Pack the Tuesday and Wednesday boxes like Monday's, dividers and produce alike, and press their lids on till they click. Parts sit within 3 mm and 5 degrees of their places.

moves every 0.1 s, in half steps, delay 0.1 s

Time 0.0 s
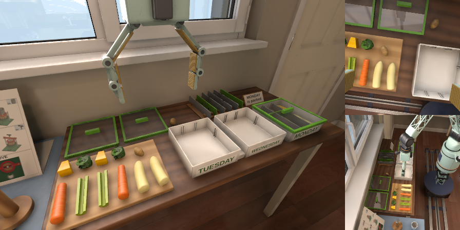C534 R489547344500600500593500537176e569386302

hold
R500500503 B500500501
R504500508500502500500 B500500503
R509500515 B500500506
R514500521500504500500 B500500509
R516500528500506500500 B500500512
R519500534500506500500 B500500514
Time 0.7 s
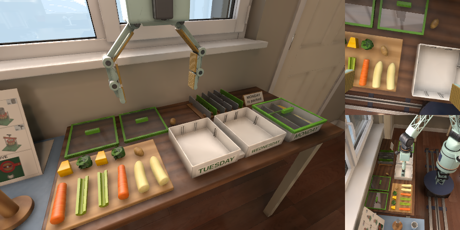C534 R489547344500600500593500536176e569385302

R521500538500506500500 B500500516
R525498542500506500500 B500500518
R526500546501508498500 B500500520
R530500551501508499500 B500500521
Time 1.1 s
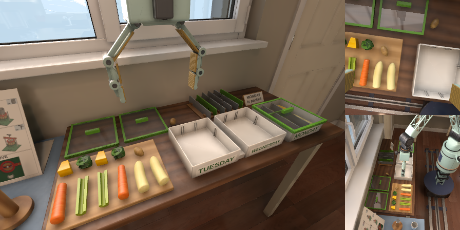C534 R489547344500600499593501536176e569385302

R530500550500508500500 B500500522
R531500552501510501500 B500500523
R530500552503510500500 B500500523
R530500551501508499500 B500500522
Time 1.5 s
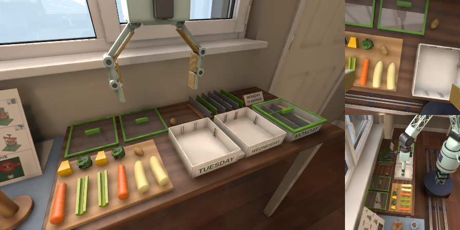C534 R489547344499600499593501536176e569385302

R530500549501508499500 B500500521
R527500548501508499500 B500500521
R526500544500508500500 B500500519
R524500540500508500500 B500500517
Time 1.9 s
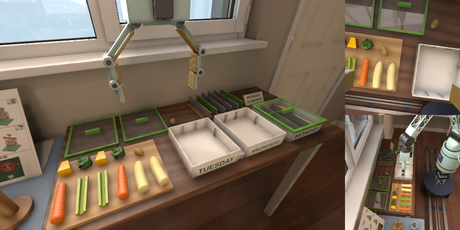C534 R489547344500600500593500537176e568385302

R521500535502506499500 B500500515
R515500529502504499500 B500500513
R513500523502504499500 B500500511
R511500517 B500500508
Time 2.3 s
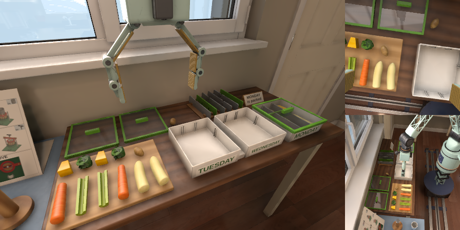C534 R489547344500600500593500537176e568385302

R504500509500502500500
B500500501
hold
hold
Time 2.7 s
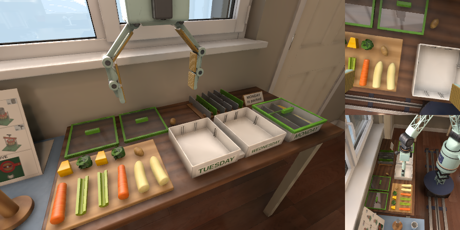C534 R489547344500600500593500536176e568385302

R500500500
hold
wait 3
R500498500e505506496
Re509510496
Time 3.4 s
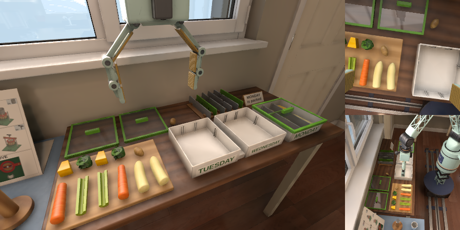C534 R489547344500600500593500536176e568385302

Re511514494
Re512516493
Re514522492
Re516524491
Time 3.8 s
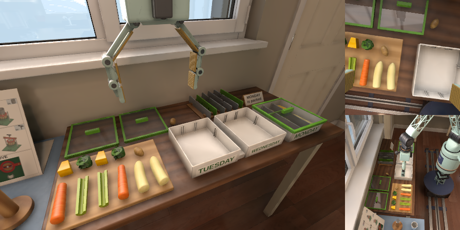C534 R489546344500600500593500536176e570388300

Re516526491
Re516528491
Re516530491
Re516530491
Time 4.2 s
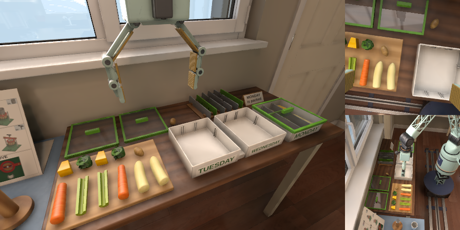C534 R489546344500600500593500536176e574393298

Re516530491
Re514530492
Re512530493
Re511526494
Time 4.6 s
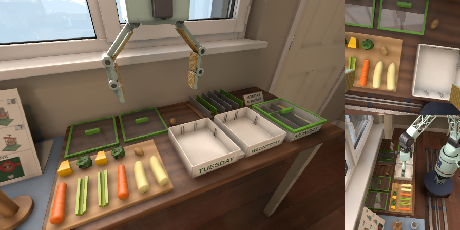C534 R489546344500600500593500536176e578400296

Re509524496
R500502500e508520497
Re505516496
hold
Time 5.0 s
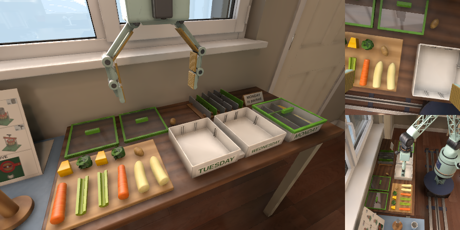C534 R489546344500600500593500536176e580405295

Re500506500
hold
hold
hold
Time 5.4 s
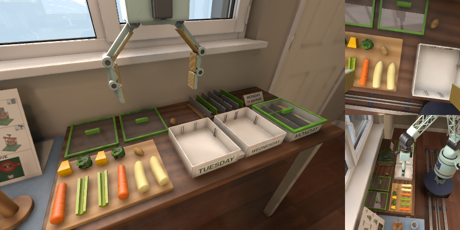C534 R489547344500600500593500536176e581406295

R511502504
R528506511
R554508522
R577510530
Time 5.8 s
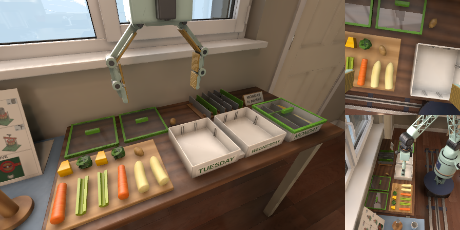C534 R492547345500600500593500536176e582406295

R599510538
R611514542
R615516546
R616514545
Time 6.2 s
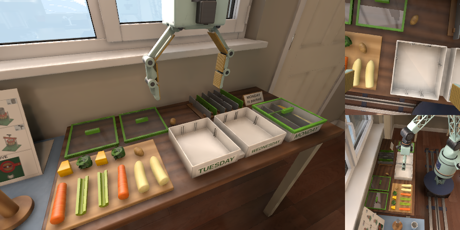C534 R512550353499600499593501536176e594401297

R616514545
R616514545
R616516545
R615516544
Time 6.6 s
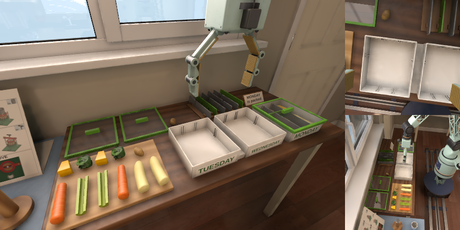C534 R538553363498600499593502537176e607397299

R615516544
R616514545
R615514546
R615516546
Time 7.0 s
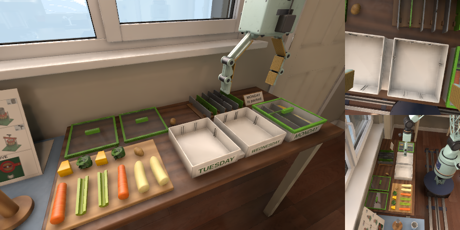C534 R563557372498600499593503537176e618395302

R616516545
R618516547
R618514547
R615514544
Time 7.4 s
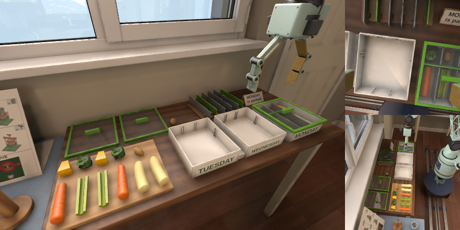C534 R588560382497600499593503537176e628394306

R603514540
R588512537
R562508526
R536506515
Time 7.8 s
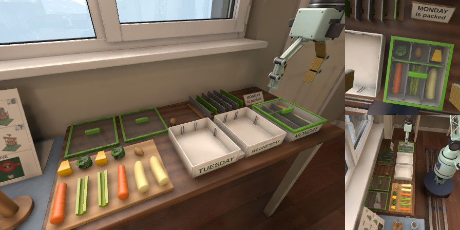C534 R611563391497600499593503536176e636395312

R516504508
hold
hold
hold
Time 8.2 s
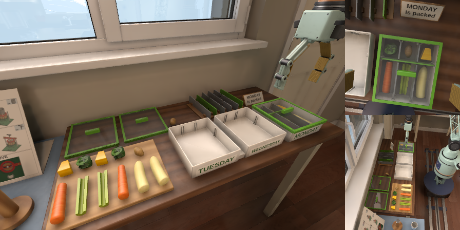C534 R616564393499600499593501536176e638395313

hold
R488498494
R472498489
R445496476
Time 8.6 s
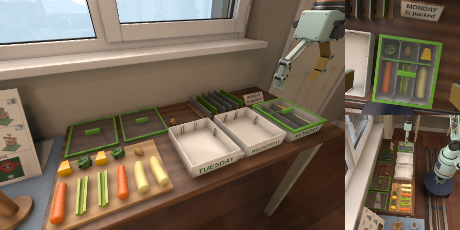C534 R615564392500600500593500536176e637395312

R422496466
R401494454
R388494451
R383494448
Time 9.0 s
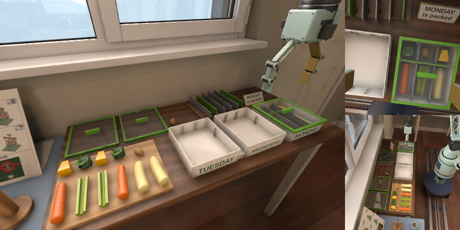C534 R599563385501600500593499536176e630395308

R383494448
R383494448
R382494449
R383494448
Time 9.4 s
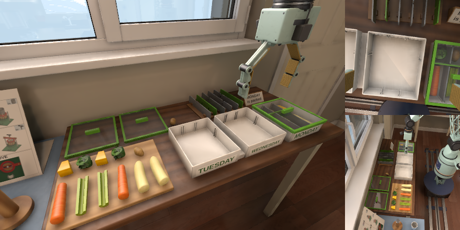C534 R573561374503600501593497536176e620395303

R384494449
R382494449
R382494449
R383494448
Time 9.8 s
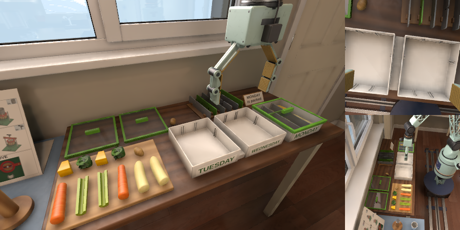C534 R548560363503600501593497536176e608397300

R382494449
R382494449
R382494449
R382496449
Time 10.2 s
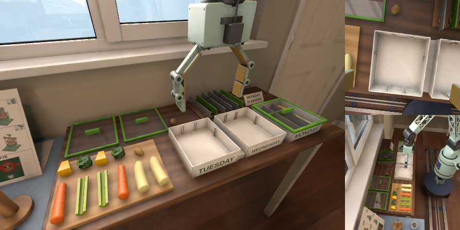C534 R522558351503600501593497536176e595400297

R382496449
R382494449
R383494448
R382494449
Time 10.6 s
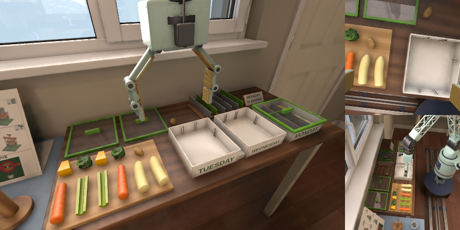C534 R497557340502600501593497536176e581406294

R383496450
R396496455
R410496463
R435496474
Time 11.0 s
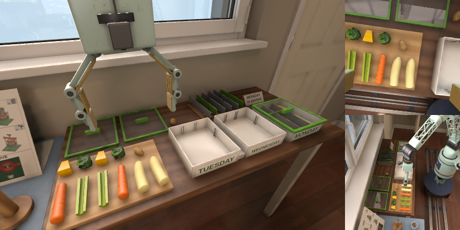C534 R472556329503600501593497536176e566414290

R461500484
R484500495
R494500499
hold
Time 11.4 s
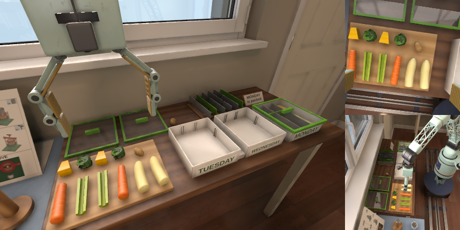C534 R462555325502600500593498536176e560417289

hold
R502530513504492502481
R508560527509482506460
R512570549517468510500
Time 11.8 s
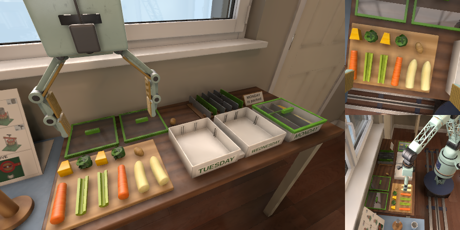C534 R463557326500600501592500539174e560417289

R520560567522456513460
R522556576523450518468
R520556573522454519462
R514554552516466515500
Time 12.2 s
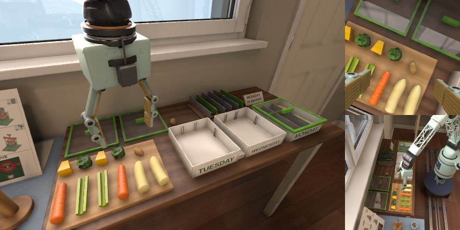C534 R466572339489599513576500564119e562417293

R508554531510480510471
R505548514506492505500
R504538505504498502469
R500522500
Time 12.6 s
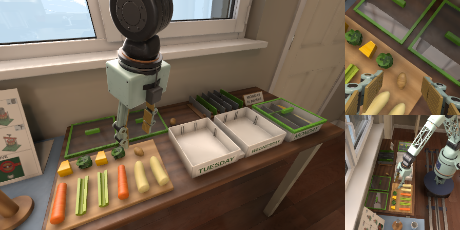C534 R468584347479596517564501577075e562418297

R498508501502500499469
R500500500
hold
hold
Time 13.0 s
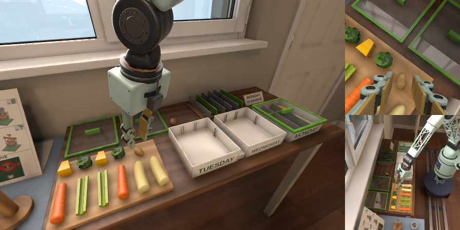C534 R468586347479596518563500577035e560420298

hold
hold
R500514500
R500528500
R500542500
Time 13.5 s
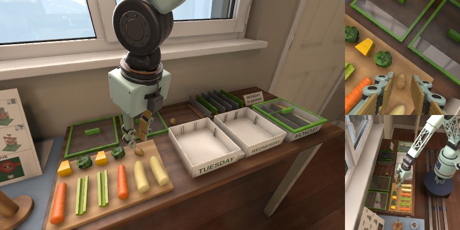C534 R468588347479596518564500577035e560420298

R502546499500498500500
R502544499
R502532499
R500516500
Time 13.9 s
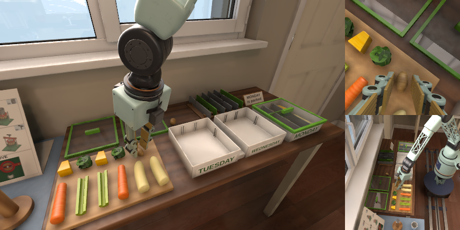C534 R468598347479596518563499578035e555425300

R500504500
hold
R500500500500500500489
hold
hold
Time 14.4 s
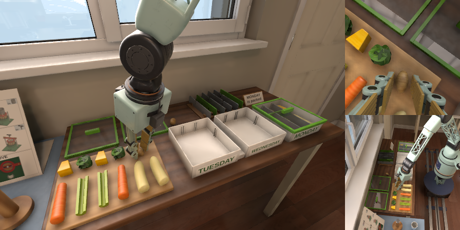C534 R468599347479596518563500578035e554426301

hold
R500500500500500500496
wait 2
R500488500
R500472500
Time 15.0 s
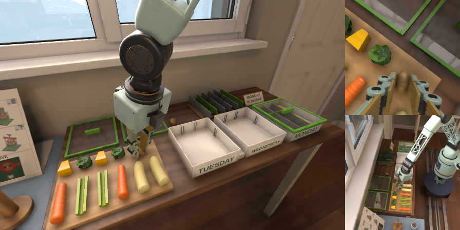C534 R468599347479596518563500578026e553426301

R500448500
R503436500
R516438505500504500500
R532452516500510500500
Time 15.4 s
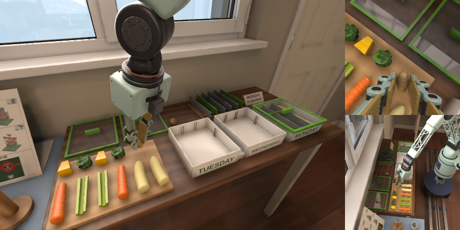C534 R469587347479596518563500577026e559421298

R556474528500518500500
R580490537499524498500
R595500546499528498500
R604500549500532497500
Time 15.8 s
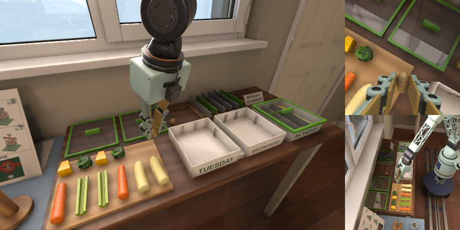C534 R483582353480596520574501567026e568414299

R607502550500534497500
R604502549502534496500
R595508546501530494500
R580512537501526494500
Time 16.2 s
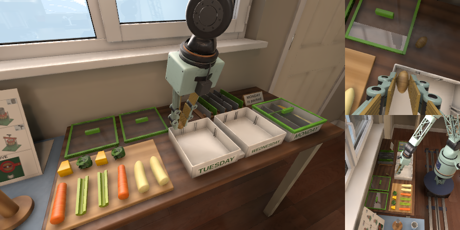C534 R506583364485596524588502548026e579410303

R556512525502518496500
R532508516502510496500
R513504508
R501502502500502497500
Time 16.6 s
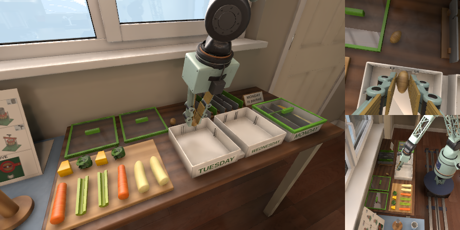C534 R517585369489596525593501537026e583409306

hold
R500500500
R500504500
R500522497
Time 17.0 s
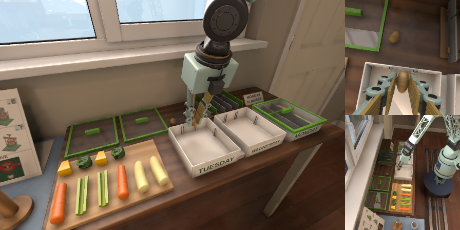C534 R517585369490596526593500537026e582409306

R501544494
R500558497
R502558499
R500546500
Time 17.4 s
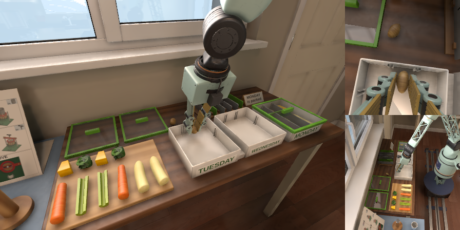C534 R517595369490596526593500537026e577413309

R499530498500500500510
R500512500500500500508
hold
hold
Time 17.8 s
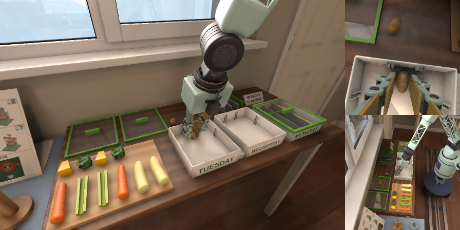C534 R517601369490596526593500537035e573417313

hold
hold
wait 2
R500488500
R500472500
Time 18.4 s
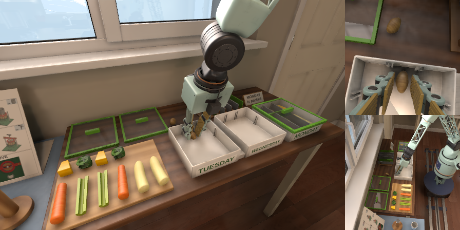C534 R517600369490596526593500537034e573417313

R499448498
R493434498500502500500
R478442491501506502500
R458462487504512502519
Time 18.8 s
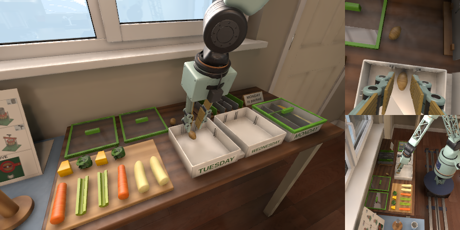C534 R516588368490596526593500536034e579411308

R430484477506522501500
R408496467508530501500
R391502462510534500500
R384502459511534502500
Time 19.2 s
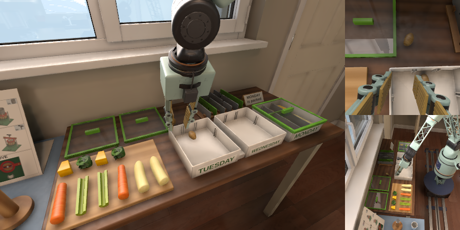C534 R499585362495595532598499518052e572413301

R384502459511534502500
R384502459512536503500
R383502460512536503500
R386504461511534502500
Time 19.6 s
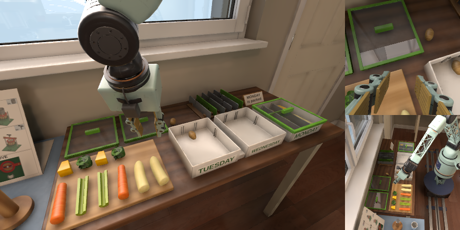C534 R474585353505592539599499490053e553424293

R398508464510530500500
R413510470510524500500
R440508480508516501500
R464504489505510504500
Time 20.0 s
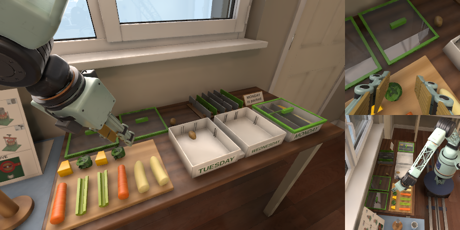C534 R453586345516589543595498468053e534440286

R485502496502504503500
hold
hold
R501498502
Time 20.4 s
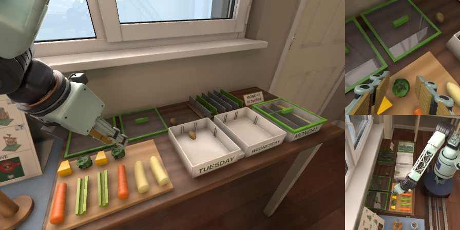C534 R450587344517588544593499464053e529445285

hold
hold
R501500502497492502500
R502500503492482503500
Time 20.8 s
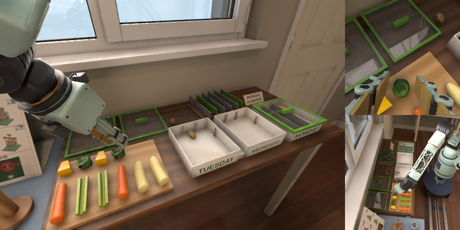C534 R450587344516588544594500465053e530444285

R504500505485472504500
R504506505481466504500
R504516502484472505500
R503526500490484503500
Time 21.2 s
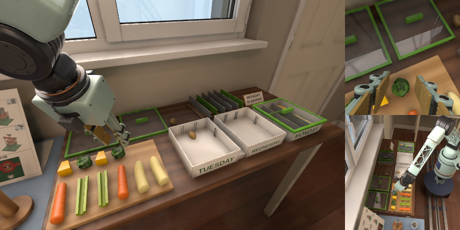C534 R451587346505593537599500486053e536438288

R500538500
R500540500497498500500
R500532500
R501520502500500500484
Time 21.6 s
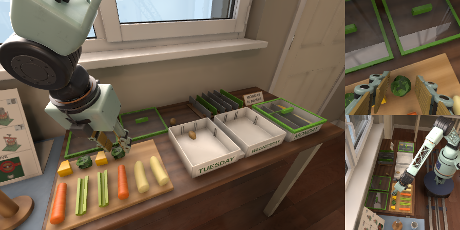C534 R451595345503594534600500491053e535440291

R500506500
hold
hold
hold
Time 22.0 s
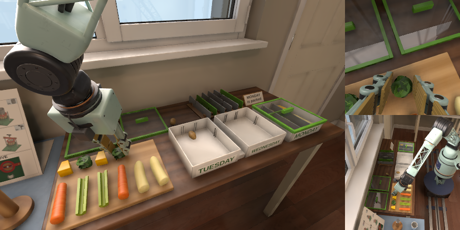C534 R451597346503594534600500491041e534441291

hold
hold
R500500500500500500497
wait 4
R500488500
R500470500
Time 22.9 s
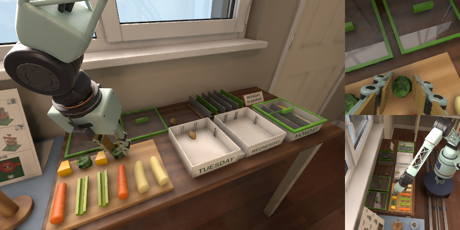C534 R451597346503594534600500491039e534441291

R502446499
R504430499
R517436502497500500500
R534452505494502499500
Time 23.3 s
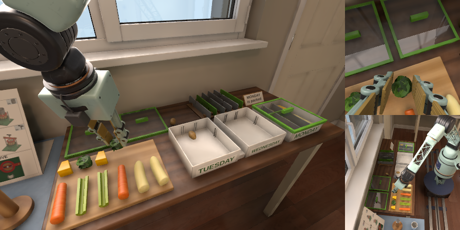C534 R451584345503594534600500491039e539436290

R562476506490502500500
R588490507486502501500
R610498510483502500500
R621500512483504500500
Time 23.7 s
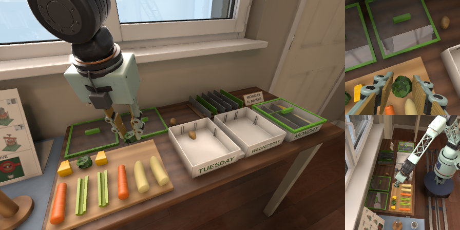C534 R467580347502596527600501490039e550426292

R626500511480504500500
R624500509479504498500
R626502511479504498500
R622504509480504500500
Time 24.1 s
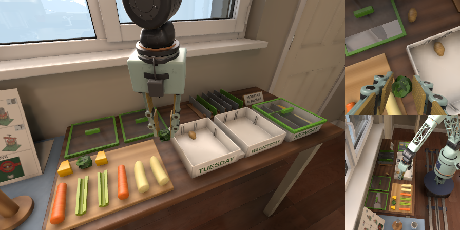C534 R494580349500599514599502488039e567415298

R610508510482502499500
R593508508485502496500
R566508505489502496500
R542504503492502496500
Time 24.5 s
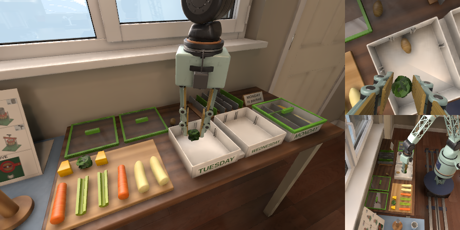C534 R516581351498600502599502486039e581409304

R517502502
hold
hold
hold
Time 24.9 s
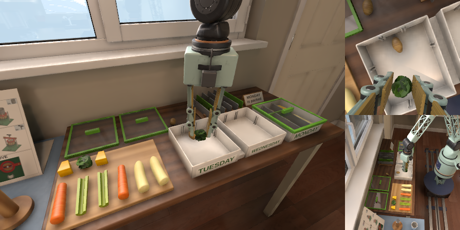C534 R520582351499600500599501486039e584408306

R500514500
R500528500
R500538500
R500542500
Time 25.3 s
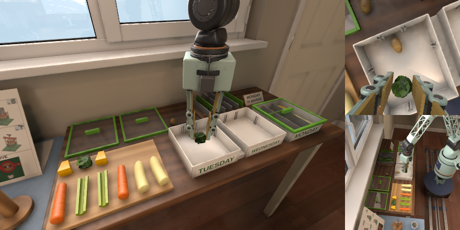C534 R520586351500600500599500486039e582410307

R500544500
R500544500
R500536500
R500530500501500502514
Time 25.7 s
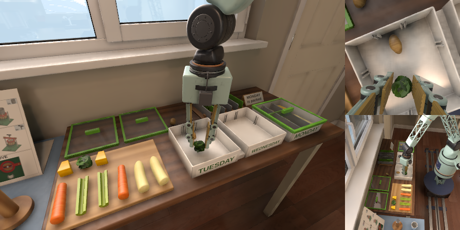C534 R520595351500600500599500486039e576414311

R500516500
R500504500
hold
hold
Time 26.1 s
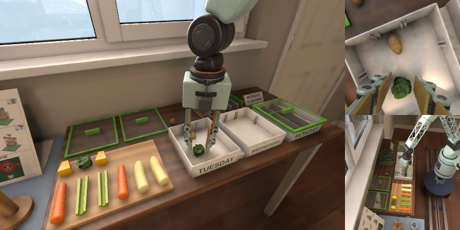C534 R520598351500600500599500486053e574416312

hold
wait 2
R500488500
R500476500
R500456500
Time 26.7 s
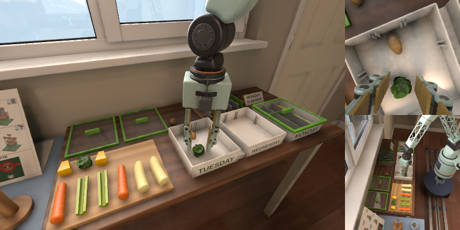C534 R520597351500600500599500486053e575416312

R500446500499504498500
R500450497499518498500
R499468498500532500500
R498486497500550500500
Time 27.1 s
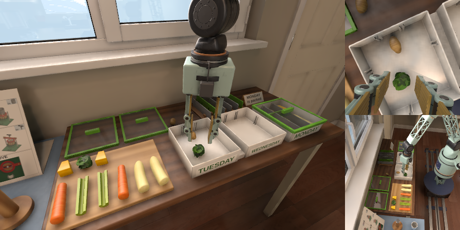C534 R520587351500600500598500480053e580411308

R499496496499566498500
R500502493499576498500
R500502493500578500500
R500502493500570500500
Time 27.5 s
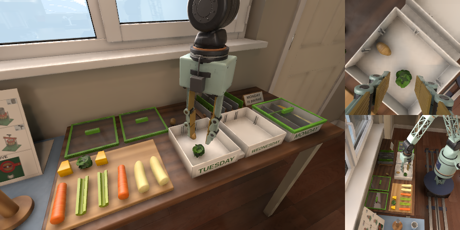C534 R520585350500600500578500437053e581410306

R499506496500560500500
R499508498500544500500
R500506497500526500500
R500502500500512500500
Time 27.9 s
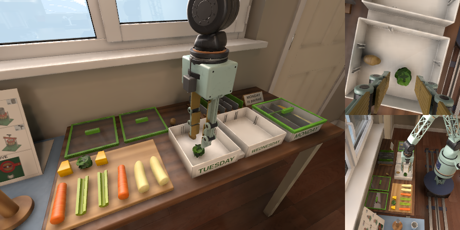C534 R519586349500600500542500409053e580410306

R500500500
hold
hold
R500514500
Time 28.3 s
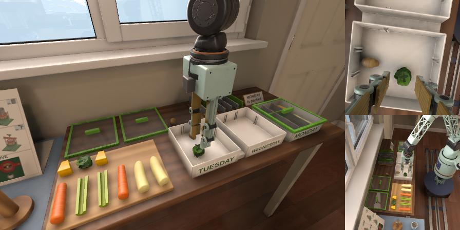C534 R520587349500600500537500407053e580410306

R499530498500498500500
R499544498500496500500
R500550497500494500500
R499546498
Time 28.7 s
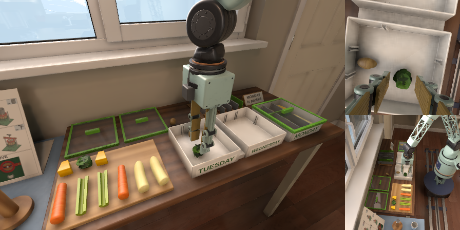C534 R520594348501600500539500408053e577413308

R499534498501498502500
R499516498501498502500
R502504499
hold
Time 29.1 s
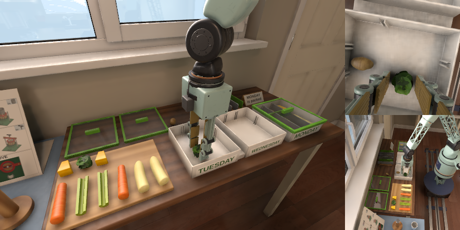C534 R519600348500600500541500409053e572417311

R500500500500500500484
hold
hold
hold
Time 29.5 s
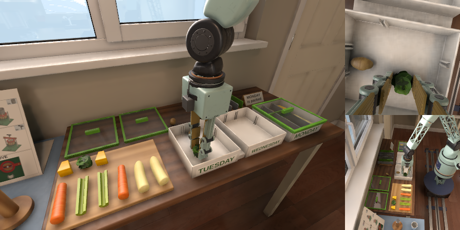C534 R519600348500600500541500409041e572417311

hold
hold
R500486500500500500496
R500468500
R500442500
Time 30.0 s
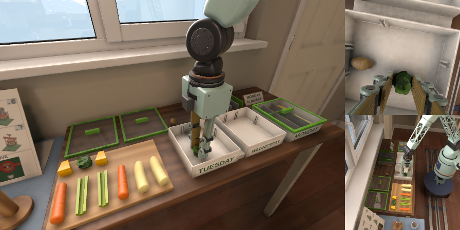C534 R519599348500600500541500409039e573416311

R497428502
R485432514
R469452526499502498500
R451478542497506500500
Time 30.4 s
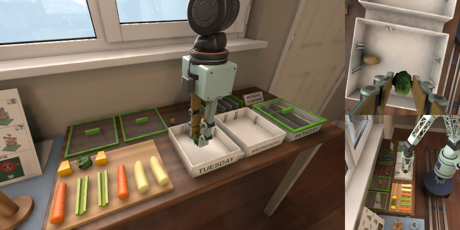C534 R518585349499600501541501409039e580410306

R440496550500506500500
R450512543500504500500
R468518527
R485514514
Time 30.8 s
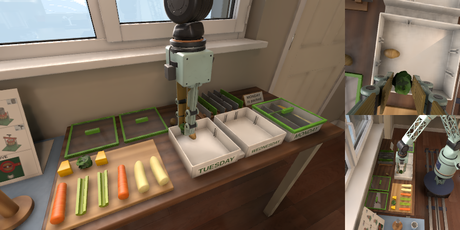C534 R507583358502600499538498407039e575415311

hold
hold
R500510500
R500522500
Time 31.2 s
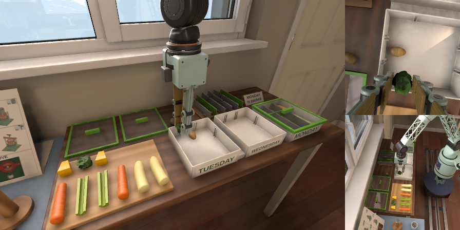C534 R505584360500600500538500407039e573416312

R500536500
R500544500
R500548500
R500544500
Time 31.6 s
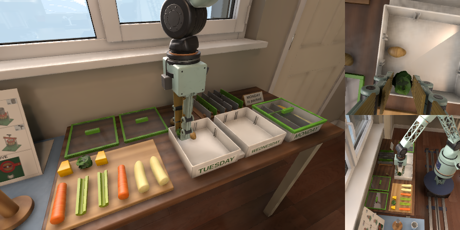C534 R505591360501600500538499407039e570419314

R500536500501498502500
R500526500501498502510
R499512498501500502508
hold
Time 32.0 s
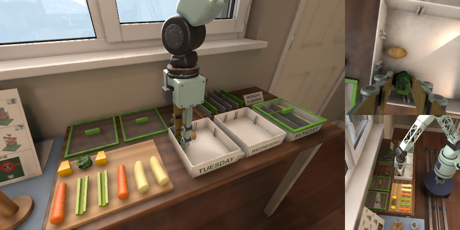C534 R505599360500600500539500408040e566423317

hold
R501496502
R501486502
R502474499
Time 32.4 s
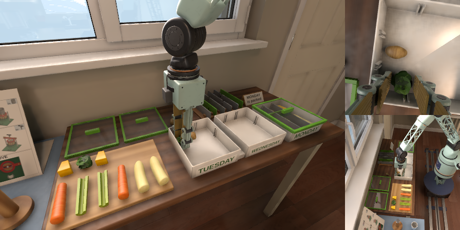C534 R505600360500600500538500408047e566423317

R505466486
R511468472
R520480450
R523494438499502498500
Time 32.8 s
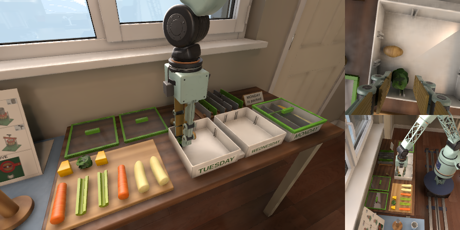C534 R507593357500600500538500408047e570419313

R520502447499502498500
R512506469
R506516485
R500526497
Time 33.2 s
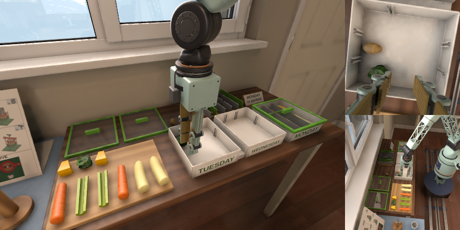C534 R511593346500600501537501407047e572415307

R496524508
R494510512
R492502519
R490502523
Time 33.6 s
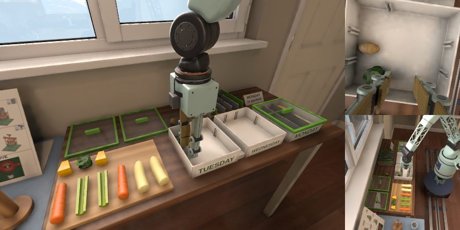C534 R510597347500600500538500407047e569418309

R492502519
R495500514
R498498507
hold
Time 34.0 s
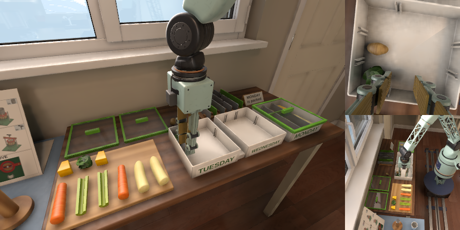C534 R508597351500600500537500407047e568419311

hold
hold
R502488496
R501474494
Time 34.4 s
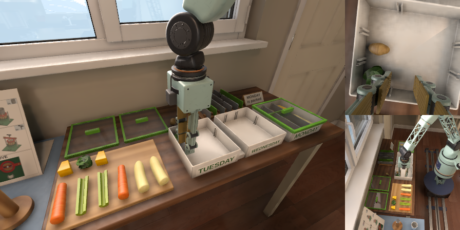C534 R508597351500600500537500407047e568419311

R498456494
R489448496
R471456494503500500500
R446474491507502502503
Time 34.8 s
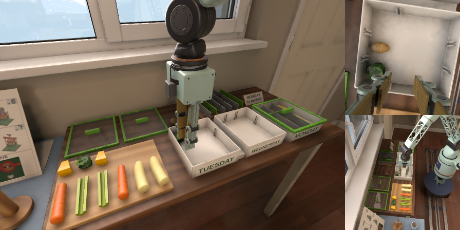C534 R508589350500600500537500407047e573415308

R419492486510502503503
R397498482514502505503
R386502481515502506500
R384500479515500506500
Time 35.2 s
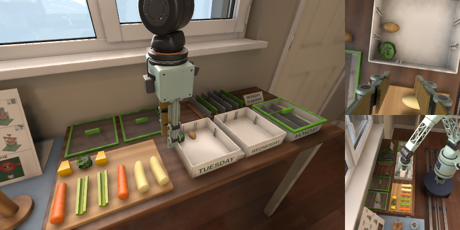C534 R491585347498600507536507407050e566417302

R381502482514500509500
R380502480514502509500
R382502479514502509500
R384506479516500511500
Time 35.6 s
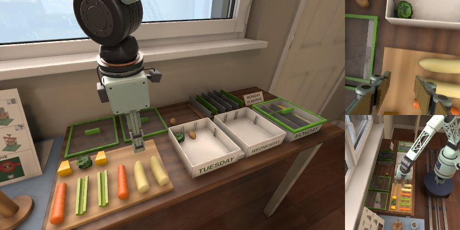C534 R466585343495598517534518408050e553425295

R397506482514500509500
R412506486513500508500
R438506491510500507500
R465504496
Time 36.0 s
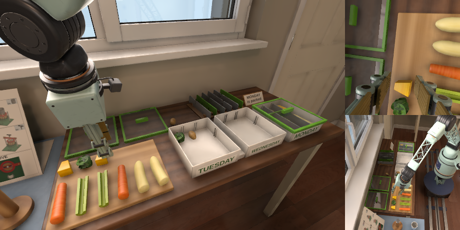C534 R443586339492596526533527410050e540434289

R484500499
hold
hold
hold
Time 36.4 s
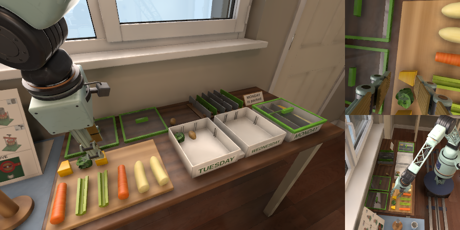C534 R438586338491595529532530410050e538436288

R500502500501500502500
R500506500
R500516500
R500528500500502500500
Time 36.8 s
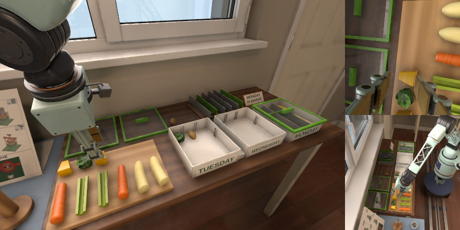C534 R438587338490595529532531411050e538436288

R500540497
R500542497500502500500
R502534499
R502520499
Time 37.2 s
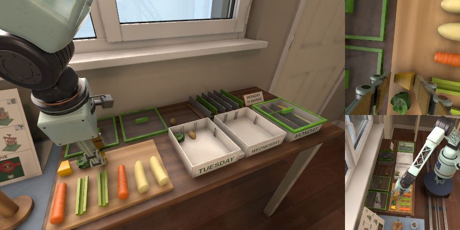C534 R438595338490595529531531410050e535440289

R500506500
hold
R501500502500502500484
hold
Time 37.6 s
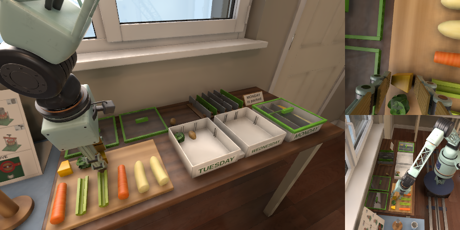C534 R438597338490595529531531410050e534441289

hold
hold
hold
hold
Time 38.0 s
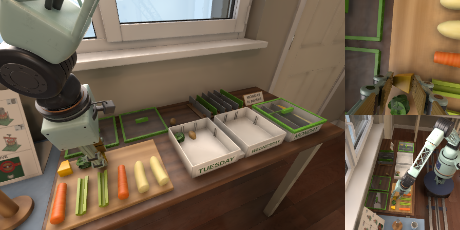C534 R438597338491595530530531410039e534441289

hold
R500500500500500500493
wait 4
R500488500
R500472500
R500446500
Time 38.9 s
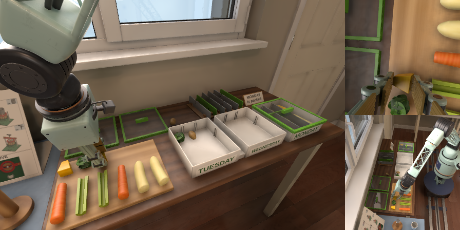C534 R438596338491595530530531410038e534440289

R502430499
R514432502497500500500
R531448504496498498500
R559472508493498498500
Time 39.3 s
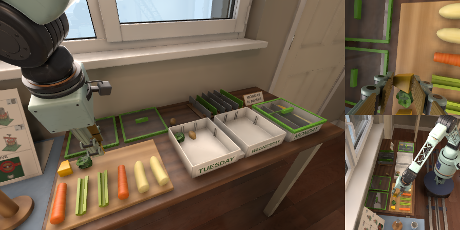C534 R440583338490595529530531410038e540433287

R586488511490498497500
R605498516488498494500
R619500516486498491500
R623500518486500491500
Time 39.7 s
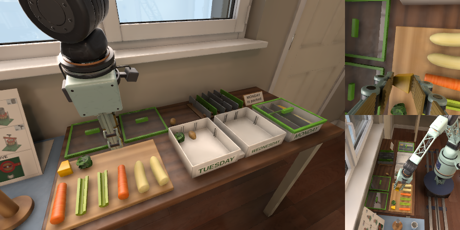C534 R457579340490597524532526409038e552424290

R623500518484500492500
R623500518484498492500
R625502516484498489500
R624504515486498488500
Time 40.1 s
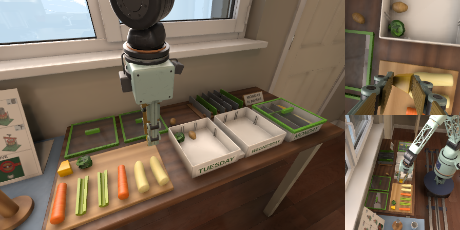C534 R484579344493599514534515407038e567414296

R619506516487498490500
R609506516488498491500
R592508513488498491500
R564508509491500492500
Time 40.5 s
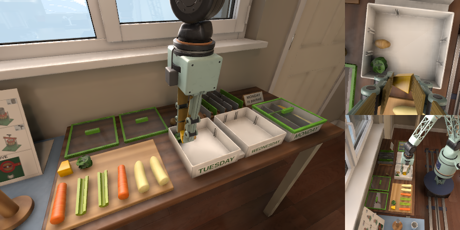C534 R510580347496600504537506407038e580409301

R539504506495500494500
R518502501
hold
hold
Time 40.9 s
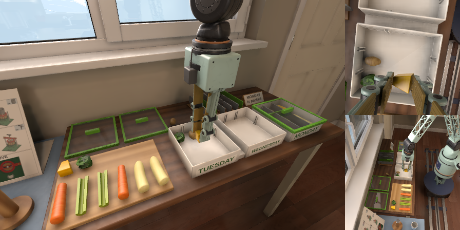C534 R520581349499600500537500407038e584408304

hold
R500512500
R500524500
R498536501
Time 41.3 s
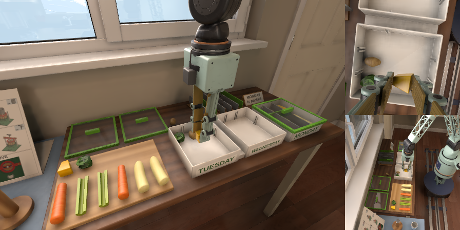C534 R520582349500600500537500407038e583408304

R500542500
R500546500
R500542500
R500536500
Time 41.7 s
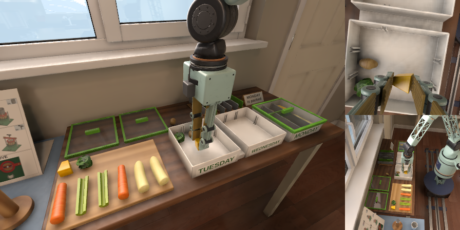C534 R520591349500600500537500407038e577412308

R500528500500500500511
R500516500
hold
hold
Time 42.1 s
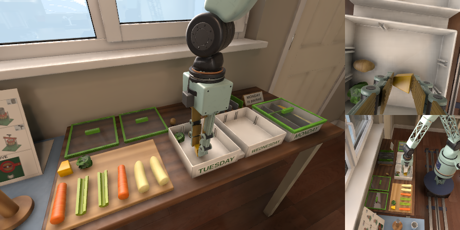C534 R520598349500600500537500407039e574415311

hold
hold
R500500500
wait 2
R500488500
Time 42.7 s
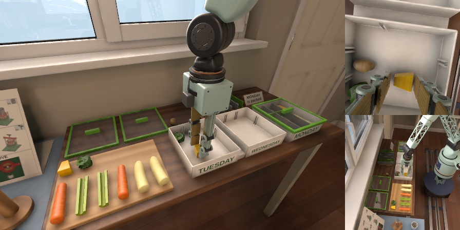C534 R520598349500600500537500407049e574415311

R500474500
R500454500
R500446500
R500458500
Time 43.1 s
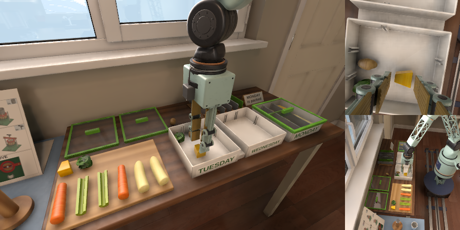C534 R520591349500600500537500407049e577413308

R500484500
R498498501
hold
hold
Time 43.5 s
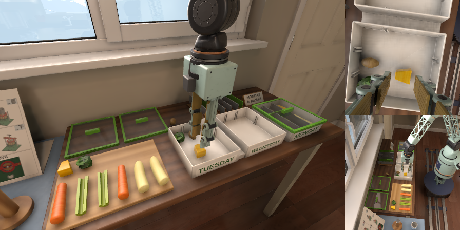C534 R520586349500600500537500407049e580410306

hold
R500514500
R500530500500498500500
R499544498
R500550497
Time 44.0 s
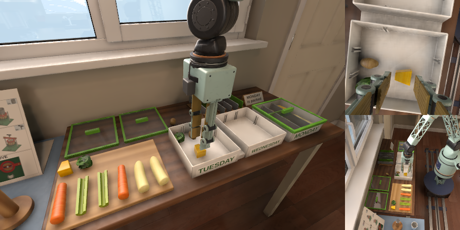C534 R520590349500600500538500407049e578412307

R500546497
R502534499501498502500
R502516499
hold
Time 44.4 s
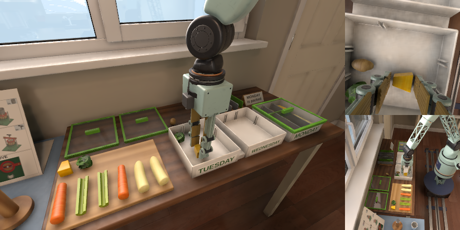C534 R520599348500600500539500408049e573416311

R500500500
R498500501500500500485
hold
hold
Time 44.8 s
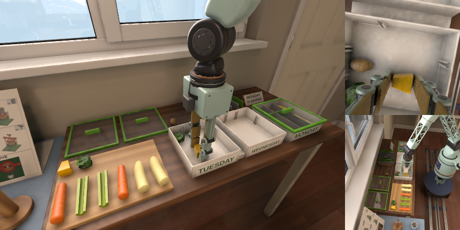C534 R520600348500600500539500408049e573416311

hold
R500500500500500500495
hold
hold
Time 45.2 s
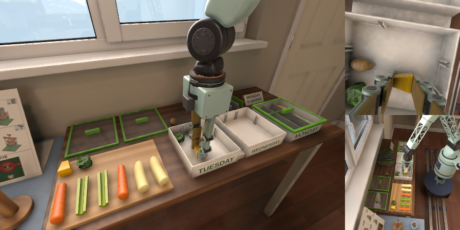C534 R520600348500600500539500408036e573416311

R500488500
R500472500
R500448500
R501434502
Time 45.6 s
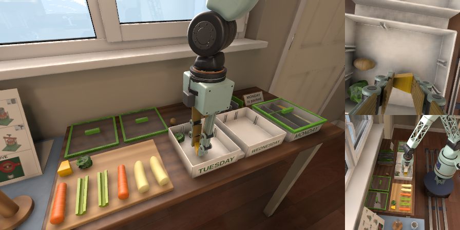C534 R520596348500600500539501408036e574415310

R507434510
R514446525
R526468551499502498500
R536488568
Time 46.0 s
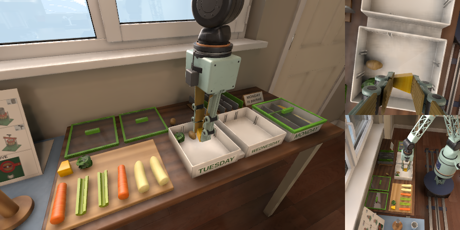C534 R522582352499600500539501408036e583408306

R540504577
R538508574502502499500
R529512556
R518514534
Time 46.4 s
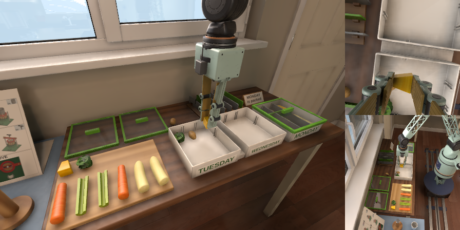C534 R530583368499600498537499407036e588410315

R508508514
hold
hold
hold
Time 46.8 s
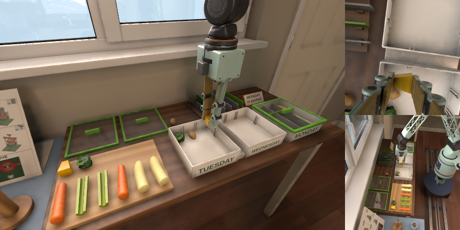C534 R532584371500600500538500407036e588411317

R500510500
R500522500
R498536501
R497542500
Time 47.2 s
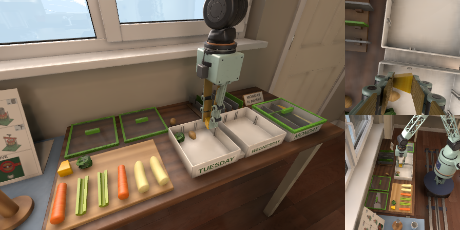C534 R532587371500600500538500407036e587412318

R499546498
R500544500
R500536500501498502500
R500524500501498502510
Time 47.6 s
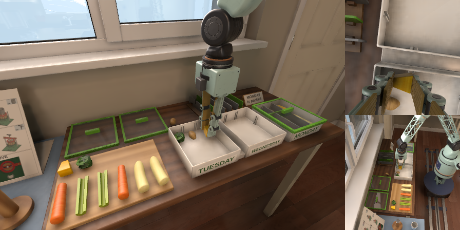C534 R531597371500600500538500407036e582417323

R500512500500500500508
R500506500
hold
R500496500
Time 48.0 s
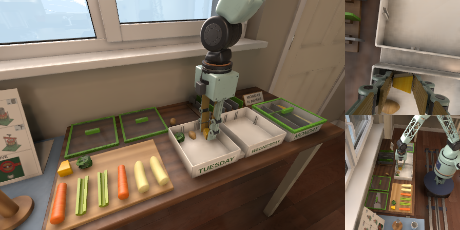C534 R531600371500600500538500408044e580418324

R500486500
R500474497
R505466486
R511468474
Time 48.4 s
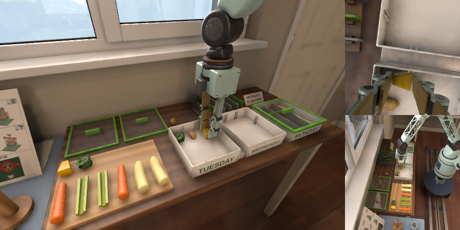C534 R532596370500600500538500408044e582417323

R520480453
R526496441
R520502450500502500500
R511506472
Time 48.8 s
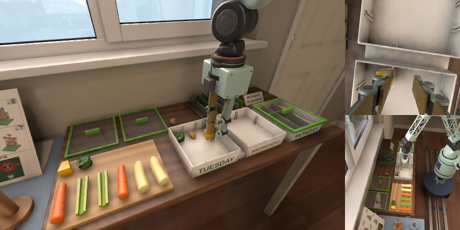C534 R536593360500600501538501407044e586411316

R504518489
R502526499
R498522507
R496510511
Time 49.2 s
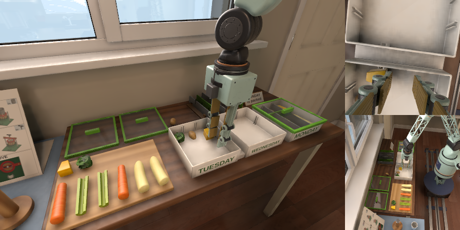C534 R537597358500600500537500407044e585412315

R493502518
R492500523
R493500520
R495500514
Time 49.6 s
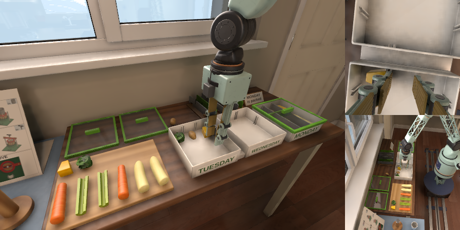C534 R535597362500600500537500407044e583414318

hold
hold
hold
hold
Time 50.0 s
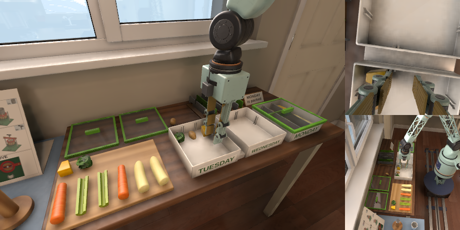C534 R535597363500600500537500407044e583414319

R500488497
R501474494
R497454492500498500500
R490446490500492500495
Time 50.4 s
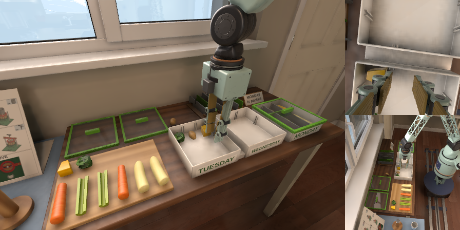C534 R535593362500600500537500407044e585412317

R471456482500482500500
R450476473499472498491
R424492459499458498500
R408498447500448500500
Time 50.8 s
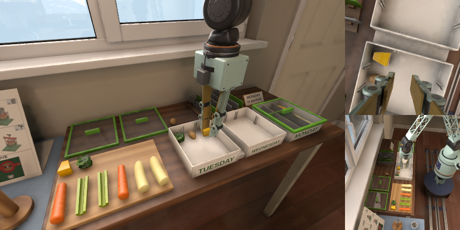C534 R527585357500600500552500415035e586409311

R397500442498442501500
R394500442498440501500
R393502440498438501500
R394502439498440504500
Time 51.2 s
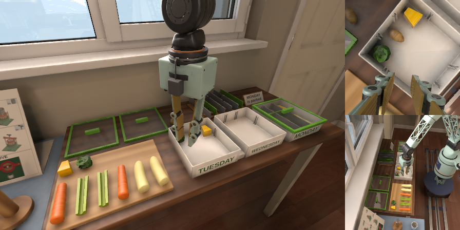C534 R505585345502600501584499446035e574413304

R396502441498440504500
R393502440498440504500
R393504440498440504500
R397506442497442502500
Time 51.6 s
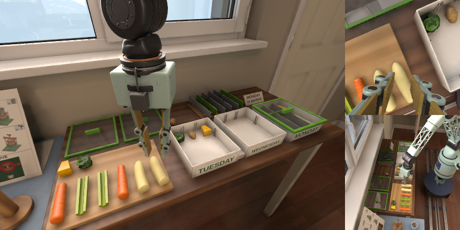C534 R481585331502600501599498489035e561419297

R406506448498448504500
R420508457496456505500
R447504470496468505500
R467504482498482504500
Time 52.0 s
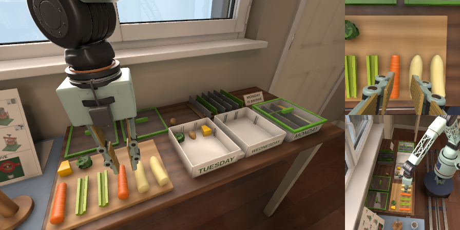C534 R463586321502600500597498526035e549427291

R487502492498492504500
hold
R501498502500500503500
hold
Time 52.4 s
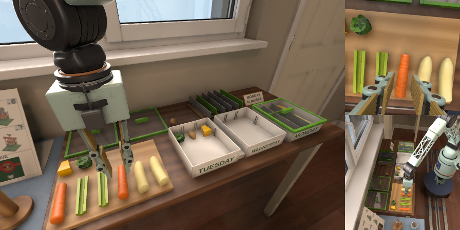C534 R460587319501600500595499532035e547428291

hold
R498514501
R497526500
R499542498
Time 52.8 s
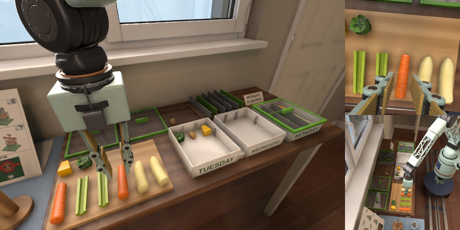C534 R460588319500600500595500532035e547428291

R502546499
R500542500
R500530500
R500514500
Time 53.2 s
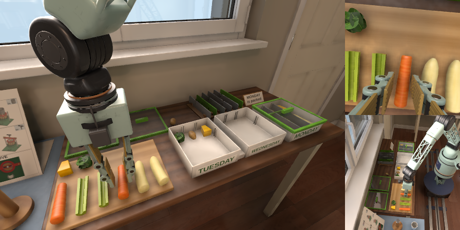C534 R460598319501600500595499531035e542433292

hold
hold
R500500500500500500489
hold
hold
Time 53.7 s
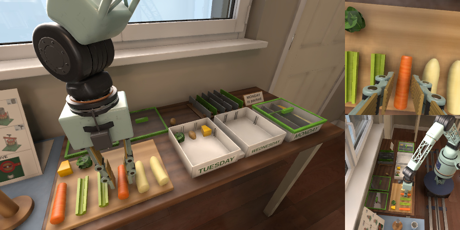C534 R460599319500600500595500531035e541434292

hold
R500500500500500500496
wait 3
R500486500
R500468500
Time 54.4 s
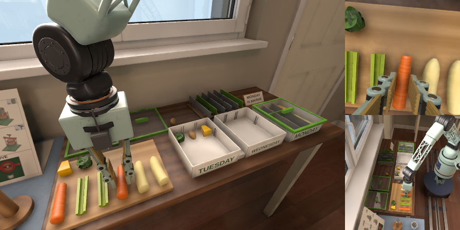C534 R460599319500600500595500531025e541434292

R500442500
R505428504
R524436509500498500500
R544458519
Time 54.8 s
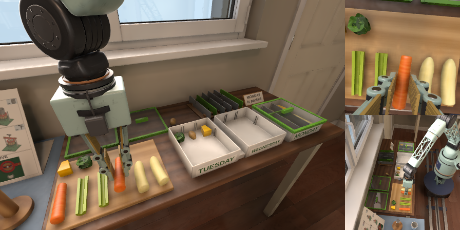C534 R460588319500600500595500532025e547428291

R572480533499498498500
R597494542
R612500549499496498500
R618500551
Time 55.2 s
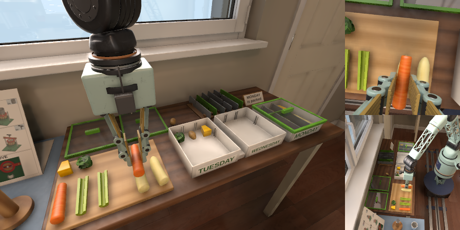C534 R475582326499600500594501533025e558420293

R620500553502496496500
R616504551501496494500
R606508545
R593512540501498494500
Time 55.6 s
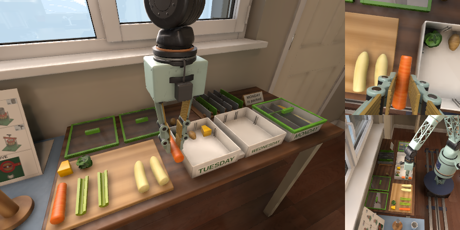C534 R501582337498600500593502536025e573412299

R566510528
R538506517502498496500
R516504508
R504502502
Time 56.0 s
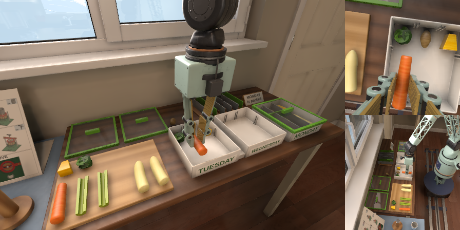C534 R516584344498600499593502537025e580409303

hold
hold
R500510500
R500522500
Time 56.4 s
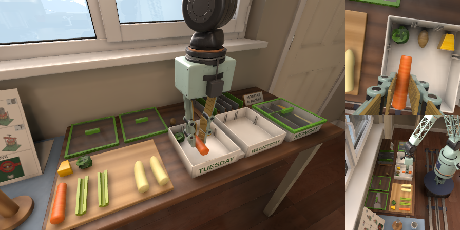C534 R516585344500600500593500538025e580409303

R498534501
R498540501
R500546500500498500500
R500546500
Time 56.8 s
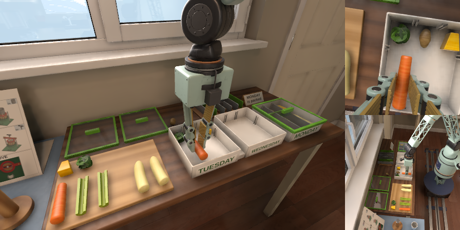C534 R516591344500600500593500538025e576412306

R500536500
R500526500501500502510
R500510500501500502508
hold
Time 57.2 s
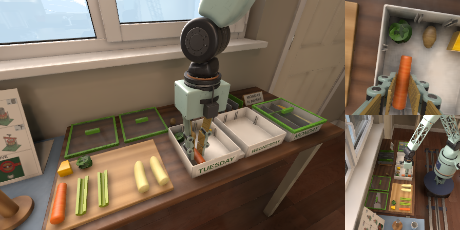C534 R516600344500600500592500538026e571417309

hold
R500498500
R500488500
R503476500
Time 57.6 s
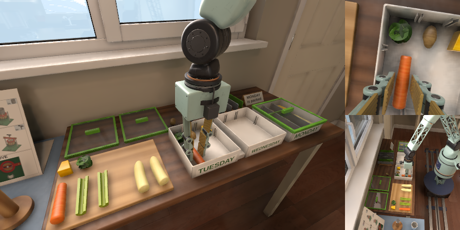C534 R516600344500600500592500538034e571417309

R512468506500498500500
R526468511500496500489
R538482517
R540496520499498498487
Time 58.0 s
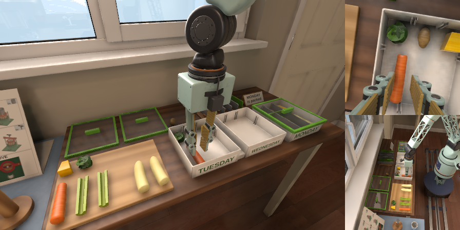C534 R519594345499600500592500540034e576413307

R528510514499498498500
R514518505
R502528499
R497532500
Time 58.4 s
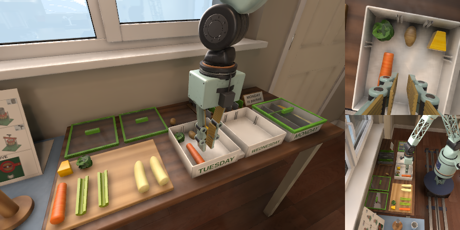C534 R525595348499600499591501541021e579412310

R493522498
R488508494
R481502492
R478500491
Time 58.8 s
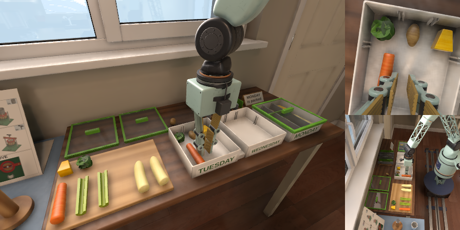C534 R524600347500600499591500541021e575415311

R482500493
R489500496
R494500499
hold
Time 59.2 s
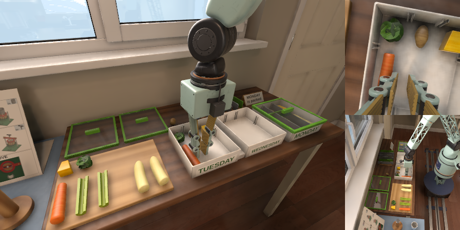C534 R520600346500600500591500541021e573416310

hold
hold
R503488500
R504474502
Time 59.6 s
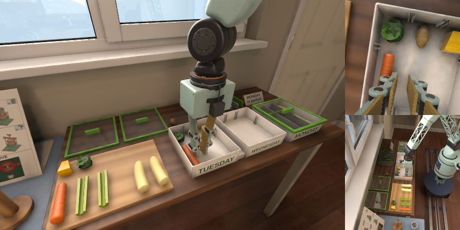C534 R520599346500600500591500541021e573416310

R504454502
R499444498
R484446492
R468460484502498499518
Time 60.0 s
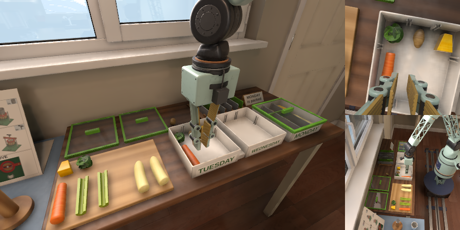C534 R520589346499600500591501541021e579411306

R442480473500496497500
R421494462
R405504454499496498500
R400502450498496501500
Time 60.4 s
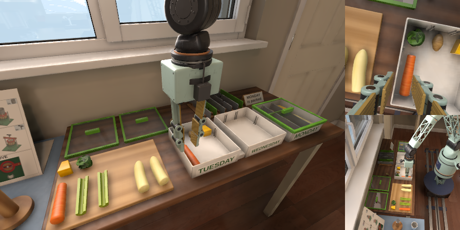C534 R506585339501600500590499543039e575411301

R409506456500496503500
R424510462
R447508472498498504500
R469506486
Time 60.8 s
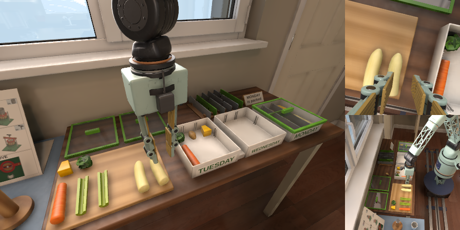C534 R488586330502600501589498545039e563417296

R486504495
hold
hold
hold
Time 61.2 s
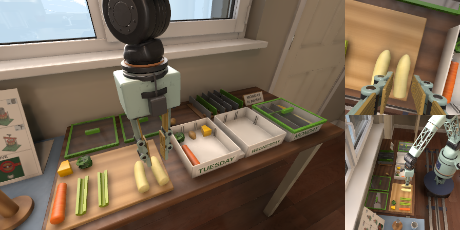C534 R485587329500600500589499545039e561419296

R500512500
R500526500
R500540500500498500500
R500544500
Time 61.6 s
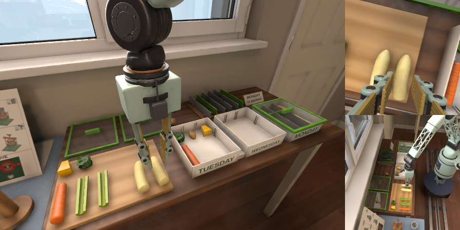C534 R485590329500600500589500545039e560420296

R500540500
R500530500
R502514499
hold
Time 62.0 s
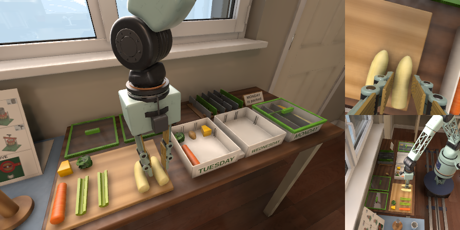C534 R485598329500600500589500546039e555424298

hold
R500500500500500500489
hold
hold
hold
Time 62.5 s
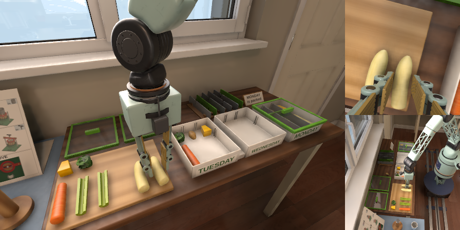C534 R485598329500600500589500546038e555424298

hold
hold
hold
R500500500500500500496
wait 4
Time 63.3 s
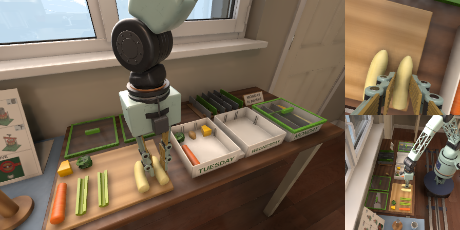C534 R485598329500600500589500546029e555424298

hold
R500488500
R500472500
R501448502
R504434502
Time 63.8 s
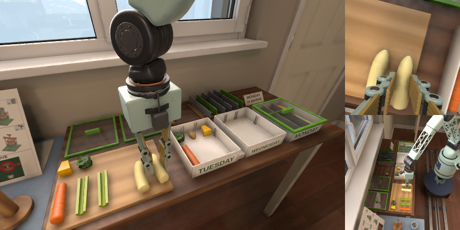C534 R485594329500600500589500546029e557422298

R515436506
R531452514
R558474527499502498500
R579488536
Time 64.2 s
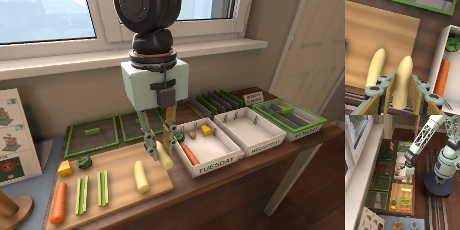C534 R490582331500600500589500546029e565415295

R595498544500502500500
R605500546500504497500
R610502550
R606504548502502496500
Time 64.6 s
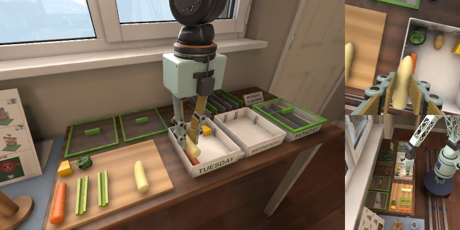C534 R512582341498600499590502544029e578409300

R596506541502502496500
R581510534
R554510525501502494500
R532508516
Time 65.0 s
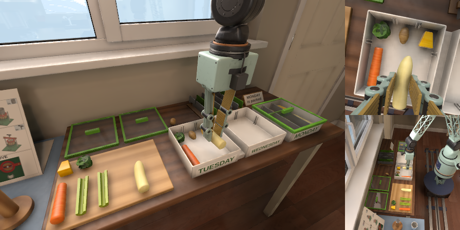C534 R531583349498600499590502543029e589405305

R515504506
hold
hold
hold
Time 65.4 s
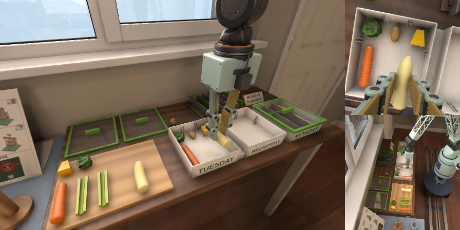C534 R534584351500600500591500542029e590406306

R500510500
R500520500
R498534501501498502500
R500542500501496502500
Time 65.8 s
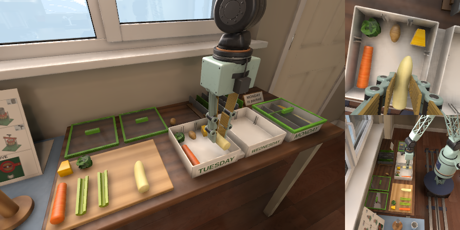C534 R534587351500600500591500542029e588407307

R500546500
R500544500500498500500
R498536501
R500526500500498500510
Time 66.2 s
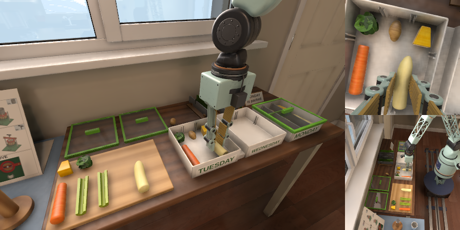C534 R534597351500600500590500544029e582411312

R500512500501498502508
hold
R502498499500500500500
R500498500
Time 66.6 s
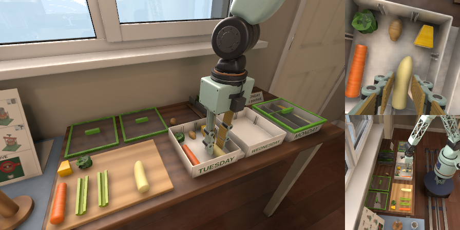C534 R534599351500600500589500545037e580413314

R500486500
R499472498
R488466494
R472470489500502500488
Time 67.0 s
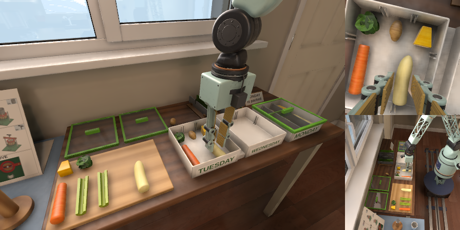C534 R533595350500600500589500545037e582411312

R460482483
R454496482500502500483
R468510487
R485518494500502500500
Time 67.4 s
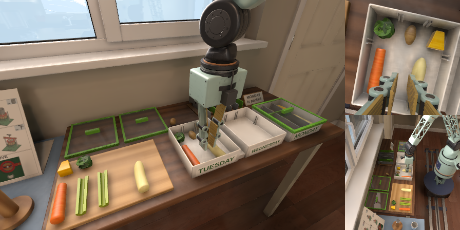C534 R525593347500600500590500544020e580411308

R496528498
R500536500
R508526504
R514510505
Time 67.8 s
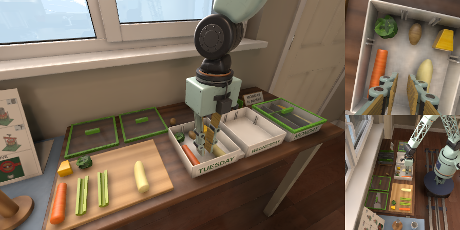C534 R524599347501600500590499543020e576414310

R520502507
R523500510
R519500508
R514500505
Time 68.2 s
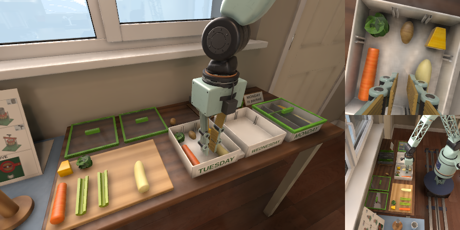C534 R528599348500600500590500543020e577414312

hold
hold
hold
R497486500
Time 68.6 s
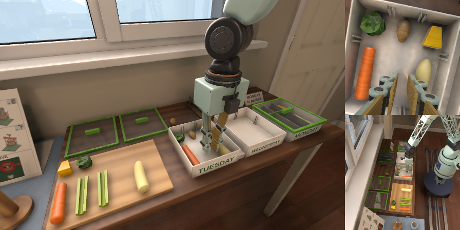C534 R530599349500600500590500543020e578414312

R494470499
R493448498
R491438494500500500503
R473448488
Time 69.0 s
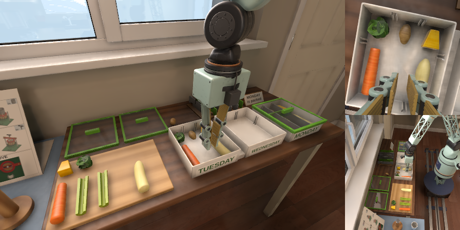C534 R528591348500600500590500543020e581410309

R450470480500502500515
R422490469499502498500
R404496459
R391502454498502501500
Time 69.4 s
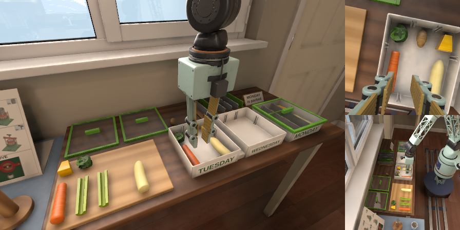C534 R516585343501600501591499542035e580409303

R386502451498504501500
R383502450
R383502450498502504500
R386502451499504506500
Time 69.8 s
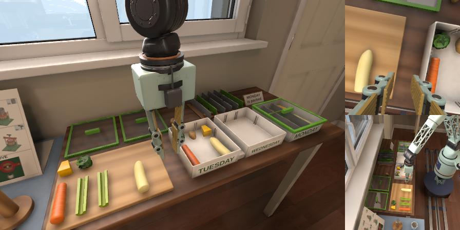C534 R491585333502600501592498540035e566416298

R384504452
R384506452498502504500
R387506452498502504500
R398508457499502506500
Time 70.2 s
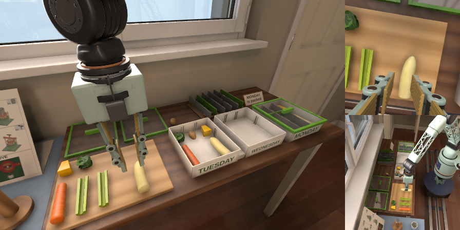C534 R466585322502600500592498538035e552424292

R412508463499502506500
R438506474
R462504486
R484502495
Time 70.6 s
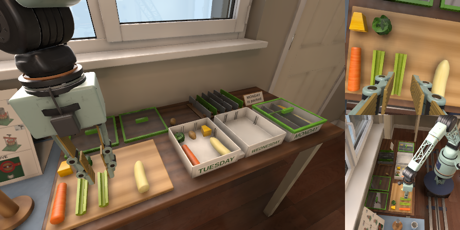C534 R449586315502600501593498537035e541433288

R494502499
hold
hold
R500512500
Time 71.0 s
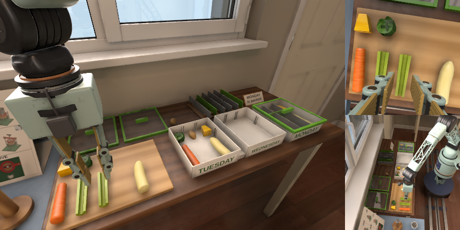C534 R448587315500600500593500537035e540434288

R500528500
R500542500
R502548499
R500544500
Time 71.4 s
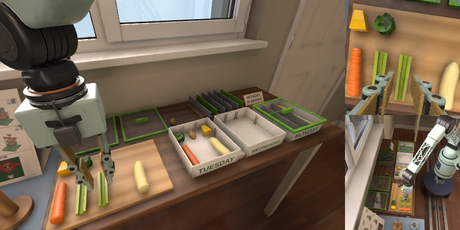C534 R448593314500600500593500537035e538436289

R500532500
R500516500
hold
hold
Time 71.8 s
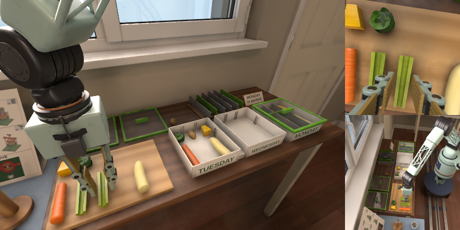C534 R448599315500600500593500537035e535439289

R502500499500500500488
hold
R500500500
hold
hold
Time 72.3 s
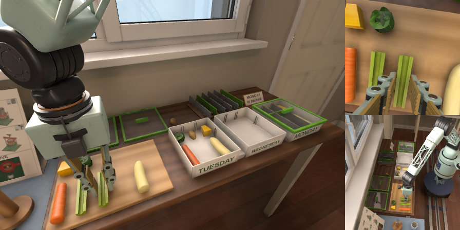C534 R448599314500600500593500537026e535439289

hold
R500486500500500500497
R500470500
R500446500
R504434502
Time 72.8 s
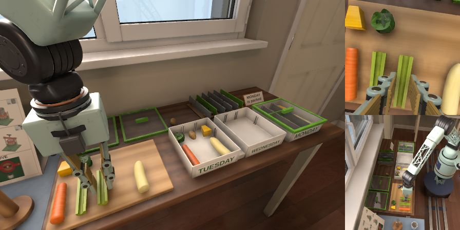C534 R448596314500600500593500537026e537438289

R519436508
R538454517
R563478528
R588492537
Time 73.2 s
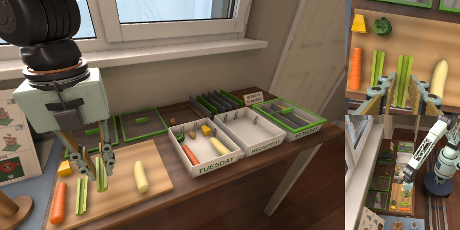C534 R452583316500600500593500537026e544430288

R604498545
R612498549
R614498549
R614500549
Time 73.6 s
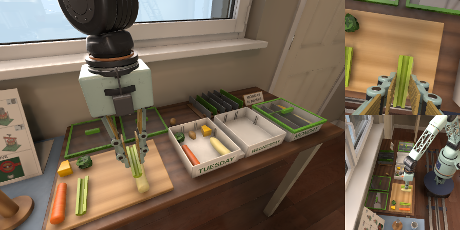C534 R473582325498600500593501537026e557420293

R614500549
R613502550
R614504549
R612506549
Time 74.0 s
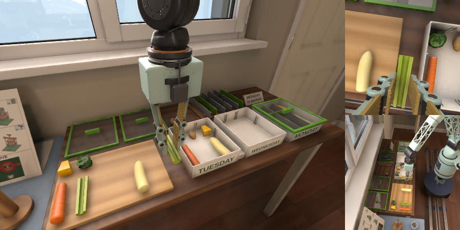C534 R498583336498600500593502537026e572412299

R601508544
R586510538
R561508524
R535504516
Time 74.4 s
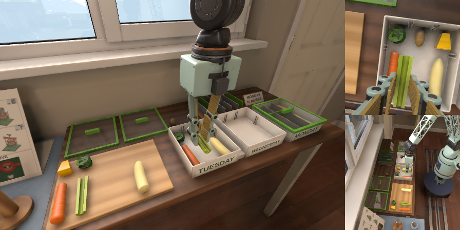C534 R521584346498600499593502537026e583408304

R513502508
R504502502
hold
hold
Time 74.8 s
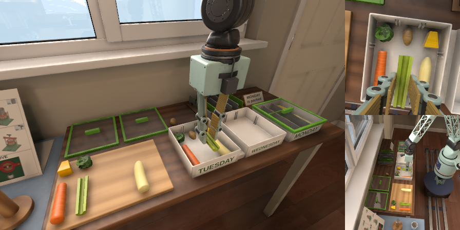C534 R525585348499600500593501537026e585407305

R498510501
R498522501
R500534500
R499542498
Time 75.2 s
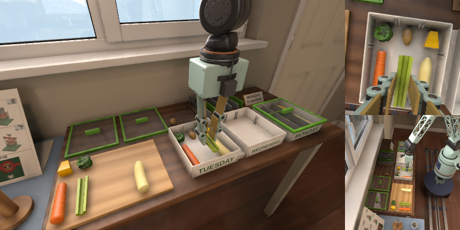C534 R525587348500600500593500537026e583409306

R499548498
R500546500
R500536500
R500524500501498502508
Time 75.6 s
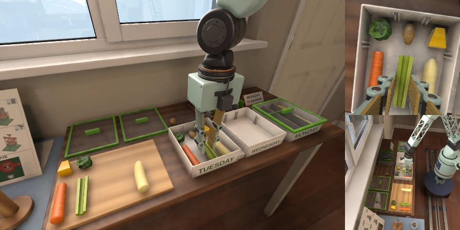C534 R525597348501600500593500537026e577414310

R500512500
hold
hold
hold
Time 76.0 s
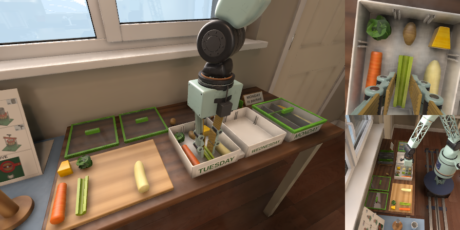C534 R525601348500600500593500538034e575415312

hold
R500488500
R500470500
R500448500
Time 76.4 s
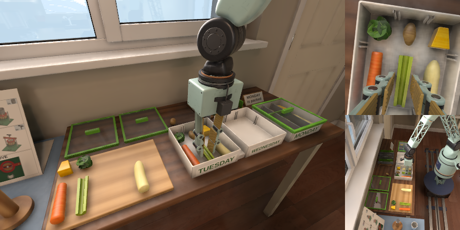C534 R525599348500600500593500538034e576415311

R500436503500496500500
R494442512499484498500
R487462522499468498500
R478484534499446498500
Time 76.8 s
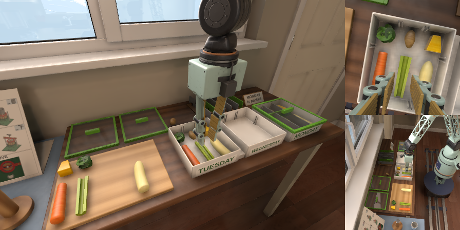C534 R524586349500600500589500546034e583409306

R475496544500430500500
R470504550500424500500
R470500550500424500500
R472500549501424502500
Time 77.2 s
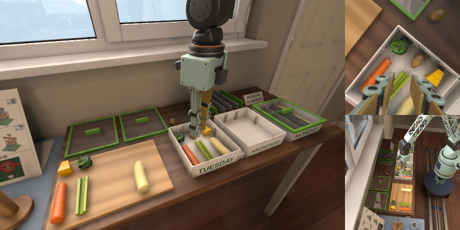C534 R519585359500600499554501584034e581412311

R472502549501424502500
R472500549503422500500
R470502550503422500500
R472500549501424502500
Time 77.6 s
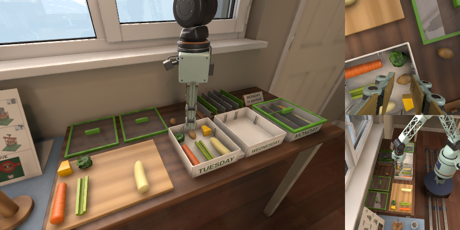C534 R512585370501600499497501600034e577417317

R470502550501424502500
R470502550502424503500
R472502549502424503500
R472504549502424503500
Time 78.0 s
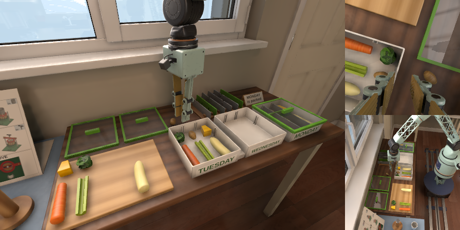C534 R506585381501600499442501581034e573422323

R470504550502422503500
R472506549503426500500
R475504544503434500500
R480504530501450502500
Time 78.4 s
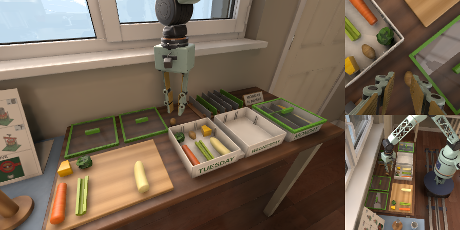C534 R499586391501600499407501537034e569428330

R489502518502468503500
R496502508502486503500
hold
hold
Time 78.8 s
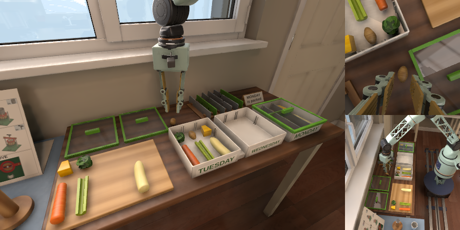C534 R497587395500600499401500517034e567431332

hold
R500510500502500499500
R500522500
R497536500500498500500
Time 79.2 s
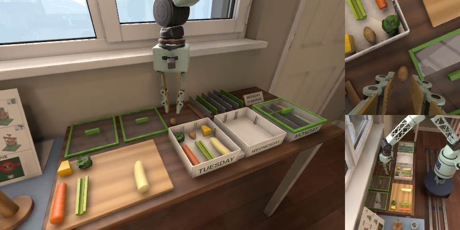C534 R497588395500600500401500517034e567431332

R500542500
R500546500500498500500
R500546500500498500500
R499538498
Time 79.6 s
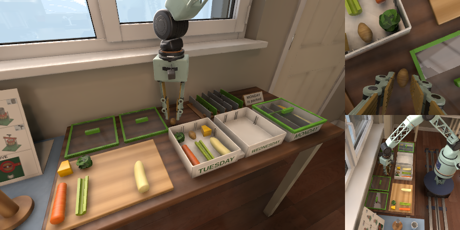C534 R497597395500600500401500515034e564436335

R500524500501498502500
R500512500
hold
hold
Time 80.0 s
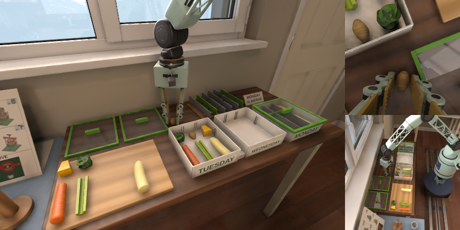C534 R497602395500600500401500514034e562438337

R500498500500500500490
hold
hold
hold
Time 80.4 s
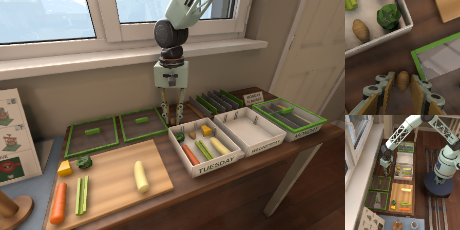C534 R497602395500600500401500514029e562438337

hold
hold
R500488500500500500497
R500470500
R500442500
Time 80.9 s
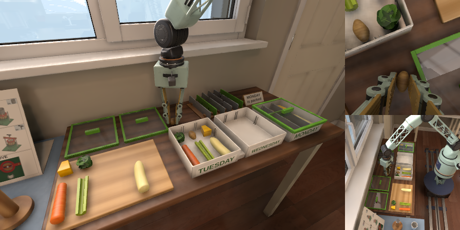C534 R497601395500600500401500514026e563438336

R500424500500502500500
R509424498500510500500
R522440499499524498500
R542466499499546498500
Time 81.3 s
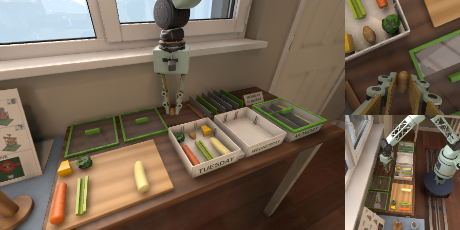C534 R498587395499600501402499518026e568430332

R558486497500566500500
R572498493500578500500
R578500491497584500500
R581500494497588500500
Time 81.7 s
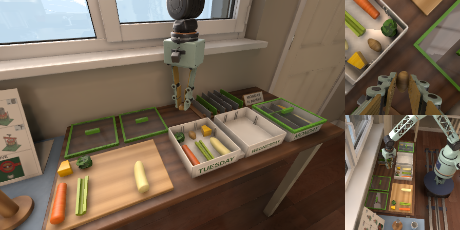C534 R510582394499600501420499559026e576423329

R579500496499588498500
R581498492498588497500
R580500493498588497500
R580500493498588497500
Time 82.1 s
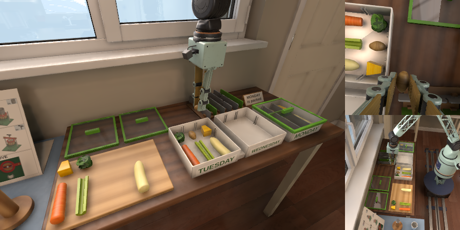C534 R527582392498600500475499597026e587417328

R578500494499588496500
R580502493499586496500
R580506493498586497500
R580506493499586498500
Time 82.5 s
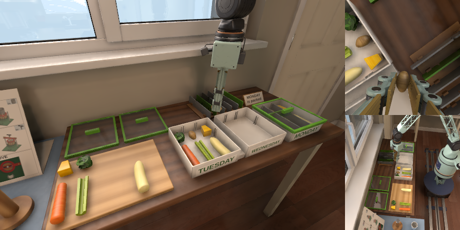C534 R545583391499600500541500591026e596412327

R574508495500582497500
R564508495499572496500
R548506497498552497500
R529504498499532498500
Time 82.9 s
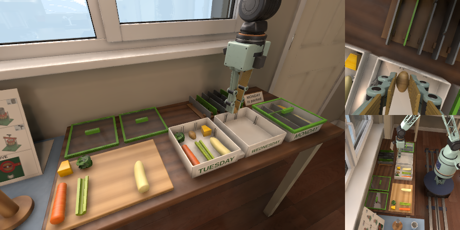C534 R561584390499600501586501551026e604409327

R512502499500514497500
hold
R500500500
R501498502499500498500
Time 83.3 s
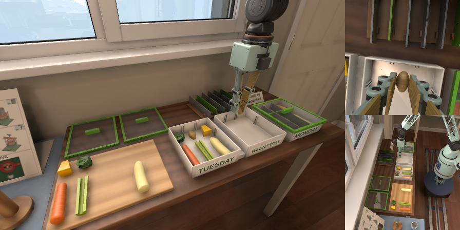C534 R564585389499600500593501537026e606408327

R500500500
hold
R500510500
R500522500
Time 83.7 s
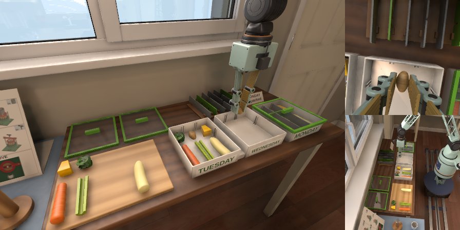C534 R565585389500600500593500537026e606409327

R500536500
R500542500
R500546500
R500544500
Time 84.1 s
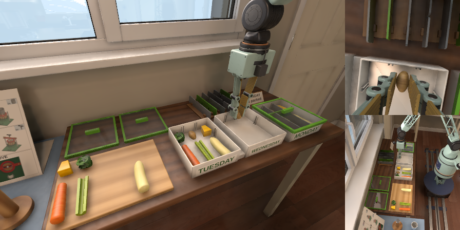C534 R565592389500600499593500537026e603412332

R500536500
R500524500501500502508
R500512500
R500502500
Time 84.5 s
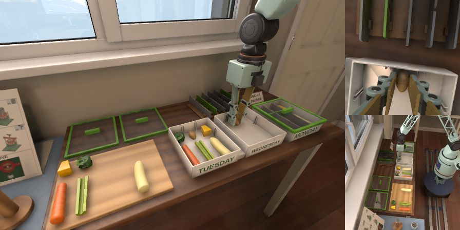C534 R565600389500600500593500537026e600416336

hold
hold
hold
R500488500
R500472500
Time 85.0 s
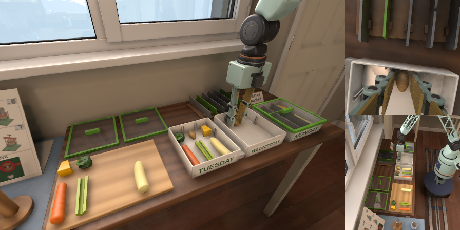C534 R565600389499600500593500537034e600416337

R499450498
R494438499500498500500
R480444493499494498500
R462460486499488498518
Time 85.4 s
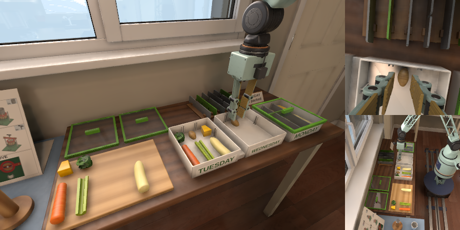C534 R564590389499600500593501538034e603411330

R434482475499480498500
R412494466500472500500
R396504461500468500500
R390502457498466501500
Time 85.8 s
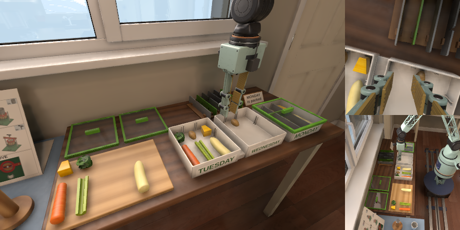C534 R551585384500600500586499551046e598410324

R385500456500464503500
R385502456500464503500
R385500454498464504500
R386502455498466504500
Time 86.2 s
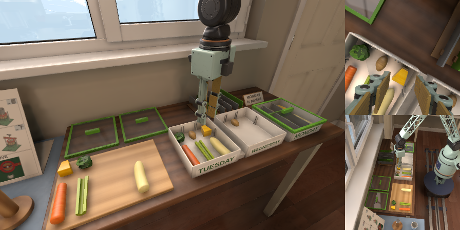C534 R526585375502600501570498572052e584414319

R385502456498466504500
R385500456498464504500
R385502456498464504500
R386502455498466504500
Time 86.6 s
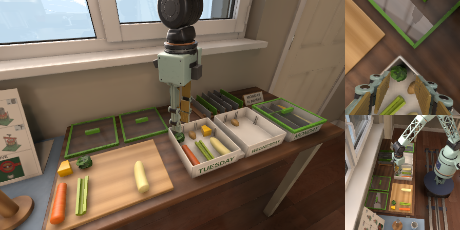C534 R501585365502600501548499588052e570420314

R386502455498466504500
R385502456499464506500
R386504458499464506500
R388504457498466504500
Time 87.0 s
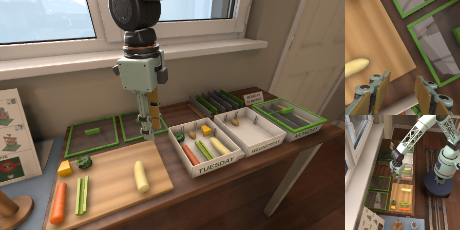C534 R477585355502600500523499597052e556427310

R385504456498466504500
R385506456499464506500
R385508456501464504500
R389506458501466504500
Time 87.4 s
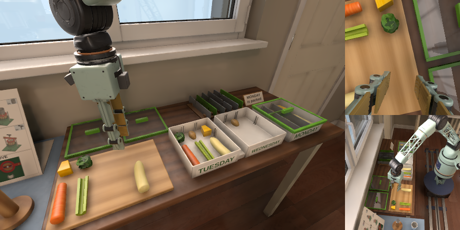C534 R452585345502600500496500600052e542438305

R397506462498470504500
R414504469498474504500
R440504480499482506500
R464502489499488506500
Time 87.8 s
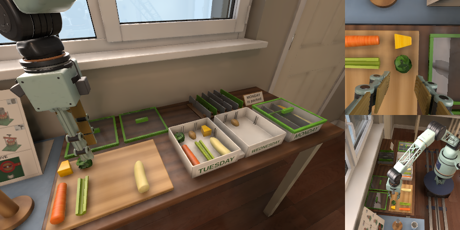C534 R430586337502600500473501596052e529451301

R485500496
hold
R500502500
hold
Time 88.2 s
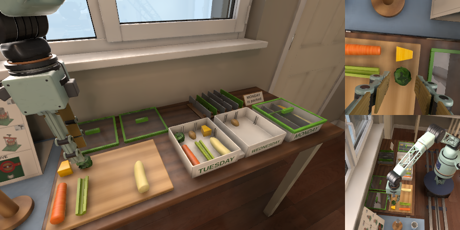C534 R425586335501600500468500595052e526454300

hold
hold
R500512500
R500526500
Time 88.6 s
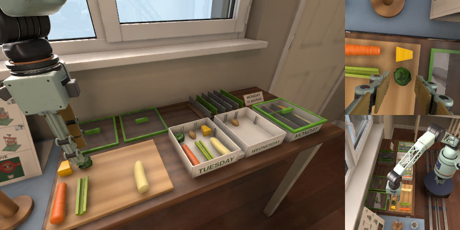C534 R425587335500600500468500595052e527453300

R500540500
R500544500
R500540500
R500530500501498502500
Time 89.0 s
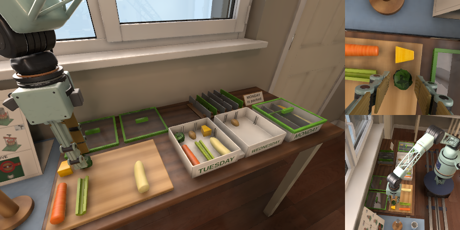C534 R425594335500600499468501595052e525457301

R500516500
hold
hold
R500498500500500500485
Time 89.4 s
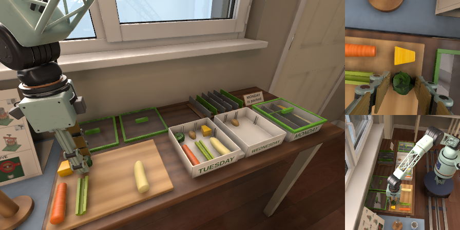C534 R425599335500600500467500595052e524458301

hold
hold
hold
hold
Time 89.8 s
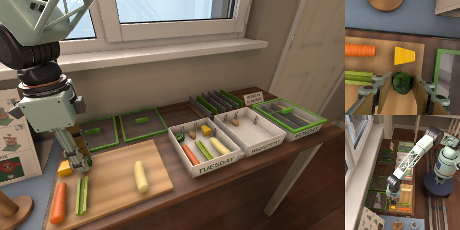C534 R425598335500600500467500595041e524458301

hold
hold
R502500499500500500497
hold
hold
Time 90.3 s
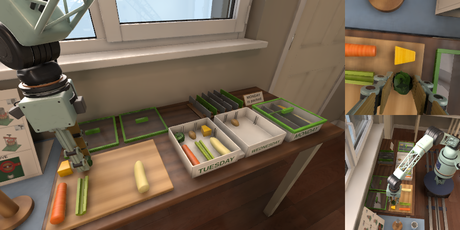C534 R426598335500600500467500595039e524458301

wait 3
R498488501
R498472501
R500448500
R504434499
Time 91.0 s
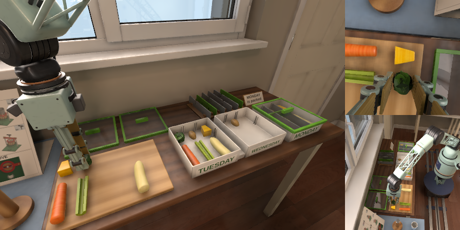C534 R425595335500600500467500595039e525457301

R518434504
R535452514
R562474523
R584490529
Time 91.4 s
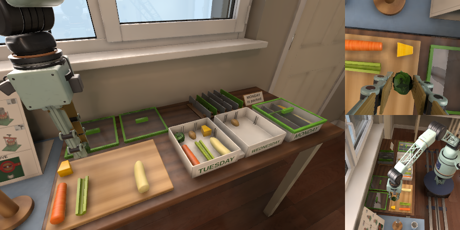C534 R429583337499600500467499595039e531448300

R602498536499498498500
R612498539
R616498541
R616498541500498497500
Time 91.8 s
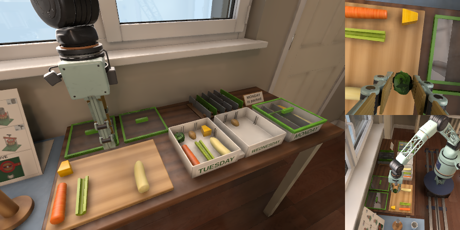C534 R450582344499600500467500594039e544435303

R614500539
R614500539
R616500541
R616500541499498496500
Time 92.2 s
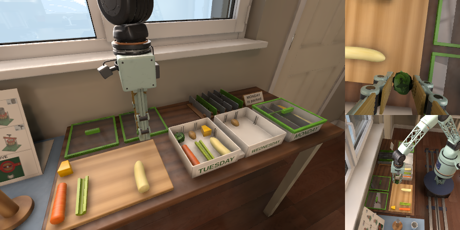C534 R476582352498600500466499594039e559424307

R616498541
R614500539501498494500
R616500541
R616502541
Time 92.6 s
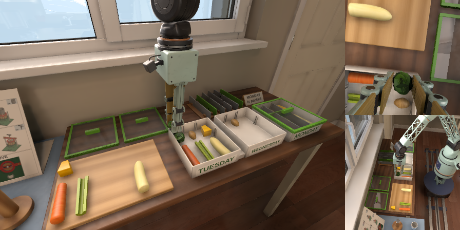C534 R501582361498600500465499593039e573416312

R616504541
R613506540501498494500
R616506541
R613508540
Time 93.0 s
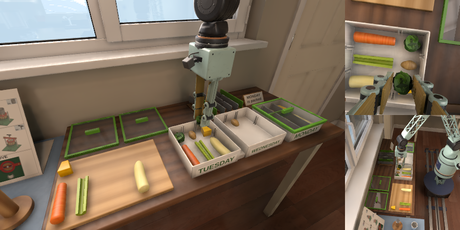C534 R527582370498600500464500593039e587411316

R600506537500498497500
R584504532
R558504521
R535502514
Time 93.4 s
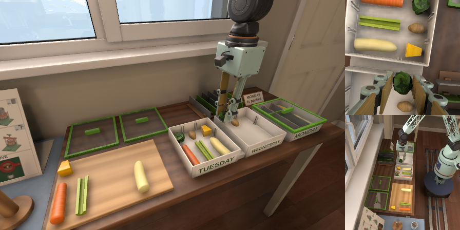C534 R549584377497600499463500593039e599408321

R515500506
R502500503
hold
R498500501500500497500
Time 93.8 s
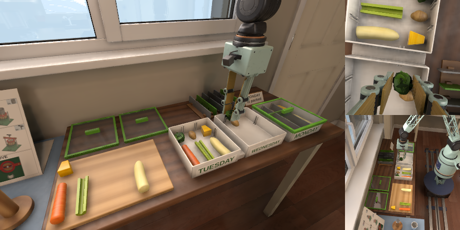C534 R554584379499600500463500593039e601407321

R501500502500500497500
hold
R500500500
R499500498
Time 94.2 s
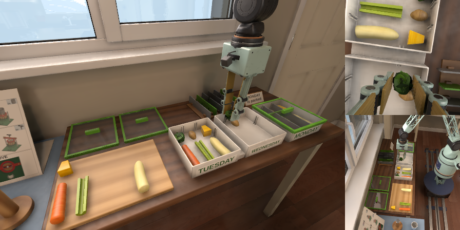C534 R553584379500600500463500593039e600408321

R500510500
R500522500
R500534500
R500542500
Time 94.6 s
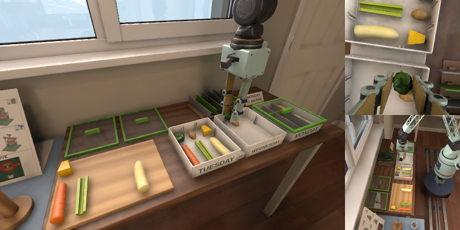C534 R553586379500600500463500593039e599409323

R500546500
R500544500
R500536500
R500526500501500502508
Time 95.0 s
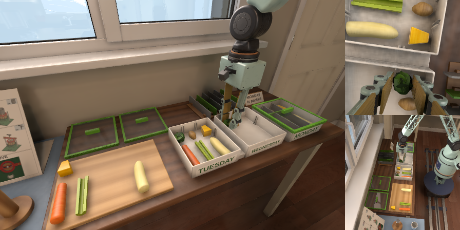C534 R553596379501600500463501593039e594413328

R500512497
hold
hold
hold
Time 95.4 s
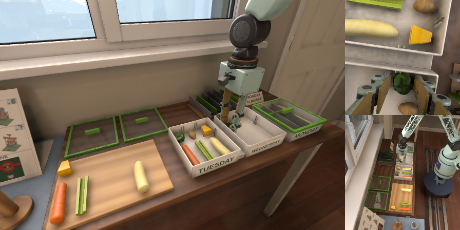C534 R553599379500600500463500593047e593415330

R500488500
R502474499
R506466488
R511470472
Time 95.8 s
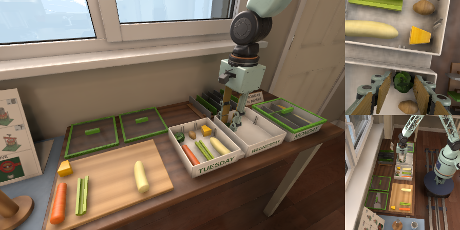C534 R554597379500600500463500593047e594413328

R520480450
R526494438
R520502450
R512506469
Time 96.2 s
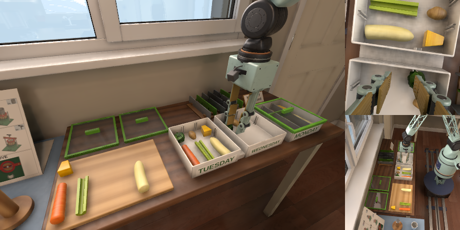C534 R558592369500600501463499593047e598408320

R505518486
R500526497
R498522507
R494510512
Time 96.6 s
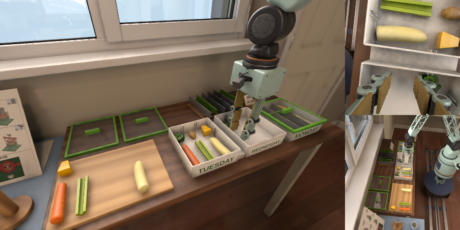C534 R559596365500600501463499593047e597408321

R492504519
R490502523
R490500520
R494500512
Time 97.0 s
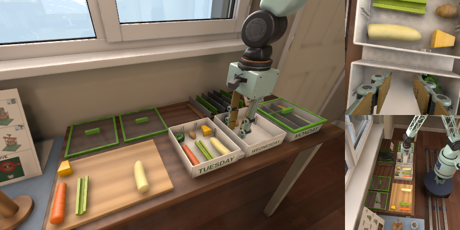C534 R557597369500600500463500593047e595411324

hold
R500500503
R498500501
hold
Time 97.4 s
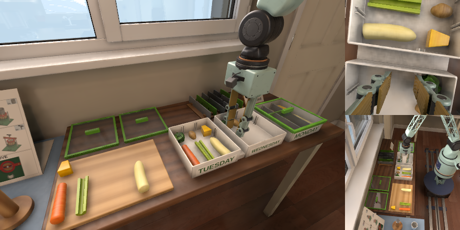C534 R557597371500600500463500593047e595411325

hold
R502486496
R501470494
R497452492
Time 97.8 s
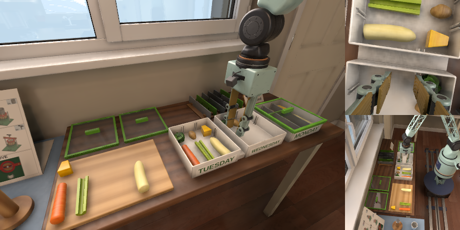C534 R557595370500600500463500593047e596410324

R485446494
R462456489
R435478484
R406496475
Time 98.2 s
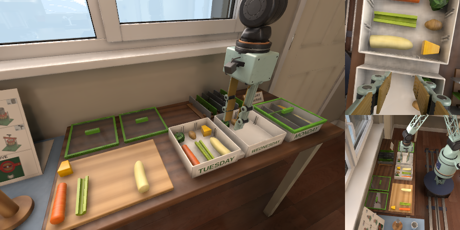C534 R551585368500600501463499593047e599406316

R389500468
R379502466498498501500
R378502467
R375502466
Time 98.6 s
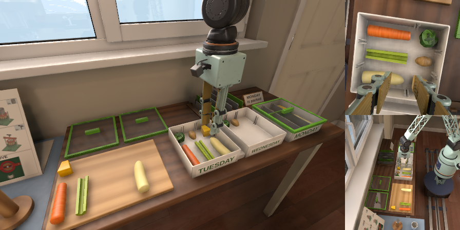C534 R527585361501600500462500593047e586410313

R376502465
R376502465
R375502466
R376502468499498506500
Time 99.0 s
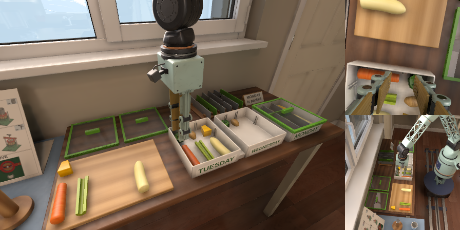C534 R500585354502600500462501592047e571417309

R376502468
R375502466
R375502466
R376504468
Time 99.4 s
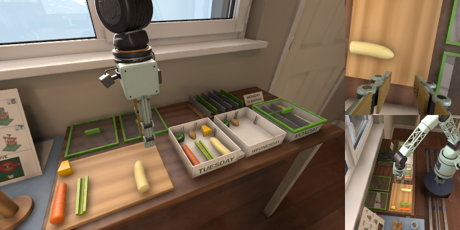C534 R473585346502600500461501592047e556426305

R376506468501498504500
R376506465
R378506467
R376506468
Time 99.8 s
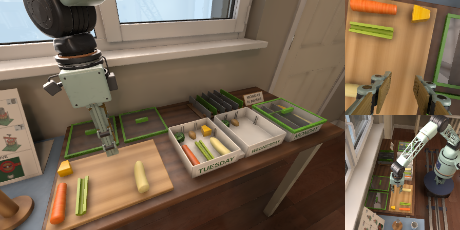C534 R446585339502600500461501592047e540438302

R376508468
R388508471
R405508476499498506500
R432504483
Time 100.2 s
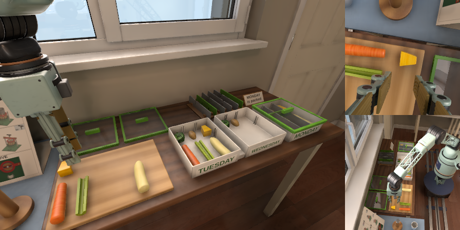C534 R421586332502600500460501592047e525456298

R458504491
R480502497
hold
hold
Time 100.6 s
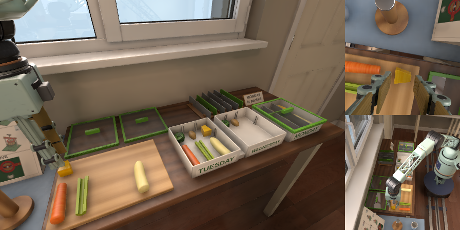C534 R413587330501600500460500592047e519464297

hold
R500512500
R500526500500498500500
R500540500
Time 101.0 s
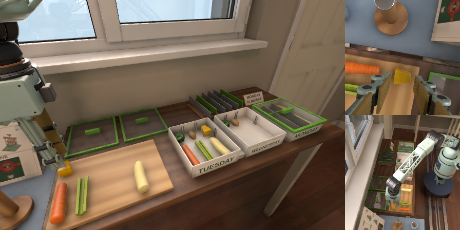C534 R413588330500600500460500591047e519463297

R502546499500496500500
R502540499
R501530502501498502500
R501516502
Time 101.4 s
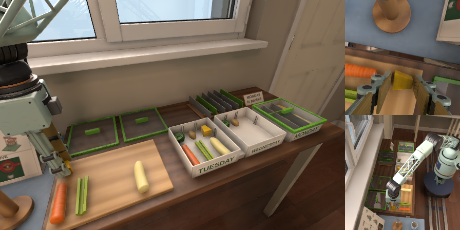C534 R413597330500600500457500591047e517467298

hold
hold
R500500500500500500487
hold
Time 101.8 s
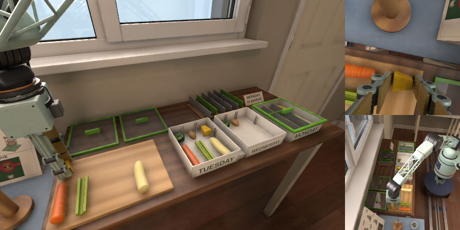C534 R413598330500600500457500590047e517467298

R500500500
hold
R500500500500500500495
hold
hold
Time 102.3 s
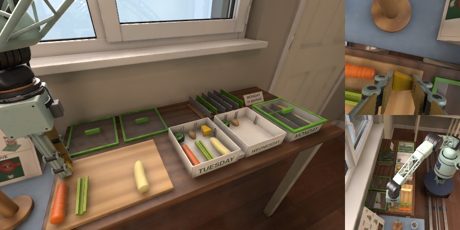C534 R413599330500600500457500590036e517467298

hold
R500486500500500500507
R500468500
R502442499
R504426502
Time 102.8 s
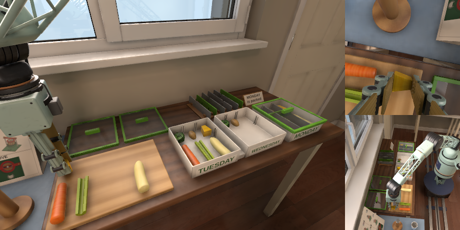C534 R413595330500600500457500590036e518466298

R520428507
R541446514
R571470524
R594488535
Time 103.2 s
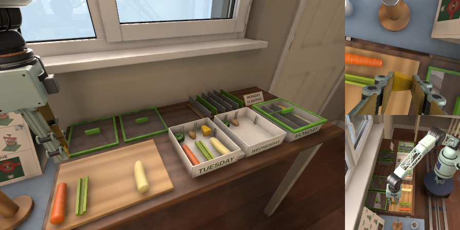C534 R418581332499600501457499590036e524456297

R610498540499502498500
R617498542
R620498543499502496500
R621500544
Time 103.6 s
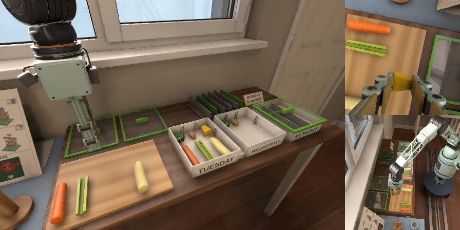C534 R441580340498600500458499591036e539439301

R621498544
R621498544
R621500544501502494500
R621500544
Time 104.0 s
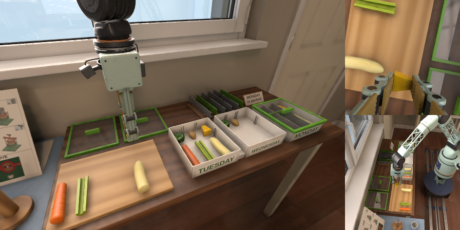C534 R467580350498600500458499591036e555427306

R621498544
R621498544499502496500
R619500546
R621500544
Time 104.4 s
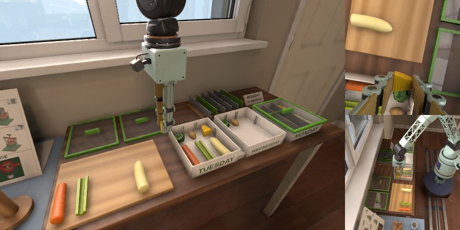C534 R494580359498600500460499591036e570418310

R621500544501502494500
R619500546
R619500546
R621500544
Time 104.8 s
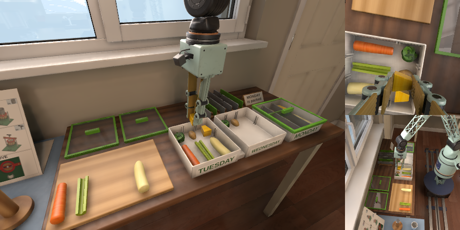C534 R520580368498600500461499592036e585411314

R621500544501502494500
R619500546
R619500546501502494500
R619500546
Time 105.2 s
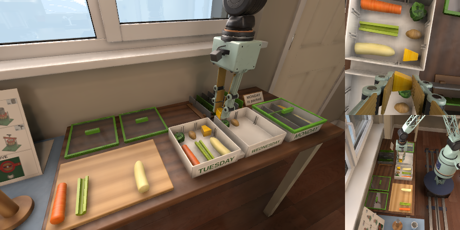C534 R546580378498600499461500592036e599407319

R614500545
R606502541
R584508532
R560516523
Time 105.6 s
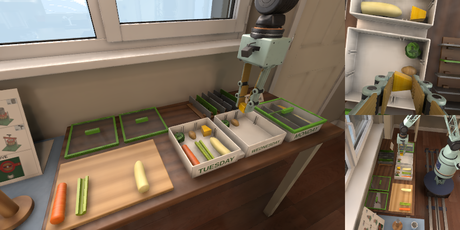C534 R571580387498600499462500592036e612404323

R531520514
R510520507502502496500
hold
R498504501
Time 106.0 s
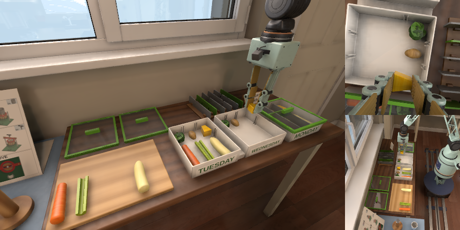C534 R580584390499600500463500593036e614406327

hold
hold
R500510500
R500522500
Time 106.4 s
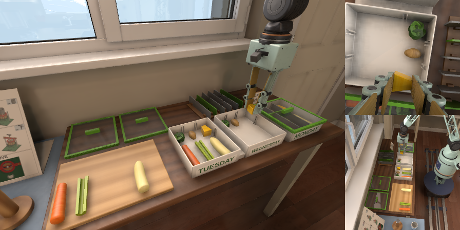C534 R580584390500600500463500593036e614406327

R500536503
R501542502
R500546500
R500544500
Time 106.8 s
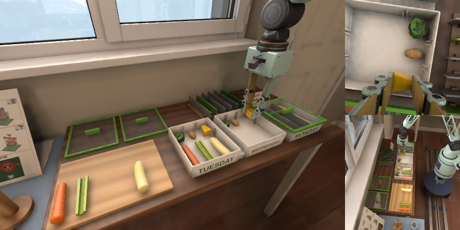C534 R580591390500600500463500593036e611409332

R500536500
R500524500500500500510
R500512500500500500508
hold
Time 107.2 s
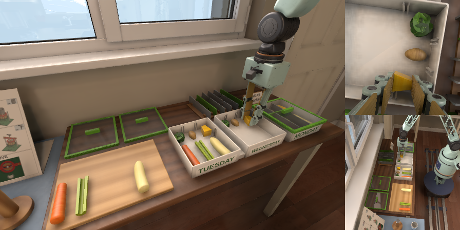C534 R580599390500600500463500593036e608413337

hold
R500498500
R500486500
R502474499
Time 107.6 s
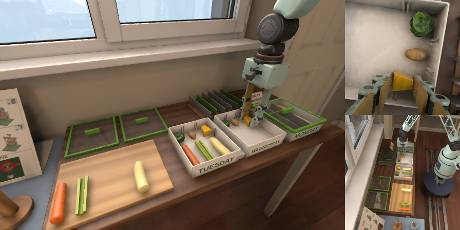C534 R580600390500600500463500593044e608414338

R506466488
R510468473
R517480452
R523494440
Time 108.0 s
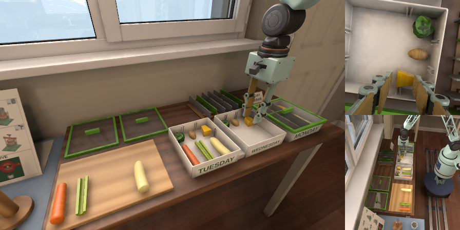C534 R581593387500600500463500593044e611409332

R520502450
R513506470
R504518489
R500526497
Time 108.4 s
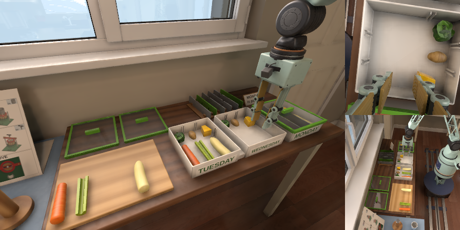C534 R585593377500600501463499593044e613406326

R496522505
R495512514
R493502520
R491500522
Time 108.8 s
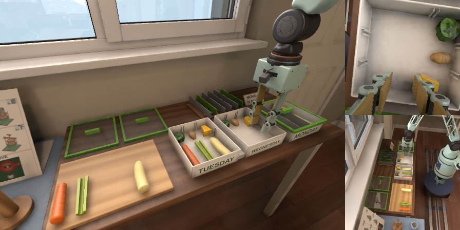C534 R584597378500600500463500593044e611408330

R493500518
R497500512
R499500506
hold
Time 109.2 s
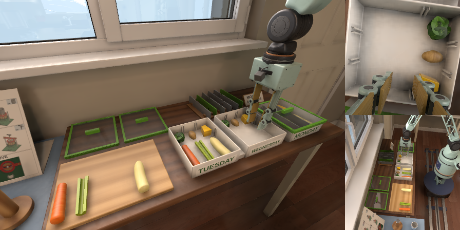C534 R583597382500600499463501593044e610410332

hold
R500486497
R501470494
R498450491
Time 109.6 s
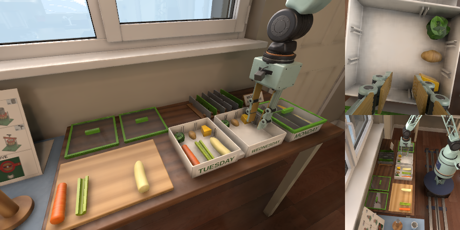C534 R583596382500600500463500593044e611409331

R488438491500502500494
R468444484500508500500
R444466475500516500491
R418488461497522500500
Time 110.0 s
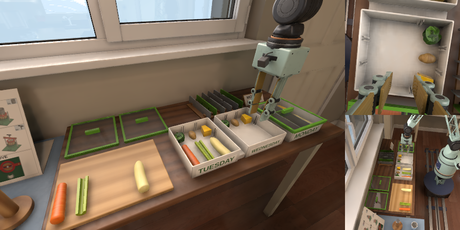C534 R580584380500600501465499594039e614403321

R401496452498528501500
R390502447498530501500
R386500445498530501500
R384502445498530504500
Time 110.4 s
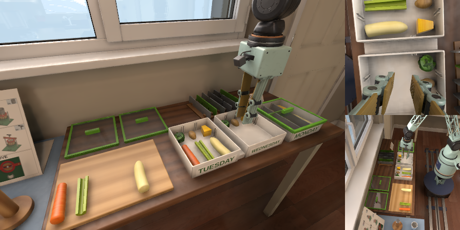C534 R560582370501600501485499599035e604403315

R385502444498530504500
R386502445498530504500
R385502446498532504500
R386502445496532505500
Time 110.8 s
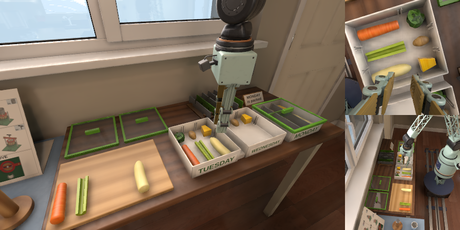C534 R535582358502600501508499600035e590406309

R385502446498530507500
R385500446498530504500
R384502445498530504500
R385502446496530505500
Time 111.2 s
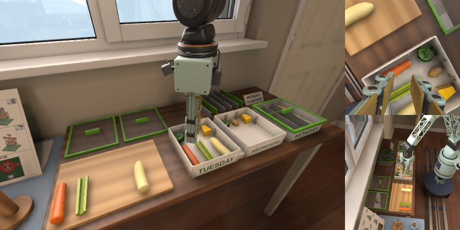C534 R510582346502600501531498595035e576411303

R386502445498532507500
R385502446499532506500
R385502446498530504500
R385502446498530504500
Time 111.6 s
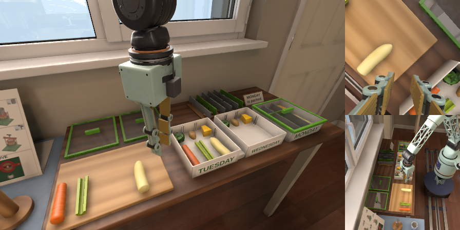C534 R485582334502600501553498585035e563418297

R385502446499530506500
R385504446499530506500
R388504447498530504500
R385502446498532504500
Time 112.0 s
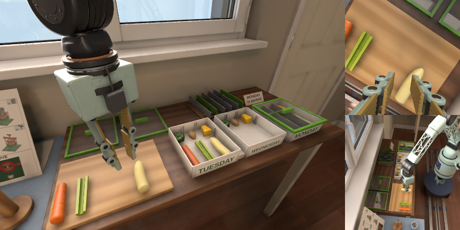C534 R460582322502600501571498570035e548427291

R385502446499530506500
R392504449499528506500
R400504453499526506500
R421510464499522506500
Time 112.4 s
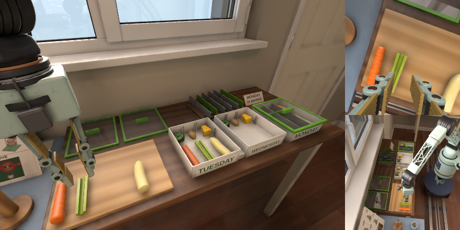C534 R436582311502600500585498552035e534439285

R446516475499514506500
R472520489499508506500
R489520496
R497512502
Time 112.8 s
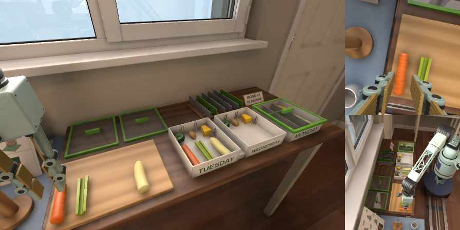C534 R423585304501600500591499541035e526448282

R500504503
hold
hold
R500514500
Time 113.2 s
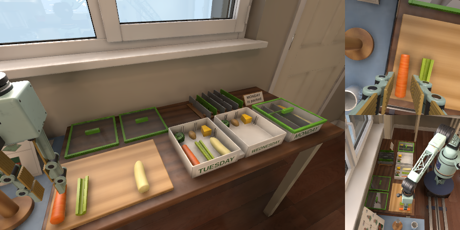C534 R423586305500600500591500541035e526448283

R500526500
R500542500
R500546500
R500544500
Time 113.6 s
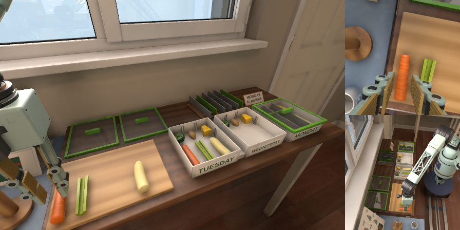C534 R423592305500600500591500541035e524450283

R500532500
R500514500
hold
R500500500
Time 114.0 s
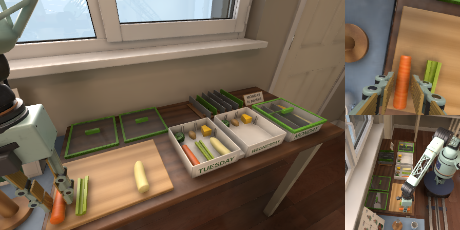C534 R423599305500600500591500541035e522453284

R500500500500500500488
hold
hold
hold
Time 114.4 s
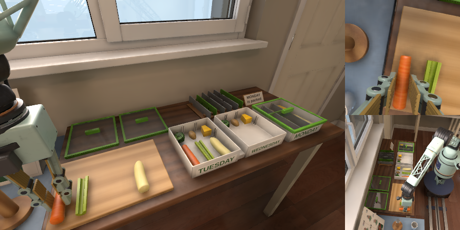C534 R423599305500600500591500541026e522453284

hold
R500500500500500500496
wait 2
R500488500
R500470500
R500446500
R504430502
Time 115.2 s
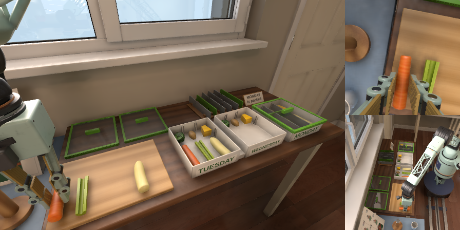C534 R423594305499600500591500541025e523452283

R519434508
R538452517
R565476526
R588492537
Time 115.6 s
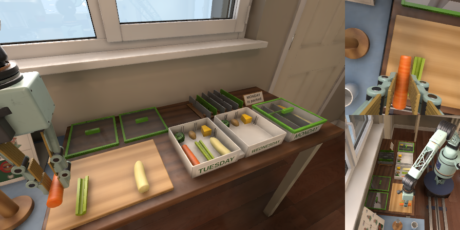C534 R429582307499600500591501541025e530443283

R604498545
R613498548
R616498548499502496500
R616500548
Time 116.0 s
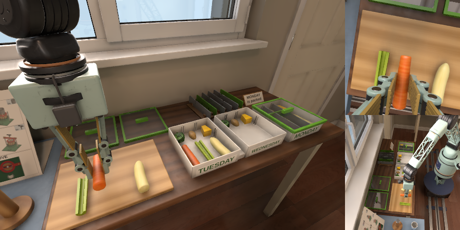C534 R452582317497600500591503541025e544430288

R615500546
R613500548
R614498549501502494500
R614498549
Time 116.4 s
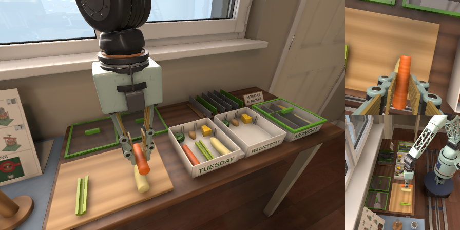C534 R477582327497600499591503540025e559419293

R616498548
R614500549
R614502549
R616502548501502494500
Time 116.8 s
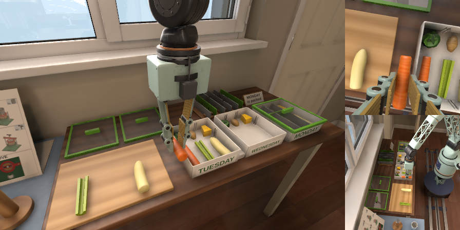C534 R503582338498600499592503540025e573412299

R616502548
R614502549
R614504549
R614506549504502495500
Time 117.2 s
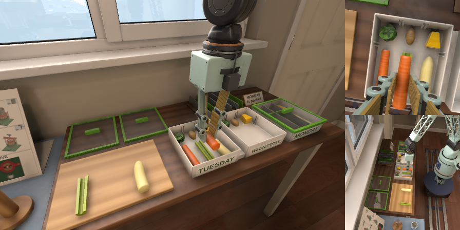C534 R528582348498600499592503539025e587406304

R614506549
R612506549
R602506546
R586504538501502494500
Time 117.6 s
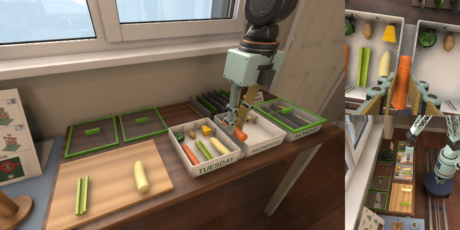C534 R553584358497600500592503538025e600403309

R560502527
R535502516
R516500508
hold
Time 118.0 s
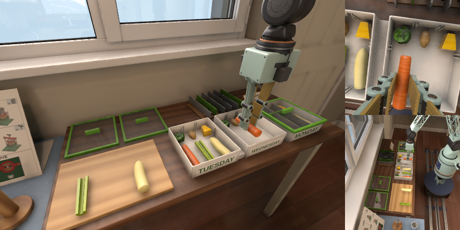C534 R564584363499600500593501537025e607402313

hold
hold
hold
R498510501
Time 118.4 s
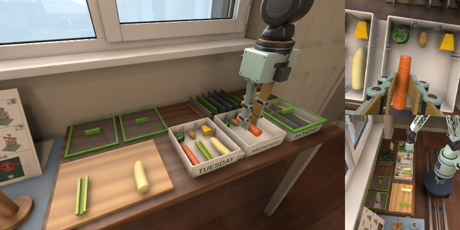C534 R565584363500600500593500537025e606402312

R498522501
R498536501
R500542500
R500546500
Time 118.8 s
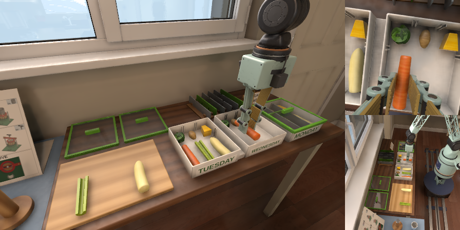C534 R564590364500600500593500537025e603404316

R502544499
R500536500
R500524500500500500510
R500512500500500500508
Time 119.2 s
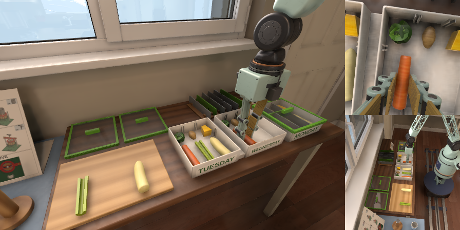C534 R564599364500600500593500537025e598409322

R500504500
hold
R500496500
R500488500
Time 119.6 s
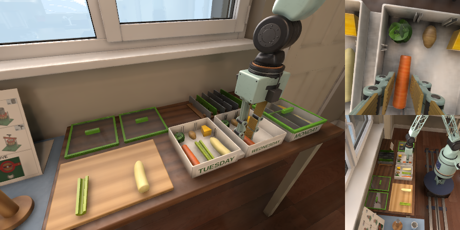C534 R564600363500600500593500537034e597409323

R503476500
R512468506500498500500
R524470512500496500488
R538480517500494500500
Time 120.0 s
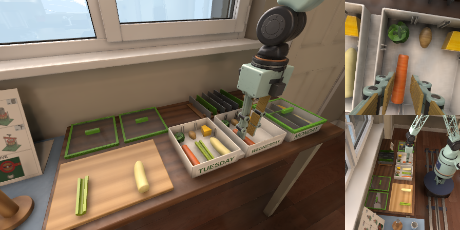C534 R566595364500600500592500538034e601407320

R542496519500494500487
R528510514
R511520504
R502528499500500497500
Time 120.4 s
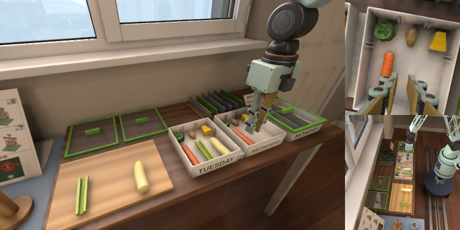C534 R573594368499600500591501541021e606405321

R499532498
R493522498
R489508496
R481500492
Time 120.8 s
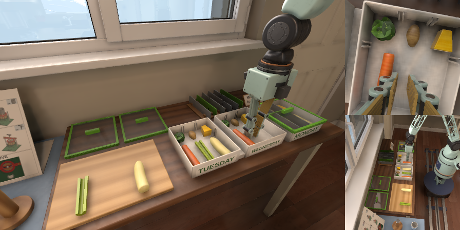C534 R572600367500600500591500541021e603409326

R478502491
R481502492
R489500496
hold
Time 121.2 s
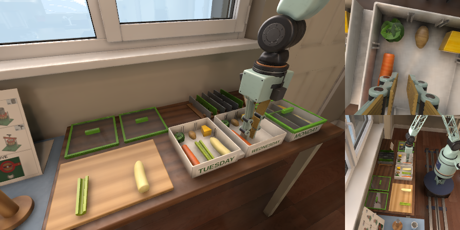C534 R568600365500600500591500541021e600409324

hold
hold
R501486502
R504470502
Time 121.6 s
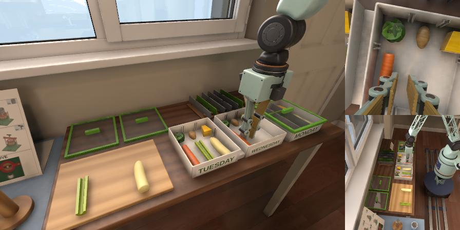C534 R568599365500600500591500541021e600409324

R503448500
R494436499500500500503
R476446488
R450468477499500498519
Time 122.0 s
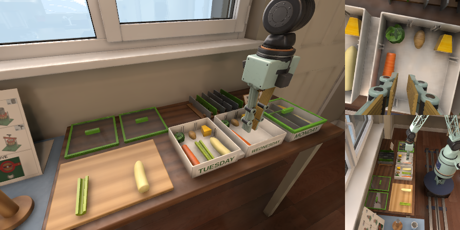C534 R568588365499600500591500541021e605404317

R419488466499502498500
R399496458
R388502451
R382500449
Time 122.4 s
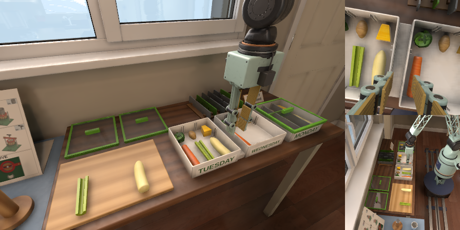C534 R549585357501600501592498540040e599403310

R380502447498502504500
R380502447
R380502447498502504500
R379502448
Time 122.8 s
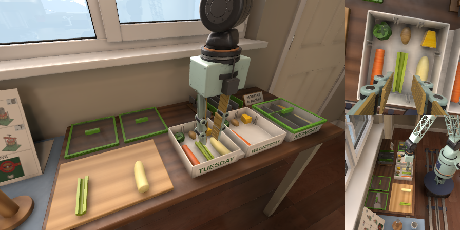C534 R523585346502600501592498539040e584407304

R380502447496502505500
R380504447
R379506448
R382508449499502506500
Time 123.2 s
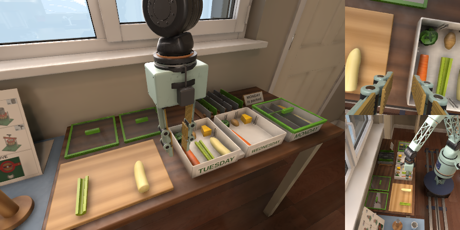C534 R497585335502600501593498538040e570414299

R394506455
R408506461
R435506474496502505500
R460504483
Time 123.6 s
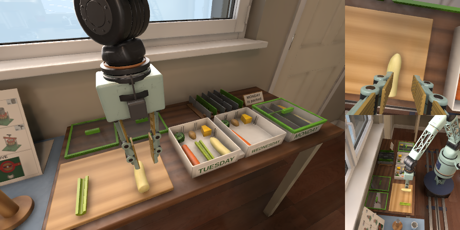C534 R476586325502600501593498537040e556421293

R481502494
R496502498
hold
hold
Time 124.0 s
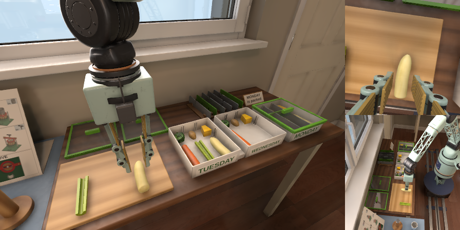C534 R472587324501600500593500536040e554423293

R500512500
R500524500
R500538500
R501544502
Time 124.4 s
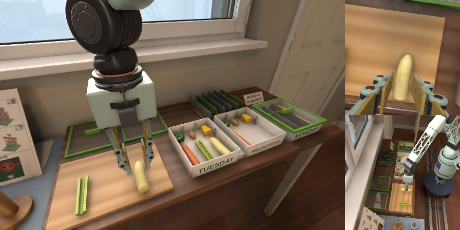C534 R472590324500600500593500536040e553424294

R501542502
R500530500
R502516499
hold
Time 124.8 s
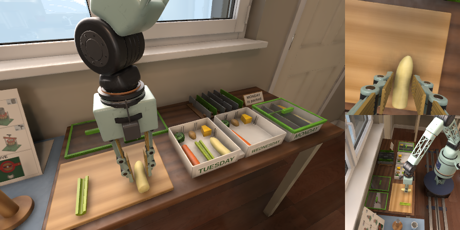C534 R472598324500600499593500536040e549428295

R500498500
R500498500500500500488
R500500500
hold
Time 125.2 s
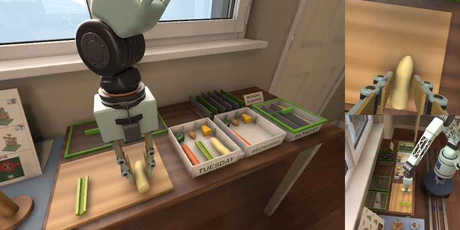C534 R472598324500600500593500536036e549428295

hold
hold
hold
R500486500500500500496
R500468500
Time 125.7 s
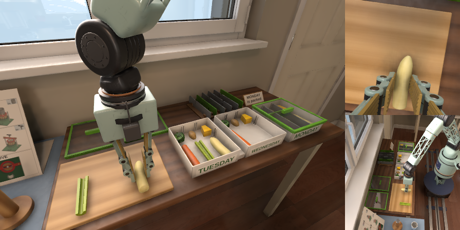C534 R472598324500600500593500536030e548428295

R500444500
R505430504
R523434510
R544456519500498500500
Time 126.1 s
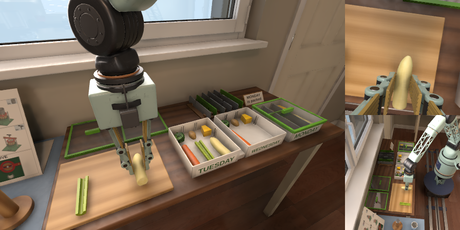C534 R473587324500600500593500536029e554423293

R573480530
R598492541
R613500548500498497500
R617500550
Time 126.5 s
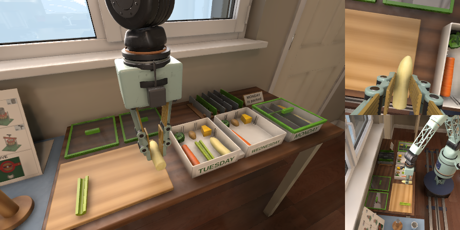C534 R488581330498600500593502537029e566415295

R620500550501498494500
R621500552501498494500
R621500552501498494500
R618500551
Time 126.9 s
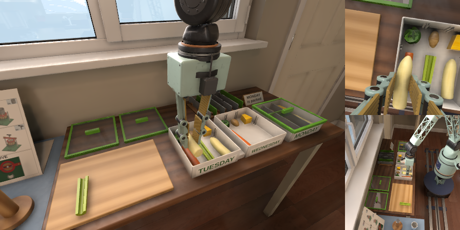C534 R514581341498600499592502539029e581408301

R620500550501498494500
R620500550
R620502550504498495500
R618504551504498495500
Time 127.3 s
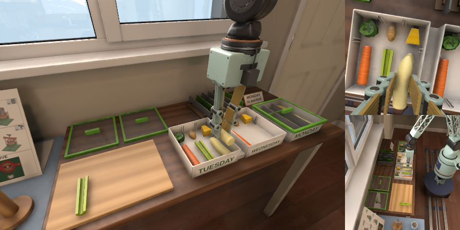C534 R540581353498600499592503540029e596403306

R621506552
R618508551501498494500
R609508546
R593506540502498493500
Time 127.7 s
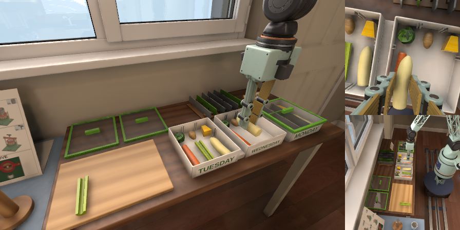C534 R566583364497600499591503541029e609401312

R566504528
R539504518
R516502508
hold
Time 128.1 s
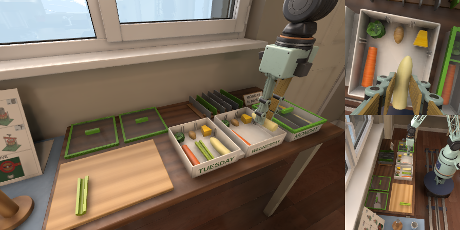C534 R582584370498600499591502542029e616400316

hold
hold
R501510502
R501520502
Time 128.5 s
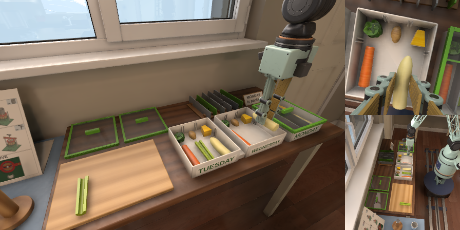C534 R582584370500600500591500542029e615400316

R500534500500498500500
R500542500
R500548500
R502544499500498500500
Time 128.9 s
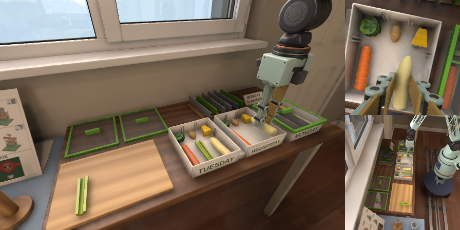C534 R582591370500600500590500543029e612403321

R500534500
R500524500501498502510
R500514500501500502508
hold
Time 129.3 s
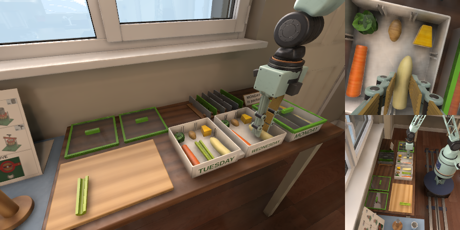C534 R582599370500600500590500544029e608408327

hold
R500496500
R500486500
R499474498
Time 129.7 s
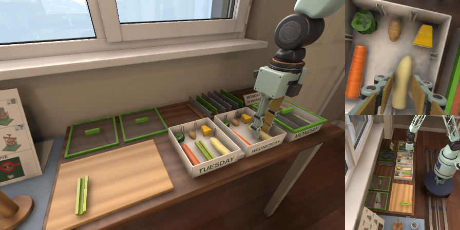C534 R582599370500600500590500544038e608408328

R488466494
R472468489500500500488
R460482483
R454496482499502498483
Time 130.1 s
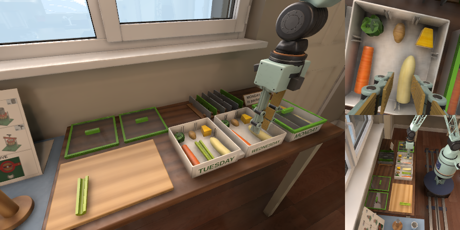C534 R579593369500600500590500544038e610404322

R468510487
R485518494498500501500
R497528500
R502534499
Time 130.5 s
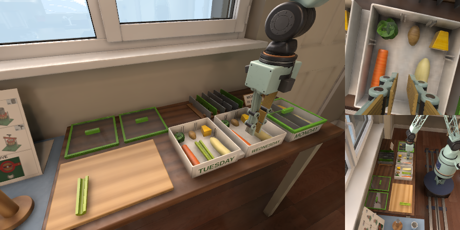C534 R572594366501600500590499543021e605406321

R507526502
R514512505
R520502507
R523500510
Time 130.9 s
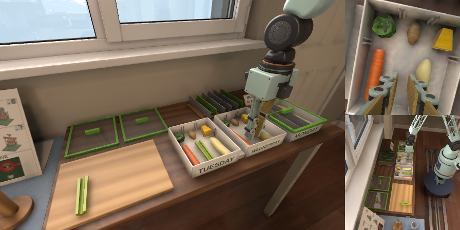C534 R574599367500600500590500543021e603408325

R519500508
R512500506
hold
hold
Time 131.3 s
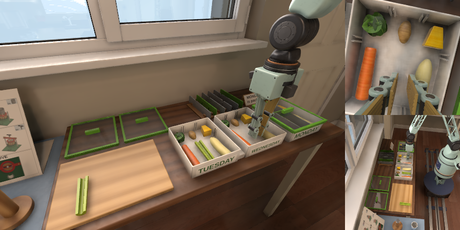C534 R578599368500600500590501543021e606408327

hold
R499488498
R496472498
R493450498
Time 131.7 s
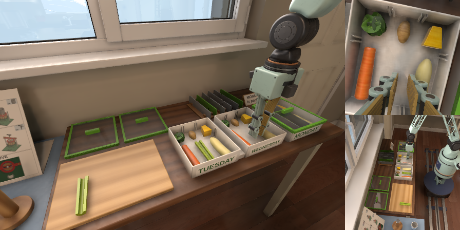C534 R578599368500600500590500543021e606408326

R489438496
R474446489
R454468482500500500515
R426488471
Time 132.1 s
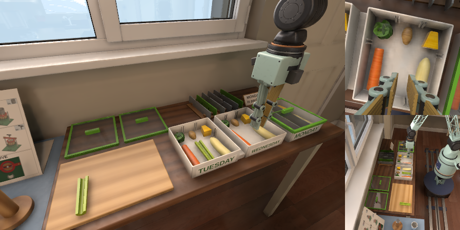C534 R575587367500600500590500543021e610402316

R406496461500502500500
R392502456498502501500
R387502452
R386502451497502502500
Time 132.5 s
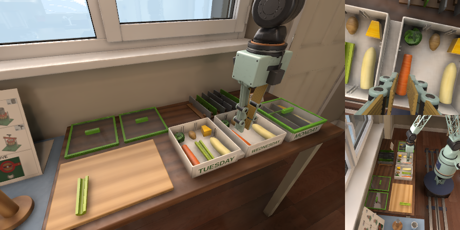C534 R556585360501600501591499542021e600403310

R384502452
R385502454
R386500451
R386502451499502506500
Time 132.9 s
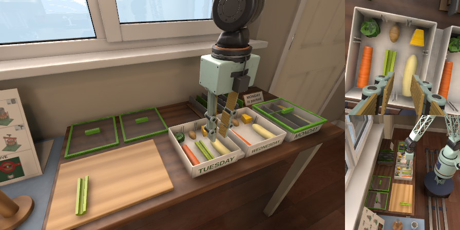C534 R531585349502600501591498541036e586407305

R384502452
R385502454496502505500
R385502454496502505500
R387502452
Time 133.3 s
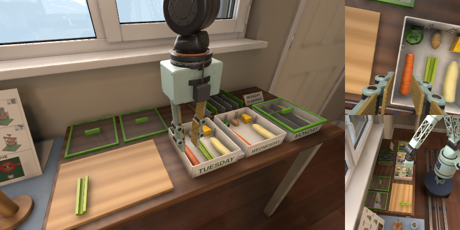C534 R506585339502600501592498540036e573412300

R384502452498502504500
R384504452498502504500
R385506454
R384506452
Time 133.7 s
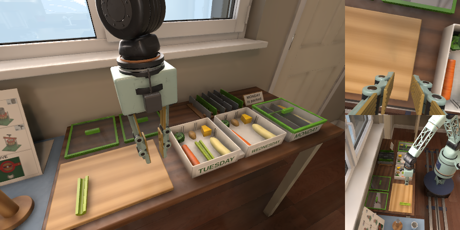C534 R481585328502600501592497539036e559420295

R384506452499502506500
R385506454
R386506455499502506500
R396508458
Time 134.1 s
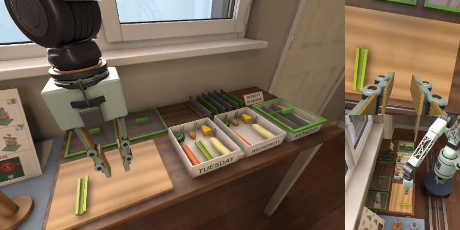C534 R456585318502600501593498538036e544430289

R414506465
R439504476
R464504485
R484502495
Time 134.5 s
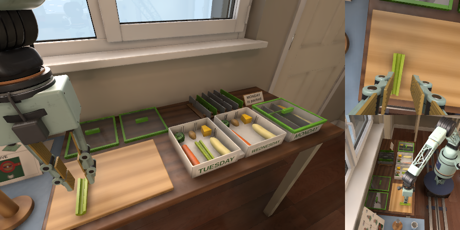C534 R437586310502600501593498537036e534440285

R494500499498502504500
hold
hold
R501514502
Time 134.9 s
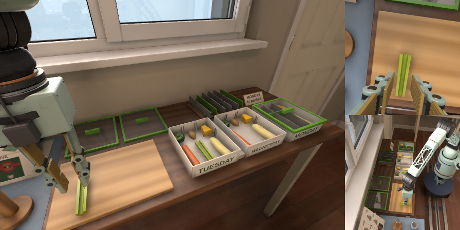C534 R435586309500600500593500536036e533441285

R501528502
R500542500
R500548500
R500546500
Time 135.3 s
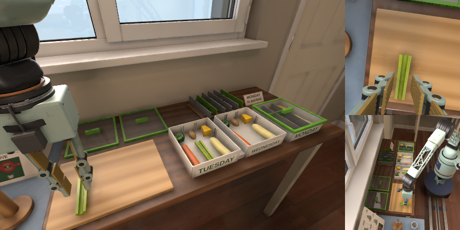C534 R436592310500600500593500536036e531443286

R500534500
R502514499
R500506500
hold
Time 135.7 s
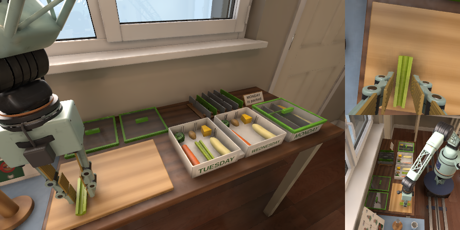C534 R436599310500600500593500536036e529446287

R500500500500500500488
hold
hold
hold
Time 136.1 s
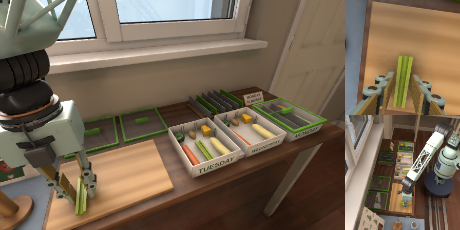C534 R436599310500600500593500536029e529446287

hold
hold
R500488500500500500497
R500472500
R500446500
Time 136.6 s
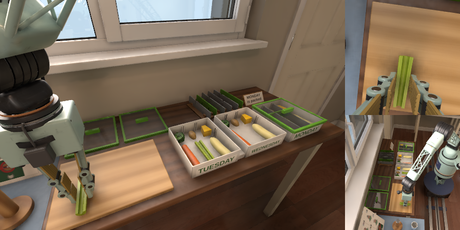C534 R436599310500600500593500536026e529445286

R503432500
R518436507
R536454515
R562474526
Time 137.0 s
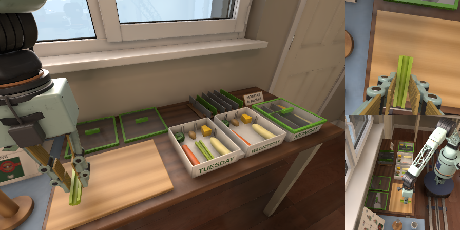C534 R437586310500600500593500536026e535439286

R584490535
R601498544
R609500546
R613498548
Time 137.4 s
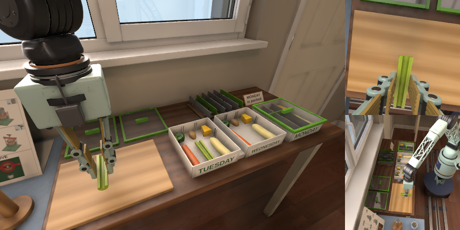C534 R454583317499600500593501536026e546428289

R613500548
R613498548
R613500548
R614500549
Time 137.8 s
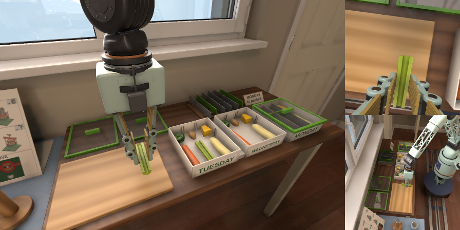C534 R479582328498600500593502536026e561418294

R613500548502498496500
R613498548
R612498549
R613502548
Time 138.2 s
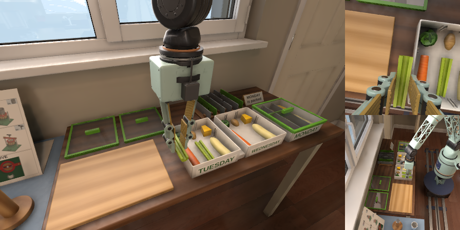C534 R504582338497600500593502537026e575410299

R613502548501500494500
R613502548
R612502549
R613506548
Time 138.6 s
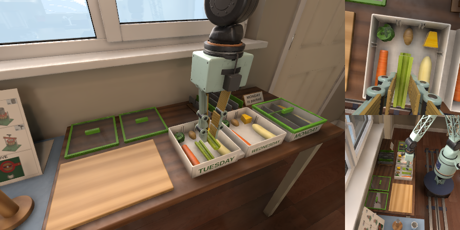C534 R529583348498600500593502537026e589405304

R613506548
R613506548
R609506548
R601506544
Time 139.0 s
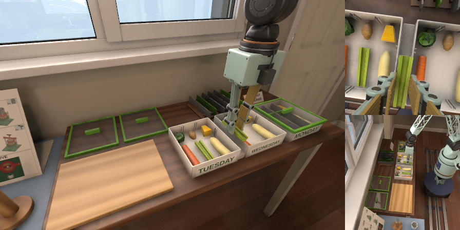C534 R553584358498600499593503537026e601402310

R585506536
R558504527
R535502516
R516500508
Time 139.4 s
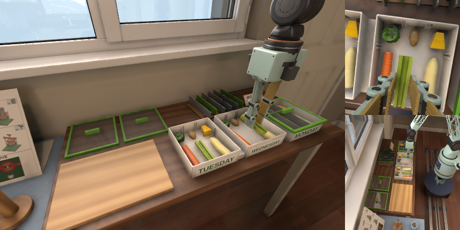C534 R572585366498600499593503537026e611401315

hold
hold
hold
R500510500
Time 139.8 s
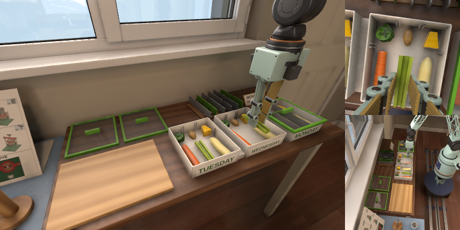C534 R574585367499600500593501537026e611401315

R500522500
R500536500
R500542500
R500546500
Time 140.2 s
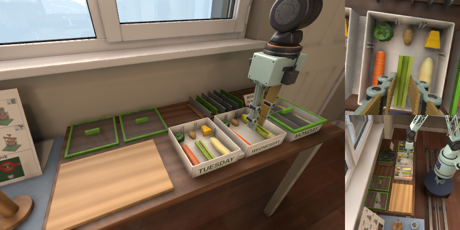C534 R574589367500600500593500537026e608403318

R500544500
R500536500
R500526500500500500508
R500512500
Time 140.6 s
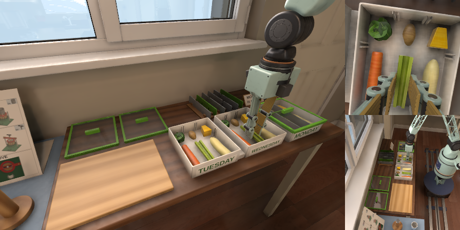C534 R573599367500600500593500537026e603408325

hold
hold
hold
hold
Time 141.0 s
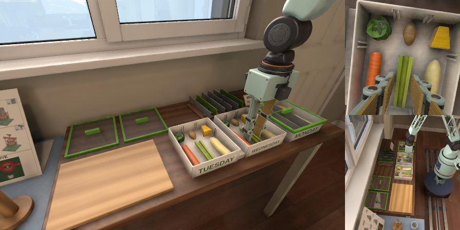C534 R573600367500600500593500537034e603409326

R502488499
R500474500
R500452500
R498438504
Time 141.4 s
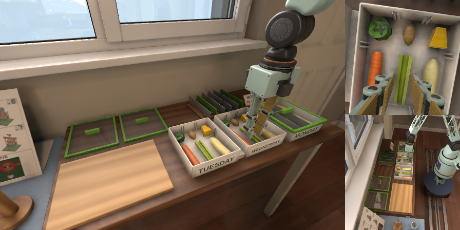C534 R574596367500600500593500537034e604407324

R496442515500498500500
R490460537500498500484
R482480563500498500500
R476492585503498500500
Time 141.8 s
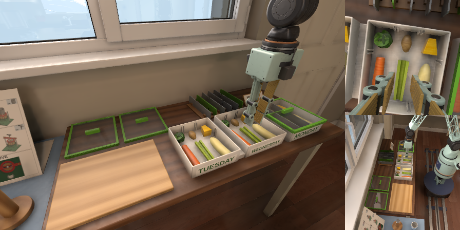C534 R572585373500600500592500538034e610403317

R472502603
R471502612504498502500
R469502616507498502500
R469502616507498502500
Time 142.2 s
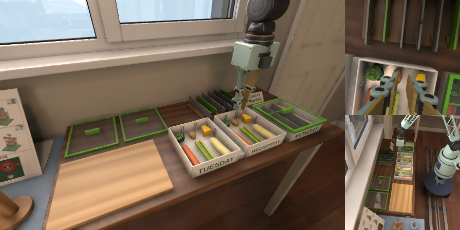C534 R566585395499600501592500540018e607409328

R469504616507496502500
R471506614508496504500
R473508600510498503500
R478508584
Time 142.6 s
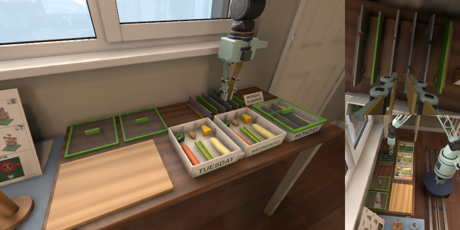C534 R560585420498600503591501542018e604418342

R483506558
R491504534507498502500
R496502515
R499502506
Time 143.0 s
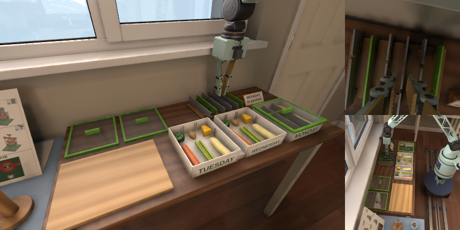C534 R557586431497600505590500543018e601424349

hold
hold
R499514498
R499530498
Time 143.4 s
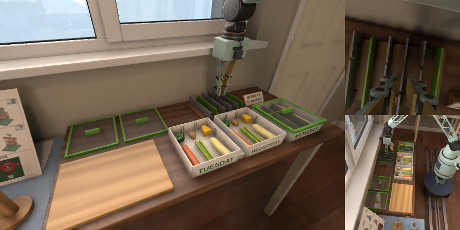C534 R557587431497600506590500543018e602423349

R500538500
R502532499
R500516500
hold
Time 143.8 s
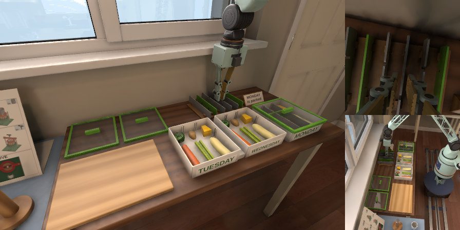C534 R557594431497600506590500543018e600426352

hold
R500500500500500500482
hold
hold
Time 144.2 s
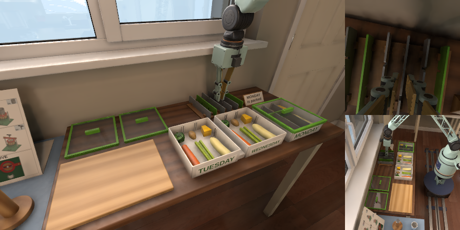C534 R557594431497600506590500543010e600427352

hold
hold
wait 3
R500488500
R500474500
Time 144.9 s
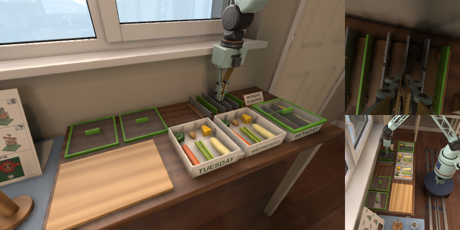C534 R557594431497600506590500543003e600427352

R500450500
R499434498500498500500
R494434489499490498500
R489450478499478498500
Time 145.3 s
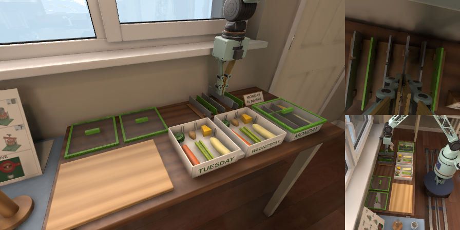C534 R557584431497600507590500543003e602422347

R480474463499458498500
R472490449498440501500
R466500435498428501500
R464500429498422501500
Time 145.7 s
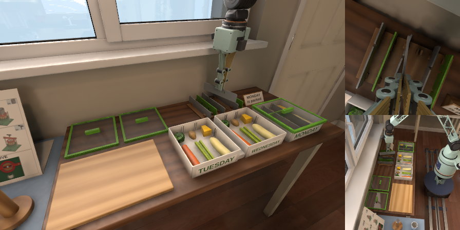C534 R552577423495600506573499568003e603417340

R460500427497418500500
R461500424497416500500
R460500423497414500500
R461498424496414501500
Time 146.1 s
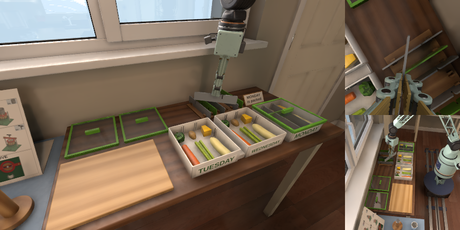C534 R544577407494600503519499598003e599414333

R459500426496414501500
R460500423496412501500
R457500420498410501500
R457502420498410501500
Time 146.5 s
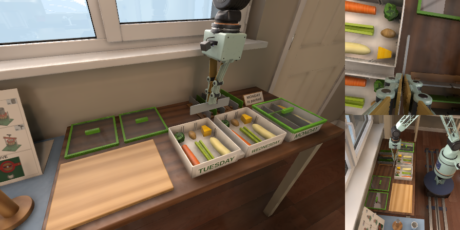C534 R535577390494600498454499589003e595412326

R458502421497412500500
R458504421496412501500
R458506421496410501500
R458506421497410500500
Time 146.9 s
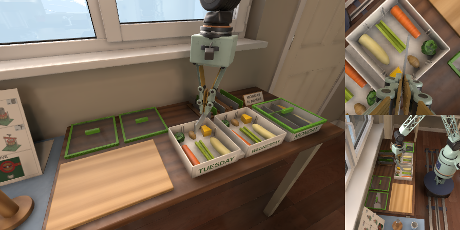C534 R526577373498600495408500540003e589411318

R462506426497418500500
R468504437496430501500
R475504454497448502500
R484502472497466502500
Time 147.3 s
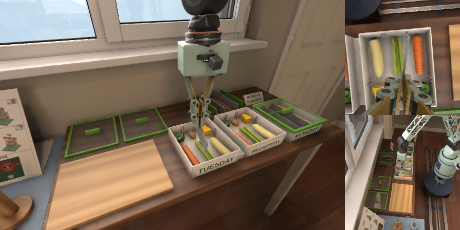C534 R518579357502600494402501478003e582411310

R492502486498482501500
hold
hold
hold
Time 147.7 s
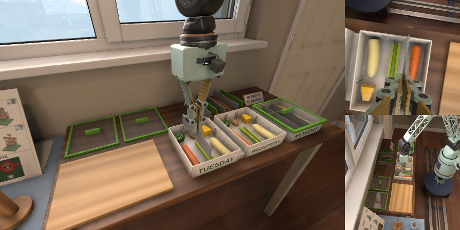C534 R515579353503600494407500462003e580411309

R500504500
R500510500
R500514500
R500516500
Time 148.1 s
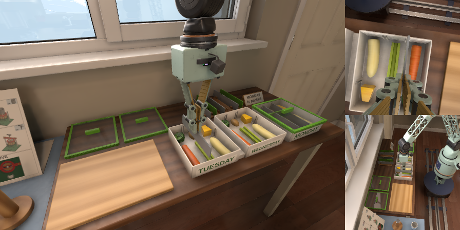C534 R515580353503600494407500462003e580411309

R500520500
R500524500
R500530500
R500536500
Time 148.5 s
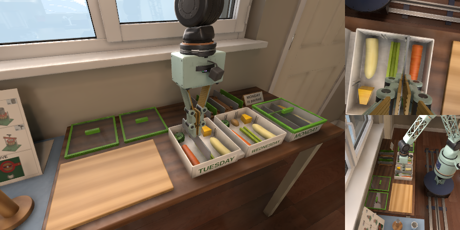C534 R515585353503600494407500463003e578413311

R500538500
R500532500
R498522501
R500516500500500500510
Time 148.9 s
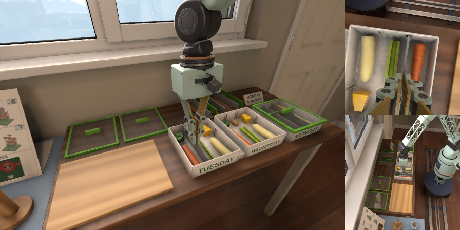C534 R515592353503600494407500463003e574417314

hold
hold
hold
hold
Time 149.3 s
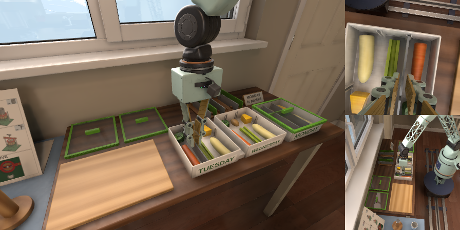C534 R515594353503600494407500463016e573418314

hold
hold
hold
hold
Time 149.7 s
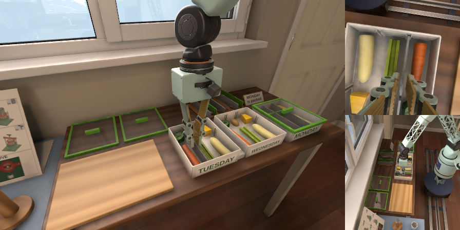C534 R515594353503600494407500463016e573418314

hold
hold
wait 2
R500488500
R501474502500502500500
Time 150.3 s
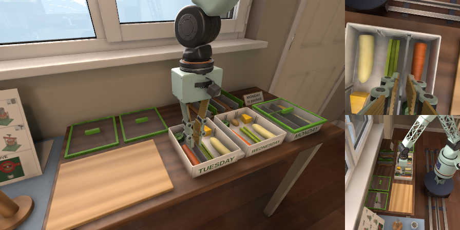C534 R515594353503600494407500463016e573418314

R502460506500508500500
R504458515500518500503
R506468528500538500503
R508488541500558500503
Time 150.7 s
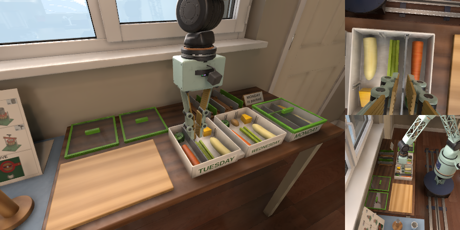C534 R516586355502600494404500473019e577414312

R511500554498574501500
R514500565500584500500
R514500569500590500500
R513500568500590500500
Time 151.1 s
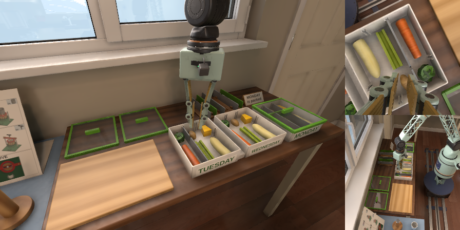C534 R519585368498600493405500531019e581415318

R515500566502588499500
R514500565502588499500
R514500562503584500500
R513500560504582499500
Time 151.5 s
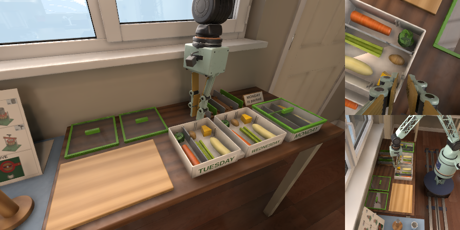C534 R522585382494600495445501584019e584417326

R513500560503582498500
R513502560502582499500
R514502562503582500500
R512502559503580500500
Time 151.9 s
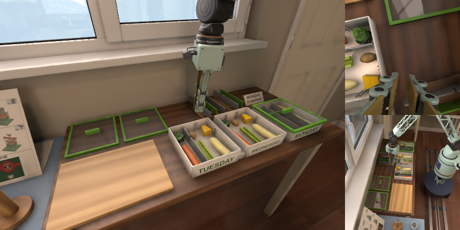C534 R525585395493600499505501600019e586419331

R512502559502580499500
R512504559503578498500
R512504556504578499500
R512504553503574500500
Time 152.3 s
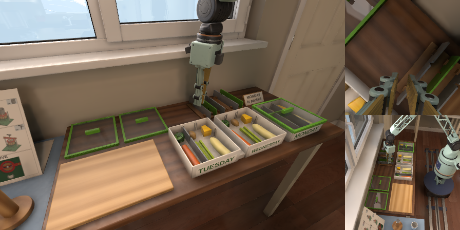C534 R527586408495600503561501579019e587422337

R512504549503566500500
R508504537502548499500
R506502521502528499500
R503500510503514500500
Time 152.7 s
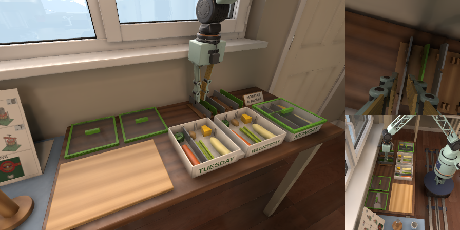C534 R529587418497600505589501546019e587425342

R500500503
hold
R500500500502498499500
hold
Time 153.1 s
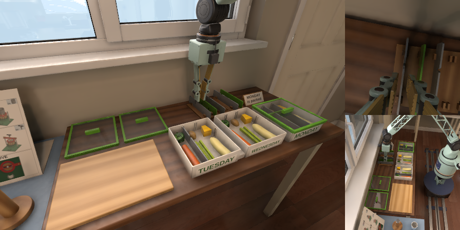C534 R530587418497600506591500542019e587426342

hold
R499514498
R499528498
R500536500
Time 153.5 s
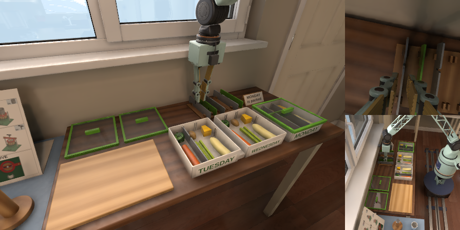C534 R530589418497600506591500542019e586426342

R502530499
R500520500
hold
hold
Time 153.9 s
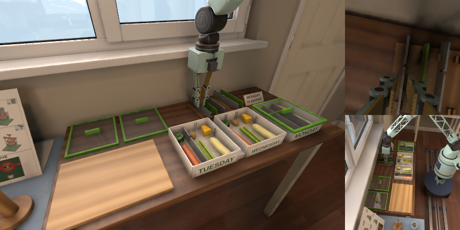C534 R530594418497600506591500542019e584429345

R500498497500500500481
hold
hold
hold
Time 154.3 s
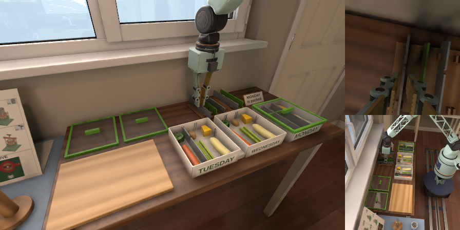C534 R530594418497600506591500542012e584429344

hold
hold
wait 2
R500486500
R500468500
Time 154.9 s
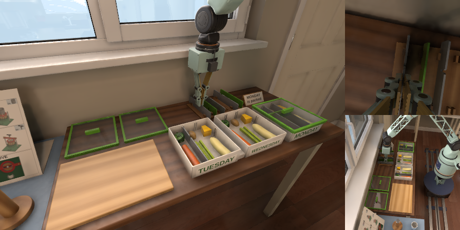C534 R530594418497600506591500542003e584429344

R500444500
R500430497
R500434477
R499456456
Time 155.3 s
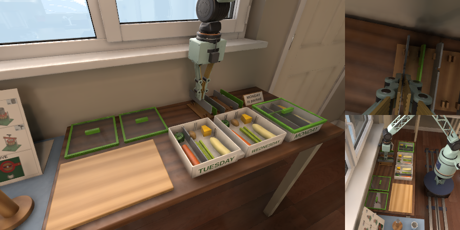C534 R530583418497600507591500542003e588424340

R498480427500502500500
R499494398499504498500
R500500380
R500500373497502500500
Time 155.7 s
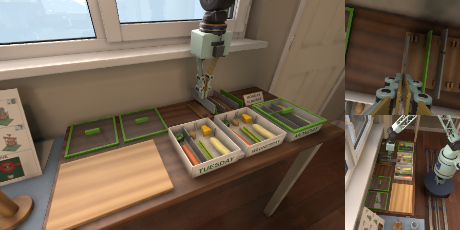C534 R529577403497600508591500541003e590415328

R500500370494504499500
R500502370
R500506383494502499500
R500508400494502499500
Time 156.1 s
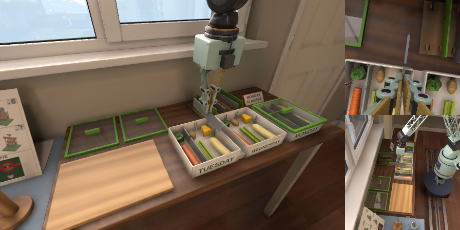C534 R529577374497600509592499539003e591407312

R500510430
R499508458494502499500
R500502483
R499500496
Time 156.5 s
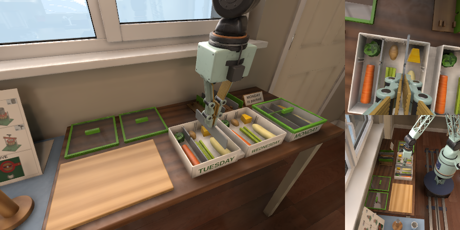C534 R529579358497600508593499538003e591404304

hold
hold
R500506500
R500510500
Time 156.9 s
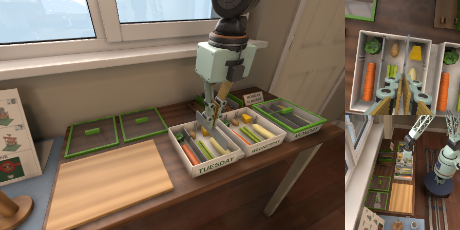C534 R529579357497600506593500537003e591404305

R500514500
R502516499
R500520500
R500524500
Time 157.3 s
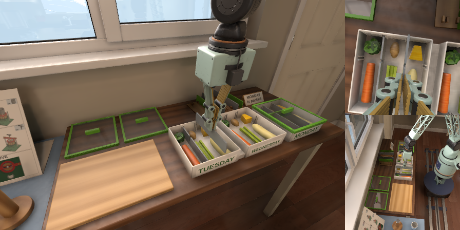C534 R529582357497600506593500537003e589406306

R500532500
R500538500
R500536500
R500530500
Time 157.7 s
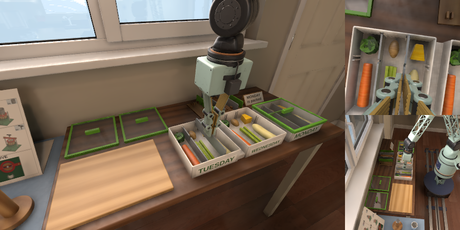C534 R529589357498600506593500537003e585409309

R500524500
R500516500500500500510
hold
R500502500
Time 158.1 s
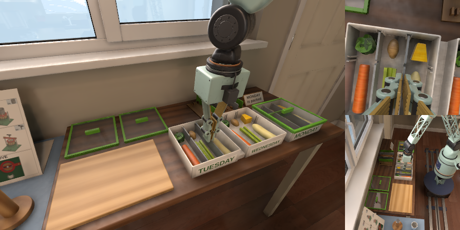C534 R529594357498600506593500537003e582411312

hold
hold
hold
R500488500
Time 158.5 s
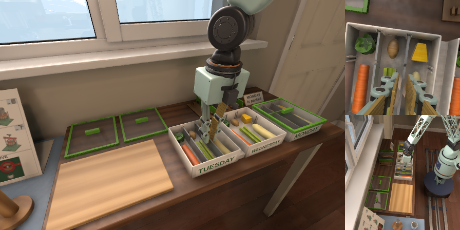C534 R529594357498600506593500537016e582411312

R501474502
R503458510
R503456528500498500503
R507468552500498500503
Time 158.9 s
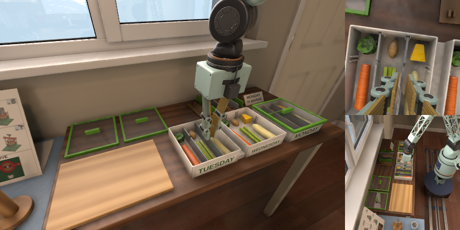C534 R529589358497600507593500537016e585409310

R510488577500498500503
R514500602500498500503
R516502615500498500503
R517502622502498499500
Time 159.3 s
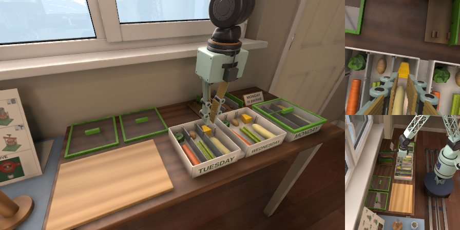C534 R532585374497600506592501539019e589410317

R518500621
R517502622504498499500
R517504620506496501500
R516508608
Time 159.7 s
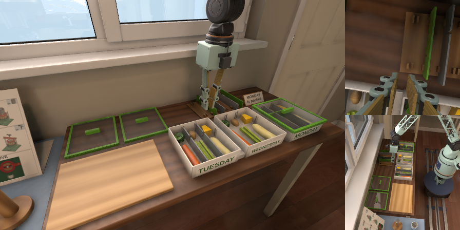C534 R535585401497600504591501540019e590417332

R513508590504498499500
R508506564
R504504539
R502502516506500501500
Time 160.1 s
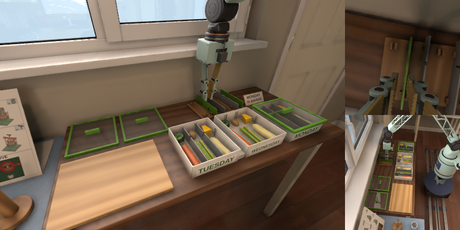C534 R538586420497600504591501542019e591424344

R499502506
hold
hold
R499516498
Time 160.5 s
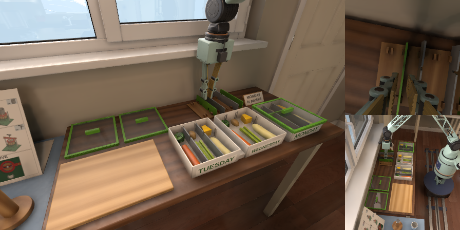C534 R539586423497600506591500542019e592425344

R500530500
R500538500
R500530500
R500518500
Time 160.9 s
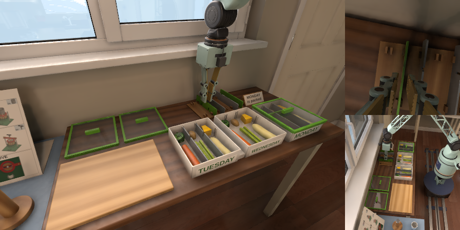C534 R539592423497600506591500542019e590427346

hold
hold
R500500500500500500481
hold
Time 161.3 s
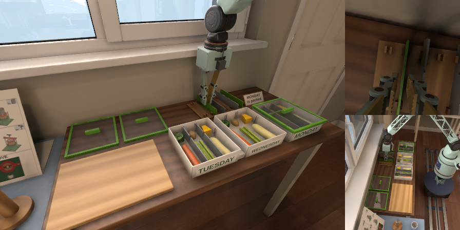C534 R539594423497600506591500542019e589428347

hold
hold
hold
hold
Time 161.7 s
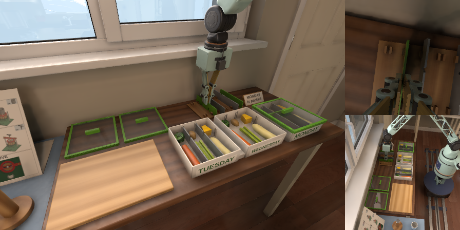C534 R539594423497600506591500542003e589428347

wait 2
R500488500
R500472500
R500450500
R499436498500498500500
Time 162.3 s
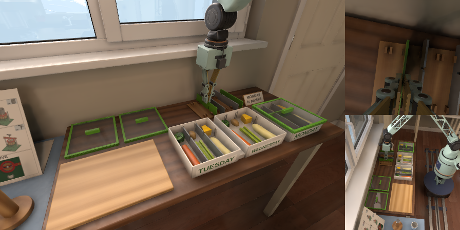C534 R539591423497600507591500542003e590427346

R496436488500492500500
R491452472499482498500
R484474449499464498500
R478488427499446498500
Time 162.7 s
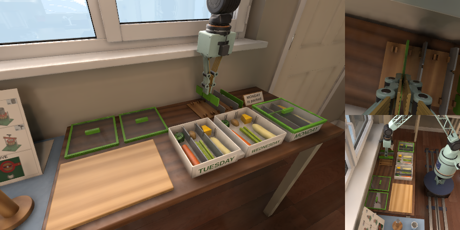C534 R538579420496600507587500549003e594420339

R470496407498432501500
R467500392497424500500
R466500388497422500500
R464500389497420500500
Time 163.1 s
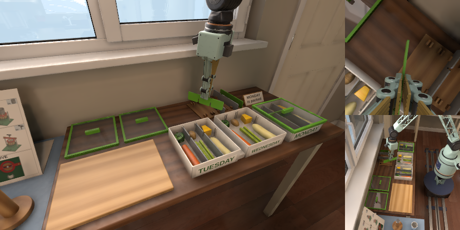C534 R532577400494600505554499584003e592414328

R466502388494418499500
R466504391494422499500
R470508403496430501500
R476508418496442501500
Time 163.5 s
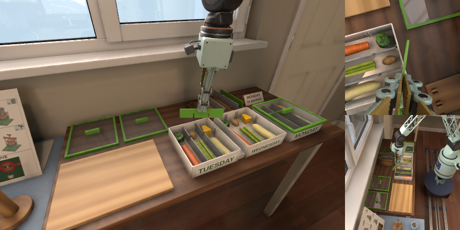C534 R524578376494600502496498600003e589410317

R484508445494460502500
R489506466493476500500
R495502486496488501500
hold
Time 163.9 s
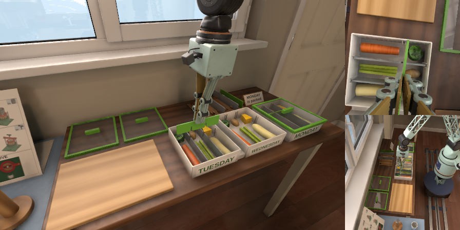C534 R520579363494600498464499593003e587409312

hold
hold
R500506500
R498512501
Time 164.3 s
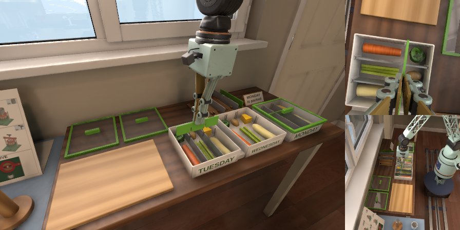C534 R520579363493600497462500593003e587409312

R497516500
R500516500
R500518500
R500522500
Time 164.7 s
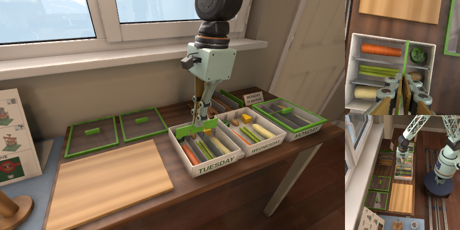C534 R520582362494600497462500593003e585410313

R500530500
R500538500
R500538500
R500532500
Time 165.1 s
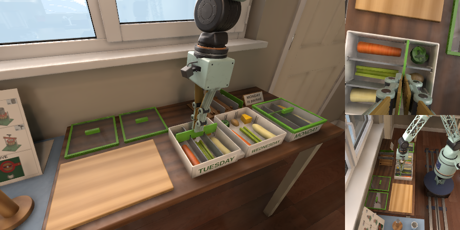C534 R520589363493600497462500593003e582413316

R500524500
R500518500500500500510
hold
hold
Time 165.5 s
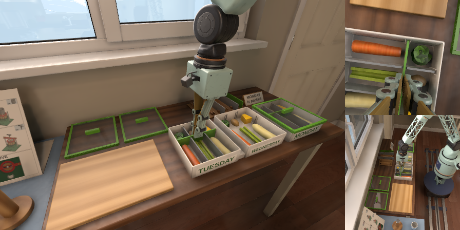C534 R520595362493600497462500593003e579416318

hold
hold
hold
R500486500
R501472502500502500500
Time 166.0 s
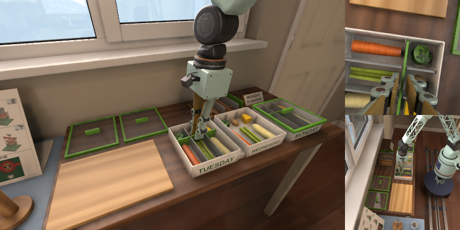C534 R520595362493600497462500593016e579416319

R506458511500508500500
R512456529500518500503
R524470555499536498500
R534488579499554498500
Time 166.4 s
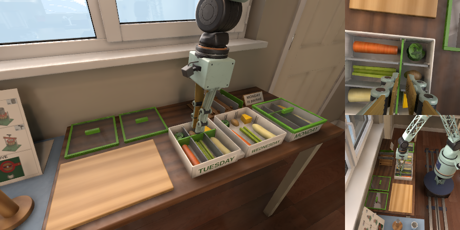C534 R521587365493600498469499595016e584412316

R543502600500566500500
R550500610500574500500
R552500619502580499500
R552502619503580498500
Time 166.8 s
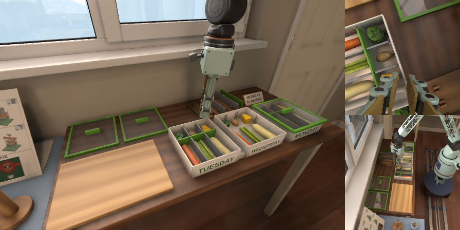C534 R530585386492600500516501599019e590414326

R552504619503580498500
R550504617503580498500
R546508608503572498500
R540508590506560498500
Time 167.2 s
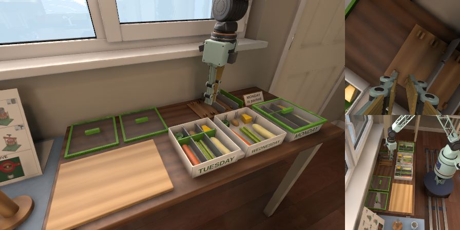C534 R541585412494600502570502571019e595420339

R528508564506542498500
R516504538506526498500
R508502517503512498500
R502502506503504498500
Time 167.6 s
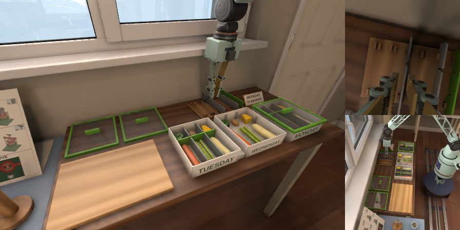C534 R547586426496600505590501544019e597424347

hold
hold
R500514497
R500528497
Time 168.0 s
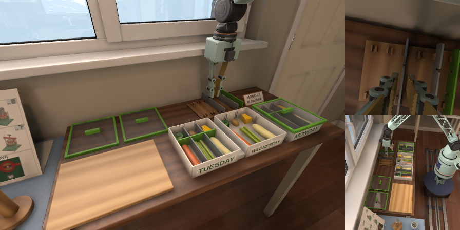C534 R548587427497600506591500542019e596424347

R500536500
R500532500
R500518500
R500506500
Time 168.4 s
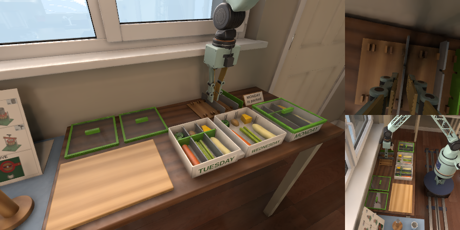C534 R548593427498600506591500542019e595427349

hold
R500500500501500502481
hold
hold
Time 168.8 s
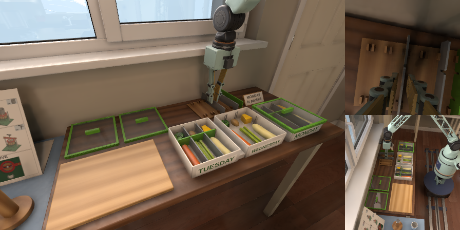C534 R548594427497600507591500542019e595427349

hold
hold
hold
hold
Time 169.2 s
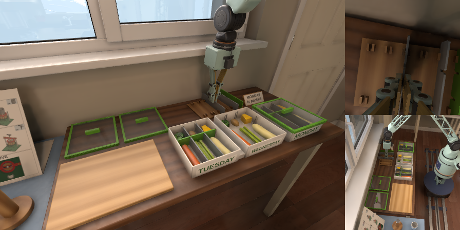C534 R548594427497600507591500542003e595427349

hold
R500488500
R500470500
R502444499
R502430496
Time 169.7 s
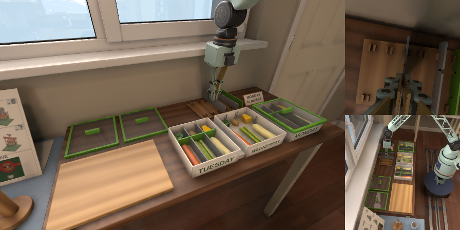C534 R548590427497600507591500542003e595426348

R506436481
R510454463
R519476436499502498500
R526492411
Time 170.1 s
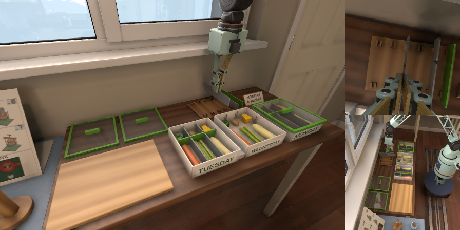C534 R549577421496600507591500542003e600418340

R530500393497502500500
R534500382496504498500
R536500378
R534502379494504499500
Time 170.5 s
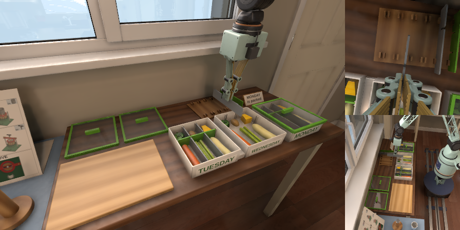C534 R556577397497600509592500540003e605408325

R532506393
R527510410493502498500
R519510436
R511506462496502498500
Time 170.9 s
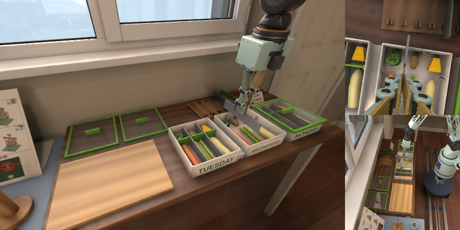C534 R563579375497600508593500538003e609401312

R505502484
hold
hold
hold
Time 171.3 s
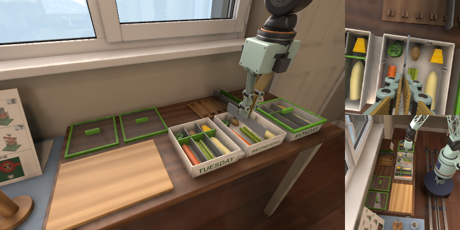C534 R564579371497600507593500537003e610400310

R498506501
R498510501
R500514500
R502516499
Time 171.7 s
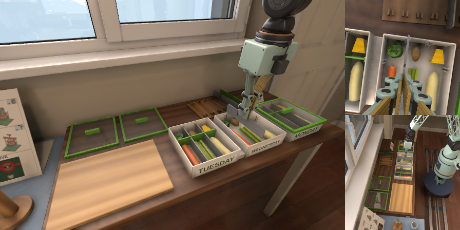C534 R564580372497600507593500537003e609400311

R500520500
R500524500
R500532500
R500538500
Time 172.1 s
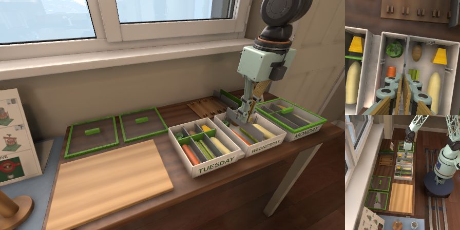C534 R564585372497600507593500537003e607402314

R500536500
R500532500
R500522500
R500516500500500500510
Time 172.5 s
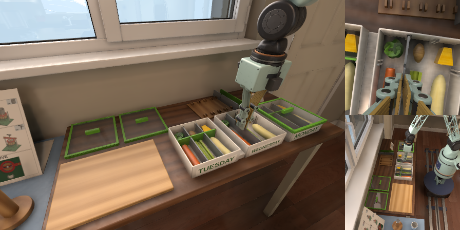C534 R564593372497600507593500537003e602406320

hold
hold
hold
hold
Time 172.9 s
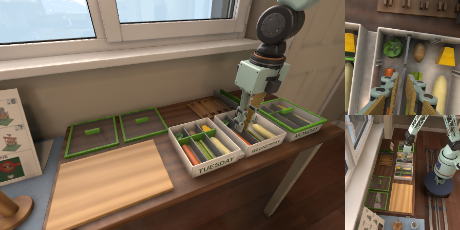C534 R564594372497600507593500537016e601407321

hold
hold
R500488500
R500474500
R500462510
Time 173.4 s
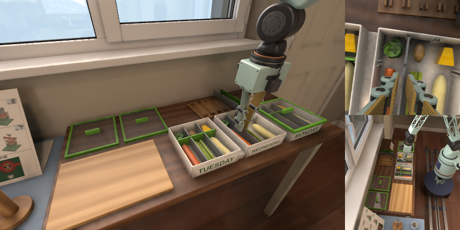C534 R564593372497600507593500537016e602406320

R499458526500500500503
R501468552
R504486575500498500500
R503500598500496500500
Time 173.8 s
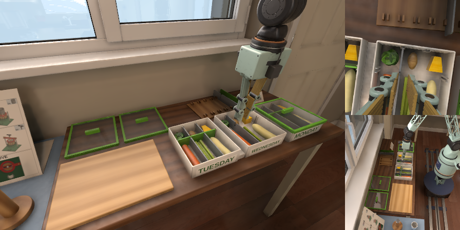C534 R564585380497600507593500538019e606404318

R502500613
R504502622502498499500
R504504622502498499500
R504502622503498500500
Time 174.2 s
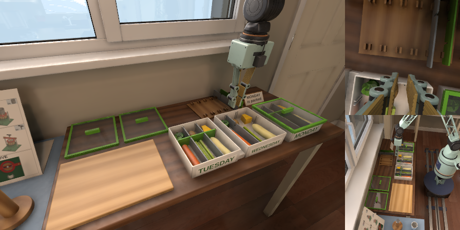C534 R565585404497600505592501540019e607410331

R503504620506498501500
R503508608506498501500
R504508589506498501500
R502508563
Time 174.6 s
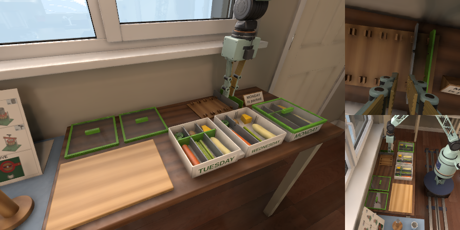C534 R565586428497600504591501542019e607420346

R502504536
R500502517
R501500504504500499500
hold
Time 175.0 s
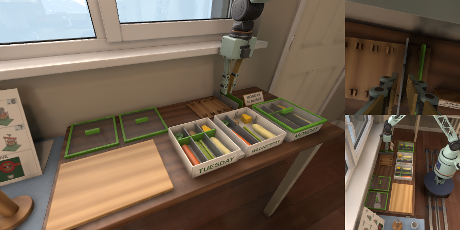C534 R566587435497600505591501542019e607424352

R499500498
R500504500
R500516500
R500528500
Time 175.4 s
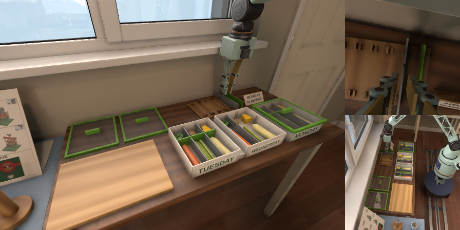C534 R566587435497600506591500542019e606423351

R499534498
R499532498
R500518500
hold
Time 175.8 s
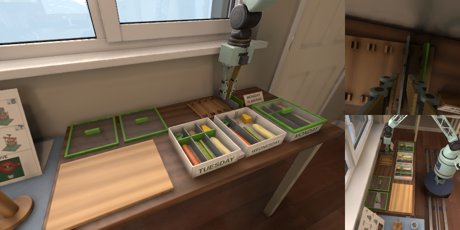C534 R566594435497600506591500542019e605426354

R500498500
R500500500500498500481
hold
R500500500500500500500
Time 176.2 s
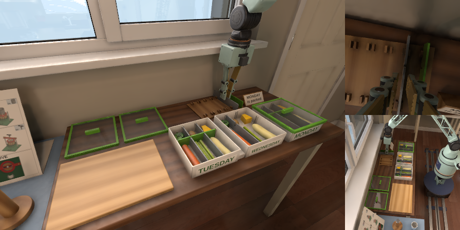C534 R566594435497600506590500543013e605427354

hold
hold
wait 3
R500486500
R500468500
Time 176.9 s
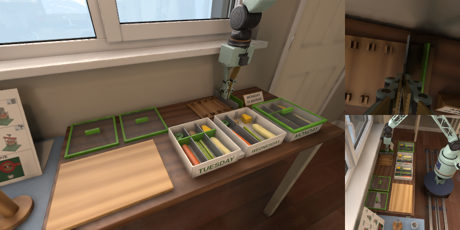C534 R566594435497600506591500542003e605427354

R500442500
R500428497
R504432482
R507450462
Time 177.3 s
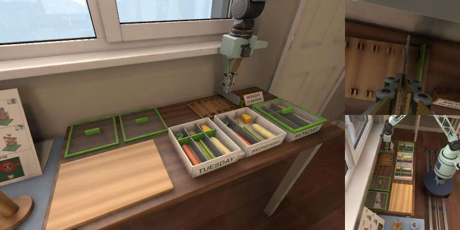C534 R566583435497600507591500542003e607421349

R514476432499502498500
R519492406499504498500
R523498388
R525498376497502500500
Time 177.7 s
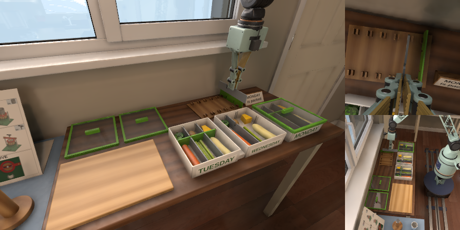C534 R569576421497600508591500541003e611412337

R526502371494504499500
R525506374494504499500
R524510385
R521512402494502499500
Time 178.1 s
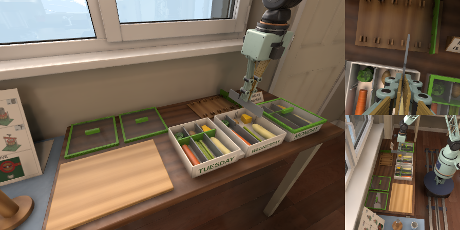C534 R574577394497600509592500539003e615402320

R513512430
R509508458
R504506482
R501502494496502498500
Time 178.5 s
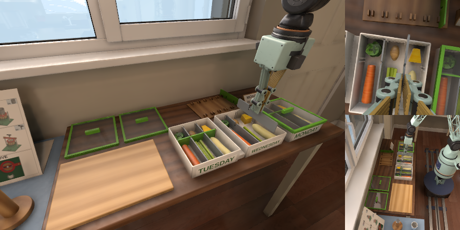C534 R577579377497600508593500538003e617399312

hold
hold
R500506503
R500512503
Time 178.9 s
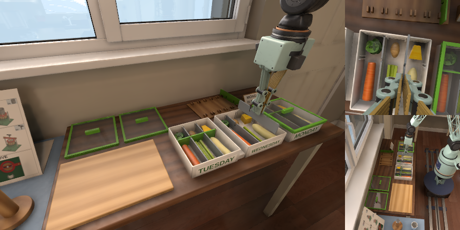C534 R578579377498600506593500537003e616399313

R500514500
R500516500
R500520500
R500524500
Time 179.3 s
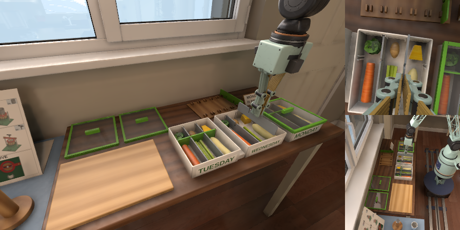C534 R577582377498600506593500537003e615400315

R500530500
R500538500
R500538500
R500530500
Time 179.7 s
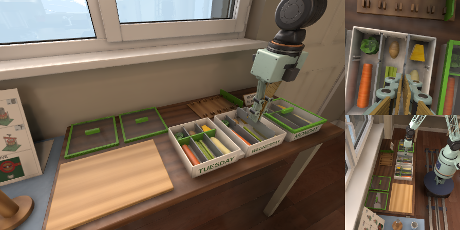C534 R577589377498600506593500537003e612403320

R500522500
R500516500500500500510
hold
hold
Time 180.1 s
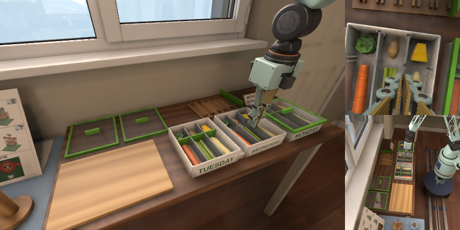C534 R577594377498600506593500537003e609406324

hold
hold
hold
hold
hold
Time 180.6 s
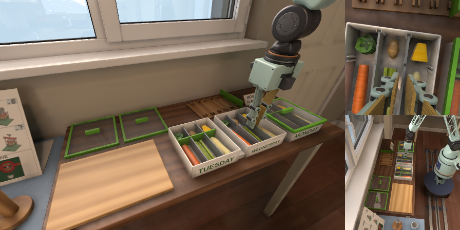C534 R577594377498600506593500537016e609406325

R500488500
R501476502
R500462510
R498456524501498502503
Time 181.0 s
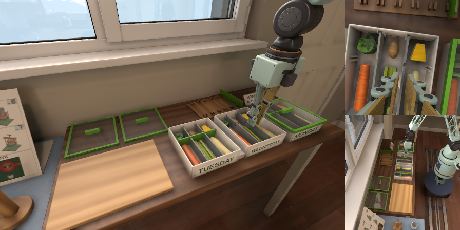C534 R578591377498600506593500537016e610405323

R498466547501498502503
R498486571
R495500596503498500500
R496500611
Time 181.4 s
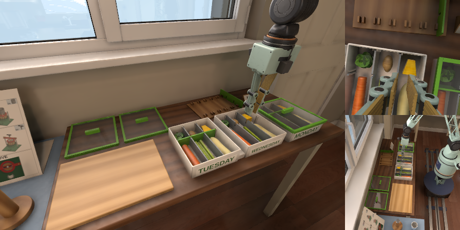C534 R577585389497600507592501538019e614404323

R494500619506498501500
R496502621507498502500
R496502621508496501500
R496504618508496501500
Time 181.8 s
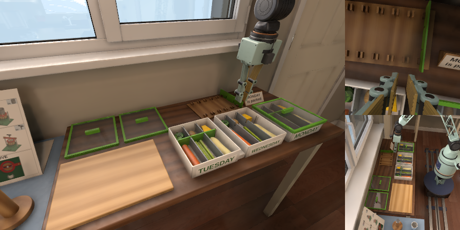C534 R576585415495600508591501540019e613411336

R495508604508498501500
R498508587508500501500
R498506561
R499504536507498502500
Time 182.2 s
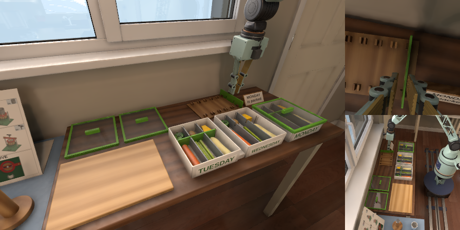C534 R575586436495599510591500542019e613419349

R499502516
hold
R500500500
hold
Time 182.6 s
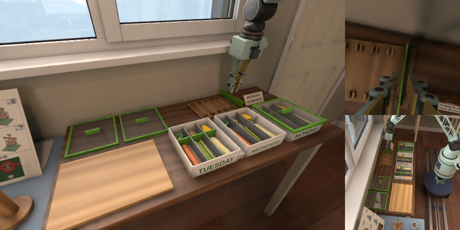C534 R575586439494599512590500543019e613421351

R500502500
R500514500
R500528500
R500536500
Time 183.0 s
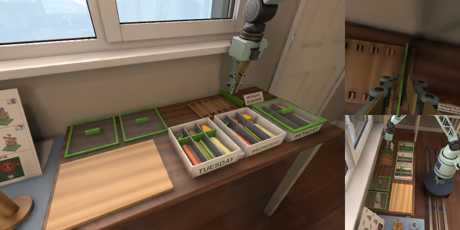C534 R575588439494599513590500543019e613421351

R500530500
R500518500
hold
hold
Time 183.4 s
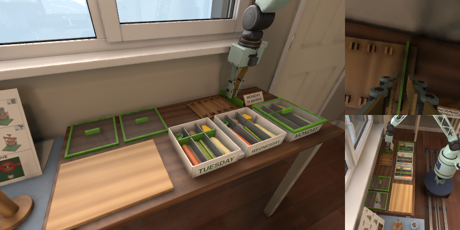C534 R575594439494599512590500543019e611424354

R500500500500502500481
R500500500
hold
hold
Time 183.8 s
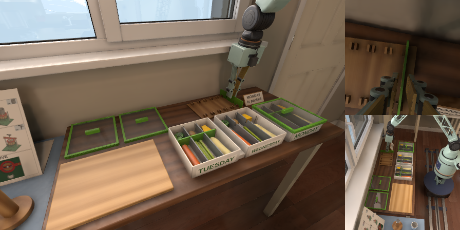C534 R575594439494599513591500542012e611424354

hold
hold
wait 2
R500486500
R500468500
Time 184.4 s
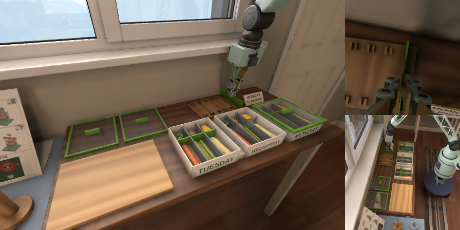C534 R575594439494599513591500542003e611424354

R502444499
R500428497500496500500
R498430484499486498500
R496450465499474498500
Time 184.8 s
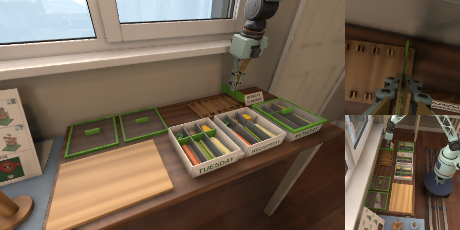C534 R575583439494599513590500543003e614419348

R493476438499454498500
R489492416498438501500
R486500408498430501500
R489500406496428501500
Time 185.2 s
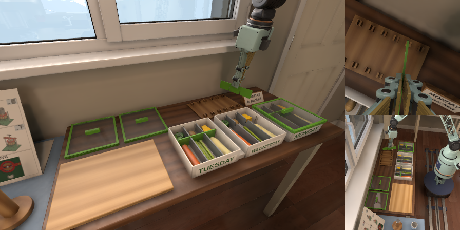C534 R574576427491599511572499570003e616411338

R489500406494428499500
R488502404494428499500
R487502402496426501500
R488506401496426501500
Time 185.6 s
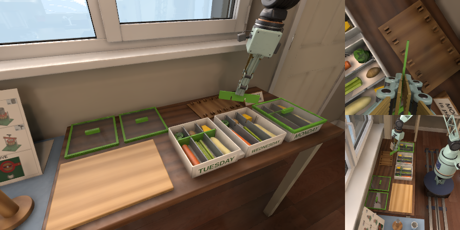C534 R571576406487599505525498597003e617406329

R491512404494426499500
R490514420494438499500
R494512445496458501500
R497508470496476501500
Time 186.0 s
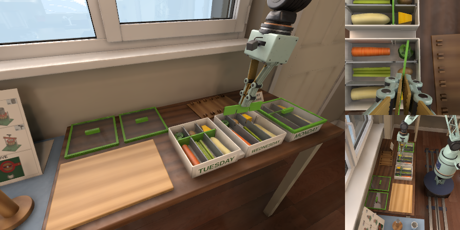C534 R569578386487599498473498596003e616403322

R499504488
hold
hold
R500506500
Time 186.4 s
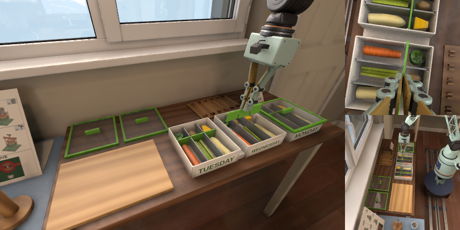C534 R568579382487599495463500593003e615403322

R500510500
R500514500
R500516500
R500520500
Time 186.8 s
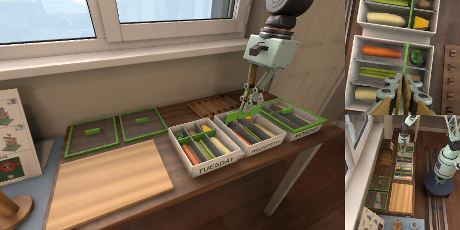C534 R568581382487599495463500593003e615404323

R500524500
R498530501
R498536501
R500538500
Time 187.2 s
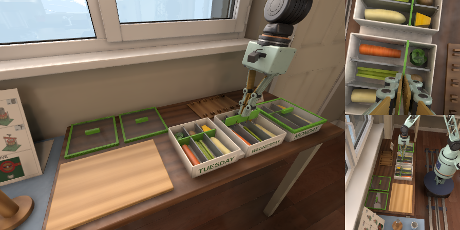C534 R568586382487599494463500593003e613406327

R500532500
R500522500
R500516500500500500510
R500508500
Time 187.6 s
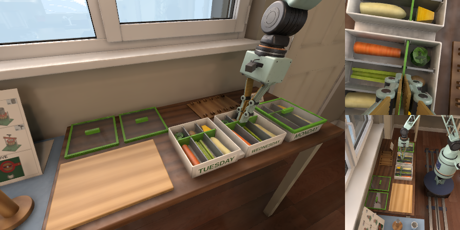C534 R568593382487599495463500593003e610410332

hold
hold
R500500500
hold
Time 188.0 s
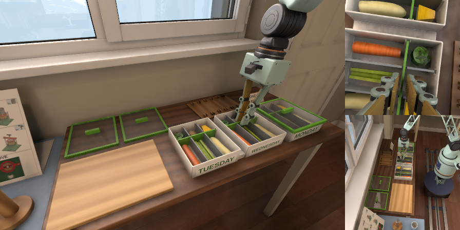C534 R568594382487599495463500593016e610410333

hold
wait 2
R500488500
R497474500
R488460501500504500500
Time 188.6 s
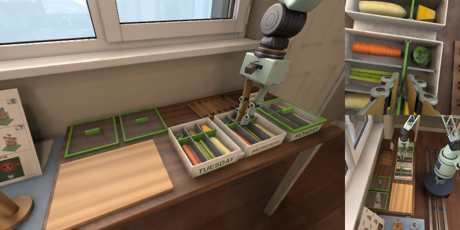C534 R568594382487599495463500593016e610410332

R472458503499512498514
R446470505500524497500
R422488509500534497536
R401500512499540498500
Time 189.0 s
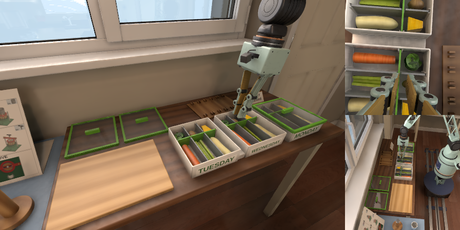C534 R562585383487599496472500596020e609407326

R389500516500546500537
R382500513501550502500
R381500514501550502500
R381500514501550502500
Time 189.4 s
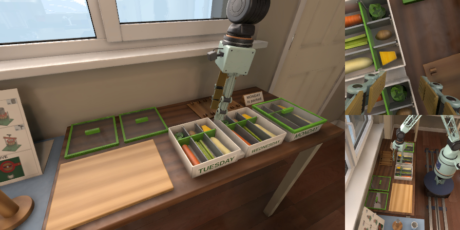C534 R539585386489599500506501600070e596411326

R382502513501548502500
R381502514501550502500
R379502516501550502500
R376502515501550502500
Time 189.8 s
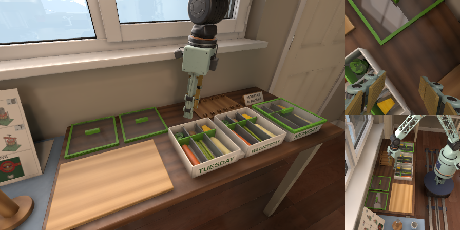C534 R513585389492600504543500590070e580419326

R376504515500552503500
R378506514500552503500
R379508516502552503500
R387506512502548503500
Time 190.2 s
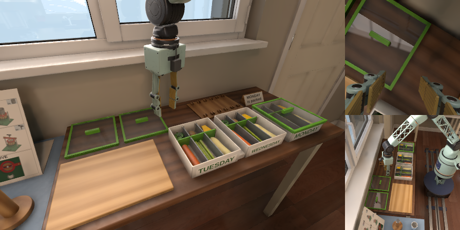C534 R486585392496600505575499567070e563431328

R401506512501540504500
R427506510501530504500
R453504508501518504500
R476502505501508504500
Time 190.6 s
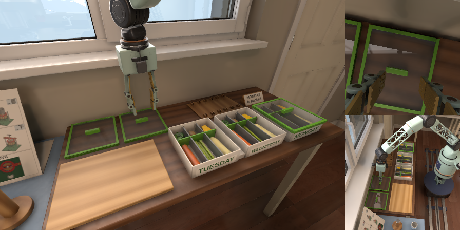C534 R465586394499600506592498540070e550444329

hold
R500502500501500504500
hold
hold
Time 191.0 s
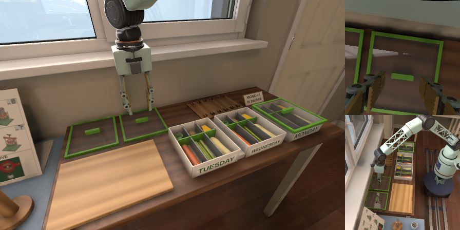C534 R462587395498600506593500537070e548446330

R501510502
R501522502
R500540500
R500550500
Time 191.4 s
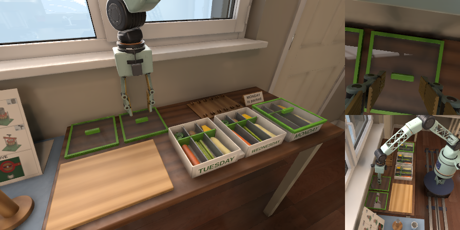C534 R462589395497600506593500537070e548446330

R500548500
R502538499
R500522500
R500510500
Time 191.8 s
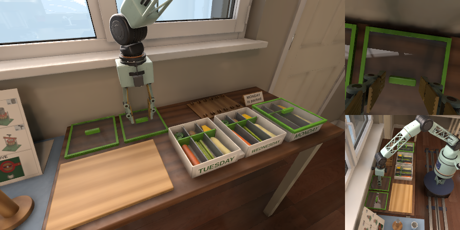C534 R462599395497600506593500537070e546451332

hold
R500498500500500500460
R500500500500500500460
R500500500500500500460
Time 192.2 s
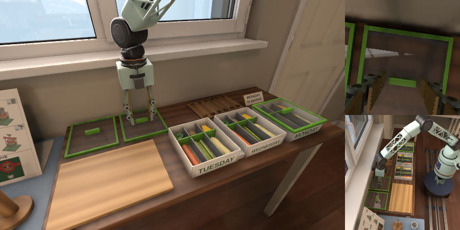C534 R462600395497600506593500537070e545451332

R500500500500500500460
R500500500500500500490
R500500500500500500490
R500500500500500500490
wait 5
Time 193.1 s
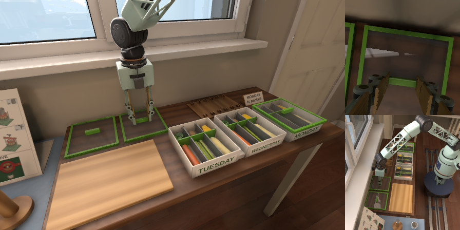C534 R462600395497600506593500537055e545451332

R500486500
R500468500
R500442500
R500426500
R510424497
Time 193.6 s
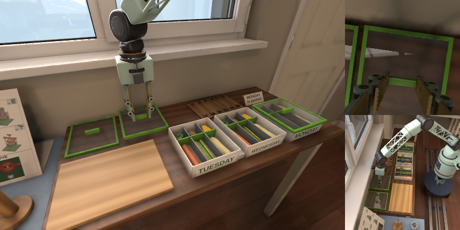C534 R462593395497600507593500537055e547448331

R526438495
R551464492
R578484484
R603496480
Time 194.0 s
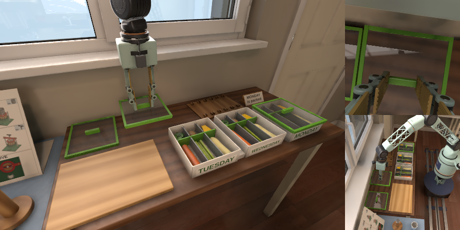C534 R468580394497600507593500537055e554439327

R619498478
R625498476
R626498475
R625498476498500494500
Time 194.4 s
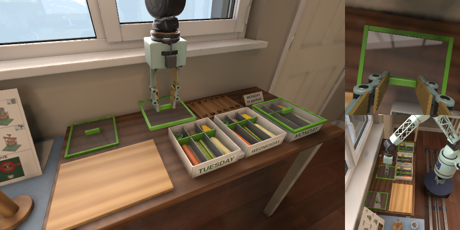C534 R493580389495600507593502537055e570424323

R625498476
R625500476
R625500476
R625502476
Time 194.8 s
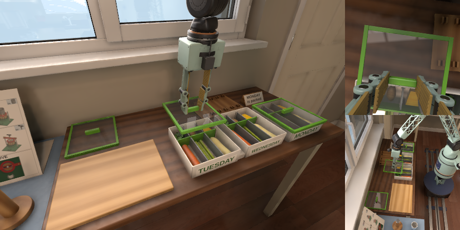C534 R520580384495600508593502537055e585413319

R625502476
R623506478
R623510478
R612510479
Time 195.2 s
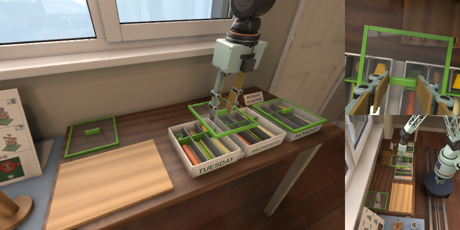C534 R548581378495600507593502537055e600405316

R594508482
R566504488
R541502494
R517502500
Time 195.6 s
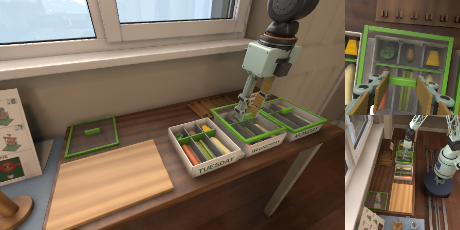C534 R569583374495600507593502537055e611401314

hold
R498500501499498498500
hold
hold
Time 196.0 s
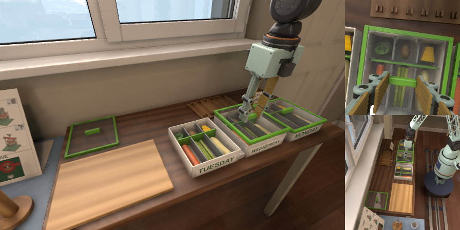C534 R571583374498600506593500537055e611401314

R500504500
R500508500
R500514500
R500518500
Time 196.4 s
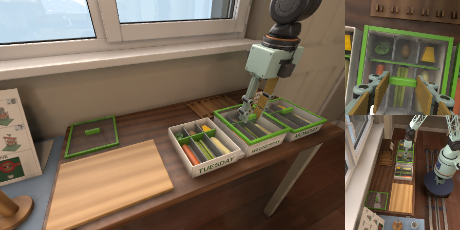C534 R571584374497600506593500538055e611401315

R500516500
R500510500
hold
hold
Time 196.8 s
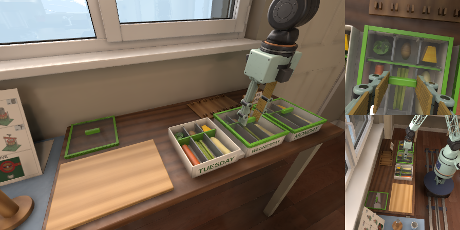C534 R571587374497600506593500538055e609403318

hold
hold
R500508500500502500500
R500516500
R500520500
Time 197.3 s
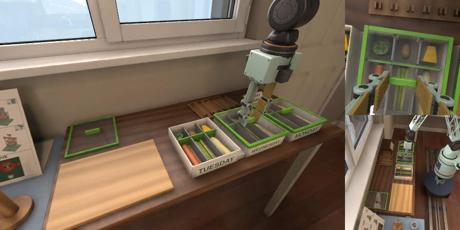C534 R571588374497600506593500537055e609403318

R500526500500500500500
R500530500
R500532500
R500530500
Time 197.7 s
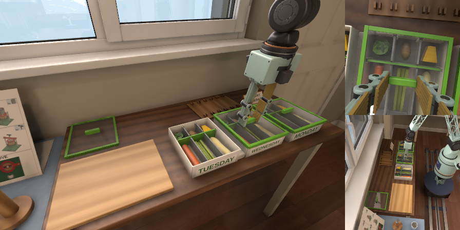C534 R571588374497600507593500537056e608403318

hold
R500520500
R500514500
R500508500
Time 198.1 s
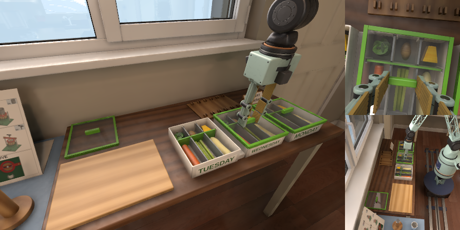C534 R571589374497600506593500537055e608404319

R500502500
hold
hold
hold
hold
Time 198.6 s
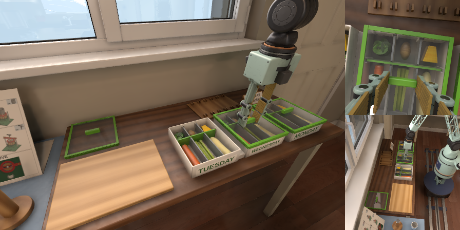C534 R571589374497600506593500537055e608403318

hold
hold
R500502500
hold
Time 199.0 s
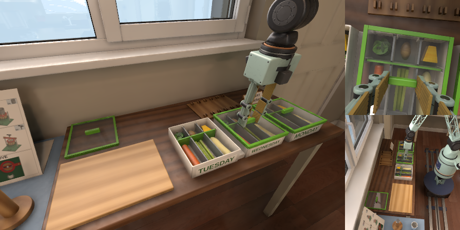C534 R571589374497600506593500537055e608403318

hold
R500500500
R500498500
hold
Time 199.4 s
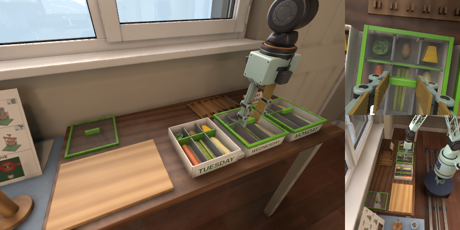C534 R571588374497600506593500537055e608403318

hold
hold
hold
hold
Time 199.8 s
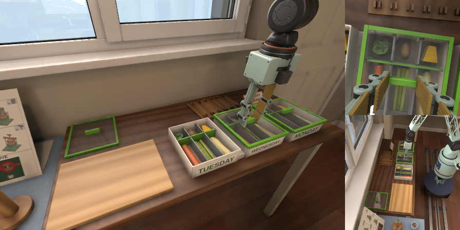C534 R571588374497600506593500537055e608403318

hold
hold
hold
hold
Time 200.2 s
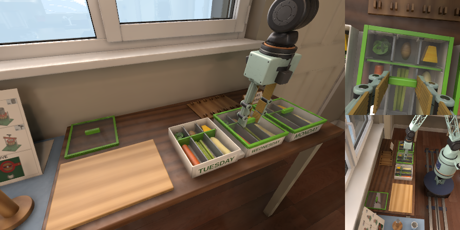C534 R571588374497600506593500537055e608403318

hold
hold
R500500500500500500511
hold
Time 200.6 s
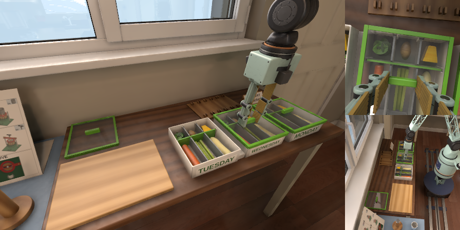C534 R571588374497600506593500537055e608403318

hold
hold
hold
hold
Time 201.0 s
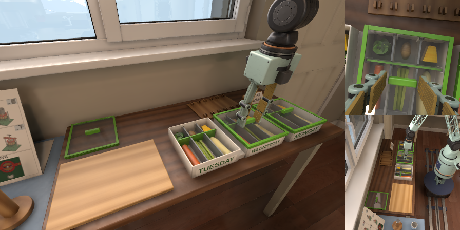C534 R571588374497600506593500537066e608403318

R500494500
R500482500
R493468500
R477460500
R454464502500500500504
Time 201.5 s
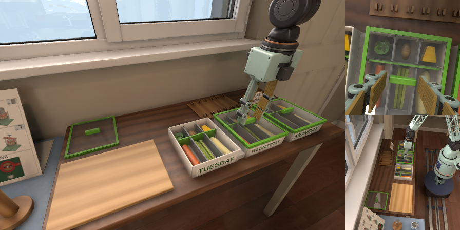C534 R570585374497600506593500537066e610402316

R424482502
R398496501
R380502500
R374502502
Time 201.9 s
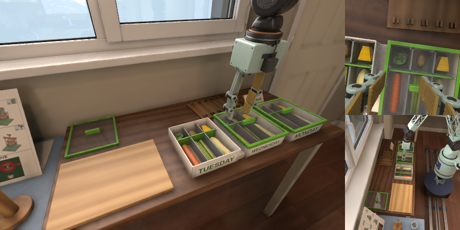C534 R555580374498600507593499537070e604403313

R371502502
R370502503
R371500502
R371502502
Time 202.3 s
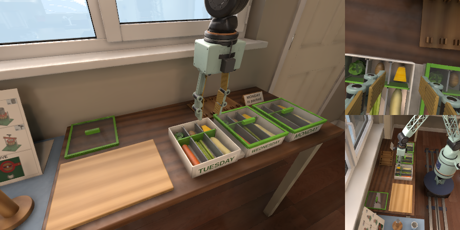C534 R527580375499600506593498537070e588410315

R370502500
R370502503
R371502502
R371502502
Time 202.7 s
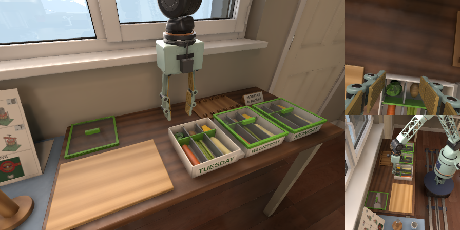C534 R499580375500600506593498537070e572419316

R370504503
R370506503
R370510503
R371512502
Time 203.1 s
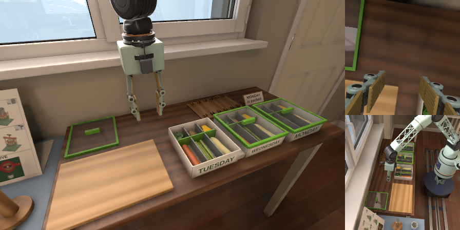C534 R471580375500600506593498537070e555432317

R370516503
R370520503
R370522503502500506500
R374520502
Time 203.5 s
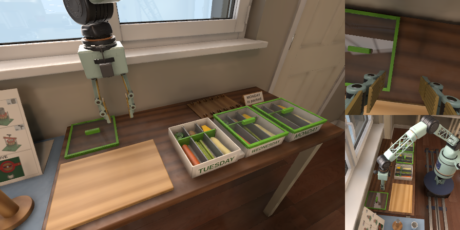C534 R443583376500600506593498537070e538450319

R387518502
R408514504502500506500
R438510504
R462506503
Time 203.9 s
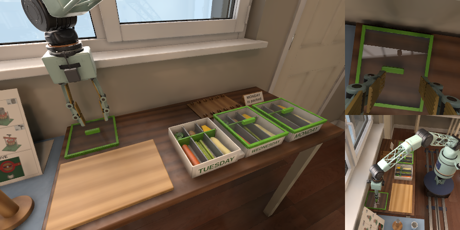C534 R419586376500600506593498537070e522473320

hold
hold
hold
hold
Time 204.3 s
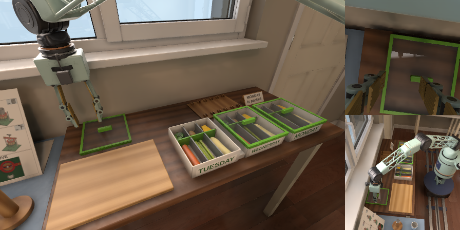C534 R415587376498600506593499537070e520478320

hold
R512500506
R527500510
R548498517
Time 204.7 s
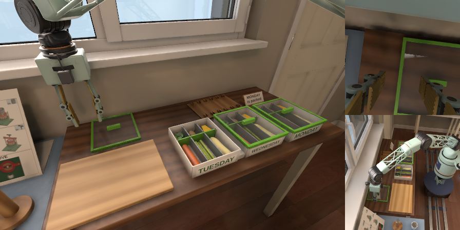C534 R415587376498600506593500537070e521476320

R563498520
R556498518
R537498512
R516502505
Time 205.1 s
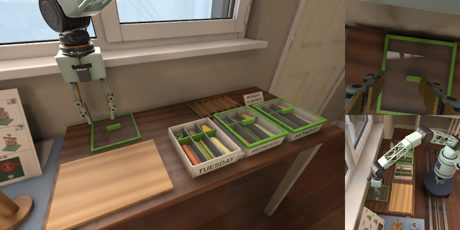C534 R427586380496600507593501537070e529465322

R506500501
hold
hold
R509500506
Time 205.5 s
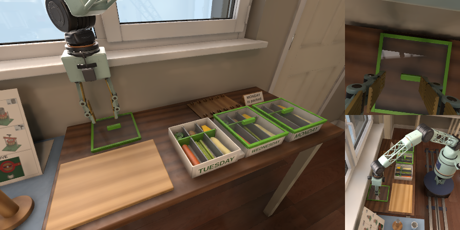C534 R429587381497600506593500537070e530463322

R522500509
R527498510500498500500
R523498508
R515500506
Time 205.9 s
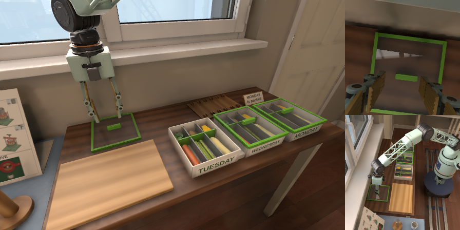C534 R433587383497600507593500537070e532461323

hold
hold
hold
R500514500
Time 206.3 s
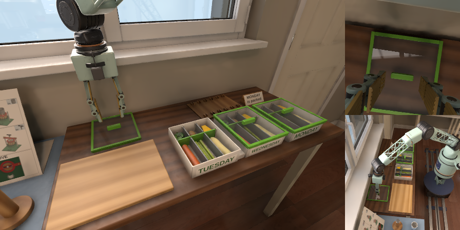C534 R435587383497600506593500538070e533460324

R500530500
R498546501
R500550500
R500546500
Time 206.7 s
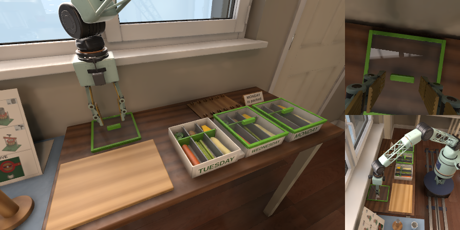C534 R435592383497600506593500538070e531462324

R499534498
R500516500
R500504500
hold
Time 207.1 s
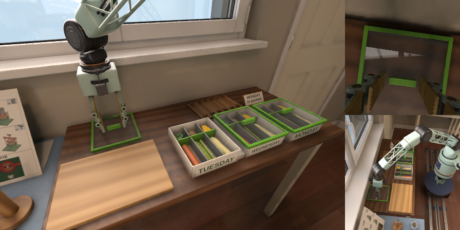C534 R434600383498600506593500538070e530466325

R500500500500500500460
R500500500500500500460
R500500500500500500460
R500500500500500500460
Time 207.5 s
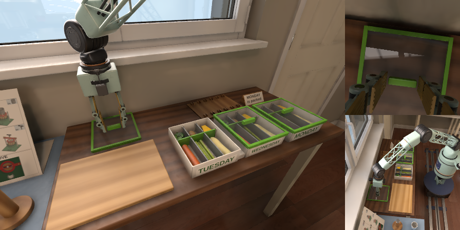C534 R435600383497600506593500538057e530466325

R500500500500500500490
R500500500500500500490
R500500500500498500490
hold
R500500500500500500500
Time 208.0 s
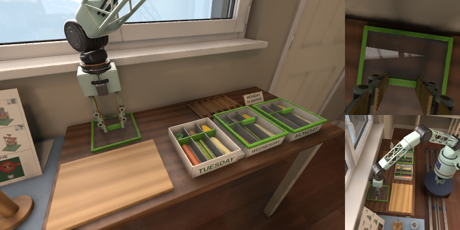C534 R435600383497600506592500538055e530466325

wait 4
R500486500
R500470500
R500444500
R502428499
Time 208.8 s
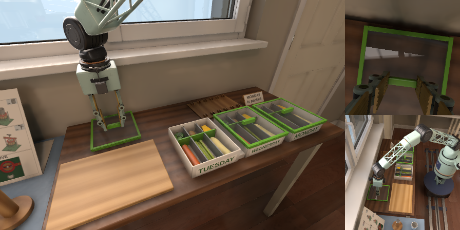C534 R435597383497600507592500538055e530464325

R509424496
R520436493
R545462486
R569482478
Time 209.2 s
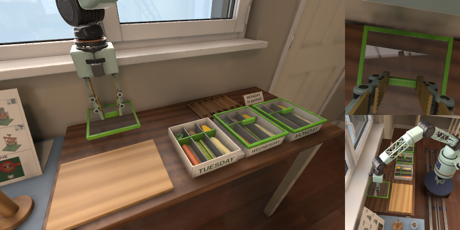C534 R437582382497600507592500538055e535456322

R593494470
R611496464
R617496462
R617498462
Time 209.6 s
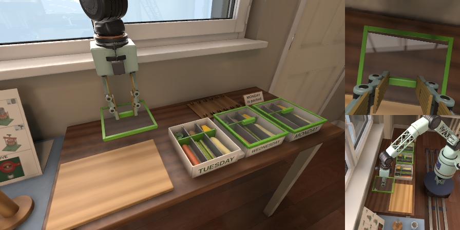C534 R456580376495600508592501538055e548438317

R618498461
R618500461
R618500461
R617502462
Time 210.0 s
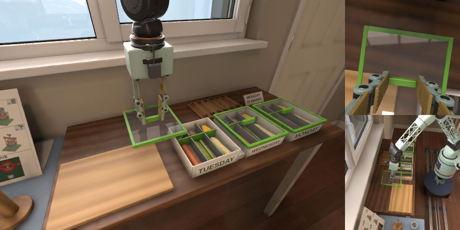C534 R482580368495600508592502538055e564422312

R617504462
R615508464
R604510465
R588510471498502494500
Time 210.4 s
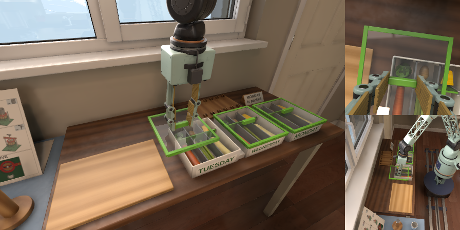C534 R507581360495600508592502538055e578411307

R561506482
R536504488
R514502495
hold
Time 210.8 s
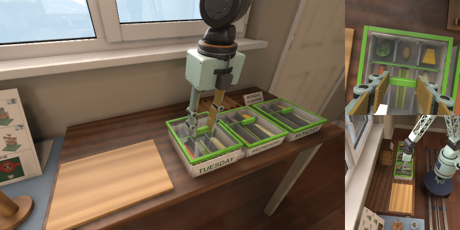C534 R522583355496600507593501538055e585407305

R498500501499500498500
hold
hold
R500504500
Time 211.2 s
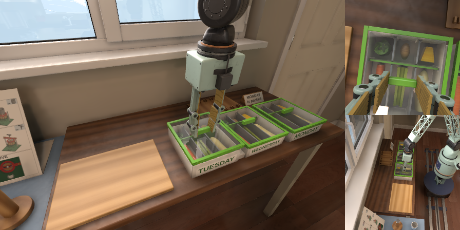C534 R523583355498600506593500538055e585407305

R500508500
R498514501
R500518500
R500516500500502500500
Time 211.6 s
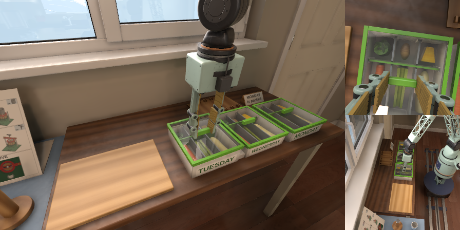C534 R522585355498600506593500537055e584408306

R500510500
R500504500
hold
hold
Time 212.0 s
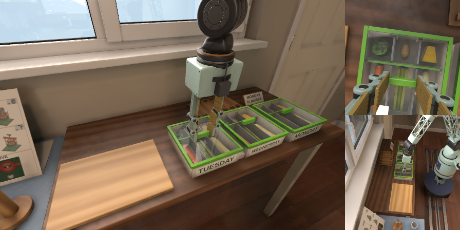C534 R522588355498600506593500537055e582409307

R500506500
R500516500
R500520500
R500524500
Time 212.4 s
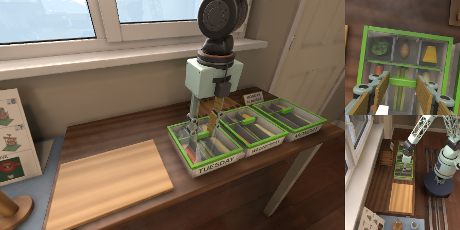C534 R522588355498600507593500537055e582410307

R500528500
R500530500
R500532500
R500526500
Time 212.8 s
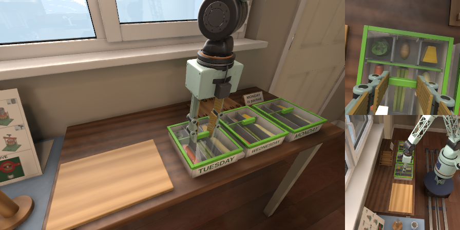C534 R522589355497600507593500537055e582410307

R500520500
R500514500
R500508500
R500502500
hold
hold
R500498500
hold
R500496500
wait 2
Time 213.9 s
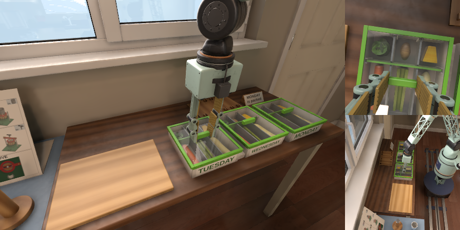C534 R522589355498600506593500537055e582410308

R500498500
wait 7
R500500500500500500511
hold
hold
hold
R500496500
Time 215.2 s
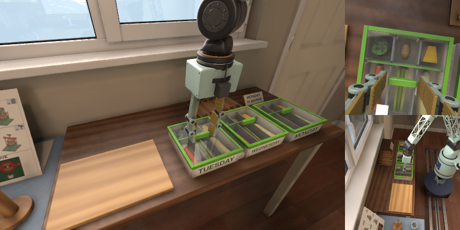C534 R522589355498600506593500537066e582410308

R500482500
R500462500
R500438500496500498500
R500420500493500498500
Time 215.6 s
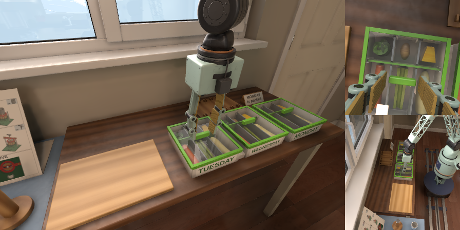C534 R522584355497600506593500537066e584408306

R500410500493500498500
R500414500493500498500
R500438500493500498500
R500462500
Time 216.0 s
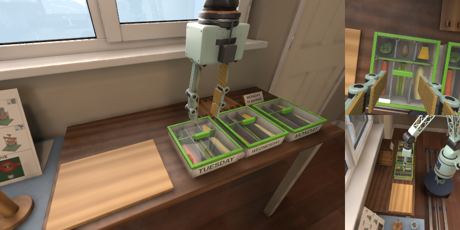C534 R522566355499600502593501537066e593402300

R500484500498500497500
R500496500
hold
hold
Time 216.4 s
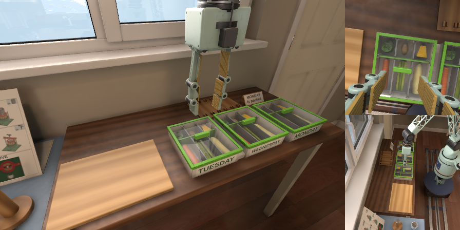C534 R522561355500600500593500537066e595401299

hold
hold
hold
hold
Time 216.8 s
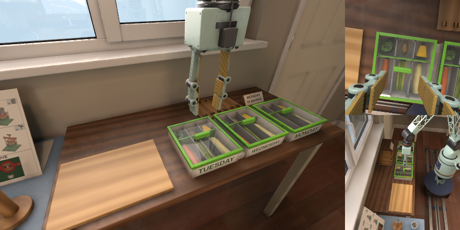C534 R523561355500600500593500537066e595401299

hold
hold
hold
hold
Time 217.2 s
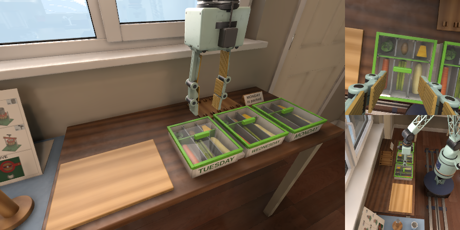C534 R523561355500600500593500537066e595401299

done
